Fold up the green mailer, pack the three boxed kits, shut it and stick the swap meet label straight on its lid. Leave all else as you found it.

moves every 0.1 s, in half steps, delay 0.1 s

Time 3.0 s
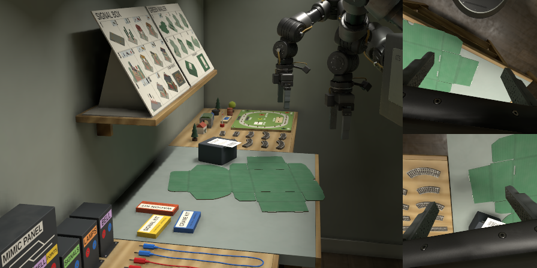C515 R579609754500600500505500400110e630512777 L603606636500600500506500400110e599494589

hold
B500500494
B500500480
R502500501 B500500462
R504500505 B500500447
B500500439
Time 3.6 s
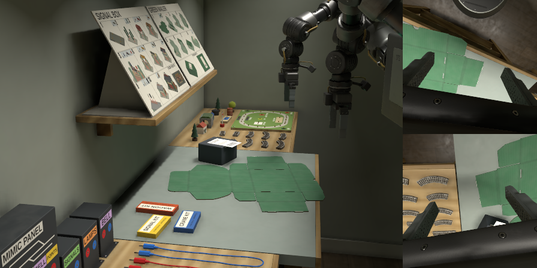C515 R588609761500600500498500400110e638512779 L603606641500600500498500400110e596494593

B500500438
L502500501 B500500447
L499500497 B500500461
B500500480
R496498495
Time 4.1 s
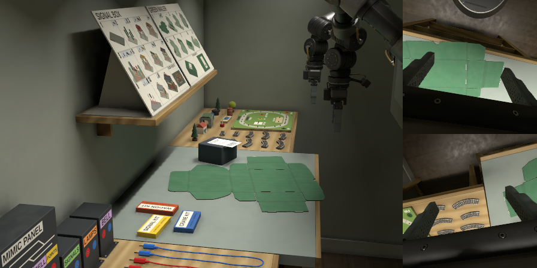C515 R614609777500600500479500402110e668512786 L607606657500600500480500402110e590494611

L498500496
R497500498
hold
hold
hold
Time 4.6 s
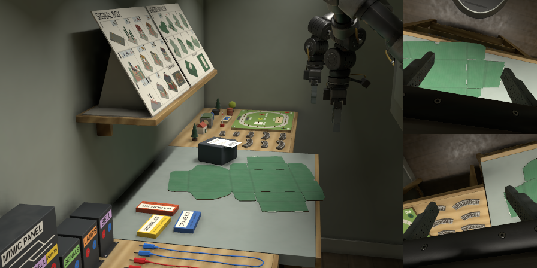C515 R614609777500600500479500402110e669512786 L607606656500600500480500402110e590494612

R500506500e500506500 L500506500e500506500
R498520499e500520500 L498520499e500520500
R501538498e500536500 L498538499e500538500
R500550500e499548502 L500552500e498550503
R500556500e498552503 L500556500e497554505
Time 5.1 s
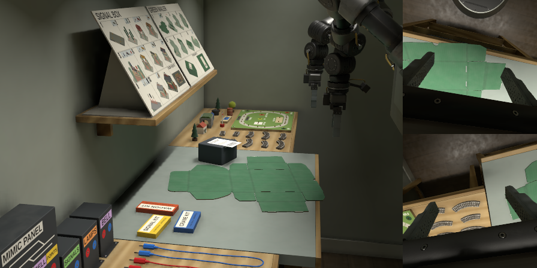C515 R614614777500600500479500402110e669516786 L606611656500600500480500402110e590498612

R500550500e499548502 L500550500e498548503
R501546498e500546500 L501546498e500546500
R501542498e501544498 L501542498e501544498
R501536498e504542498 L501536498e503540495
R500520500e504528498 L500520500e504524493
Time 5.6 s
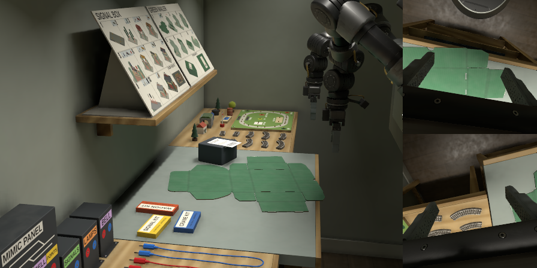C515 R614627777500600500479500402110e668528786 L607623656500600500480500402110e589510613

hold
hold
hold
hold
hold
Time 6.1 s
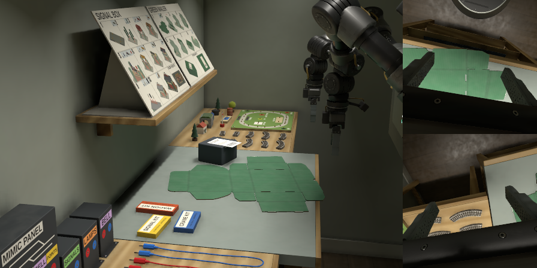C515 R614628777500600500479500402110e669531786 L607625656500600500480500402110e590513612

hold
hold
R503500499499498502500
R506500501496494502500
R508500502493490503500
R510500503492488505500e525508505
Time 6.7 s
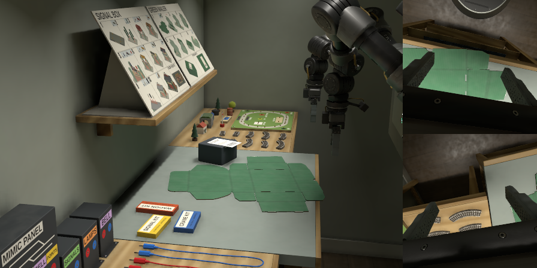C515 R614628777499600499481499402110e670532786 L607625656500600500480500402110e590513612

R512500503491486507500e529512506
R514502499491482507500e539514509
R514504497489478510500e542524511
R513506494487474511500e544528512
R512508491485472514500e548536513
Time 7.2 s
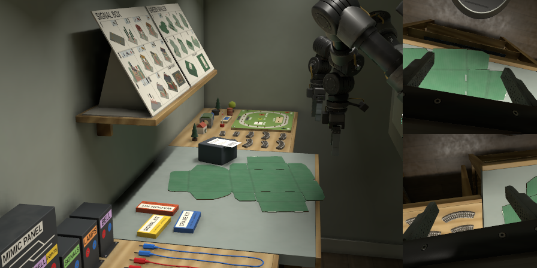C515 R617628777494599491495491401110e679535788 L607625656500600500480500402110e590513612

R509510485484468516500
R504512477483464520500
R500512469483458525500
R494514464481454528500
R488514458482450531500e531566514
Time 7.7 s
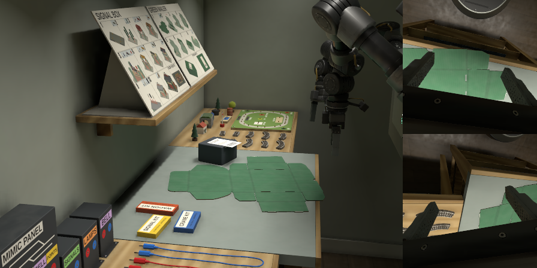C515 R619631773484595474526479406110e690547792 L607625656500600500480500402110e590513612

R480514448481448535500e518578513
R471510439484444539500e511580513
R467506431485440545500e498580508
R462500424485436549500e486578508
R456494418487434553500
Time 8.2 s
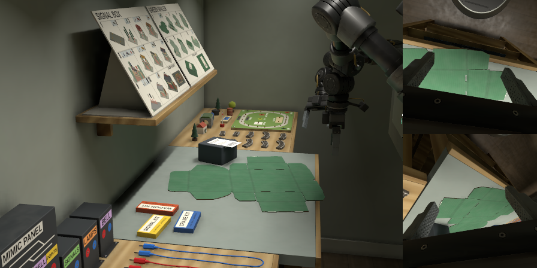C515 R614634760474583450572482433110e694565795 L607625657500600500480500402110e590513612

R450490412489432557500e459574506
R448488411490432559500e446568505
R446486412493434559500e432560501
R443490417497438556500e420552497
R440498422501444552500e408540494
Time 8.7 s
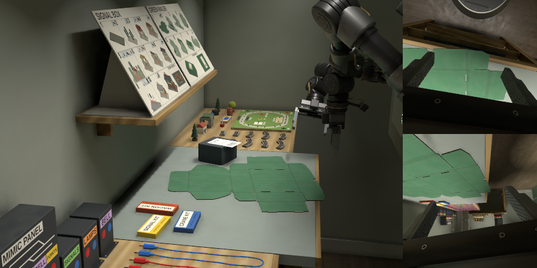C515 R602632738475564427597521484110e683582796 L607625657500600500480500402110e590513612

R435506429506448545500e395532488
R430514437511454539500e388514484
R430522446519456535500e385500478
R430526453524458533500e384488472
R433526460529458529500e383476465
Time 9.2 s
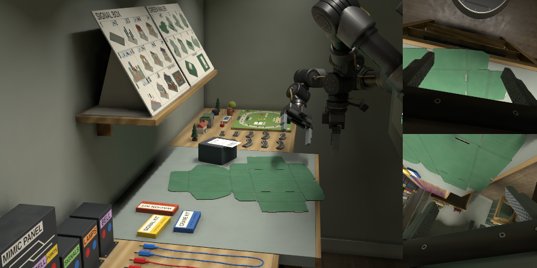C515 R586634721486561422579554528110e657589793 L607625656500600500480500402110e590513612

R435522468533460527500e388462461
R439518482537462524500e399446458
R441512493539462524500e406438455
R443504501539462524500e417432452
R447496510540464522500e428428450
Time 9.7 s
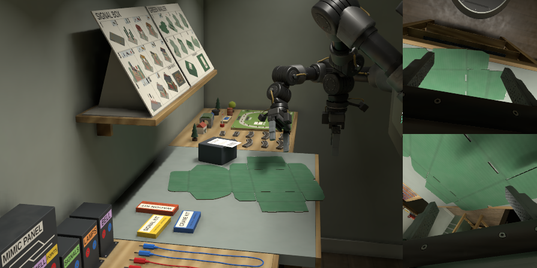C515 R570639715495579439549555567110e630579783 L607625656500600500480500402110e590513612

R448490520542468520500e441428455
R451482527541470517500e449430453
R455476532539472516500e458430454
R459472534536476514500e467434457
R462470536532480512500e474442461
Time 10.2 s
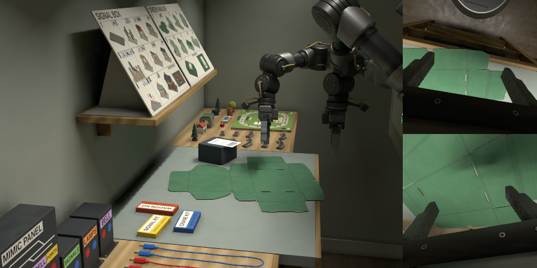C515 R557636720494594467518533592110e615561771 L607625656500600500480500402110e590513612

R468470534529482510500e479450464
R473472530525486508500e485454467
R478474524522488506500e489460472
R484478519517492506500
R489484514511494504500
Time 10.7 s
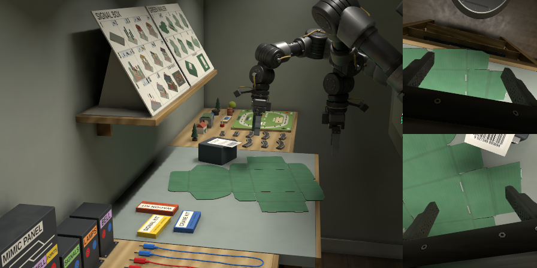C515 R549629728489599489502511599110e610549762 L607625656500600500480500402110e590513612

hold
R498498503
hold
hold
hold
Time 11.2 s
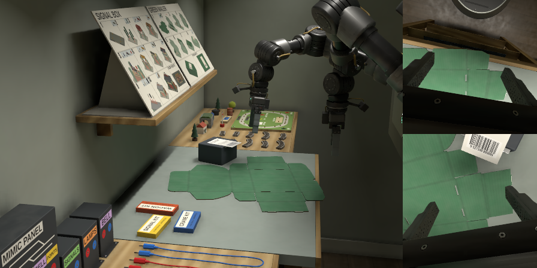C515 R548627730488599493499506600110e610547761 L607625656500600500480500402110e590513612

hold
R498504499501500498460 L479504497500470500460
R494510499503500499460 L457506493500438500460
R492514498502500501460 L445508490500420500460
R492514498500500500460 L443510489500418500464
R494514499500500500471 L448510490500420500500e477516479
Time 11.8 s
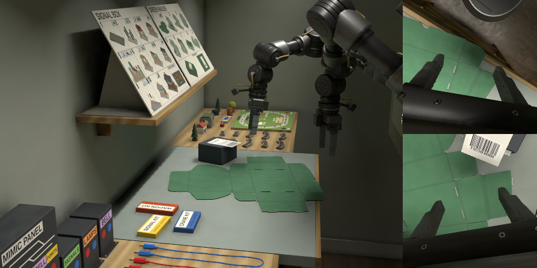C515 R547629729488599494499506600082e609547760 L599626655500600500520500402074e586515609

R495514501 L450508491500420500500e478514478
R495514501 L450508491500420500500e477516479
R493512500 L445508490500418500500
R492512498 L447510491499420502500
R494514499 L447508491499420502500
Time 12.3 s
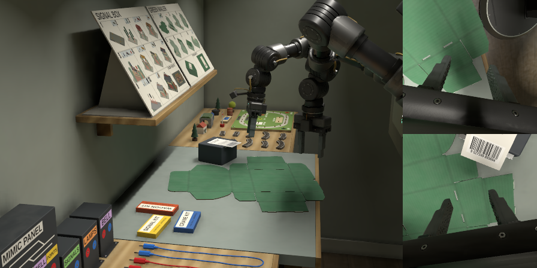C515 R545633730488599494499506600060e607549759 L586629653501600500578499438060e579520603

R494514499 L449510493500420500500
R495514501 L447510491502420501500
R493512500 L445514490502420501500e480522479
R494512499 L442514491503420502500
R494512499 L442518491505420503500
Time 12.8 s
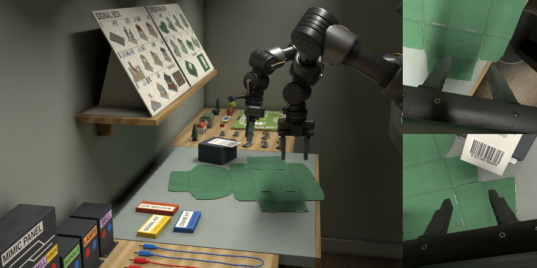C515 R543636729488599495499505600060e606552758 L572632651500600501600500503060e573526598

R494512499 L441520493507420504500
R494514499 L438522491507420504500
R494514499 L438522491508422502500
R493514500 L438522491508420502500
R493512500 L440522492507420504500e483532485
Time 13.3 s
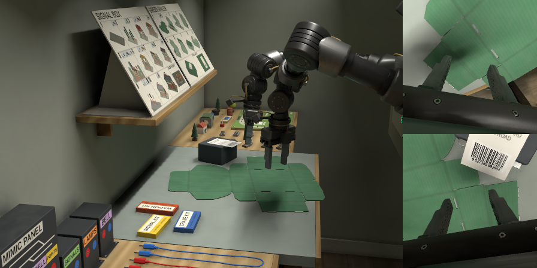C515 R542639729488599494499506600060e604554757 L557637649496600505576499566060e567535592

R494512499 L438522491507418504500e486530489
R494512499 L438522491507420504500
R494514499 L439524489508420502500
R493512500 L442522491507426504500
R496508500 L462514494503450502500
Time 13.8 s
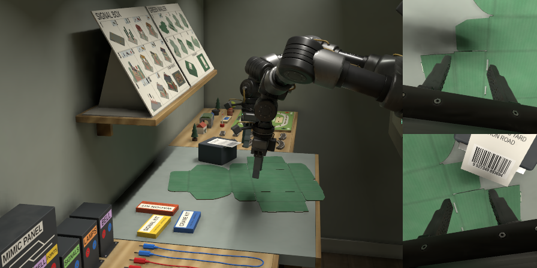C515 R540643729488599494499506600060e603556755 L542642646490599506516495599060e563543589

L485504498502478501500
hold
hold
hold
R497536498 L501536491
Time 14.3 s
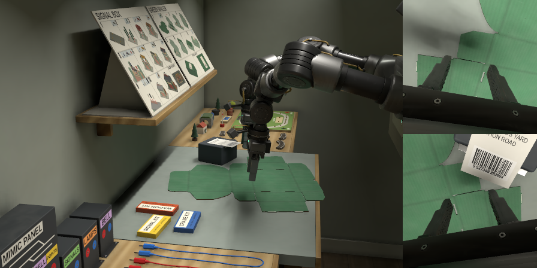C515 R540643729488599494499506600060e602557755 L538643646488599506500494600060e562547589

R492572498500498500500 L503570483
R492588498 L503586479500500500500
R490572497 L499572486e490542497
R497550498 L502552489
R501530498 L504530498
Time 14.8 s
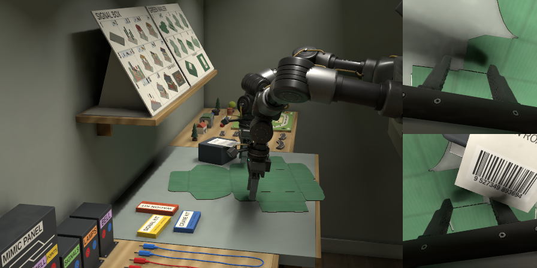C515 R538659728488599494499505600060e600566753 L538659642488599506500494600060e560556587

hold
R500504500 L502504501
hold
L500500500
hold
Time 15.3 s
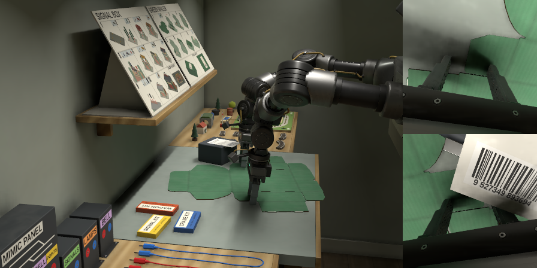C515 R538662728488599494499506600060e599569753 L539662642488599506500494600060e559559588

hold
hold
L500498500
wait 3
R500502500 L500502500
R500506500 L500506500
hold
hold
R502502480 L500502507
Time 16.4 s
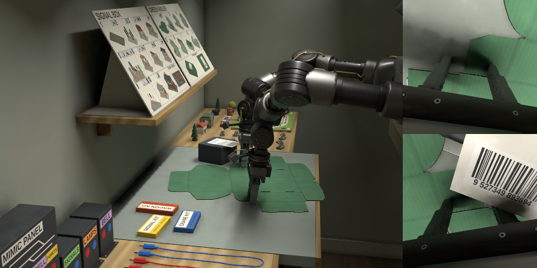C515 R538662729488599495499505600060e599569753 L539662642487599506501494600060e559559588

R503500464498500499500 L501500514
R500500461 L499500521
R499502474 L500500516
R501502487 L500500512
R501500491
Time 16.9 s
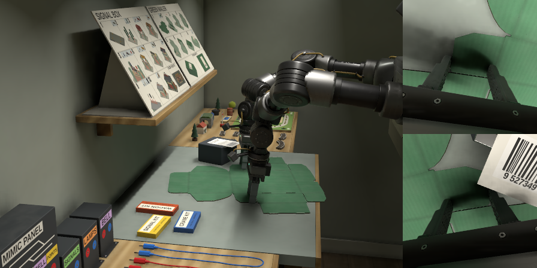C515 R538662723488599495499505600060e598569750 L539662645488599506500494600061e560559591

R501494491 L500494507
R501488491 L500486507
R501480491e502482501 L502478508
R500476488 L502474508
R499468486496498500500 L502470513504502500500
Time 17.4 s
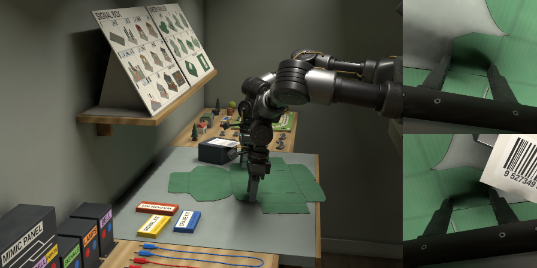C515 R538660723488599495499505600061e598568750 L539660645488599505500495600061e560558591

R499464483493498500500 L500466516507502500500
R499462478490498501500 L501462522509502501500
R501466479488498500500 L500462519512500500500
R500480504488498500500 L500480496512500500500
R499504532488500500500 L501504468512502500500
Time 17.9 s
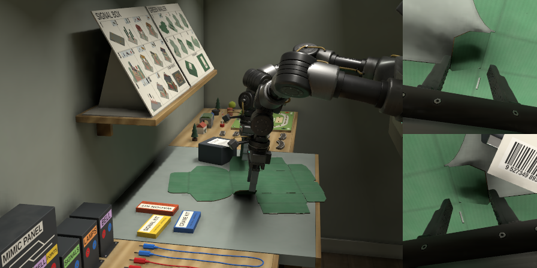C515 R538652720488599491498509600060e599563751 L539652648487599509501491600061e561553589

R500540535489500498500 L500540465512502500500
R501564517489500498500 L501564482512502500500
R500550500490498501500 L500552500510500499500e492536481
R499522495490498501500 L498522508509500501500
R501494487492498502500 L501494514509500501500
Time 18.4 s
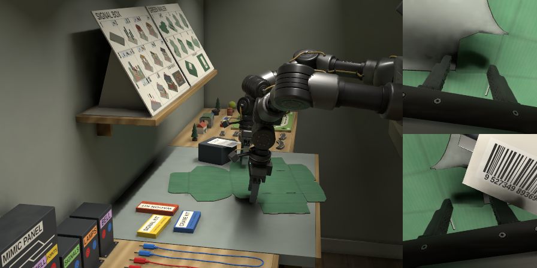C515 R538660725489598482497518598060e601570756 L539660643488598518502482598060e558560579

R502484480493500500500 L506484517507502500500
R501468479488500500500 L501470517512502500500
R499456478484498500500 L498456520516502500500
R500448469477496500500 L500446528523502500500
R501448463477496500500 L502446536525504501500
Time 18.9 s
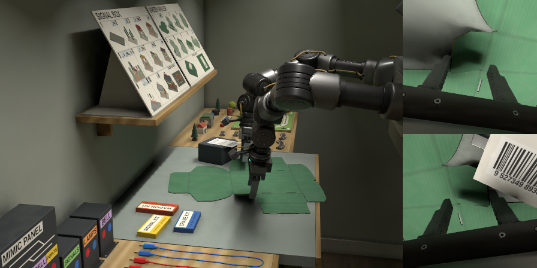C515 R538655721489596473497527596060e603568758 L539655647488596527503473596060e558558575

R501452456477496500500 L501452545522504502500
R501460447483498501500 L500462551516502500500
R502476438490498501500 L500478563510502499500
R502496431496500500500 L500496570
R501522428 L501520573e500516570
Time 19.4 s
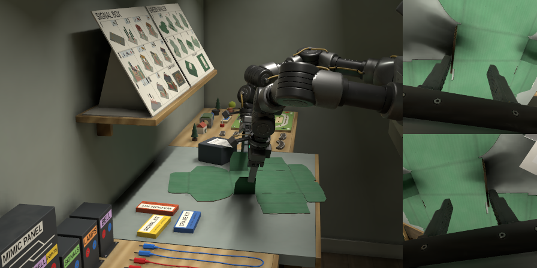C515 R539645709489590458494541591060e604567759 L539645658488590542505459591060e559557573

R499544432 L499542567
R501562452e479532476 L499562548
R499566474e487536483 L500566528
R501546491 L499546509
R501514498503500499500 L501514498497498501500
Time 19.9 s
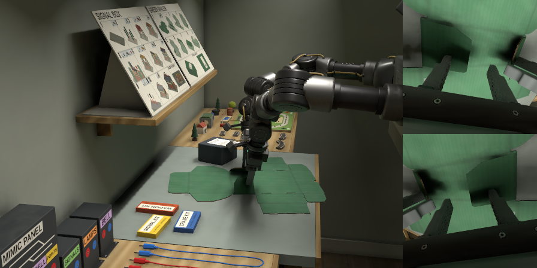C515 R539655696489590458494542591060e599573753 L539655672489590542505458591060e559564588

R504462512514502499500 L504462486486498501500
R510422529528504500500 L510422471472496500500
R528400547534504502500 L527400455465496500500
R551412559535504500500 L554412441465496500500e527398516
R573454560525502497500 L574452439474496496500
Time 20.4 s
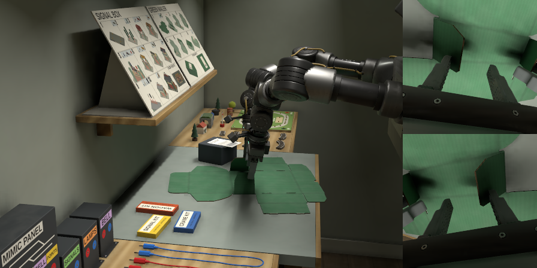C515 R541645700489595472496528596060e599563752 L541646667488595528503472596060e561554592

R587494557517502494500 L588494443483498494500
R597528556511500490500 L597526446487500490500
R601540553509500489500e544508554 L602538449489500491500
R606546552509500489500 L607544450490500489500
R608544549508500491500 L610544449492500490500e495518504
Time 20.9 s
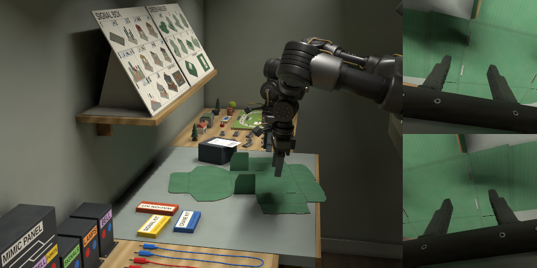C515 R562644715493599487498513599060e609558764 L562644654492599513501487599060e563546591

R608546549508500491500 L610544449492500490500
R599542545508500491500 L600542453492500490500
R565528532507500492500 L568530468
R527512514
L502500497498500499500
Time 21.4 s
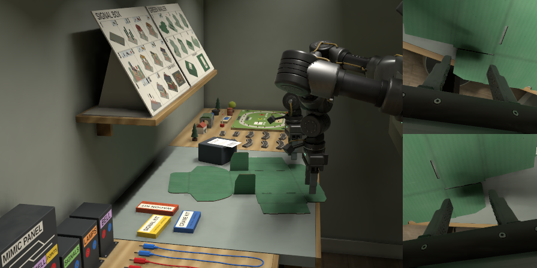C515 R586654726500600494499506600060e620562775 L587654643499600507500493600060e561552593

hold
hold
R500516500 L502516501
R501532498 L502534501
R501542498 L502544501
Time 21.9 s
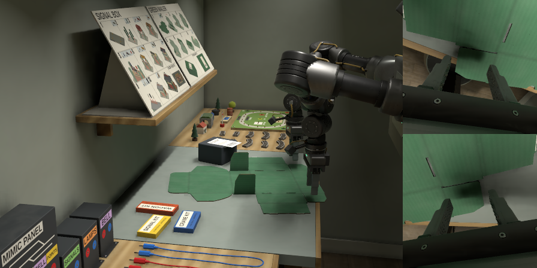C515 R587655726500600494499506600060e620563775 L587655643499600506500494600060e561553594

R500540496 L501540503
R501526487 L501524514
R502508478 L501510522
R501502479 L501500522
R500500488
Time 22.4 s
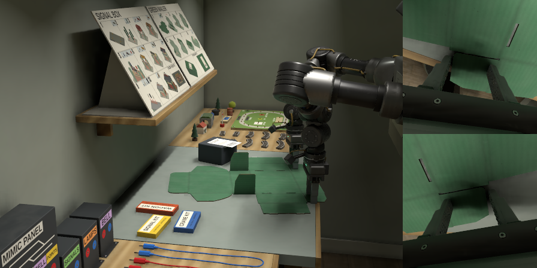C515 R587662724500600495499505600060e617568773 L587662645500600506500494600060e561560597

R500496493 L499494509
R500488493 L500488507
R501480491e502482501 L499478509e504478498
R500472488 L501472510e504474498
R499468486495500501500 L502468513507500500500e504472493
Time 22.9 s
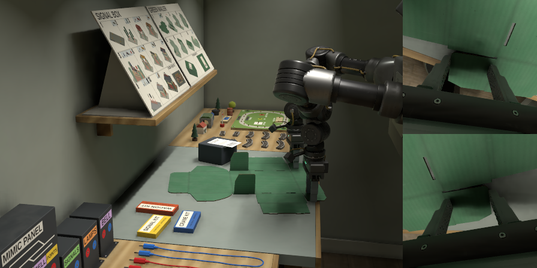C515 R587661723501600496499504600061e616567773 L587661645500600504500496600061e561558598

R499464483493500500500 L501464517e502474489
R499462478488500500500 L500462523512500500500e502472485
R499464478487500499500 L499462521512500500500e501478482
R500480504488500500500 L500480496513500501500e493492461
R499504532488498500500 L500504469512500500500
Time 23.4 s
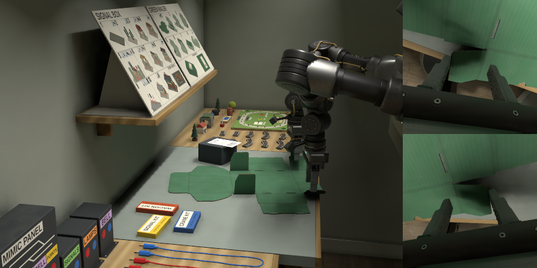C515 R587652720500600491500509600061e618561773 L587652648500600509500491600061e562551596

R497540536488500500500 L500540465512500500500
R500562516488500500500 L500562484512500500500
R500552500490500501500 L500550500510500499500
R500520493490500501500 L498520508509500501500
R499494486492500502500 L499494513509500501500
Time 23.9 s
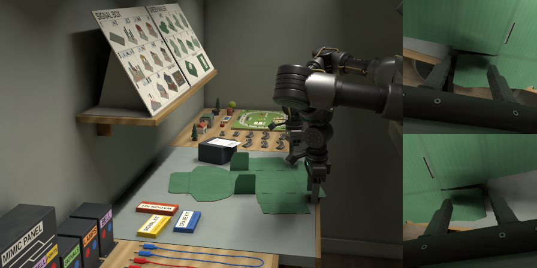C515 R587661725501598482499518598060e624569779 L587660643500598518500482598060e559561586

R502484480493500500500 L504484516509500501500
R501470479488500500500 L500470519512500500500
R500456481482500499500 L499458521516500500500
R499448471477500500500 L499448529523500500500
R501446463477500500500 L500446535525500501500e500482465
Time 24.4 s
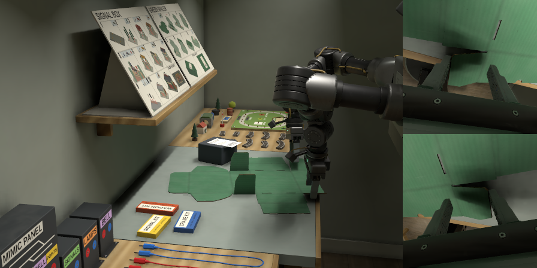C515 R587655721501596473499527596060e627568781 L587655647499596527500473596060e559560583

R502452454478500501500 L500452542522500499500e501482479
R501460447481500500500 L501460552517500499500
R500478437 L499478564
R500496430e460498474 L499496572504500500500
R499522427e450510467 L499522572
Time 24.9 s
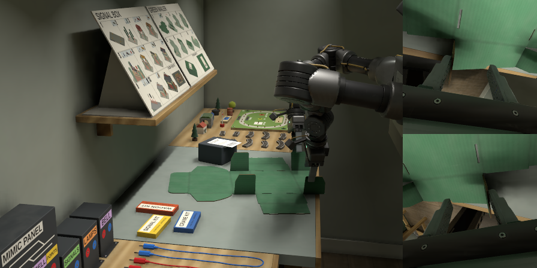C515 R587645710500591458500542591060e629566782 L587645659499591542500458591060e559556581

R501544433e451526466 L500542566
R501562452e462542475 L500560547
R499564474e475542483 L500564528
R501546491 L499546509
R501514498 L500516500499500502500
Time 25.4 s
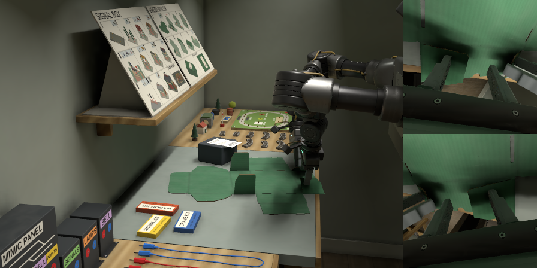C515 R587655696501591458499542591060e618573774 L587655672500591542500458591060e560566594

R500476507509500501500 L499476490490500501500
R496444519519500500500 L495446481479500499500
R485424528526500499500 L487424471475500499500
R479426534526500499500 L479424462474500501500
R468430542525500501500 L468430455474500501500e519418495
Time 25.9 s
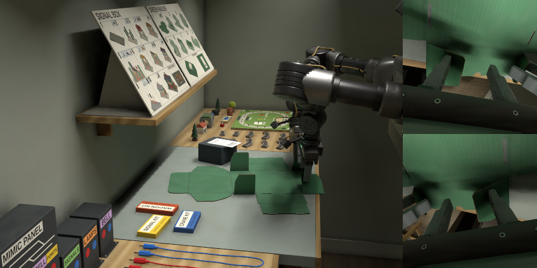C515 R586649699500595468499532595060e616565772 L586649670500595532500468595060e561557597

R463438543523500500500 L464440455477500500500e517428487
R473460530 L475462471e512454488
L488484488e506480494
L499498497498500499500e502498501
hold
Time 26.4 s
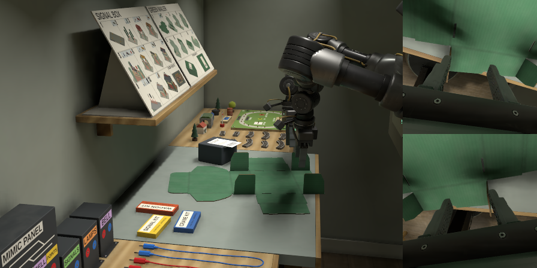C515 R580637706500598482499518598060e614553767 L580637662499598518500482598060e565543595

hold
hold
R485502479508500507540 L481508461497500501540
R466506459513500513540e454486444 L465516423493500500540
R454506444517502515540e444480429 L452520397491500499540
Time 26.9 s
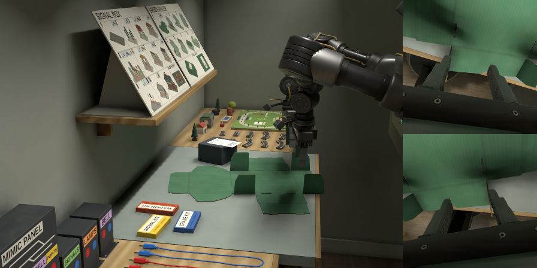C515 R579637706499599483499517599060e613553766 L579637660500599517500483599064e564543594

R452506443517502515540 L453520395493500500532
R456506448516502516535 L457524400493500500500
R463512457514502515500 L462530412491502499500
R471524466509502512500 L465550426491502499500
R479538476507500509500 L466568440493500500500e490540471
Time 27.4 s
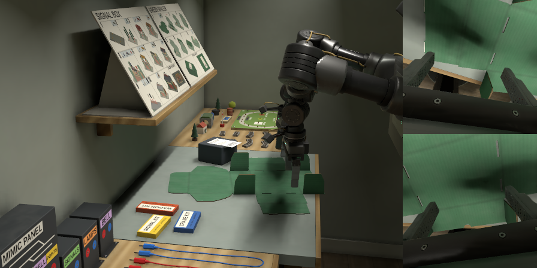C515 R568639693486599497499503600110e600550748 L568643635500599510500490599110e561546574

R489554487 L477572461
R496560495 L485562479497500501500
R500560500 L495554492497500501500
R502554501 L498544503
R502550501 L500526519
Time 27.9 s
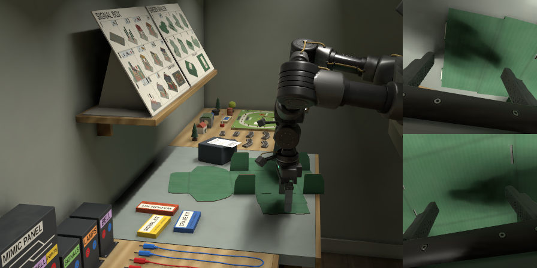C515 R565651689483599500500500600110e594559742 L563659626500600506500494600110e559557570

R500546500 L500510531
R500536500 L501500529
R502528501
R499520502 L500500507
R500516500 L499500509
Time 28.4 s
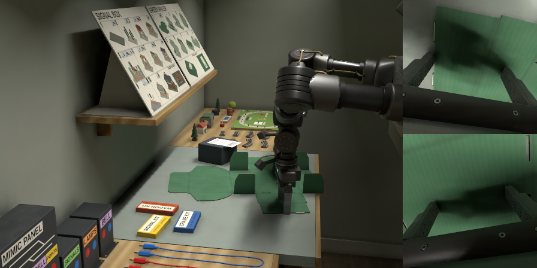C515 R565662690483598500499500600110e593567742 L563662630500600505500495600110e558560575

R500518500 L499494509
L499488509
L500480512
L500474512
L501464514510500499500
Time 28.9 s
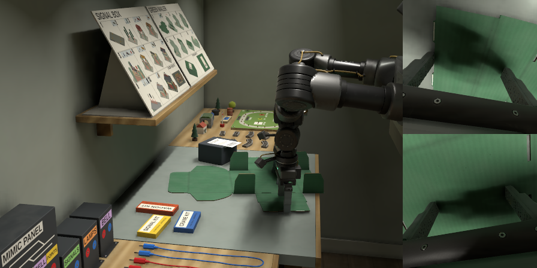C515 R565662690482598500499500600110e593567742 L563660630499600505500495600110e558558576

L500458519519500500500
L499456521526500499500e506480443
L500456523531500500500
L499460525535500500500
L500470531533500499500
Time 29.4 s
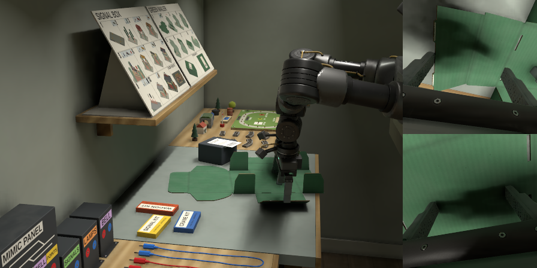C515 R565662690482598500499500600110e593567742 L563651633499598518500482598110e560554566

L498502550515500498500
L499538572492500498500
L500570582478500498500
L498574557468500499500
L497550533
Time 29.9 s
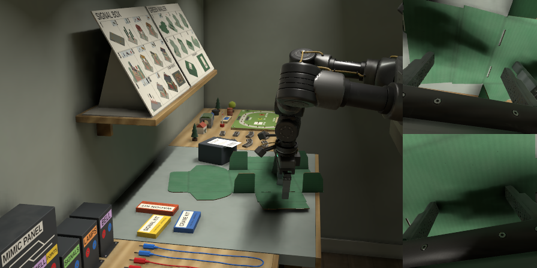C515 R566662689482598500499500600110e593567741 L563654644500598521500479598110e559557575

L498520520496500500500
L496490511509500501500
L497470510516500500500e498484461
L497454510521500501500e499476451
L497446512522500499500e501472447
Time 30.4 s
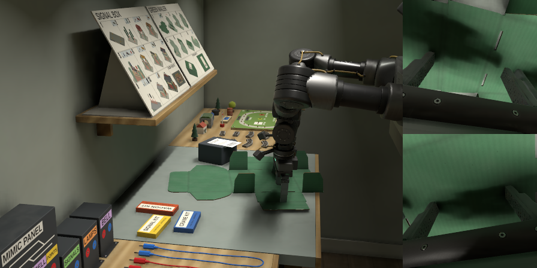C515 R566662689482598500499500600110e593567741 L563657649500599516501484599110e559560584

L499446518523500500500
L497448524523500500500
L498460522519500500500
L497474517513500498500
L496486511
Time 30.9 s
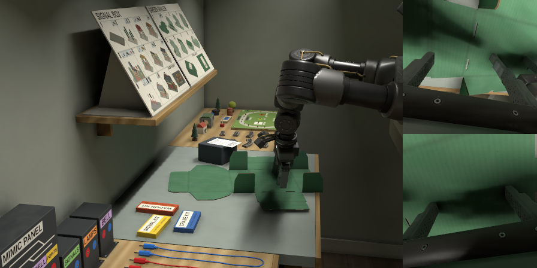C515 R566662689482598500499500600110e593567741 L563644653499594535501465594110e559555572

L496496507503500499500
hold
hold
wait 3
L496504502
L493506503
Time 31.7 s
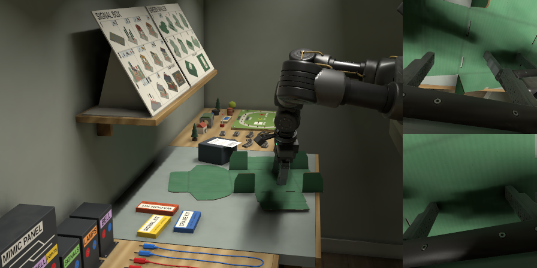C515 R566662689482598500499500600110e593567741 L563643654499593538500462593110e559555571

hold
hold
hold
L498486476496500500500
L499470448488500500500
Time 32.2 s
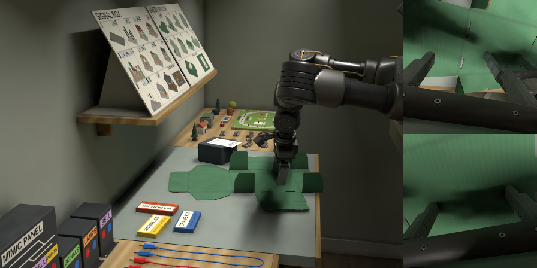C515 R566662689482598500499500600110e593567741 L563643654499593537500463593110e559555571

L496454440484500500500
R499510506 L498450450479500499500
R499476513e507474509 L499448471475500499500
R499440525e515448518 L501452494474500501500
R496428549498500496500e529442541 L505466526479498504500
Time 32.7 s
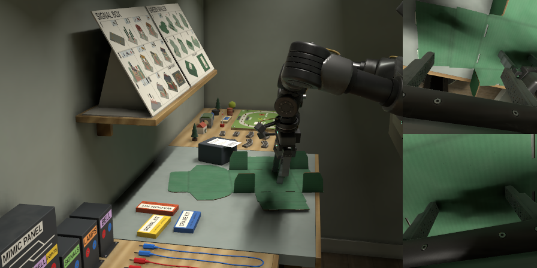C515 R565659690483599500499500600110e593566742 L562632642499597522500478597110e562544568

R498444573496500491500 L510482550487500506500
R495468597496500488500 L511498567491500507500e513486594
R494480608496500488500 L509504575491500507500
R493486613496500488500 L508512577493498508500
R494484611496500488500 L506518571492498509500
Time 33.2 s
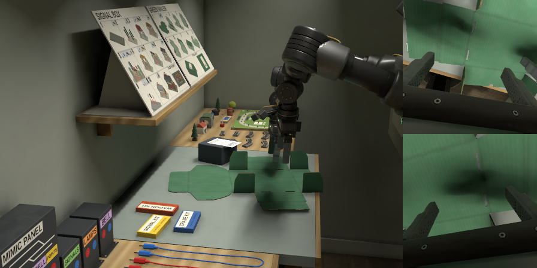C515 R564648711491600497499503600110e604557757 L565629656495599512501488599110e566536588

R494482611496500488500 L506532560492500509500
R495486606496500491500 L503546553492500509500
R496514593498500492500 L500558547493500508500
R497542575500500493500e511520516 L497562545493500508500
R499562548e500530507 L497566540493500508500
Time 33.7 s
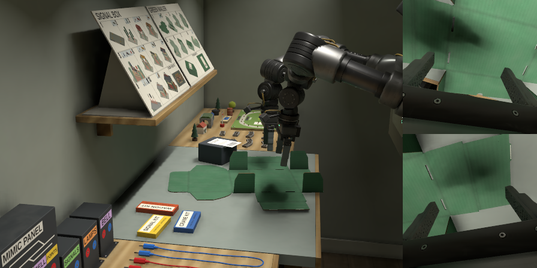C515 R563647737499600493500507600110e614557768 L565639670488599505501495600110e570542610

R499566525503500499500e495534501 L498566538493498508500
R500560507 L500564531496498507500
R499548497 L499560521497500505500
R499528483 L499556509
R500510469 L498554503
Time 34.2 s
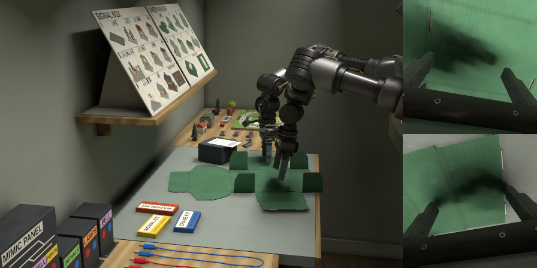C515 R563662741500600494500506600110e613565769 L565655678483598500500500600110e574554625

R501502471 L500542500e495538504
R501502482 L501532498e495536501
R500502488 L500520500e496526500
R500500488 L500518500
R498494487 L500520500
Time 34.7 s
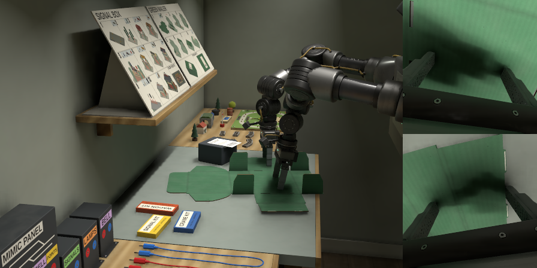C515 R563662738500600496500504600110e611566767 L565662679482598500500500600110e573562626

R498488487
R497480489
R497474486496500500500
R498466485488500500500
R498460480481500500500
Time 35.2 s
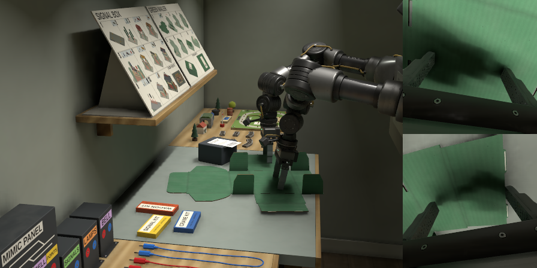C515 R563658737500600495500505600110e611564767 L565662679482598500500500600110e573563626

R496456479475498499500
R497458477469498498500
R497462475463500499500
R497472470465500500500
R498506450484498500500
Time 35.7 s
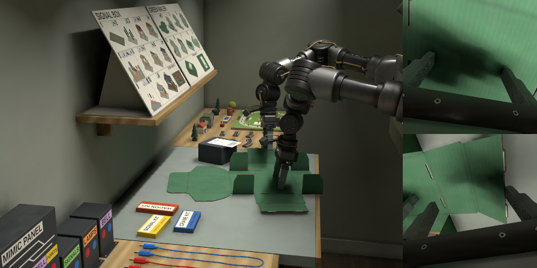C515 R563647734500597475500525597110e617561772 L565662679482598500500500600110e573563626

R497542431507498500500
R498574417522498499500
R491488518496502500500 L491502495
hold
R499456548 L496502500
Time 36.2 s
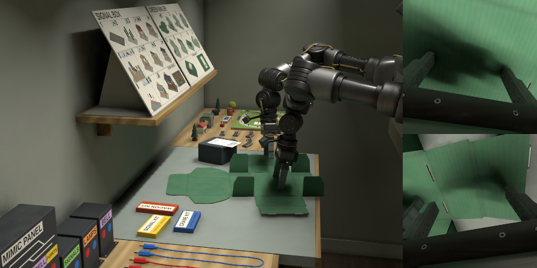C515 R562649729500597478500522597110e612564768 L564662678483599500500500600110e574563626

hold
hold
R494508510503500499500 L497496489
R492520528 L497488482
R494534529505500499500 L496490472
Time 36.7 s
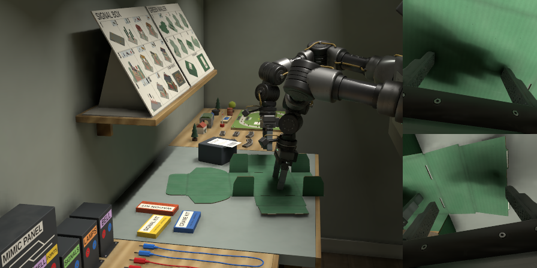C515 R562648733500597475500525597110e617562772 L565661677483598500500500600110e573562625

R496540514 L494498464
R497540501 L494510471
R499532495 L495518485
R501516491 L501520498
R502504489 L502518501
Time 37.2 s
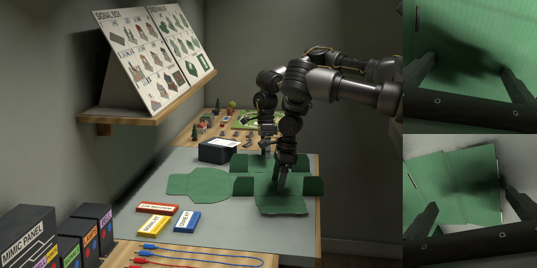C515 R561657735501597477500523597110e615566771 L563662672482598500500500600110e570562620

R499498483
R497492477
R497476477493500500500
R498458476484500500500
R497448470477500500500
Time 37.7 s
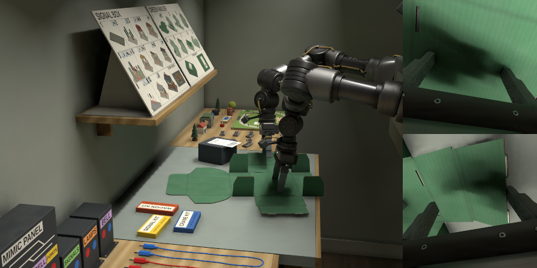C515 R562654731500597475500525597110e615566771 L563662672482598500500500600110e570562620

R496454467478500501500
R497492454497500501500e490492489
R497536442522500499500
R496566440536500498500
R495572450538500499500
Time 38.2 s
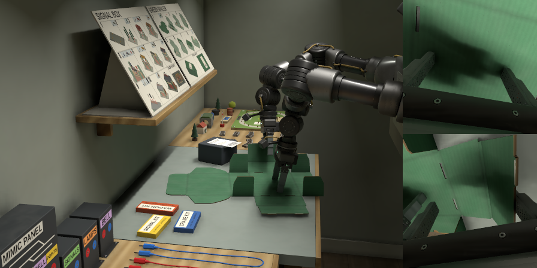C515 R562651720500597475500525597110e613564769 L563662672482598500500500600110e570562620

R498554468
R498526480507500500500
R499492490491500499500
R498470492484500500500
R499454490479500499500
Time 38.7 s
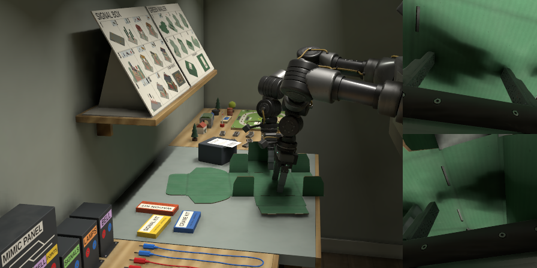C515 R561658714500599485501515599110e604567760 L563662672482598500500500600110e570562620

R498446487478500501500
R499444483478500501500
R498448480477500500500
R498460480479500499500
R496472484487500499500
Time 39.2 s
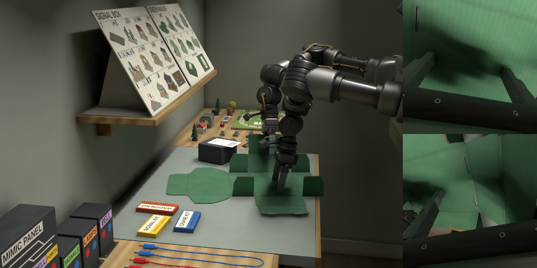C515 R562645710500594467500533594110e610564766 L563662672482598500500500600110e570562620

R496486491494500499500
hold
hold
hold
R498484534504500500500
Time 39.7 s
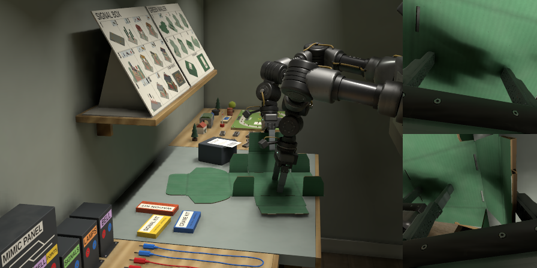C515 R561642708500593463501537593110e611563767 L563662672482598500500500600110e570562620

R499466564512500500500e519458511
R499446572521500501500
R500440554526500499500 L502512501
R500446519527500502500 L502480501
R502458485524500503500e487444467 L500446496501502498500
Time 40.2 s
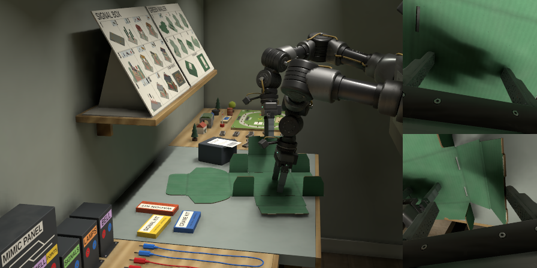C515 R562632721500597476501524597110e614554768 L564662672482598500500500600110e570562620

R507478449517500506500e480454460 L497434470502500497500
R514494422512500507500e473468456 L499448439504500493500
R512508409511500509500 L497468412503500490500
R508516412509502508500 L491480402504500489500
R504534423509502508500 L492488397503500488500e472482388
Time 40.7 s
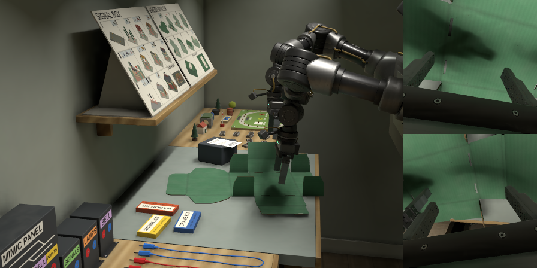C515 R564628706494599489500511599110e609544758 L563650659487599503501497600110e565553607

R502554434509500508500 L493486398503500488500e478482384
R502566443508500510500 L495484399504502489500e485486384
R500574446508500510500 L495486399504500489500e491492383
R499578451508502510500 L495500404503500490500e496502393
R498578457508500510500 L495516415501500491500e499512413
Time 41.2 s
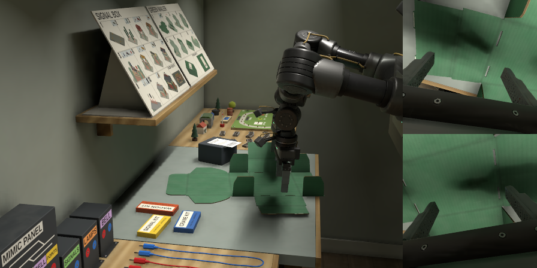C515 R564643690486599497500503600110e598550745 L561646634496600507501493600110e560549578

R498574473 L497546435
R498564487 L501568456
R500540500 L502556478498500499500
R502516501 L500524493
R502502501
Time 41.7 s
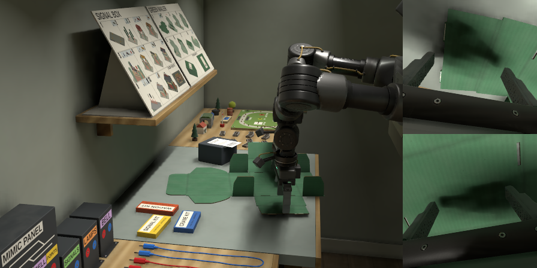C515 R563658685483599500500500600110e592562737 L561657621500600507501493600110e559557564

hold
hold
hold
hold
L502498501
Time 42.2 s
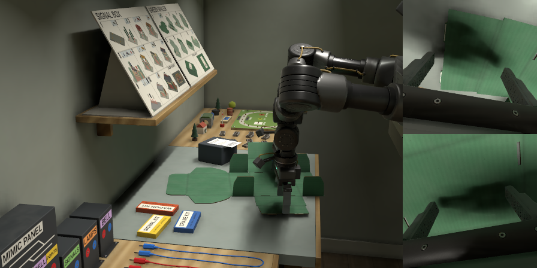C515 R564658685483599500500500600110e592562737 L561657621500600506501494600110e559557564

hold
hold
hold
R501510498 L500508500507500500500
R502518497 L501516498513500498500
R502524497 L501516498517500499500
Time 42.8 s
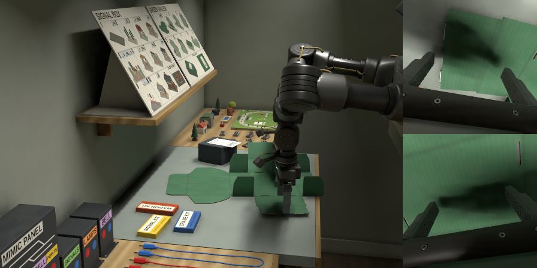C515 R564658685483599500500500600110e591562737 L561657622500600508501492600110e559558563

R499520497502502501500 L498512503519500500500
R500518500 L499506509513500501500
R502516501 L501502514
L500498519
L499494518501500498500
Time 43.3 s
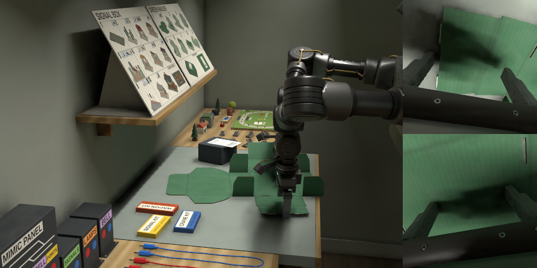C515 R564662685482598500501500600110e591565736 L561660623500598519501481598110e560562556

L497482512505500499500
L497468512512500500500
L499456518516500500500e510478468
L498452522519500500500e511478469
L499452529522500499500
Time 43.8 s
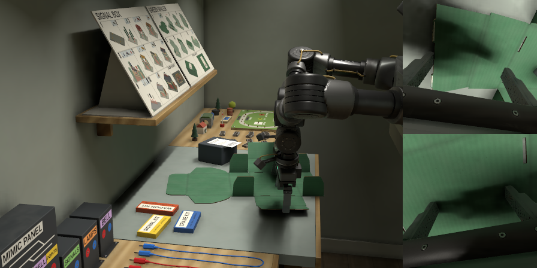C515 R564662685482598500501500600110e591565736 L561654625500597524501476597110e560560554

L497460536521500501500
L497496547502500501500
L499536560479500499500
L498566562463500499500
L499570553462500501500
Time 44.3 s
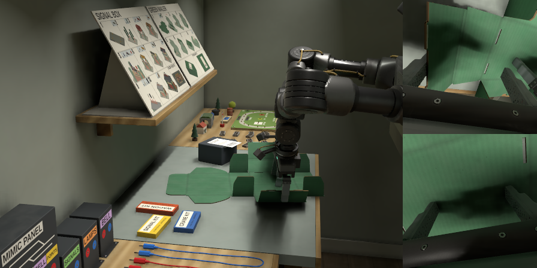C515 R564662684482598500501500600109e591565736 L561650634500596528500472596110e560558559

L500552535477500500500
L499526521493500500500
L497492512509500501500
L498470508516500500500
L497454510521500501500e502478450
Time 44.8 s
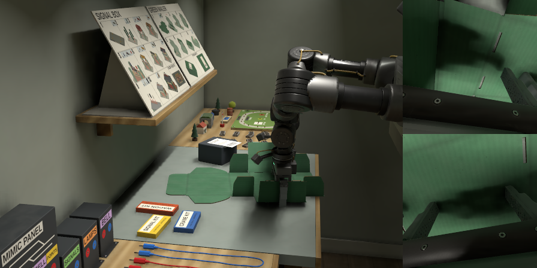C515 R564662685482598500501500600110e591565736 L562659642500599514500486599110e558562579

L497446512521500501500e504474451
L498442520522500499500e505474452
L499448521523500497500
L499460521519500500500
L499472518513500501500
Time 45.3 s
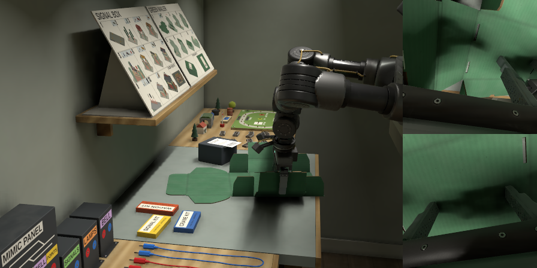C515 R564662685482598500501500600110e591565736 L562647646500595532500468595110e559557567

L497486512507500500500
hold
hold
hold
L498486473494500499500
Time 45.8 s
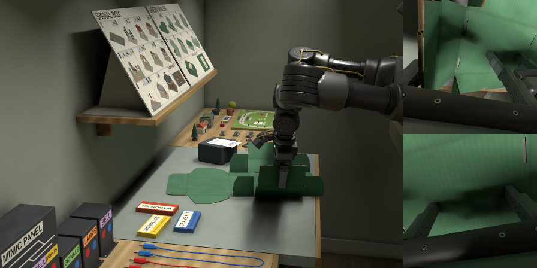C515 R564662685482598500501500600110e591565736 L562643648500593538500462593110e559556564

L499470448488500500500
L498454438483500501500
R501510503 L498450450479500499500
R502478504499506497500 L499446471477500500500
R507442509499514497500 L501450491477500500500
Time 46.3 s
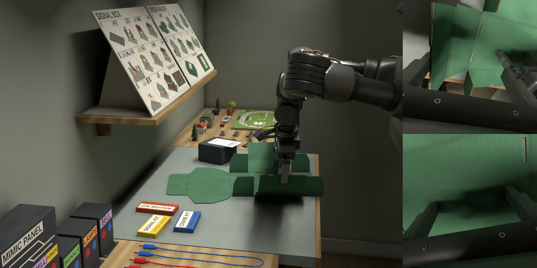C515 R564662685482598500501500600110e591565736 L561635638500596528500472596110e562548560

R511422516497534498500e513440513 L506466522479500504500e512448570
R519430523496554495500e516446516 L511484548485500505500e507466586
R521442527494566494500e516458516 L513498568490500508500
R520448528494568494500e520446514 L510504576493500508500
R522452529495566492500e522448518 L509510575493500508500
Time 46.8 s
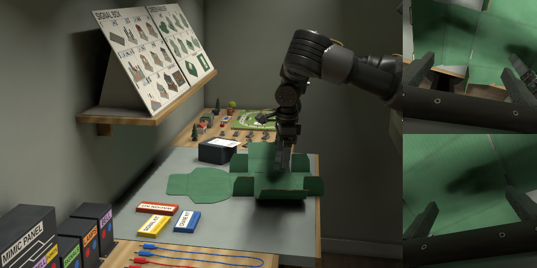C515 R567647689486599502534503594110e594554740 L563628644497599514501486599110e564537577

R528456531495566492500e524456522 L507518570493498508500
R536466533495568492500e527458525 L507532562492500509500
R541476536494568494500e530466532 L504546556492500509500
R544486540494568494500e530480539 L500558547492500509500
R545492541494566494500 L498562543493498508500
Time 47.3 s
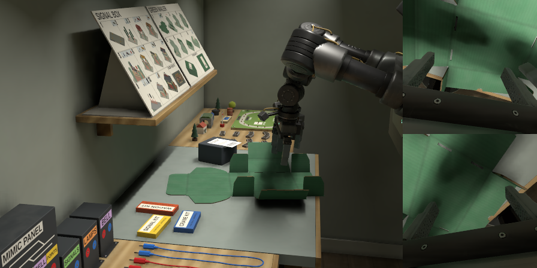C515 R575637697493600504580503560110e601543745 L564634661490599507501493600110e567540600

R546494539494566494500 L499566541493498508500
R546500537494564494500 L499566541493500508500
R541516534494554494500 L499564532493500508500
R531540526496540495500 L498560522
R515568514498522496500 L499558509
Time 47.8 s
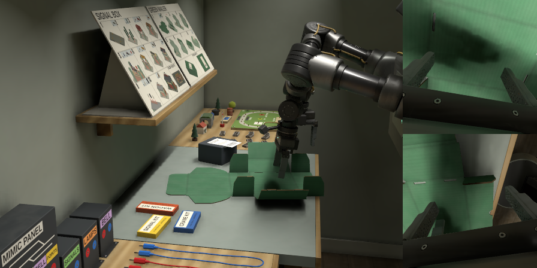C515 R586637706499600501600501509110e608544758 L564650671484599500501500600110e570551617

R501586503e481556500 L499554502
R493586500e477558491 L499542497
R491572499e481562493 L498530499
R496544500e489548498 L500518500
L502514501
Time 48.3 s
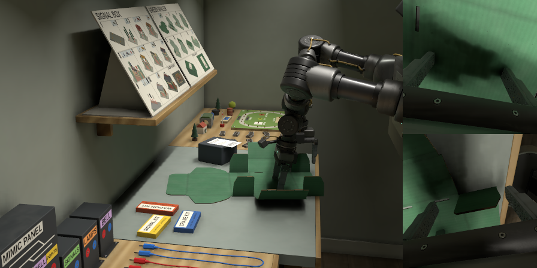C515 R586655708501600500600499499110e605558759 L564662672483599500500500600110e570560621

R499502502
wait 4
R497500501
hold
hold
hold
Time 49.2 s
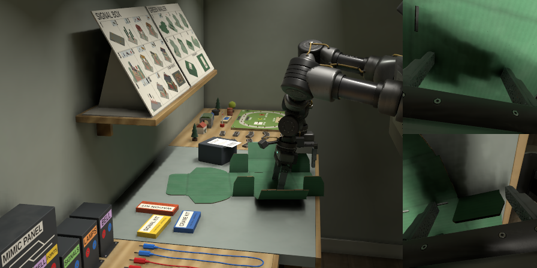C515 R586657708500600500600500500110e605561759 L564662672483598500500500600110e570561621

R490494506
R483488509501500503500
R481482508
R485478502500500504500 L502514501
R483470501499500506500
R478466501500500507500
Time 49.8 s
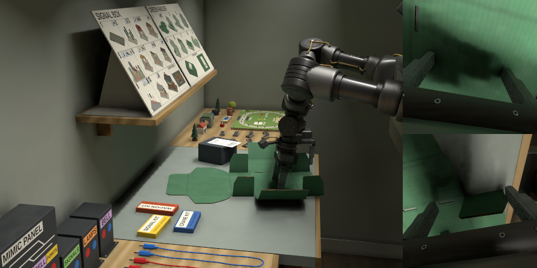C515 R584654709499600500600501500110e606558760 L564662672483598500500500600110e570561621

R468462499501500510500
R457460498500500512500
R447460499499500513500
R439464501499500513500
R433474499501500514500
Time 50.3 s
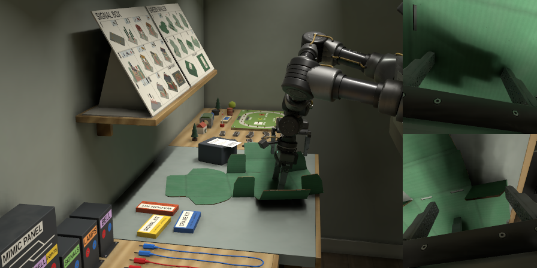C515 R578644709492600500600508500110e607552760 L564662672482598500500500600110e570561621

R428484499500500516500
R428496499500500516500e491498488
R432508501500502516500e490506489
R438520502500500516500e489514491
R448526501500500516500
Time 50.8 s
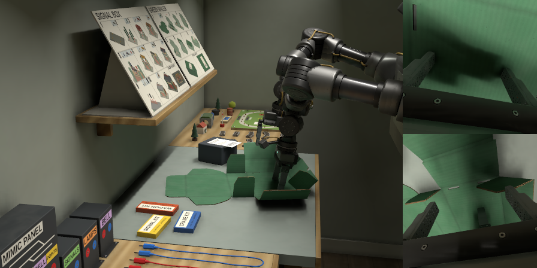C515 R563638709483599500599517500110e605549756 L564662672482598500500500600110e570561621

R461530502
R477530503
hold
hold
hold
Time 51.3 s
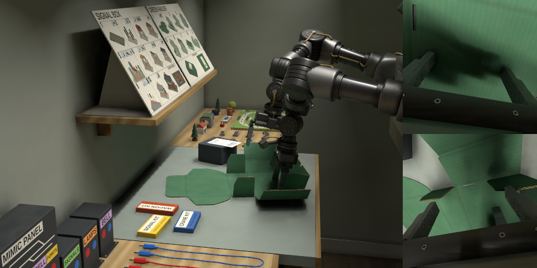C515 R555639708479598500598521500109e603551754 L564662672483598500500500600110e570561621

R493518500500494504500
R486512496500490504500
R479516497
R475520499499496506500
R474524501
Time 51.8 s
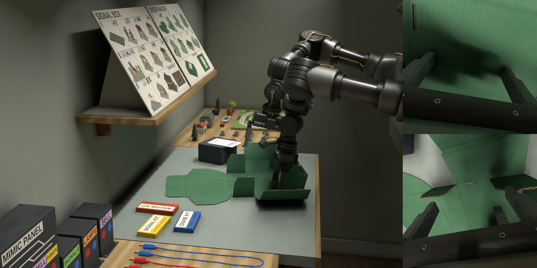C515 R553640708478598499598522504110e603551753 L564662672483598500500500600110e570561621

R477526500500498504500
R486522501
hold
hold
R482492503502500489500
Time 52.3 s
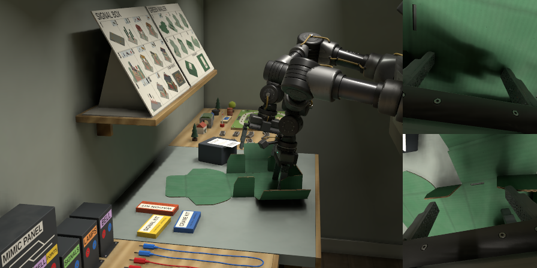C515 R549642707477597499597523504109e601553752 L564662672483599500500500600110e570561621

R461476502502500478500
R433480499501500471500
R419502498501500471500e445498378
R433536499501500479500e449524390
R456562499500500488500
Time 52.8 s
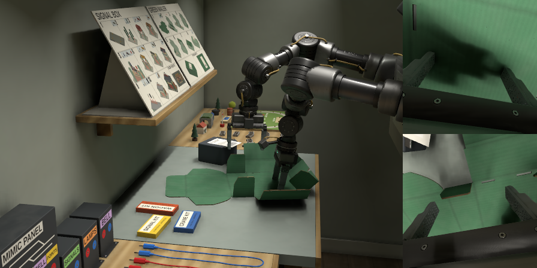C515 R537640708497600500600503504110e593552736 L564662672483599500500500600110e570561621

R485590502 L500516500497502501500
R498596503 L500518500496502500500
R505568503
R506530501 L501518498
R506494501500500500500
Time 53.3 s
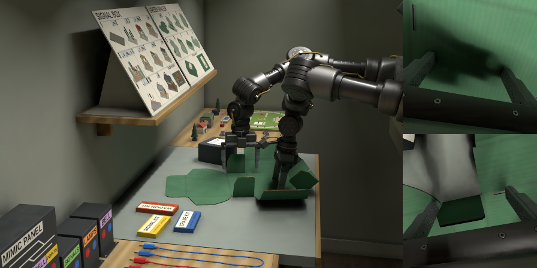C515 R534658708501600500600499504110e588565727 L564662672483599500500500600110e571561621

R511478502500500496500
R512470503
R512470503501500494500
R517472503500500493500
R522472502500500493500
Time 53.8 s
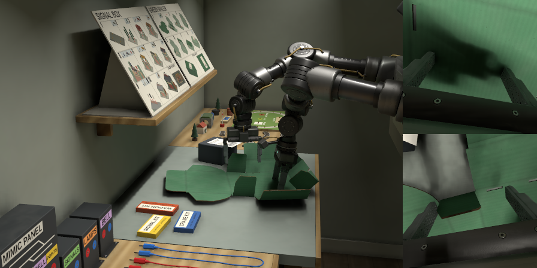C515 R537651708503600500600497504110e589561729 L564662672483599500500500600110e570561621

R528470503501500491500e509466508 L500518500
R532472505501500491500
R523482504
R514500504500500493500
R508510502
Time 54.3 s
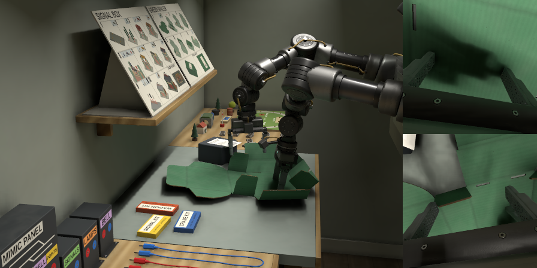C515 R542644708505600500600495504110e591554731 L564662672483599500501500600110e571561621

hold
L499518497
hold
hold
R517502503500502493500
R527494502
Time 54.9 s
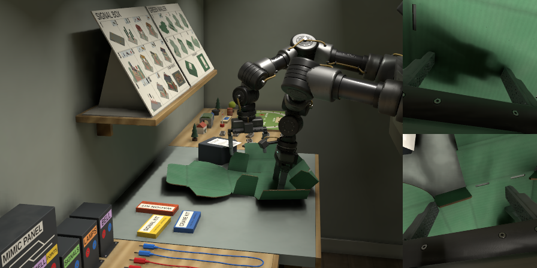C515 R541644708506600500600494504110e591553731 L564662672483599500501500600110e570561621

R537490504502502489500
R544492505501502487500
R548496505499500486500
R549500504499500486500
R547504503500500484500 L499516497
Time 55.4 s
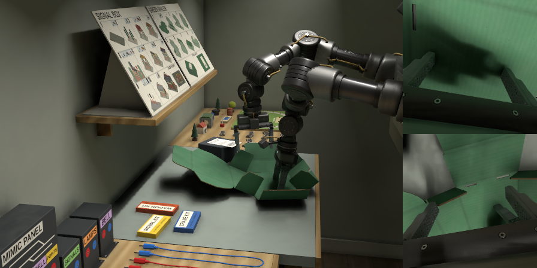C515 R549640708509600500600491503110e594550736 L564662672483599500501500600110e571561621

R545508503501500482500e502490497 L499516497497500501500
R545510503501500482500e503484495
R546512504500500481500e503490499
R545516503500500481500
R542520504499500483500
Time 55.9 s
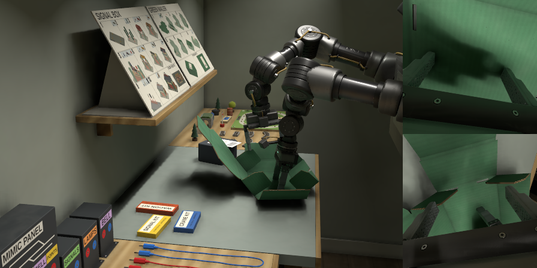C515 R559638709517599501599483503110e596546738 L564662672482598500501500600110e571561621

R540524503500500484500
R536526503500500484500
R521522503501500487500
hold
hold
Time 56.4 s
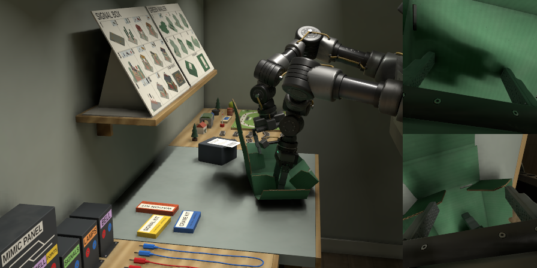C515 R567640709525597501597475503109e596547740 L564662672482598500501500600110e571561621

hold
R506518501
R512524503
R512528503500500504500
R503526502499500513500
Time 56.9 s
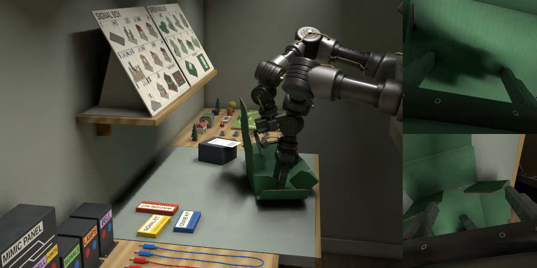C515 R569642709526597501597474503109e597548741 L564662672482598500501500600110e571561621

R496522502500500516500
R490518501498500515500
R478510498498500515500
R466504498498500515500
R463506499499500513500
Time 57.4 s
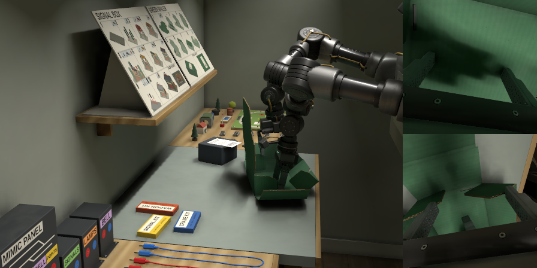C515 R569643709511599501599489503110e600548748 L564662672482598500501500600110e571561621

R465510500499500513500
R469514500499500509500
R475516499499500506500
R484518500
hold
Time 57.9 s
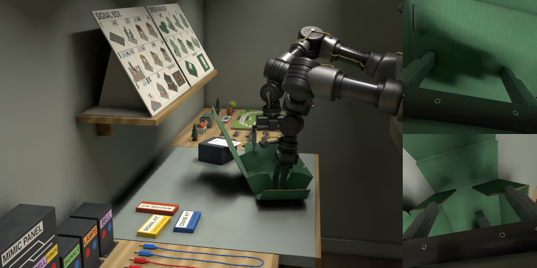C515 R562642709500600500600500503110e601548749 L564662672482598500501500600110e571561621

hold
hold
R499528502500498496460
R499534502500498493460
R501538503501500491460e488516488
R499540502499500490460
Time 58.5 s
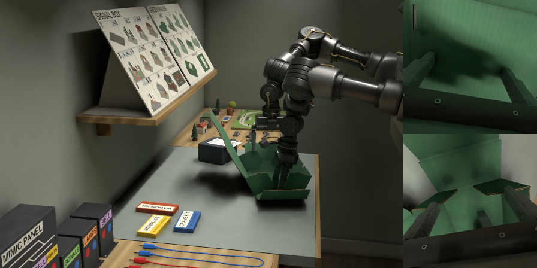C515 R561642709500600500600500503099e601548749 L564662672482598500501500600110e571561621

R499536502499500490465
R499532502501500491500
R498524503500500493500
R498520503501500494500
R498520503500500496500
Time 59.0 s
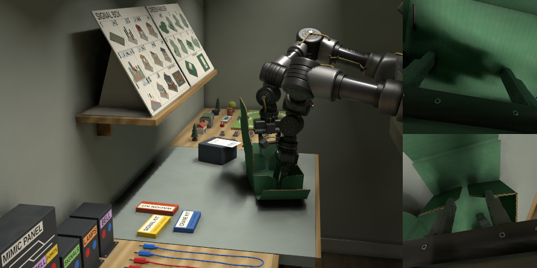C515 R561645709505600500600495503048e599549746 L564662672482598500501500600110e571561621

hold
hold
L498470499502500501460
L497426501504500505460e502436480
L493390500507500509460e506410474
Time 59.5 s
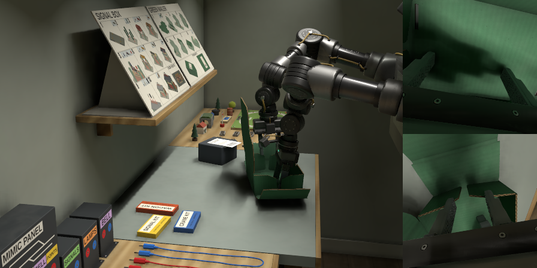C515 R561645709507600500600493503048e599549746 L564658672481598501501499600102e570560621

L495392492507502509460e508414467
L493412473508502507462
L490438447509500508500
R497520501 L487466417509500508500
L487484397509500508500
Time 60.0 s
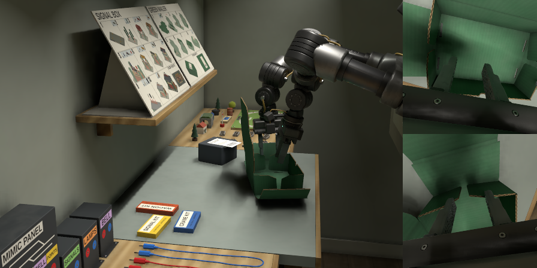C515 R561645709506600500600494503048e599549746 L563636665473596508502492600042e570541609

L486492387508502507500e478480389
L486494387507502509500
L487494390507500509500
L485496389509500508500
L487502390512502507500
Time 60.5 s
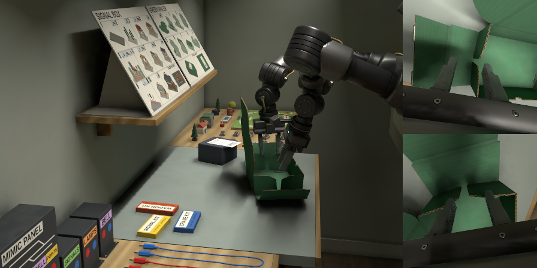C515 R561645709506600500600494503048e599549746 L561633637466593516504485599042e565536581

L489510391515504506500e504528349
L491522402521508503500e516556318
L494532413531512500500e540588286
L496550425538516499500e567628275
L496564440539516500500
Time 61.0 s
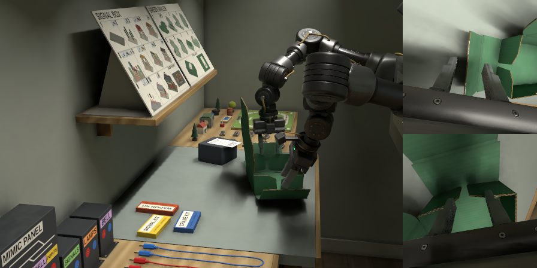C515 R561645709506600500600494503048e599549746 L560637612465587535511466593042e568547540

L494584466537514501500
L492596493534512502500
L491574534527510502500
L489534573520508502500
L492494600513506501500e445514565
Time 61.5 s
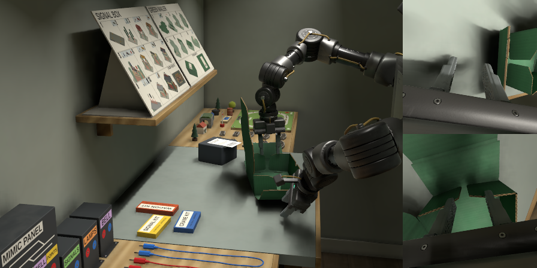C515 R561645709506600501600494503048e599549746 L559655609469573561521443579042e585579508

L493476601509504501500
L494462599509504501500
L495456595512504500500
L494460596514506499500
R499520502 L495472602519508500500e465512563
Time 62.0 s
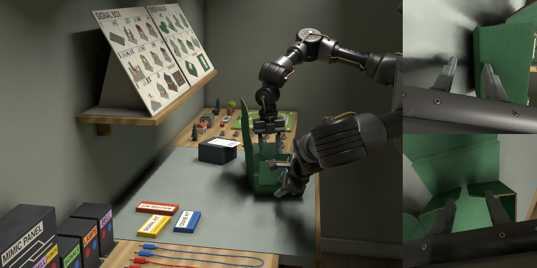C515 R561645709506600501600494503048e598549746 L558647633470566569524435572042e572580523

L504488595519508500500
L516500582514508499500
L517508557492498498500
L507512535464488497500
L496518523445480498500e448372676
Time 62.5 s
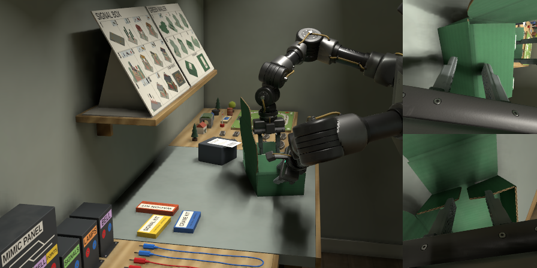C515 R561645709506600501600494503049e599549746 L561644650473562573525431568042e565583538

L491524518438476498500e469362708
L487534513433474499500e495380726
L486542503430472500500e522412725
R501520503 L483550497432470504500
L483558494434470509500
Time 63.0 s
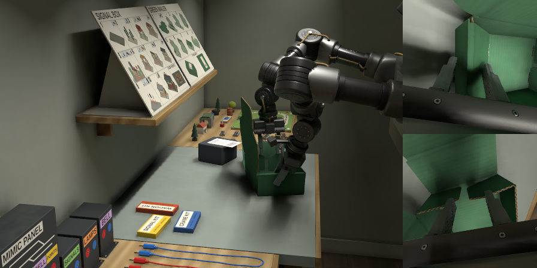C515 R561645709506600500600494503048e599549746 L559650654464589527508474596043e559555585

L488546497454480510500
L493524500478490506500
hold
hold
L497502498
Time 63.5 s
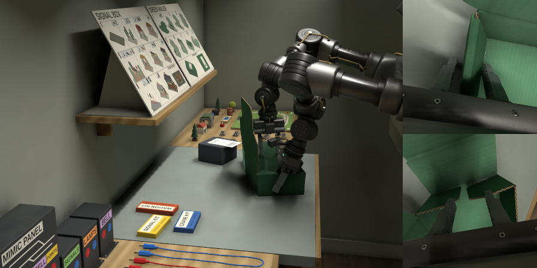C515 R561645709507600500600493503048e598549746 L558657654458591499497500600043e567556612

hold
R501520503498500499495 L497502501498500499466
R500520504501498498500 L498502499498498499500
R498520508501494498500 L498502499500494500500
R498518511500492500500 L499502497500492500500
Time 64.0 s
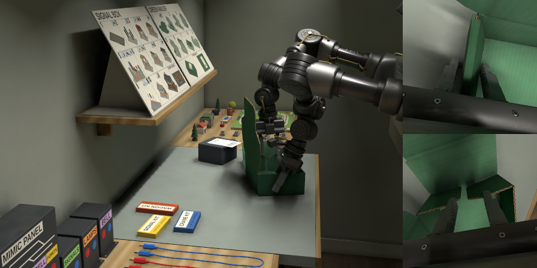C515 R561645709507600500600493504042e598550746 L558657654458591499496500600029e567556612

R499520509500492500500 L500502496
R500520507 L501504503498498499500
hold
hold
R501520505
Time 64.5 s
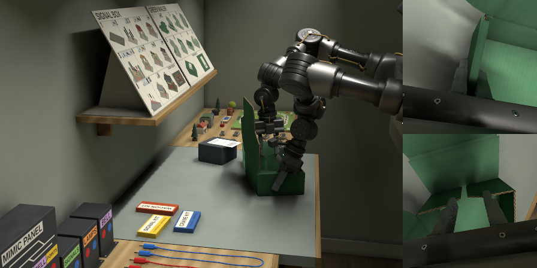C515 R561645710507600501599493508042e598549746 L558657652458591496491500600009e567556613

hold
hold
L500512507
L501518505
L501524505
L501526505
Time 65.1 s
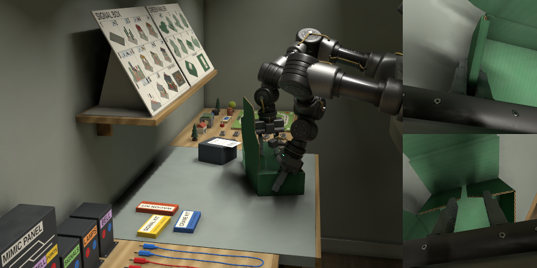C515 R561645710506600501599494508042e599550746 L558658652458591496491500600010e567557613

L500526504
L500528504500502500500
L498528503
L498530503
L497532505
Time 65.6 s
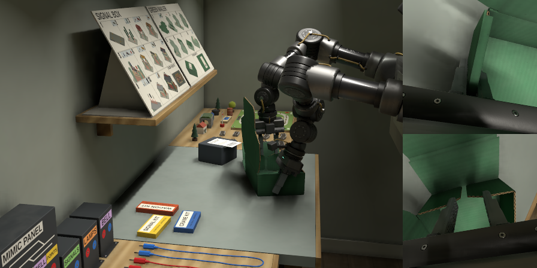C515 R561645710506600501599494508042e599550746 L558660652460592496491500600010e566559612

L495534504
L495532504
R501520503
hold
hold
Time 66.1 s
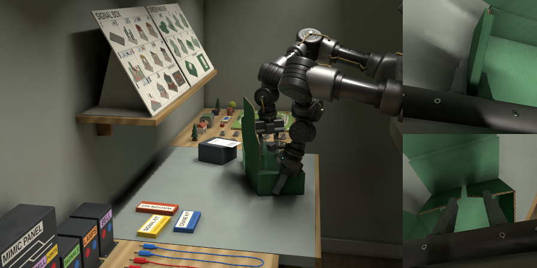C515 R561645710506600501599494508042e598550746 L559660652462592496491500600010e566559612

R499480509499498497500 L493524503
R497446517500492500500 L493518503
R490442524499472509500 L493516503
R490464529501450517500e531458526
R488486535502436520500
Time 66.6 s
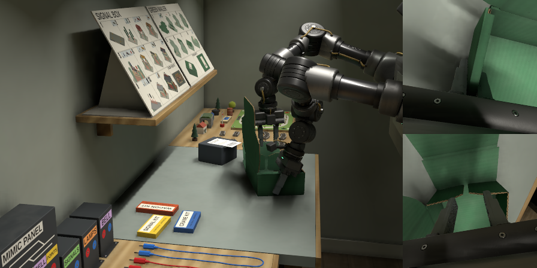C515 R560637714503600501598497520043e602544748 L559660652462592497492500600010e566559611

R485492540501434522500
R484498542501434522500
R484496542501434522500
R484498542501434522500
R485496540501434522500e547518561
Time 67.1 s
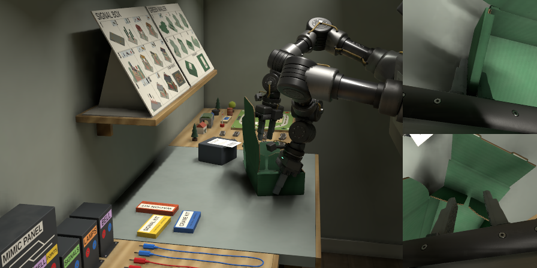C515 R557635723484599499571512570043e610540758 L559660652462592497492500600010e566559611

R485496540501434522500e551524563
R488496539503434523500e550520556
R488498539503434523500
R487498537501434522500e551530551
R486502538499436521500e549540550
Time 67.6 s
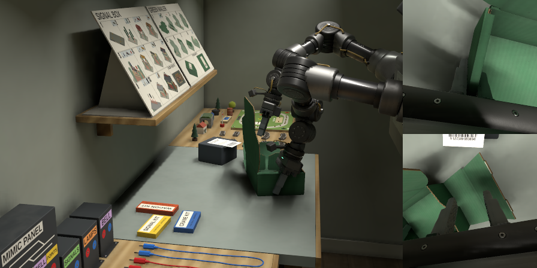C515 R555633733469594487519520596043e623544772 L559660652462592497492500600010e566559611

R488508544496440519500
R489520566481456512500
R488532582467472504500
R488552582461482500500
R489568566460484497500
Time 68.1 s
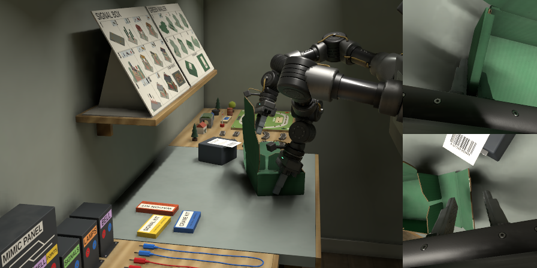C515 R552637748468586461479534592043e633555783 L559660652462592497492500600010e566559611

R491590534463484496500
R495598501466486498500
R501570459475490499500
R504524423484494500500
R505486405491496499500
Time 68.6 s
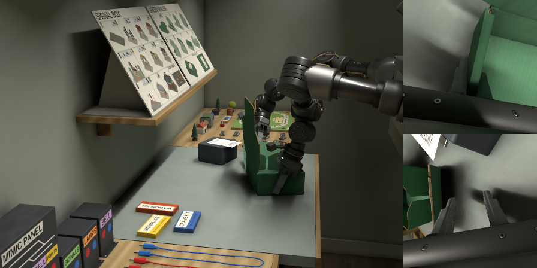C515 R551655749476572435470558576043e628574781 L559660653462592497492500600010e566559611

R505470403492498498500
R504460407489498498500
R505456410487496499500
R505462405482492499500
R507474402480490498500e485506491
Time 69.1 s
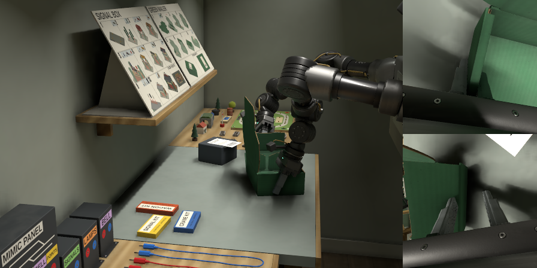C515 R553646726478566428469565569043e629574782 L559660653462592497493500600010e566559611

R518490411483492497500
R524500428489494498500
R519508456513504501500
R509514470538514502500
R500520481556522503500
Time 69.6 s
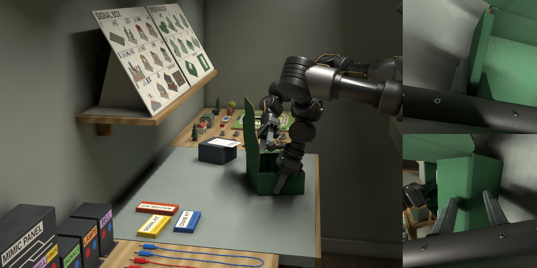C515 R557644709480564426467567567043e628575781 L559660653462592497493500600010e566559611

R496526491561524504500
R494534499565526504500
R493542500567526505500
R487554499567528510500e404466408
R484560500559526514500e402486395
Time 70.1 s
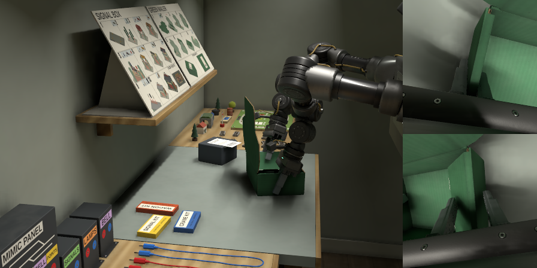C515 R557651707465590473483523596043e617564773 L559660653462592497493500600010e566559611

R487542502539516512500
hold
hold
hold
R497502501500500500500
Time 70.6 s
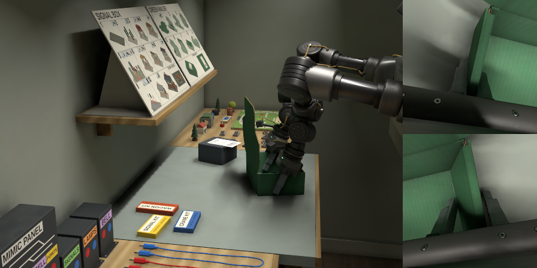C515 R555658707458591497492500600044e604562758 L559660653462592497493500600010e566559611

hold
hold
R498502508500500500465
R496502514
R495502520
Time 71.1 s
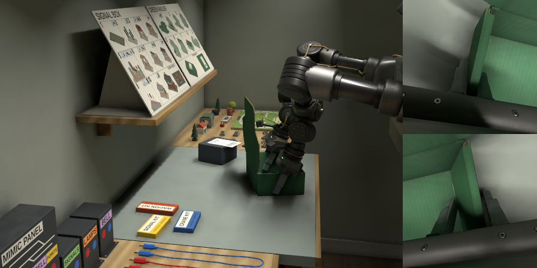C515 R555657707458591497492500600044e604562759 L559660653462592497493500600010e566559611

R497502521
hold
hold
hold
R499508502
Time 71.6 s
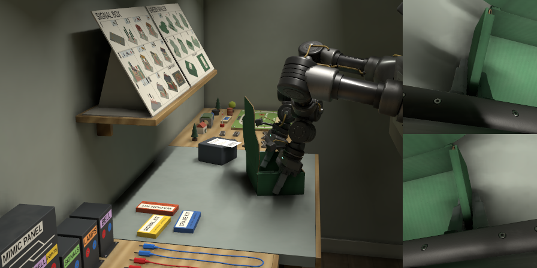C515 R555657710458591497493500600009e606562761 L559660653462592497493500600010e566559611

R499512502
R499520502
R499524502
R499528502
R499530502 L493520496
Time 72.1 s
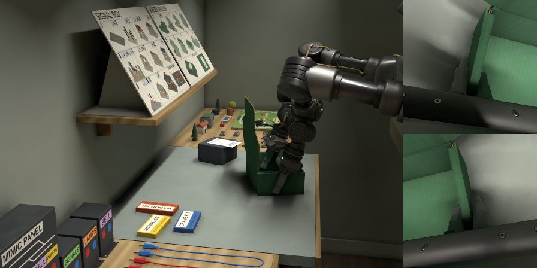C515 R555658710457590497493500600010e606563761 L559660653462592498493499600010e566559611

R499530502 L492524498
R497532501 L492526498
R497534501 L492528498
R497536501
R496536502 L492530498
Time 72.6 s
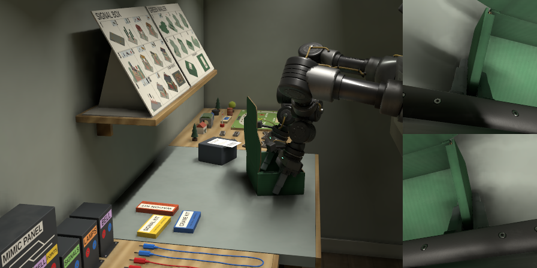C515 R555659710459591497493500600010e605564760 L559660653462592498493499600010e566559611

hold
R495534501
R495534501
hold
hold
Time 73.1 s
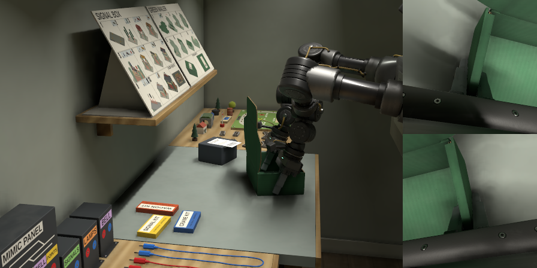C515 R555660710460592498493499600010e605564760 L559660653462592498493499600010e566559611

R495534501499498506540 L492530498497498510540
R495534501499498506540 L492530498497498510540
R495534501499498506540 L492530498498498511540
R492532502499498509540 L492530498498498511540
R492530502498498511540 L492528498498498511540
R492530502498498511529 L492528498497500512539
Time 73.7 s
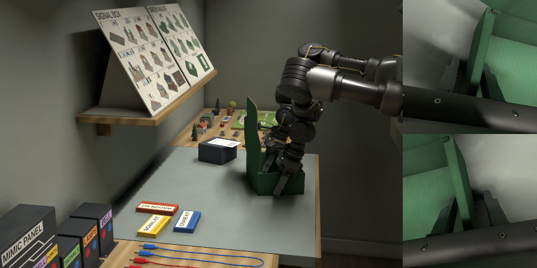C515 R556660710462593498493500600051e604564760 L559660653463593498492499600041e566560611

L492528498497500512500
hold
hold
hold
R489528503502500515500 L489524496494498515500
R486524508509504520500 L487522490486496520500
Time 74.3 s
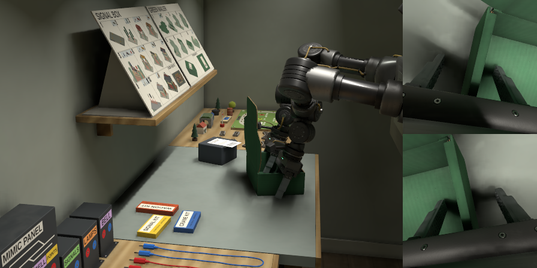C515 R556660710462593498493500600080e605564760 L559661653463593498492499600080e566560610

R484522511512506523500 L485520486481494524500
R485522514513508524500 L486518485480492525500
R486524512513508522500 L487520487484492523500
R488526509
R491504504 L490502497e521496536
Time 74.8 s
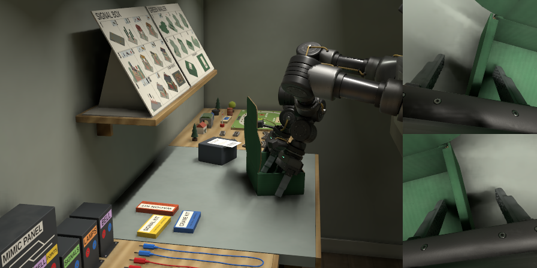C515 R554659712455589508497490599080e602563756 L558659650457589486487510599080e569559618

R489458503e506466501 L489462498e530446532
R487414506e516434505 L491422495e533414520
R486386508e525418508 L500396488e529404499
R487396511498488508500 L513406470502494504500e522406478
R477424512491464507500 L515430448508484498500e510420457
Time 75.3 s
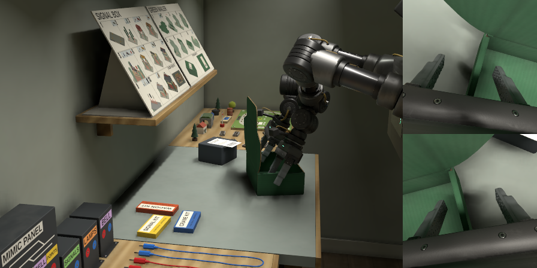C515 R552645714451587509499489599080e605552756 L557647649453587484486511598080e574545620

R467446520487446506500 L517456429514474492500e493440430
R460460527485438505500 L519476414516466489500
R458460528484436507500 L512490407517464487500
R458458528484434507500 L493496407519464488500
R460460527483434509500 L465506418519464488500
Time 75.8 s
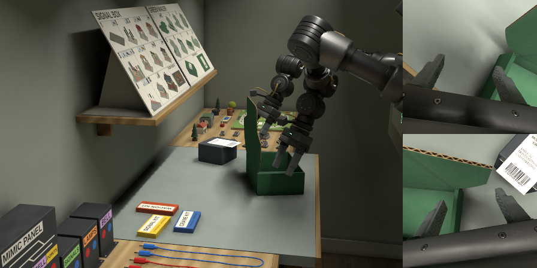C515 R545630719450584480459497591080e621552774 L561635632461591484465502594080e571531601

R466466529484436507500 L434514435519464488500
R479478532482440510500 L414520449519464488500
R493486531477448514500 L405520452518466490500
R514498532470460524500 L405522452518466490500
R531506530459472534500 L405520452520464491500
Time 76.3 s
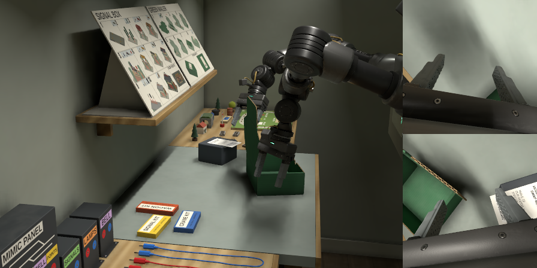C515 R538623726463574444419504558080e626556778 L545638616475596489438493578080e564537573

R545516529452480537500 L407518456520464491500
R549522527449484539500 L405518457518464490500
R540524515450480533500 L400518457518466490500
R525522494452470522500 L400518457520466491500
R503516472454460510500 L398514460520464491500
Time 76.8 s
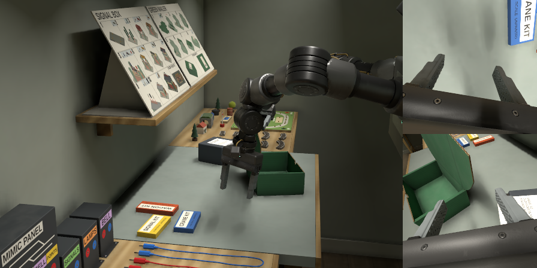C515 R547626733461536415409496541080e640577788 L521642604486599499417489554080e562548559

R485516451459452503500 L397508466520464491500
R477510449463452499500 L401504475517468491500
R476500458473460498500 L411500484516472493500
R478490466478468498500 L421498488513474494500
R476466486487474499500 L441494493509480496500
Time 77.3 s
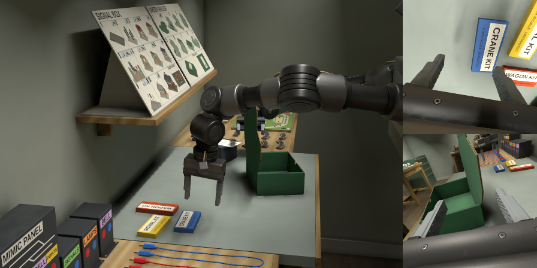C515 R544629725494504400400501506080e620597772 L497644597493599511404491527080e559558566

R465438512497482501500 L468494495505490499500
R465430528503490502500
R481456516
hold
hold
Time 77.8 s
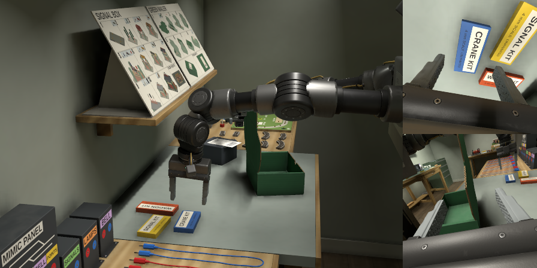C515 R538617726508500400400500492080e604596755 L489644595495599516402492518080e558565577

hold
hold
hold
hold
R502498497 L501500498
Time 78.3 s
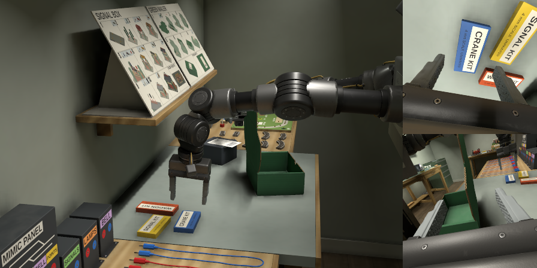C515 R538617726508500400400500492080e604596755 L489644596494599516402492518080e558565577

hold
R502500501
hold
L501500498
L500506500500500500492
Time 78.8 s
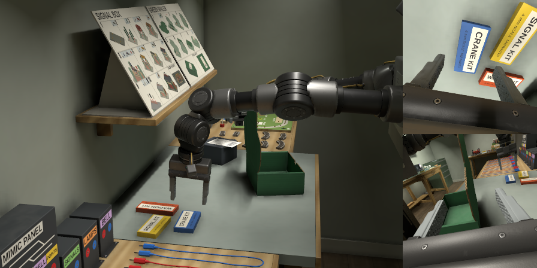C515 R538617726507500400400500493080e604596755 L489644595494599516402491518080e558565577

L500530507
L501560514
L498570515
L497562512
L497548510
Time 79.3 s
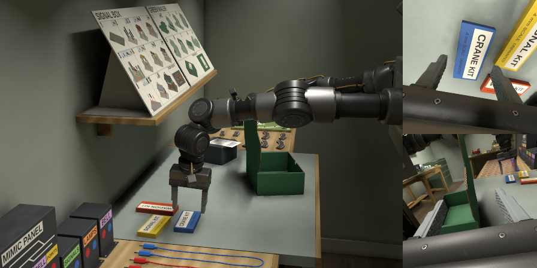C515 R538617726507500400400500493080e604596755 L489653597495599515402492518072e557572579

L499538506
L500524504
hold
hold
hold
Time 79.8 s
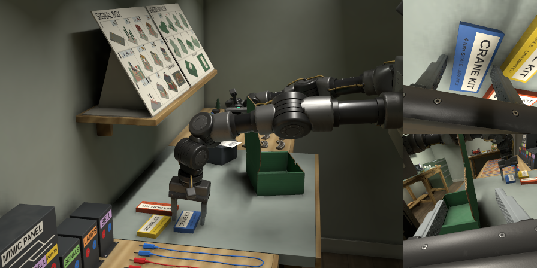C515 R538617726507500400400500493080e604596755 L489661599494599516402492518072e558579583

hold
hold
L500498500
hold
hold
L502500501
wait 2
L500500500500500500482
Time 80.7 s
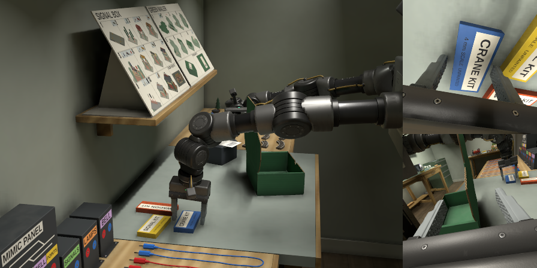C515 R538617726508500400400500492080e604596755 L489661599494599516402491518072e558578582

hold
hold
hold
L503496499e499486486
L519476500500498500500e495456453
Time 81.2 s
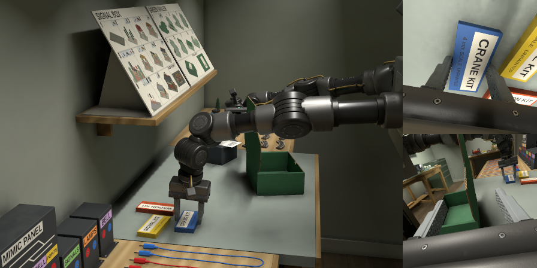C515 R538617726508500400400500492080e604596755 L489661599494599516402491518056e558578583

L539452500e498430417
L567436505500496500500e505424386
L589438507500496500500e515436378
L598444512500496500500
L601452518500494500500
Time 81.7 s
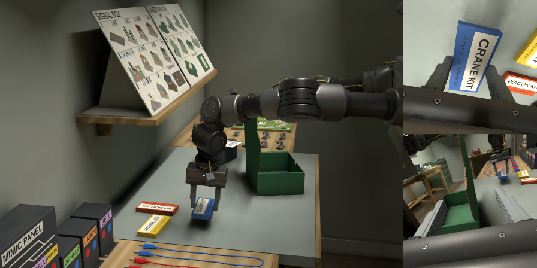C515 R538617726508500400400500492080e604596756 L503649600493599515402491515056e558564562

L604464529
L603472538501494498500
L603480545499494497500
L605482547499494497500
L606482549499494497500
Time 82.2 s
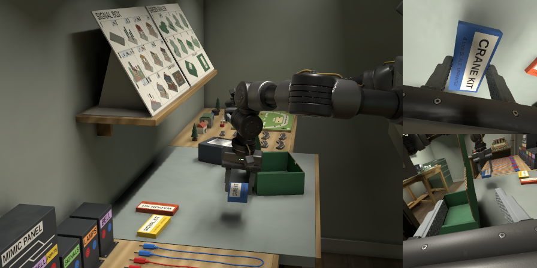C515 R538617726508500400400500492080e604596756 L528641609492599515401490511056e562558547

L605482551501494498500e499482513
L605484551501494498500e498472527
L603484550499494497500e496466537
L596486553499494497500
L585488560499494497500
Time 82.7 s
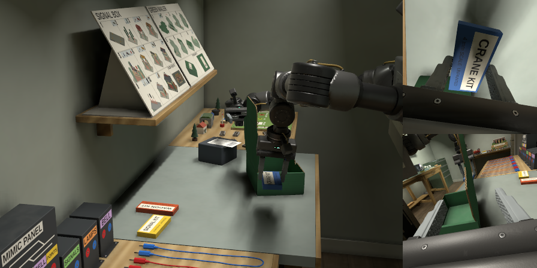C515 R538617726508500400400500492080e604596755 L553636621491599515401490505056e562553551

L562492572499494497500
L537496585499494497500e495476597
L515500600e502472610
L498502608500494500500e505482612
L491504616500494500500e506498611
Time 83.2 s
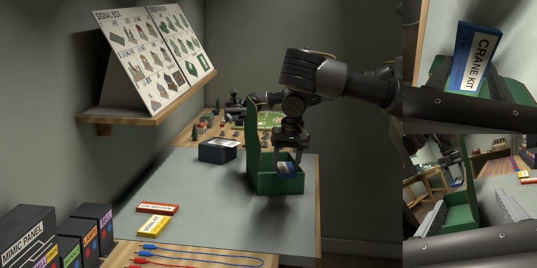C515 R538617726508500400400500492080e604596756 L564635641491599514400491501056e561548572

L491506613500494500500e510508608
L489506612502494501500e517508608
L489504612502494501500
L489504612502494501500
L491504609
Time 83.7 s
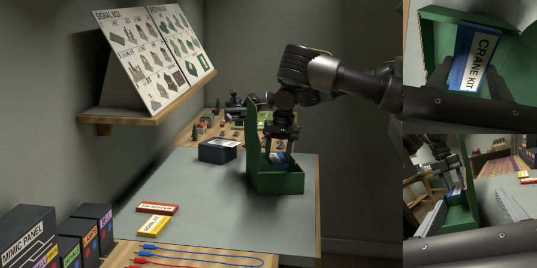C515 R538617726507500400400500493080e604596756 L561636670491599513400491495056e564548600

L493504570500498500500
L497500528
L497498501502498501500
hold
hold
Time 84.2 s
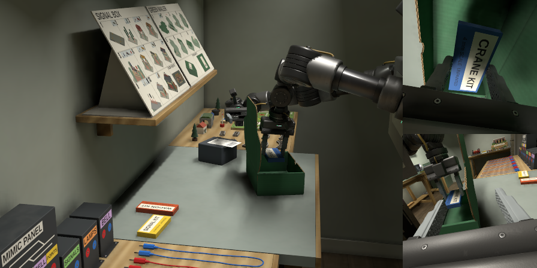C515 R538617726507500400400500493080e604596756 L560637682490599513401491493056e569551614

hold
L500540500
L499578497500502500500
L500600496
L499592497e496558511
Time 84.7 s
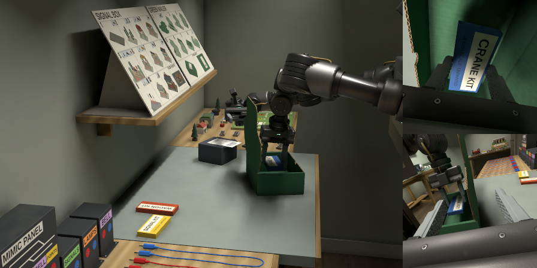C515 R538617726507500400400500493080e604596756 L560647681491599513401491494056e568556614

L501572498
L500546500
L500522500
hold
hold
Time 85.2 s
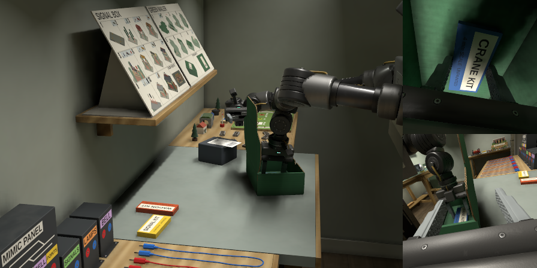C515 R538617726507500400400500493080e604596756 L560660681491599514401491494056e567566616

L500500500
hold
L500500500500500500524
hold
hold
hold
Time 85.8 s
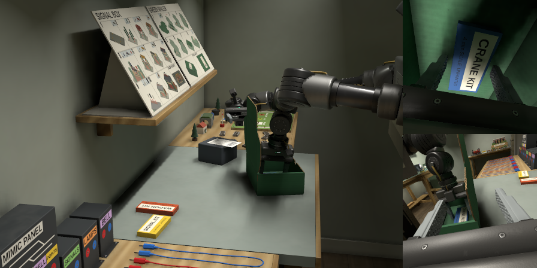C515 R538617726508500400400500492080e604596755 L560660681491599514401491494078e567567616

hold
hold
L501474498
L501430498
L501400491
L503398479499502502500
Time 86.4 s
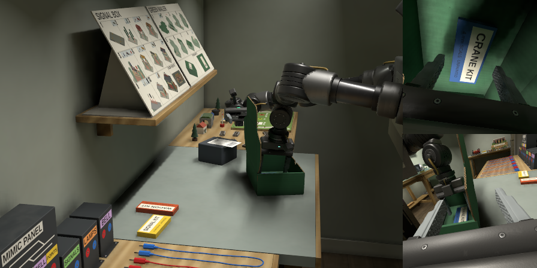C515 R538617726507500400400500492080e604596755 L560652681490599514401491494080e567563615

L504422454495512504500e498432461
L505450426490526508500
L506474401486538512500
L508486386485542514500
L506494380485542514500
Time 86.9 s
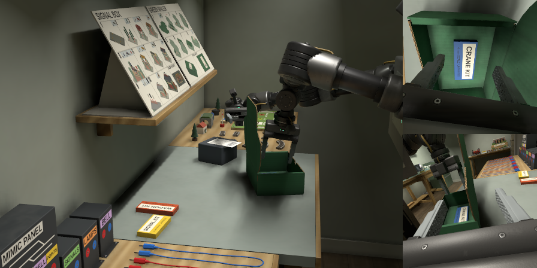C515 R538617726508500400400500492080e604596755 L561637665486599509402484514080e566547604

L508496377485542514500e493466421
L507496379484542516500
L505496382484542516500
L489498393483542513500
L467502408483542513500
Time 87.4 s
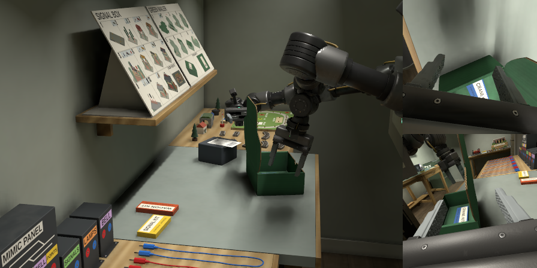C515 R538617726508500400400500492080e604596755 L563636635475597504417476550080e564540584

L437506434485540514500
L409512457485540514500e495512453
R500500500 L390514474485542514500
L382514479484542516500
L379514481485542517500
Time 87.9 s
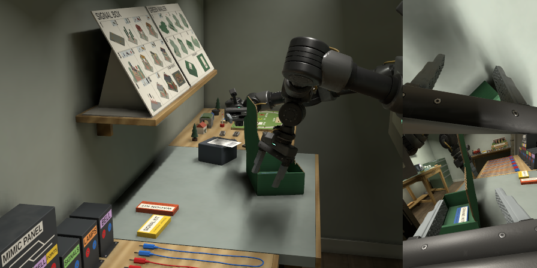C515 R538617726508500400400500492080e604596756 L543638622465593502443477579080e563542570

L380514482485542517500e494526475
L380512482485542517500e495522481
L379512484485542517500e495522485
L377512484486542515500
L377514484486544515500e490544485
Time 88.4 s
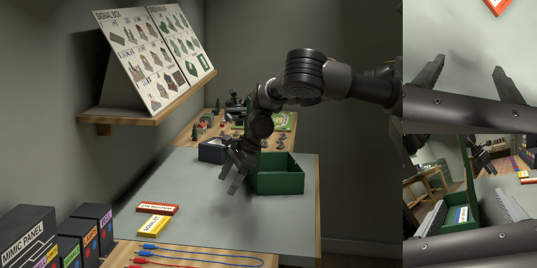C515 R538617726507500400400500493080e604596756 L513642617454588505478483596080e561548564

L380516486485542517500e491548492
L380514494487542518500e489552503
L380512510485542517500e489552526
L385512529485542517500e487560548
L411512535490534513500e491554550
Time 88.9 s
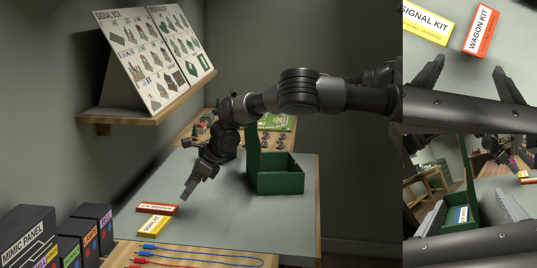C515 R538617726507500400400500493080e604596756 L483645615446583512515496599080e559559564

L453508523496518507500e496532530
L485500510500506504500e498514508
hold
hold
L484526507500500500493
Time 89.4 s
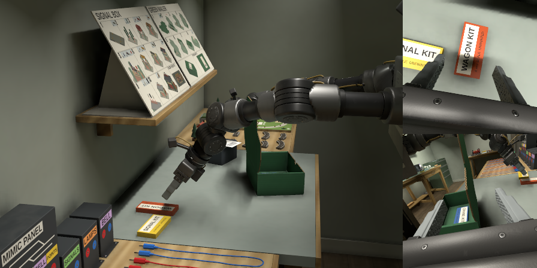C515 R538617726507500400400500493080e604596755 L474646619443581515527500596080e557567571

L467552513
L461562514
L465550512
L473538507
L479530504
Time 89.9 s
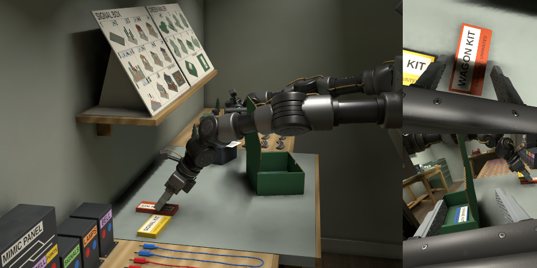C515 R538617726507500400400500493080e604596755 L467658622444581515527501596073e557577581

L487516502
hold
hold
L502500501
hold
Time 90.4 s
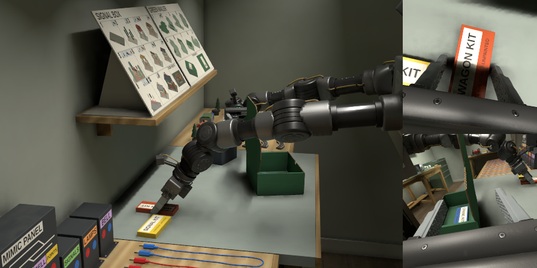C515 R538617726507500400400500493080e604596755 L465661622444581515527501596073e559583587

L500500500500500500481
L500500500
hold
hold
hold
hold
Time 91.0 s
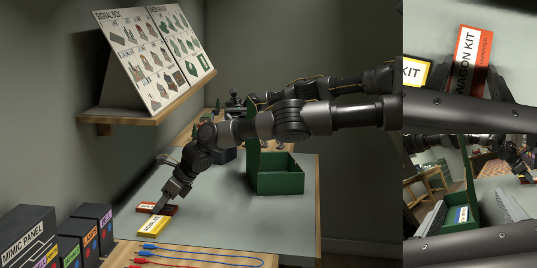C515 R538617726508500400400500492080e604596755 L465661622444581515527501596056e559584587

L510490494
L529470490
L556460480
L587462475e496442381
L608472476
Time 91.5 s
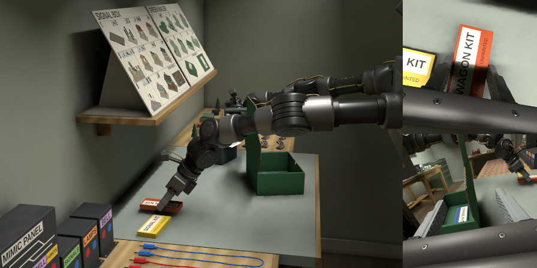C515 R538617726508500400400500492080e604596755 L470656620443581515527501596055e557576577

L614476482
L615478487
L616480490
L615480494501508498500
L616480502501522498500e517474445
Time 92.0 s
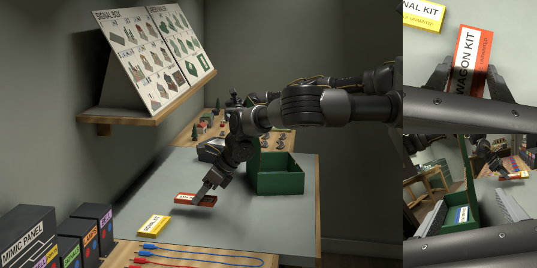C515 R538617726508500400400500492080e604596756 L498650616443581515527501596055e560567554

L618482505501532498500e518474446
L618484510498536499500
L618484513498536499500
L620484514499536497500
L617482514501536498500
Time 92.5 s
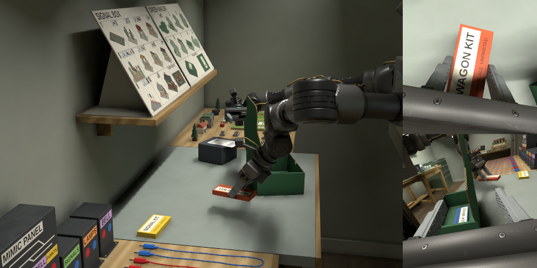C515 R538617726508500400400500492080e604596756 L526645617448581528549501587055e564561541

L616480516501538498500e512488477
L612476527500538500500e505480496
L605470542498536499500e495470525
L590466561498536499500e487468548
L570466577499536497500e485468561
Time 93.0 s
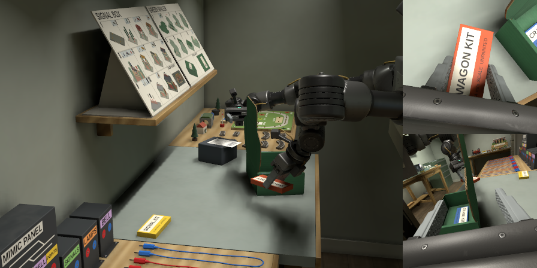C515 R538617726508500400400500492080e604596756 L554640623460581543573501568055e566557538

L543478591501536498500e483486564
L518490602501536498500e481500570
L500500612500536500500
L491502616500536500500
L488504617500536500500
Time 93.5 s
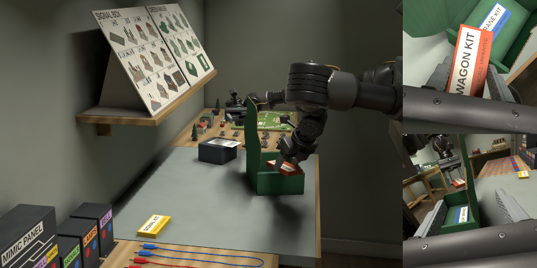C515 R538617726508500400400500492080e604596756 L564635646475581553591500542055e561554555

L487504616501536498500
L487506616503536499500e492516584
L485506615502536501500e497514591
L489504592502528501500
L495500551
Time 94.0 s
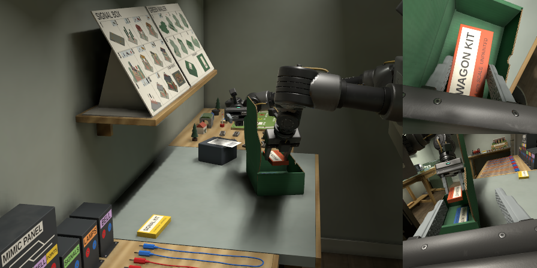C515 R538617726507500400400500493080e604596756 L561637675493581558599500512055e558559576

L497498512
hold
hold
hold
hold
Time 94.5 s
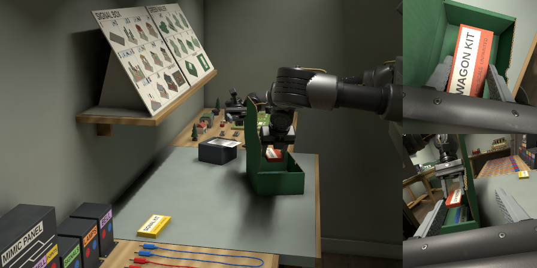C515 R538617726507500400400500493080e604596756 L560637681496581559600500506055e558560581

L499502502
hold
hold
hold
hold
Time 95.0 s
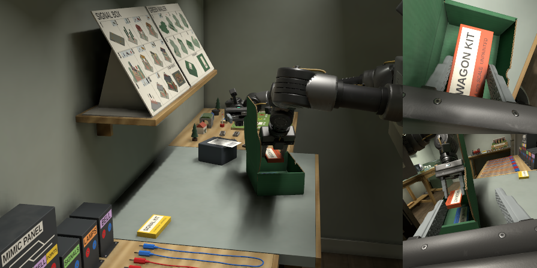C515 R538617726507500400400500493080e604596756 L560637681496581559600500506055e558560581

L500534500
L500566500
L501584498
L498574499
L501558498500502500500
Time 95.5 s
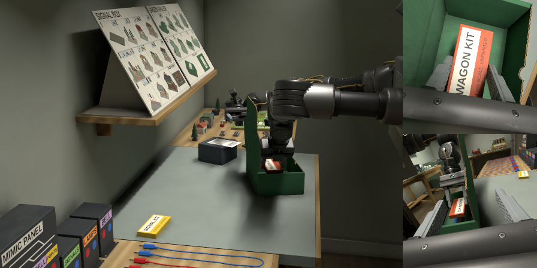C515 R538617726507500400400500493080e604596756 L560649681496581559600500506055e558568582

L502540501
L502520501
hold
hold
L500500500500500500525
hold
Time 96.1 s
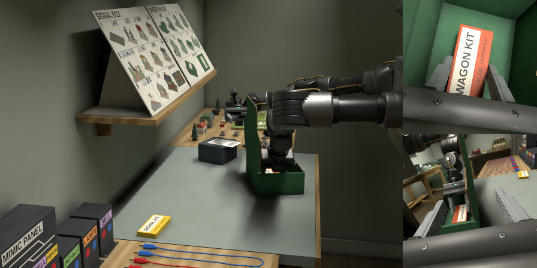C515 R538617726507500400400500493080e604596756 L560656681497581559600500506055e558575583

hold
hold
hold
hold
L501492498
L501454498
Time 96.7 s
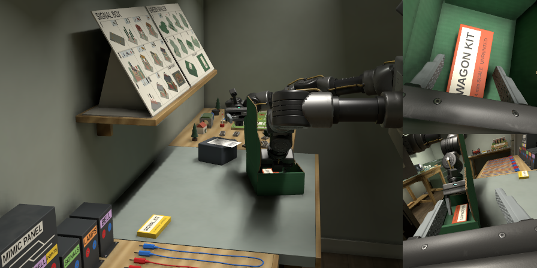C515 R538617726508500400400500492080e604596756 L560656681497581559600500506080e558575583

L500414496500498500500e501432487
L501402479500494500500e503422476
L503420455500488500500e503438455
L503446425503480499500e504458428
L501468401503474499500
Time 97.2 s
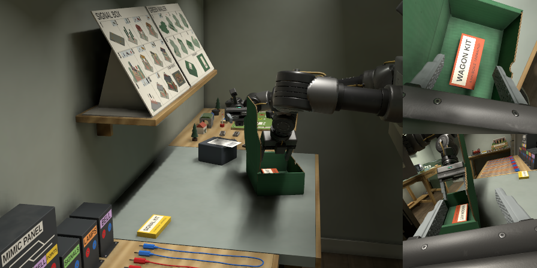C515 R538617726508500400400500492080e604596756 L561638676493581559599500511080e558562578

L501480386503470499500
L503484383503470499500
L503488383503470499500
L497490384504468498500e528490395
L484494386503468499500e533490398
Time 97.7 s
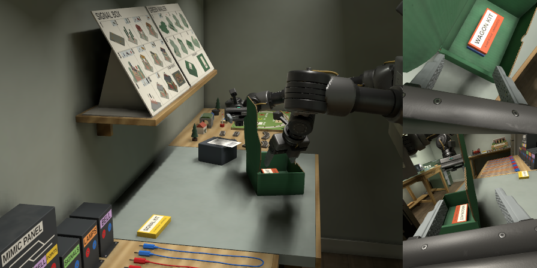C515 R538617726508500400400500492080e604596756 L561633648479579558593499536080e561558553

L471498392503468499500
L454504398502466504500
L437510402502464504500
L426516405501464505500
L421518406501464505500e537522434
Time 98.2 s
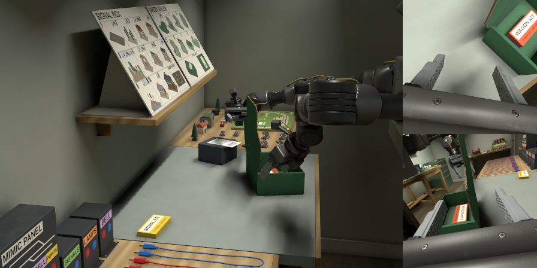C515 R538617726507500400400500493080e604596756 L550634622461577551579499562080e570559529

L419518405501462505500e539518439
L421516406502462504500e536518447
L421518406501464505500e532524454
L421518406501464505500e531522460
L420518408503464507500e523518469
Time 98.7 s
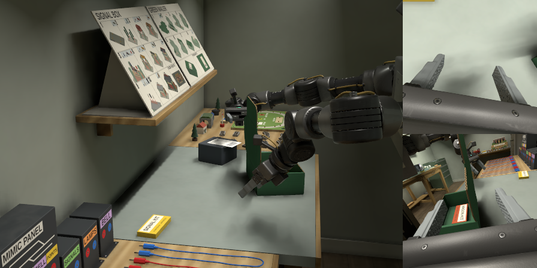C515 R538617726507500400400500493080e604596756 L531638598444574537556500583080e579565514

L420516412503464507500
L415514428501466505500
L411514447501470503500
L405516476501482503500
L398516499
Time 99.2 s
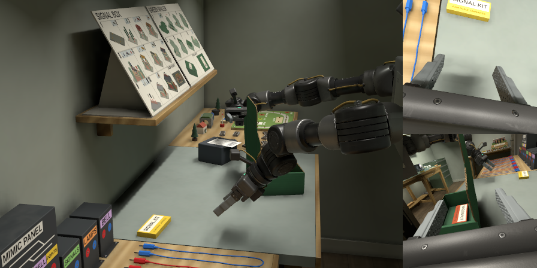C515 R538617726507500400400500493080e604596756 L509642580433572521531500595080e582569511

L393514520e451510562
L390512532e448506576
L390512536
L389512538
L390514539
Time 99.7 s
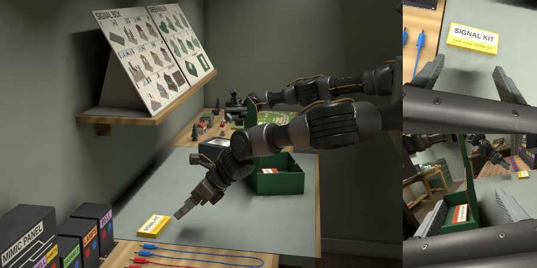C515 R538617726507500400400500493080e604595756 L482646585433571520529500596080e570571526

L396514538
L432508527
L473500514
hold
hold
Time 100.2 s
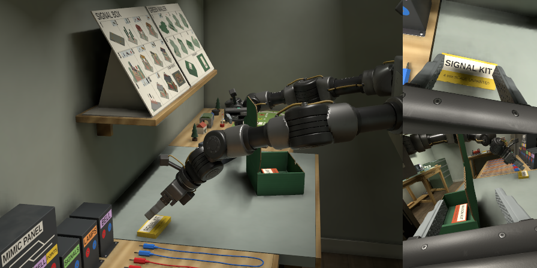C515 R538617726507500400400500493080e604596755 L465649590433571520529500596080e562577545

hold
hold
hold
L499500502
L499500502
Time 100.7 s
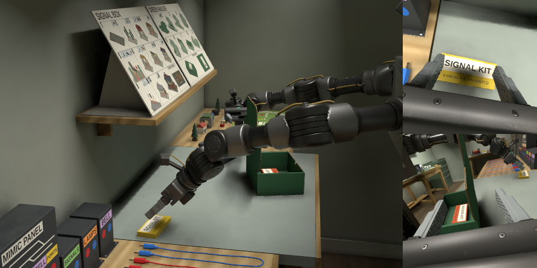C515 R538617726507500400400500493080e604596755 L465648591433571520529500596080e562577545

hold
hold
hold
L468512511500500500490
L437524520
L429536525
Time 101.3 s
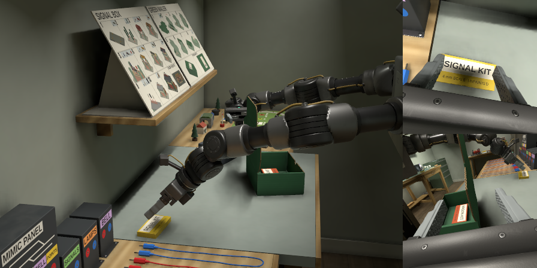C515 R538617726508500400400500492080e604596755 L463649591433571521529500596079e561578548

L444540520
L469542512
L492538502
L511526493
L528512489500498500500
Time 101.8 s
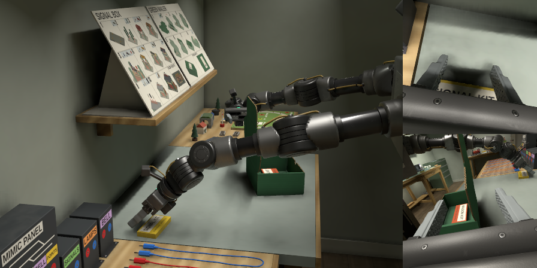C515 R538617726507500400400500493080e604596755 L452659595433571521530500595070e559591572

L546502481500490500500
L564500475500482500500
L579500473500476500500
L587498475500474500500e519474414
L592500478500474500500e519478430
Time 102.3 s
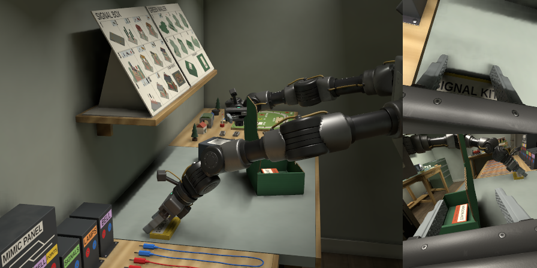C515 R538617726508500400400500492080e604596755 L464660591431571513519500598070e561585551

L593500481500476500500e518484443
L595500485501476498500
L589502488501478498500
L557502494501484498500
hold
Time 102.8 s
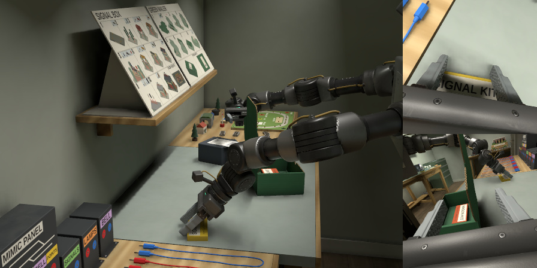C515 R538617726508500400400500492080e604596756 L487660586429570499498500600070e565582537

hold
L500504500498500499500
hold
hold
L497470501499500497510
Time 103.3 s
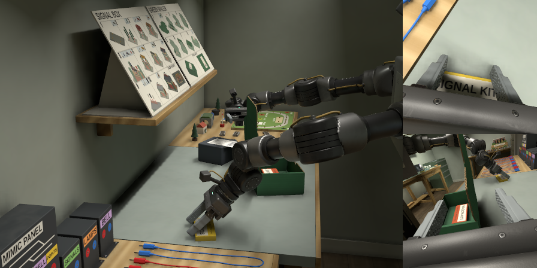C515 R538617726508500400400500492080e604596756 L490660586429570496495500600070e565582537

L496442500499504497500
L497440501494522494500
L509470501487540487500
L514488499482552483500
L513492501484554481500
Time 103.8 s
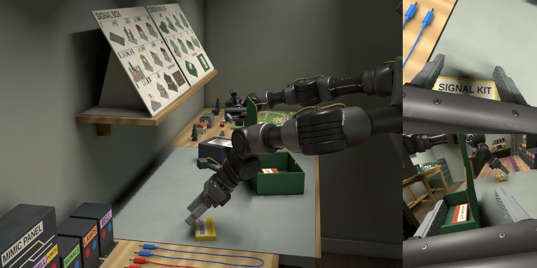C515 R538617726508500400400500492080e604596756 L490651586433574502508504600080e566576533

L514492499485556482500
L518490501485556482500e505466491
L520492498484554481500e502466501
L517490499484554481500
L517492499484554481500
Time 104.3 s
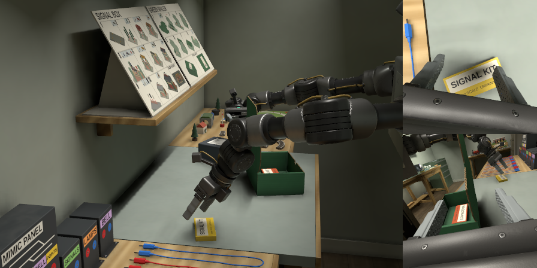C515 R538617726508500400400500492080e604596756 L494649586451585519554513583080e568569530

L517490499485556482500
L519492495484556481500
L519490492484554481500
L519490495482554483500
L519490495482554483500
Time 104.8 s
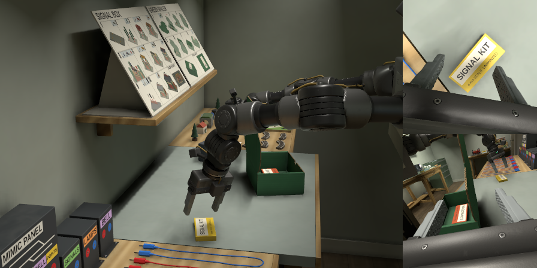C515 R538617726507500400400500493080e604596756 L498647585476594524588510547080e566563537

L519492495484554481500
L516490493485552482500
L510492494490534489500
hold
L503500499498502499500
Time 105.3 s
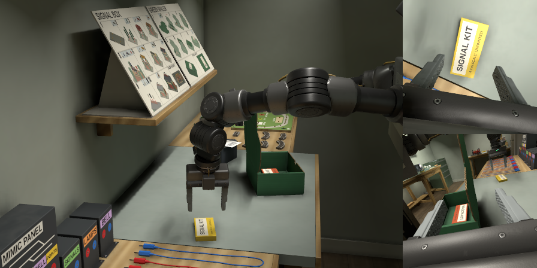C515 R538617726507500400400500493080e604596756 L502644584499598518600500506080e561557552

hold
hold
L493532503500500500492
L488562509
L489574510
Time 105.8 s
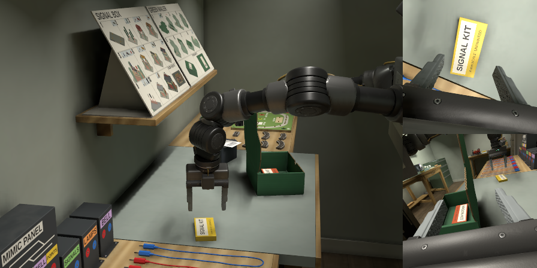C515 R538617726508500400400500492080e604596756 L502646584499599517600500505080e561558553

L492560509
L496548507
L499536506
L500522504
hold
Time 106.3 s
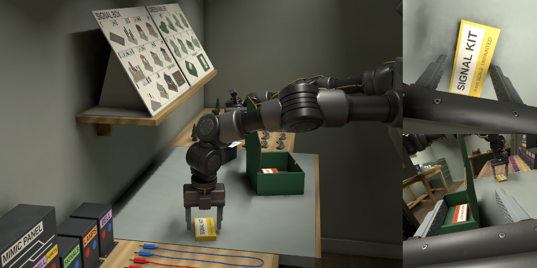C515 R538617726507500400400500493080e604596756 L500661586499599517600500505072e559569558

hold
hold
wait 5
L502498497
hold
hold
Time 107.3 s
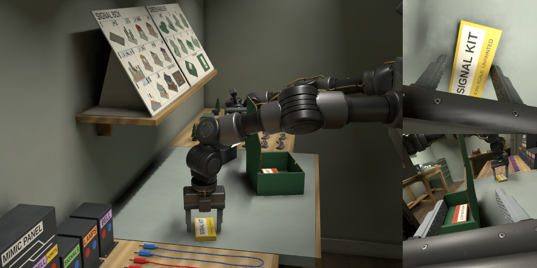C515 R538617726508500400400500492080e604596756 L500662586499599517600500505072e559569558

hold
L500500500500500500481
hold
hold
hold
hold
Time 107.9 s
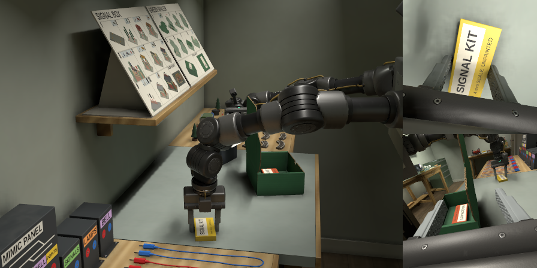C515 R538617726508500400400500492080e604596756 L500662586499599517600500505056e559569558

hold
L504494500
L521472501
L543448502
L572436504
L595438508
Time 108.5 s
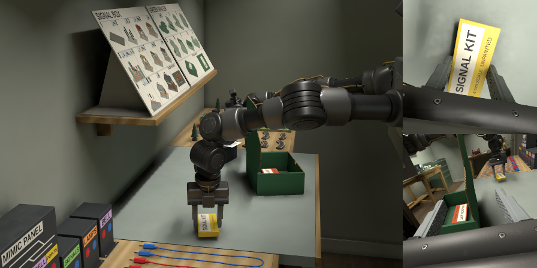C515 R538617726508500400400500492080e604596756 L504657586499599517600500505055e560565552

L603446519
L602454533
L596464553
L594472568
L591478578
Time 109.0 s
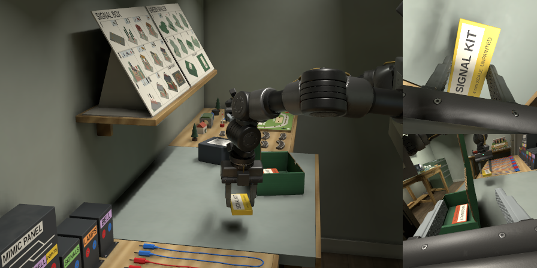C515 R538617726508500400400500492080e604596756 L528644592498599517600501505055e567555537

L592478580
L591478582
L589480581
L586480582
L581482583
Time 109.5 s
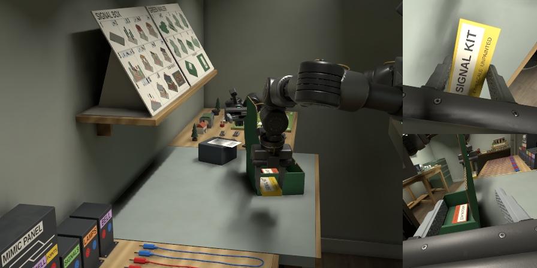C515 R538617726508500400400500492080e604596756 L550639612499599517600500505055e565551544

L565484590e484478589
L545490599500498500500
L521496608
L503504616
L491504620
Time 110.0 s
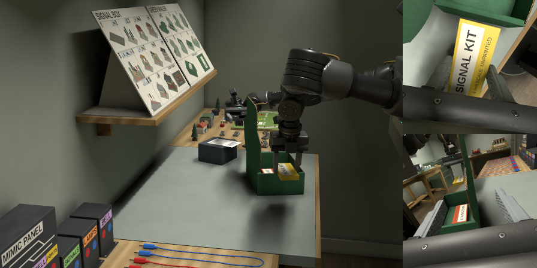C515 R538617726508500400400500492080e604596756 L564636635498599517600501506055e561547566

L488504621
L488504621
L489506619
L488504621e528508617
L488504614e533506608
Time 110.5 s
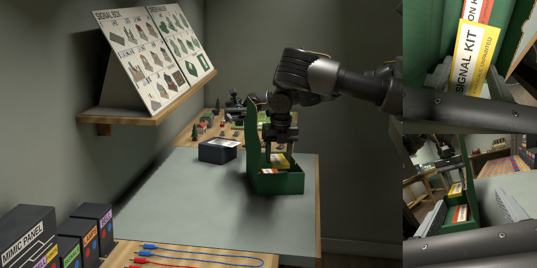C515 R538617726507500400400500493080e604596756 L562637665499599517600500506055e563550595

L490502575
hold
hold
L499498495
hold
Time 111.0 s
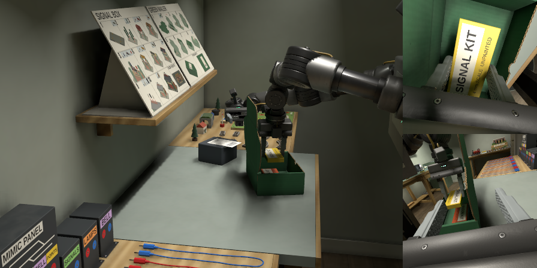C515 R538617726507500400400500493080e604596756 L560638681499599517600500506055e567551611

hold
L499542502
L498582499
L499588497
L498558499
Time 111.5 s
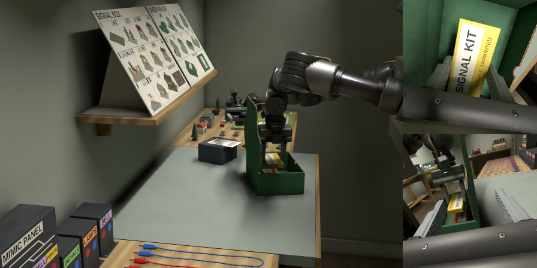C515 R538617726507500400400500493080e604596756 L560646681499599517600500506055e566556611

L502530501
hold
hold
hold
hold
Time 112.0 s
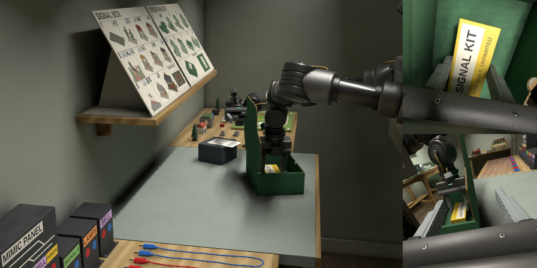C515 R538617726507500400400500493080e604596756 L560653681499599517600500506055e566562612

L498500499500500500525
hold
hold
hold
hold
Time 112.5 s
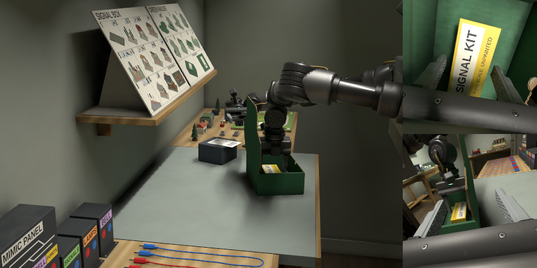C515 R538617726508500400400500492080e604596755 L560654681499599517600500506080e566562612

hold
L501476498
L502434497
L504410486507500500500
L509416466519500500500
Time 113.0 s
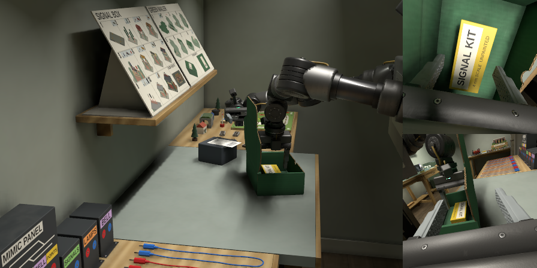C515 R538617726508500400400500492080e604596755 L560646681499598517600500506080e566558611

L511438439532500501500
L515458416543500502500
L521470403550500502500
L526472399555500502500
L526470399555502502500e519564278
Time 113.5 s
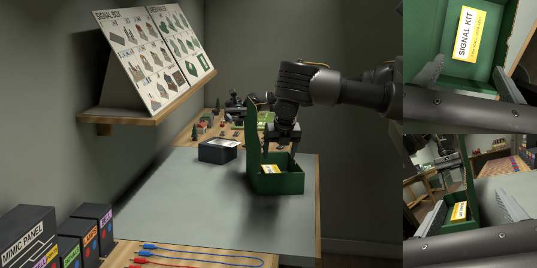C515 R538617726508500400400500492080e604596755 L564633663497588548600500506080e559555576

L526470399555502502500e546574283
L523470399553500501500
L520470400553500501500
L508470409555500502500
L488472427555502502500
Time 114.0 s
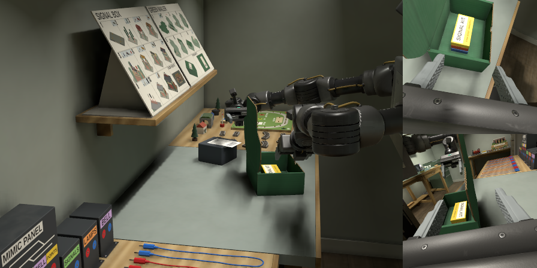C515 R538617726508500400400500492080e604596756 L569625638495558582600500506080e572574524

L456474453555502502500
L422476479555500502500
L397478497555500502500e507554504
L384480503556500503500e484558530
L406488505545500503500
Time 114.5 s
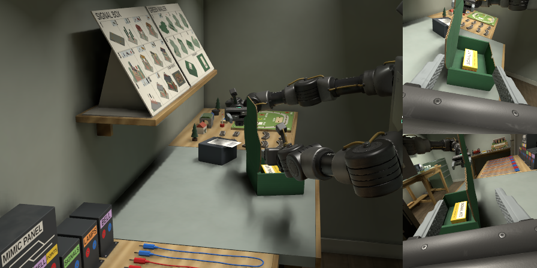C515 R538617726507500400400500493080e604596756 L554618630494516599600500506080e588589506

L450496502
hold
hold
hold
hold
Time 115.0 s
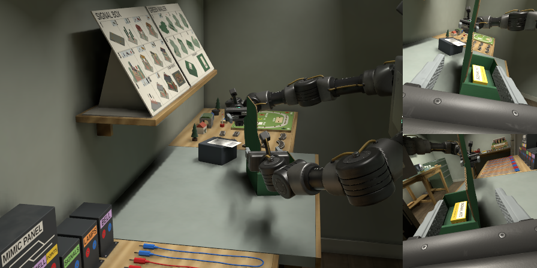C515 R538617726508500400400500492080e604596755 L545617630494501600600500506080e585595511

hold
hold
L499502502502500501500
hold
hold
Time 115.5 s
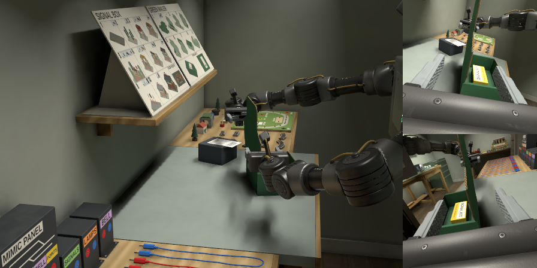C515 R538617726508500400400500492080e604596756 L544617630494500600600500506080e585595511

hold
hold
R502500473500500500460 L499498532500500500460
R507500446500500500460 L499498564498500499460
R510500429500500500460 L499498588498500499460
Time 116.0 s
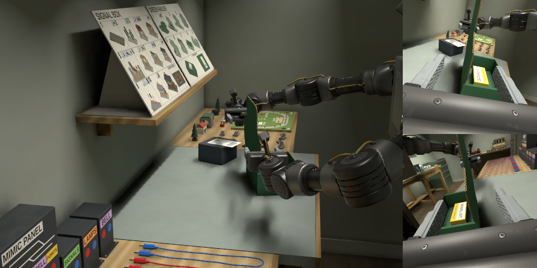C515 R538617723508500400400500492080e605595757 L544617634494500600600500506080e584596512

R509500431502502501460 L499500588500498500460
R508500428502502501460 L498500585500498500460
R508498432500506500469 L498500578500494500469
R503500453500530500500 L497498552500470500500e487522534
R496500479500556500500 L496500526500444500500e506538513
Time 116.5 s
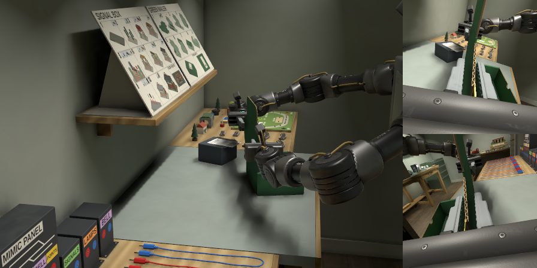C515 R540617705504500400400500496015e611594764 L543617655491500600600500509015e574601527

R498500499500574500500 L498498503500426500500e517560515
R500496504500576500500 L498494496502422501500
R497496505500572500500 L495496492502426501500
R494500506500568500500 L493500491500432500500
R496500507500552500500 L496506491499450497500
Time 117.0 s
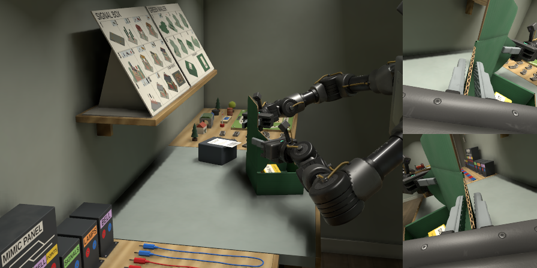C515 R539617705448501414414500552015e634596782 L542616656437499578578500563016e577617535

L500506493499474497500
hold
R498500499500502500500
hold
L500500500
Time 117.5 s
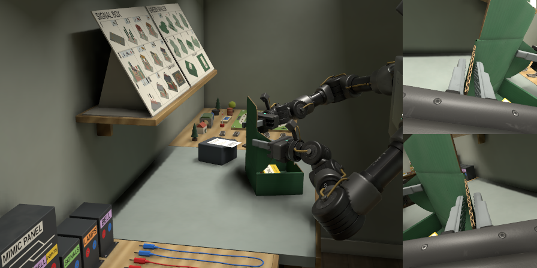C515 R539617705434500424424500566015e640598784 L542617655425501567567500575015e583632547

hold
hold
hold
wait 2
R499502497500476500540 L500496504502520501540
R502502497500450500540 L501496505502542501540e459392417
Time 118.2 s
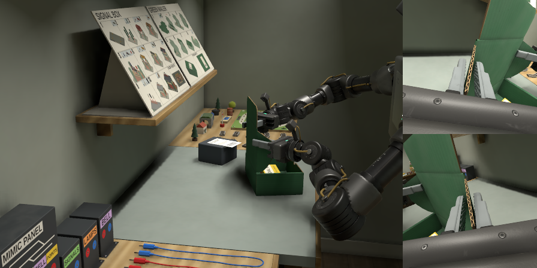C515 R539617705435500424424500565015e640598784 L542617655426500567567500574015e583632547

R502502497500436500540 L499500502500554500540
R502504497503434499540 L501506498498558499540
R501512498514440497535 L502504501497560498540
R500520500528446496500 L501500503497560498529
R497530501540450496500 L497498505498558499500
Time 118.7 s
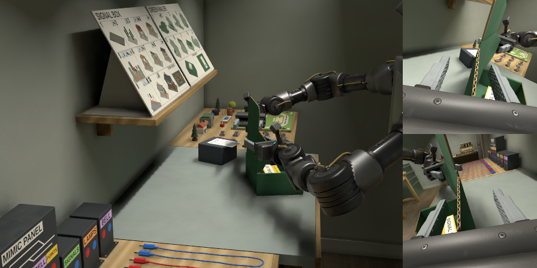C515 R539619705482506402402499518080e624594776 L542617656463500593593500537072e576609530

R495532501544456496500 L493496508498554499500
R500520496532472498500 L498496511498536499500
R512508491 L511496513
R528502489 L525498517
R532498489 L532498521
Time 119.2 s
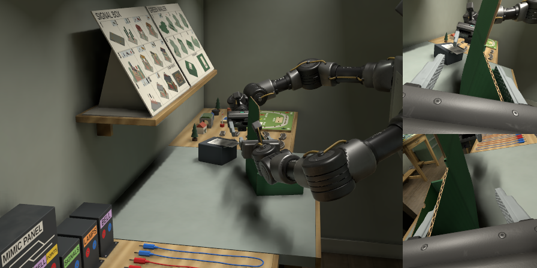C515 R540624704507529405400500493080e608579764 L543616659493501600600500507080e572601532

R534500483 L532500521500500500500
R530502476 L530500525
R528500473 L525500529e490504520
R527500470 L523500535e489506526
R519500465 L514500539e489508531
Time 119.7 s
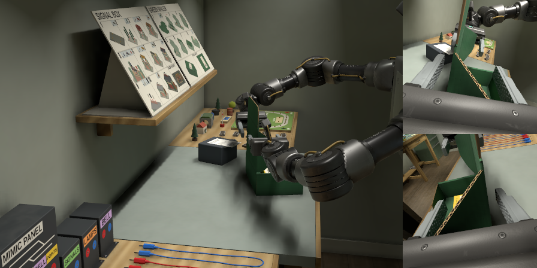C515 R548624699507529405400500493080e613577769 L550616665494501600600500506080e571602535

R511500462 L506500541e487508537
R504502458 L499500541e486506538
R503502460 L497500540e486504538
R502500473 L497500528
L499500513
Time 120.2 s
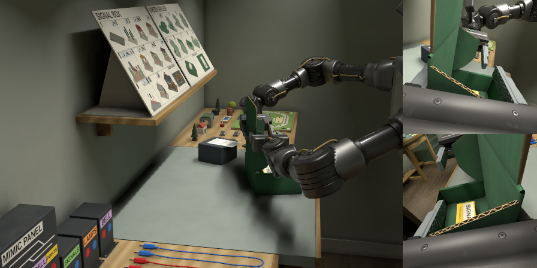C515 R550624690507529405400500493080e613577769 L551616674494500600600500506080e568604543

hold
hold
hold
hold
hold
L502498501
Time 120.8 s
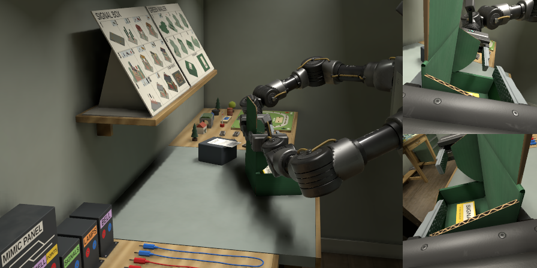C515 R550624689507529405400500493080e613578769 L551616675493501600600500507080e567604544

hold
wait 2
R501500498502500501477
hold
R501500498
hold
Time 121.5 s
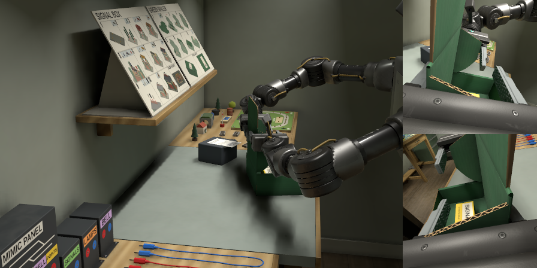C515 R550624689506530405400500493067e613577769 L551616675493500600600500507080e567604544

hold
R503502499501500503500 L504500500501500503500
R507504500499500509500 L509502501500500504500
R513506501499500518500 L518506501498500511500
R518510501499500525500 L524510503498500515500
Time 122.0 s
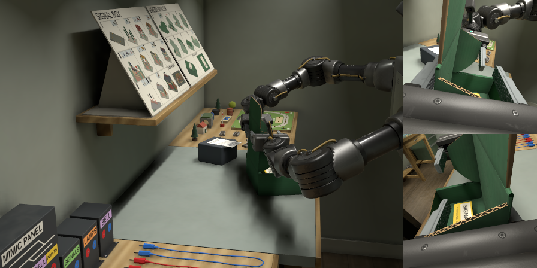C515 R551624689505530405400495494066e613577770 L552616675493500600600502507080e567604544

R522514502498500531500 L531514502499500521500
R523516500497498536500 L533516503498500522500
R523518500498498538500 L533520503499500525500
R522520502497500540500 L533524503500500523500
R522524502497500540500 L533528503498500522500
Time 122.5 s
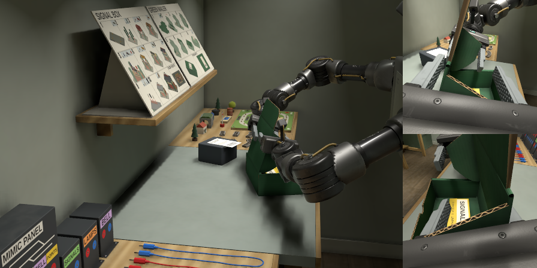C515 R556628690497528404406467494066e619578775 L560620675493500600598521507080e568607544

R521524501497500540500 L531526502498500522500
R516522500497500536500 L527526502498500522500
R513520501499500529500 L520522502499500518500
R507514500499500518500 L511514502500500512500
R503506499500500507500
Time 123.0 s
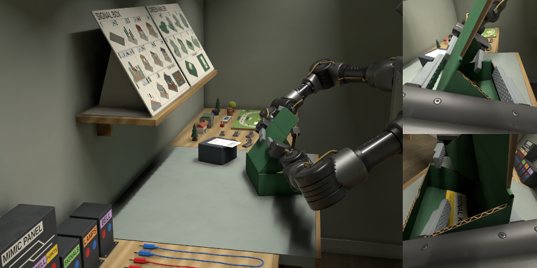C515 R560633690489523403421439495066e624582778 L566626676493501600592537506080e570612545

hold
hold
L527472486499498502500
L554444476500494504500e500480477
L571420479
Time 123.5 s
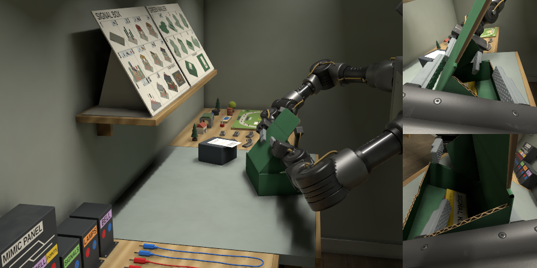C515 R560633690488523403422438495066e624582779 L570623674492501600592539507080e571612544

L571416494
R500502500 L566408502
L559410503
L522414499e472432511
L480416498
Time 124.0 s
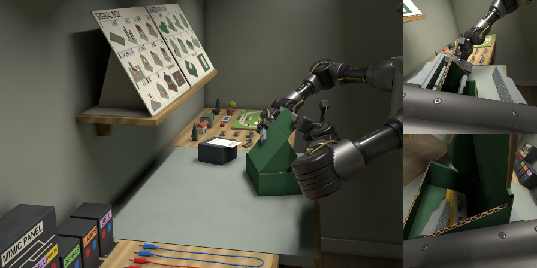C515 R560633690488523403421438495066e624582779 L586602673490500600591540509080e568605544

L442418496
L425428493
L422464490
L424508492
L427550494e508520486
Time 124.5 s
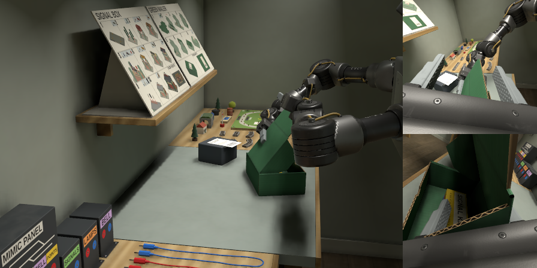C515 R560633690488523403422438495066e624582779 L571587671491500600591540508080e564585540

L436572494501500498500
L473566498501500491500
L509546501501500479500
L531544502503500464500
L533550503504500458500
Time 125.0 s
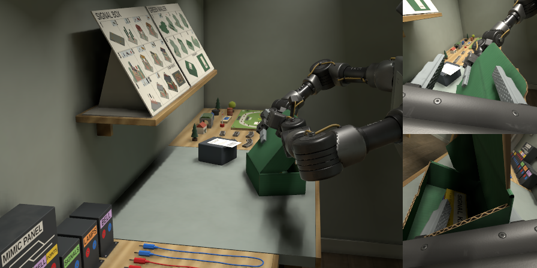C515 R560633690488523403422438495066e624582779 L563601671491500600594532509079e566592539

L527542502502500469500
hold
hold
L505504499500502500500
hold
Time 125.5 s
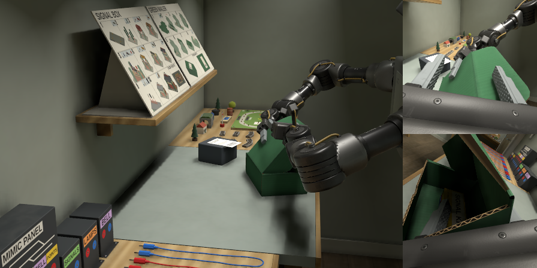C515 R561633690488522403423436495066e624583779 L566606671490500600598514510079e567599539

hold
hold
L513520501499496490500
L521536501501492479500
L522550502503492472500
L513556501503498467500
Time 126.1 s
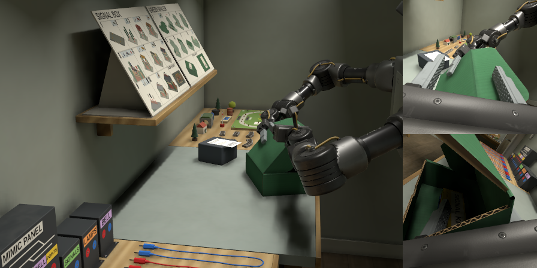C515 R561633690489522403423436495066e624583779 L567609671487500599599507512079e568602540

L500558500503504464500e512530500
L488558497503504467500e510522499
L468556495500492477500
L455550494496480484500
L452536490491466483500
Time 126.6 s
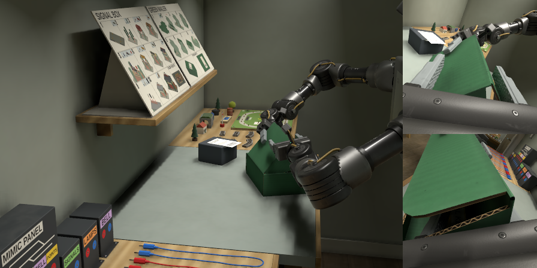C515 R561633690489522403422437495066e624583778 L566621671486501599597480514080e571610540

L461524491491462480500
L478512494493472484500
hold
L494506499
hold
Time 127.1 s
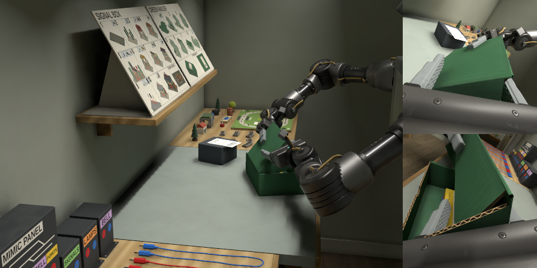C515 R560633690488524404421439495066e624582778 L560626669467508594589469534081e573614541

hold
R501500498500500500540 L506502494501508514500
R501500498500500500540 L513500489502518527500
R500500500500500500540 L513498489501516522500
R501500505499500502536 L506500494501506510500
R506492534 L507510500499502506500
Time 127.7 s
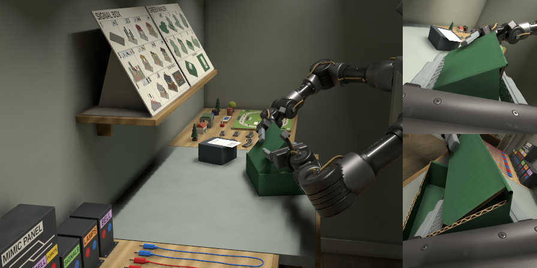C515 R560633690489524404421439494086e624582779 L561626668475504597595480526080e574614539

R511486567 L512522503498500511500
R512480589500498500500 L520532502497500524500
R514482590 L521538503497498536500e515534506
R512480589 L518538501497500536500
R512482582 L513538501499504529500
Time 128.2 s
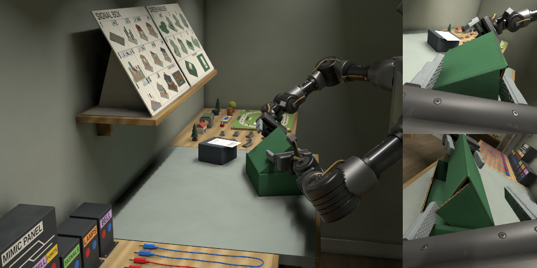C515 R563630705489523403422438494108e632579784 L565630668475501597597497525081e576618539

R508488556 L512534500500506516500
R504496521500498500500 L509528501500508504500
L506522501499508497500
L502518501500508496500
L499514502
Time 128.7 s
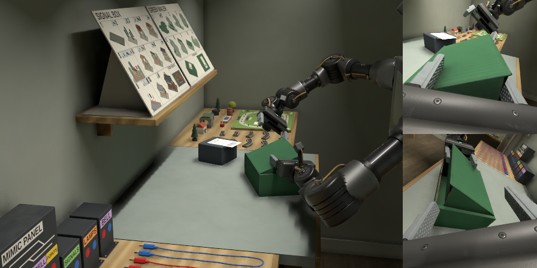C515 R565627717490523403422438493108e636577786 L568636668481499598597512519080e577620540

hold
hold
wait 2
R497500501
R496500500
hold
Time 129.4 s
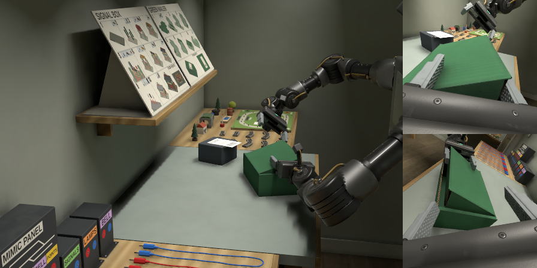C515 R565627717490523403422438493108e636577786 L568637669483500598598512517081e577620540

hold
hold
R492498502484510484460 L517490515496496491500
R485496502469520470460 L536474529490494485500
R481496508458526461460 L557464529488502486500
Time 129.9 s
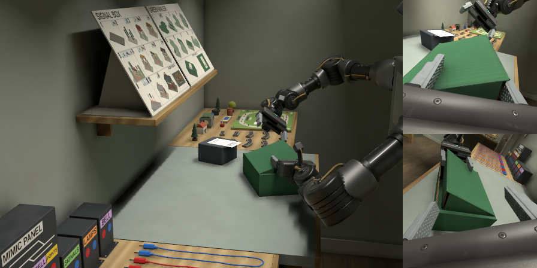C515 R563627716487518402418443500108e637579786 L570636670481502598598509519081e576620540

R483492509457528463500 L564470517486512492500
R483492509457528463460 L557492506486512496500
R481492505458528461460e533562499 L546514502488506497500
R480494507458528461463 L531534502489502498500
R480496509458528461500 L524542503492500498500e503512511
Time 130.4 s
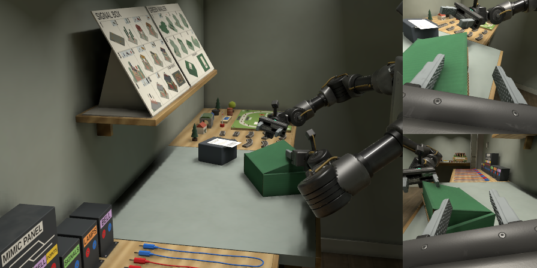C515 R559625718466491406409479535055e645598787 L583633674486514598599505513080e573617545

R481498512458528461500 L517542503494500499500e507514509
R482496510457526463500 L511536502e510518503
R482498510457526463500 L504526500
R480500509458528461500 L501516498
R479500511458528461500
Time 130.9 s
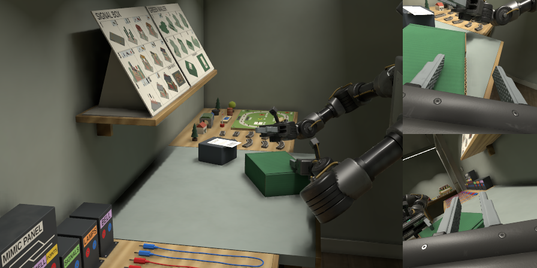C515 R554625721441475423420525554031e652609786 L586641674487517598599505513080e575621546

R480500514458528461500 L500500500497500498500
R480502514460526462500 L497482501478500494500
R481504512460526462500 L493462503457500490500
R483504513460526462500 L475454506445500490500
R484506516458528461500 L460464509442498491500
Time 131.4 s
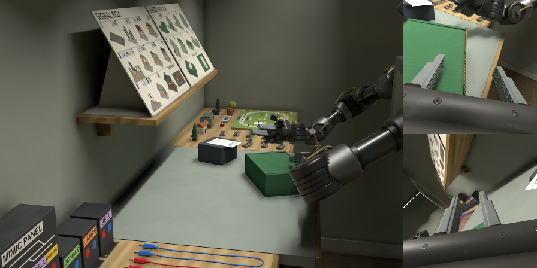C515 R549625724417477449449567553031e658613785 L585637675488535593599503512080e568610550

R484506516458528461500 L443472510441498493500e454264608
R486506512460528462500 L438474510441498493500e487284611
R486506512460526462500 L435474508440496492500
R486508512460526462500e487494499 L440476506441496490500
R486508512458526461500e479490499 L440472506441496490500
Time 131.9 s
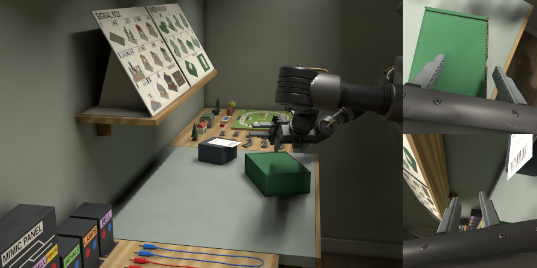C515 R545627727403494475486594531031e659615784 L571631677491575565599502512080e558559574

R487510511460528462500e477488500 L442472507441498490500
R489512510460528462500 L440470506441498490500
R489510510458526461500 L447470508447498491500
R489512510459526459500 L469480505466498494500
R490508508462524463500 L489492503
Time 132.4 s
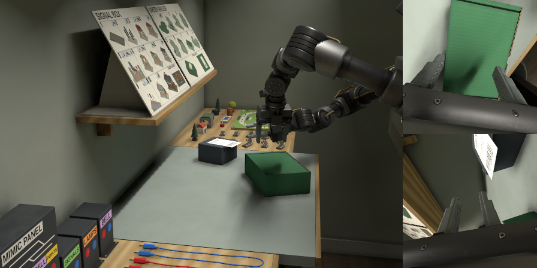C515 R542629730402522495522597494031e653612784 L557623679497597523599500513080e569537601

R495504504475516476500
hold
L501500498500500500500
hold
hold
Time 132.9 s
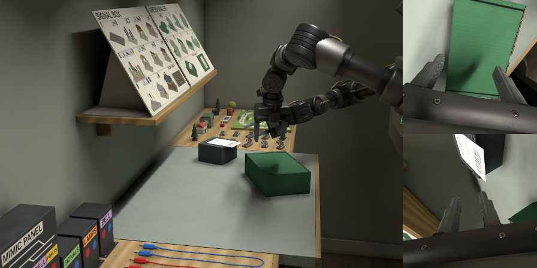C515 R541630731406535500534591478031e648605785 L557623679498598521599499514080e571536606

hold
hold
L499500497
R501500498
hold
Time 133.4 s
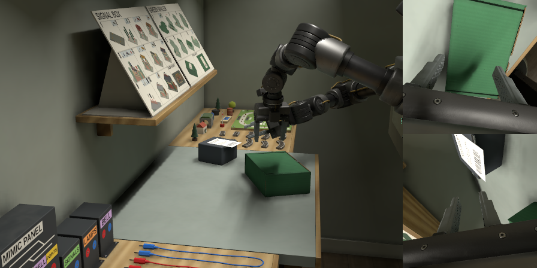C515 R541630731406535500534591478031e648605785 L557623679498598520599500514080e571536606

hold
L499500497
hold
R495512501504500505500
R485536505510500518500e517578471
R479558511517500526500e529618452
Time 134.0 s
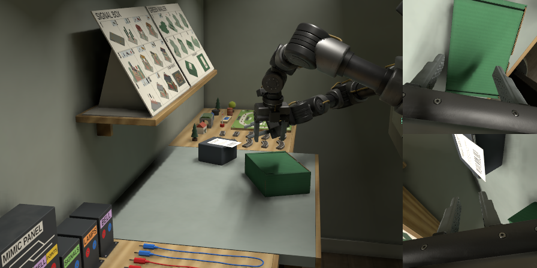C515 R541631731406534500533592479031e648606785 L556623678498598520599500514080e571536605

R475558522519502530500e524608449
R468542530517502526500e507570460
R465526528512502519500e492536474
R465514523
R476506516
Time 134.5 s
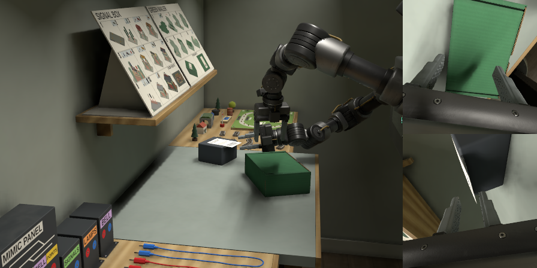C515 R534642736401515503514599491031e651626776 L556623679498598520599500514080e571536605

R489500507
hold
hold
hold
R501500498500500500469 L500500500500500500460
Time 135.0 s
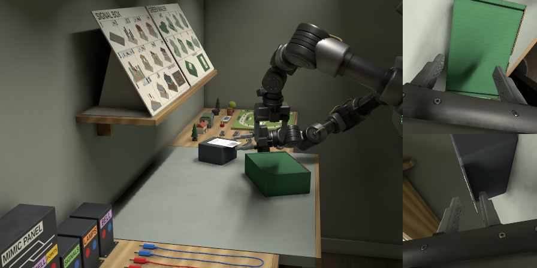C515 R531643738401513504513599492031e649626775 L556623679498598520599500514080e571536605

L500500500500500500460
L500500500500500500460
L500500500500500500460
hold
hold
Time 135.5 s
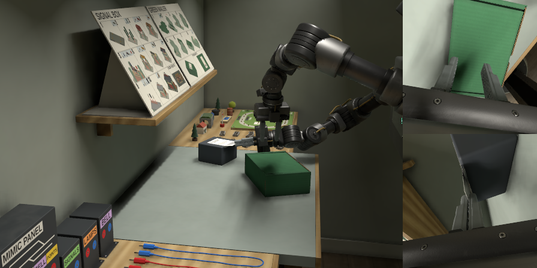C515 R531643738401513504513599492000e649626775 L556623679498598520599500514033e571536605

hold
hold
R500498500498500496500
R497490501490500485500
R495482501484500476500
R493474503483500474500
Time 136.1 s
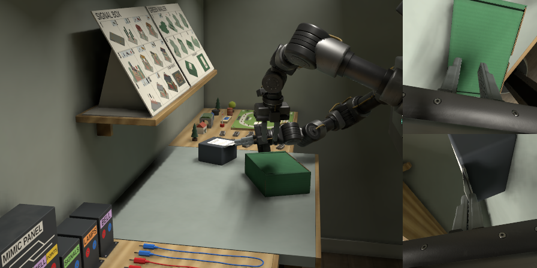C515 R531642738402520503519597488000e649624776 L556623679498598520599500514029e571536605

R491470504485500475500
R492466505488500481500
R494464506490500485500
R491462507492500486500
R492454505493498489500
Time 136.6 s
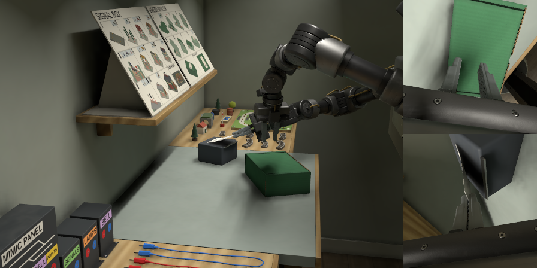C515 R529634739407536500535591477000e645613781 L556623679498598520599500514029e571536605

R499440497497496493500
R515438479498490499500
R536456452501480505500
R555484428502470508500
R564502417503464511500
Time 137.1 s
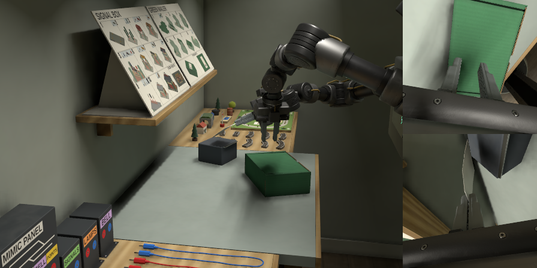C515 R533622733408538491539590479000e643604784 L556623679498598520599499514029e571536605

R566502416502464513500e542510511
R567504415502464513500
R568504413502464513500 L501500498
R570506411503462511500
R568504413503464511500
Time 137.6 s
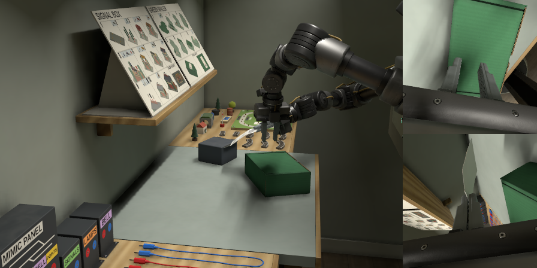C515 R549623712412529463534594492000e652608786 L557623679498598520599499514029e571536605

R569504416501464510500
R570504414500464512500
R569504416502464513500
R562512423502468513500
R538538455501480510500
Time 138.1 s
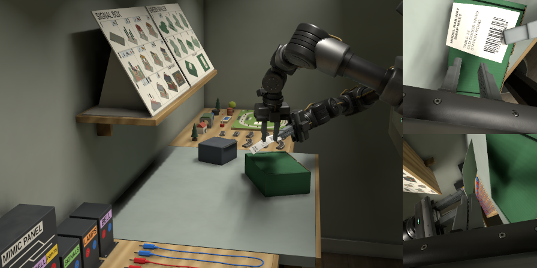C515 R567624691424522439525597503000e657613785 L557623679498598520599499514029e571536605

R516558484
R509558501501498491500
R512544503503500479500
R512530503506500471500e481470512
R512526500506500471500e472466511
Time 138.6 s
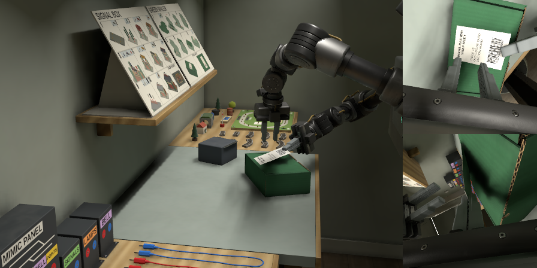C515 R572636687429527435531595506000e660618783 L557623679498598520599500514029e571536605

R506520501506500471500e465466507
R503516502506500474500e467472504
R502506501504500481500
R502502501
hold
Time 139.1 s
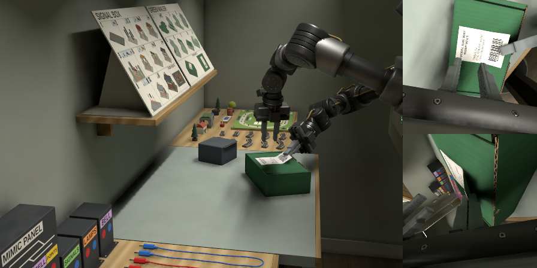C515 R573640688436543436549587509000e653611785 L556623678498598520599499514029e571536605

hold
hold
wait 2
R502500501 L502498501
hold
hold
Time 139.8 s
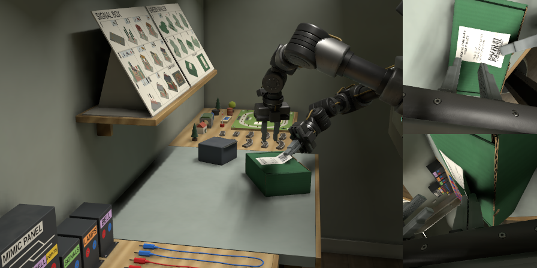C515 R573640688437543436549586510000e653611785 L557623679498598520599499514029e571536605

L500500500
hold
L500502500
L503526511500498500500
L509560524501494498500
L513582533499492497500
R499500502 L512584531499494497500
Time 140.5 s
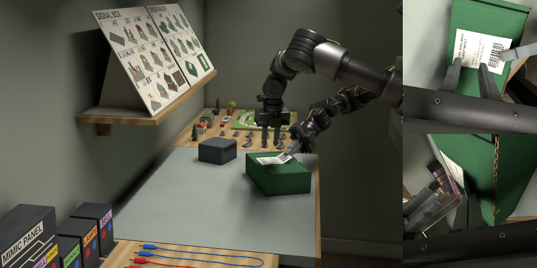C515 R573640688436543436549587510000e653611785 L558630682498598521599499516029e570540608

L507568520500496500500
L505550508
L502530501
L501516498501500503500
L501512498498500508500
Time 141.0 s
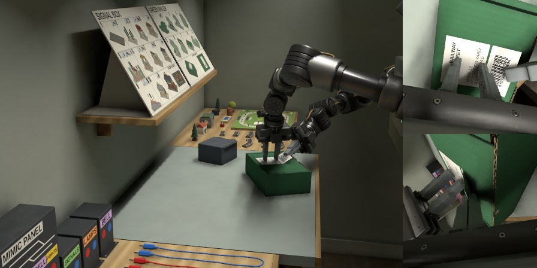C515 R573640688437544436550586510000e653611785 L559643685497598521598499519028e569551614

L501512498496500514500
L500510500497500512500
hold
hold
R499494497499500502513 L498510499
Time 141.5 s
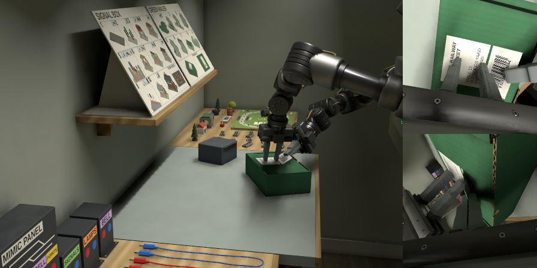C515 R573640688437544436550586510000e653611785 L559643685490598519598506519029e570549616

R499492497
R499490497
R505494499
R521494503
R532496512
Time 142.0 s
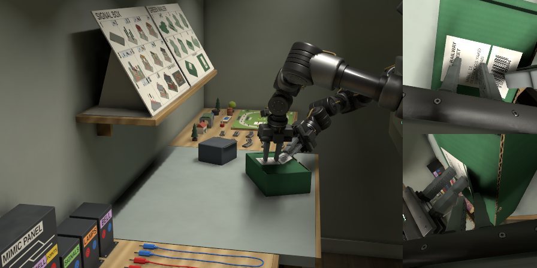C515 R574638688436543436549587510013e652610785 L559643685490598519598506519029e570549616

R537488527
R534478544 L501504498
R524466565 L512482500499500502500
R510460581 L524458503
R493460589 L542464509500500504500
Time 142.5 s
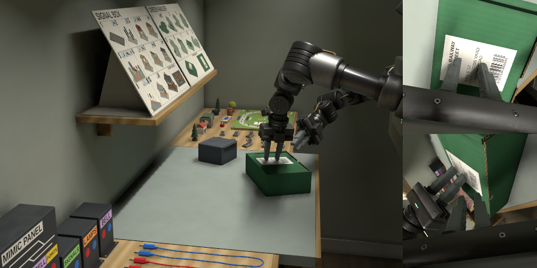C515 R581633698436543436549586509013e664602791 L560641686490598519598507519029e570549616

R482468592 L553494509
R474470594 L541526506499500502500
R473474596 L514538504
R471472595 L498534499499500497500
R474472590 L498520499
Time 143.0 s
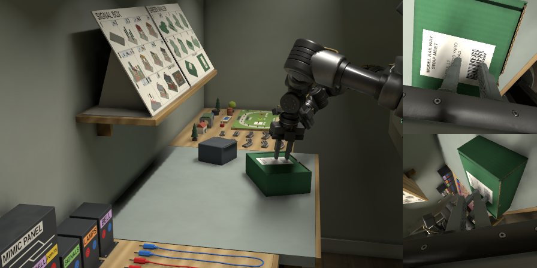C515 R576625722437543436549586509013e675589795 L568643687488598519598508519029e572547618

R485480556 L501512498501500498500
R494494522 L497508498
L487488495500500496500
L474470494499500495500
L452470490500500496500
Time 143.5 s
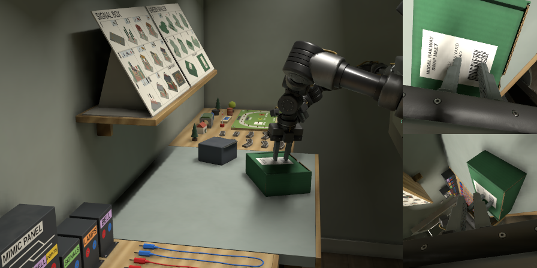C515 R574622731437543436549586509013e678585796 L567642687491598519598505519029e571549618

R501498498 L446490489502500497500
L457516490
L479530497e496516502
L496526500499500502500
L502514501
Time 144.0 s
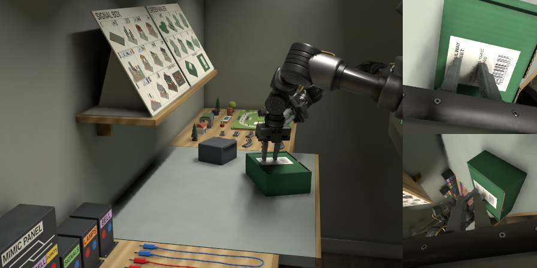C515 R573622731437543436549586509013e678585796 L558643685493598520598503519029e570549614

L503510499499500497500
L500510500501500491500
L500510500
hold
L500512500501500498500
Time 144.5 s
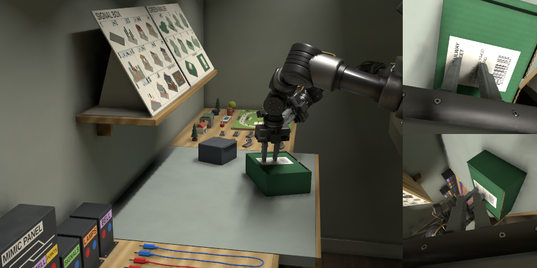C515 R574622731436543436549587510013e678585796 L558643685496598520598501519029e569550615

hold
hold
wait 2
R495502501
R495504501
hold
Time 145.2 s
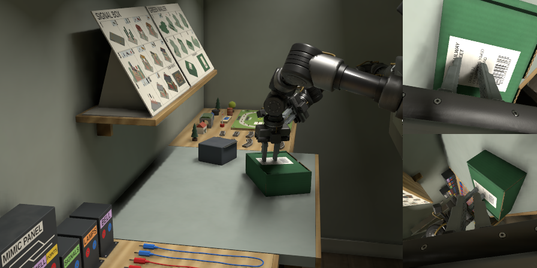C515 R574622731436543436549587509013e678586796 L558643685495598520598501519029e569550614

hold
hold
R497500501500500500540 L502472497500500500540
R497500501500500500540 L505436487499500502540
R500498500500500500540 L514420462499500502540
R504498498502500501538 L527436432
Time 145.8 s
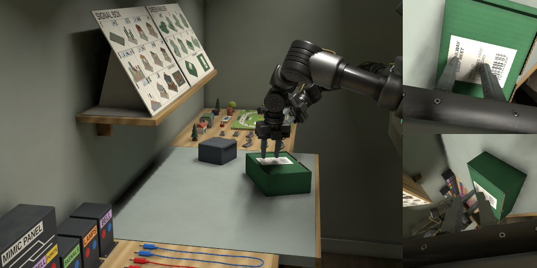C515 R573623732436543436549587509032e678586796 L558638684495598520598501519044e570546613

L531450409501500498500
R499500497500500500500 L531458402
L531460402
L532460403499500497500
L535458402e506460404
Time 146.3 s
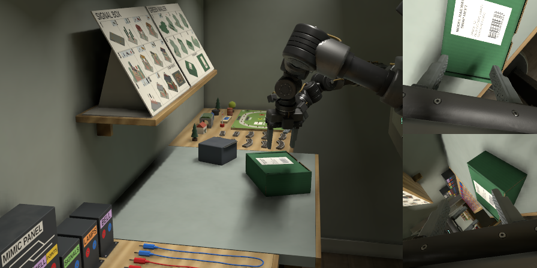C515 R573622731436543436549587510070e678586796 L565625664495598520598501519070e567535592

L534462408e511462411
L523476439
hold
hold
hold
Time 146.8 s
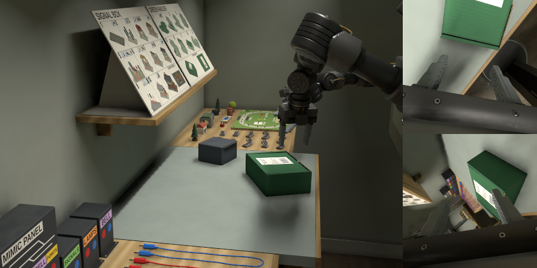C515 R574622731436543436549587510070e678586796 L571617646496598521598500519070e569528574

L500500500
hold
hold
R502498497 L499500497
R504498498 L499500497
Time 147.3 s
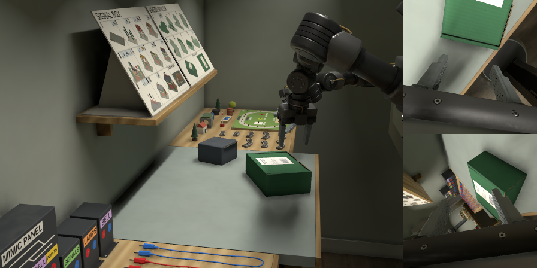C515 R573622731436543436549587510070e678586796 L571617647496598520598500519070e569528575

hold
hold
hold
hold
hold
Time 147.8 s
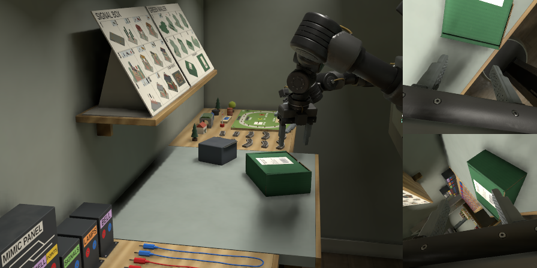C515 R574622731436543436549587510070e678585796 L571617646496598520598500519070e569528574

hold
hold
hold
hold
hold
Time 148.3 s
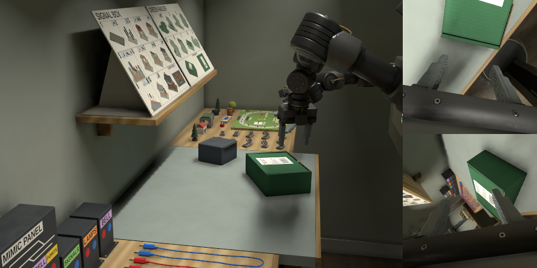C515 R574622731436543436549587510070e678585796 L571617646496598520598500519070e569528574

hold
hold
hold
hold
hold
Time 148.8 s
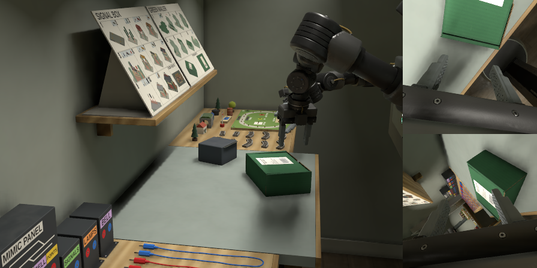C515 R574622731436543436549587510070e678585796 L571617646496598520598500519070e569528574

done
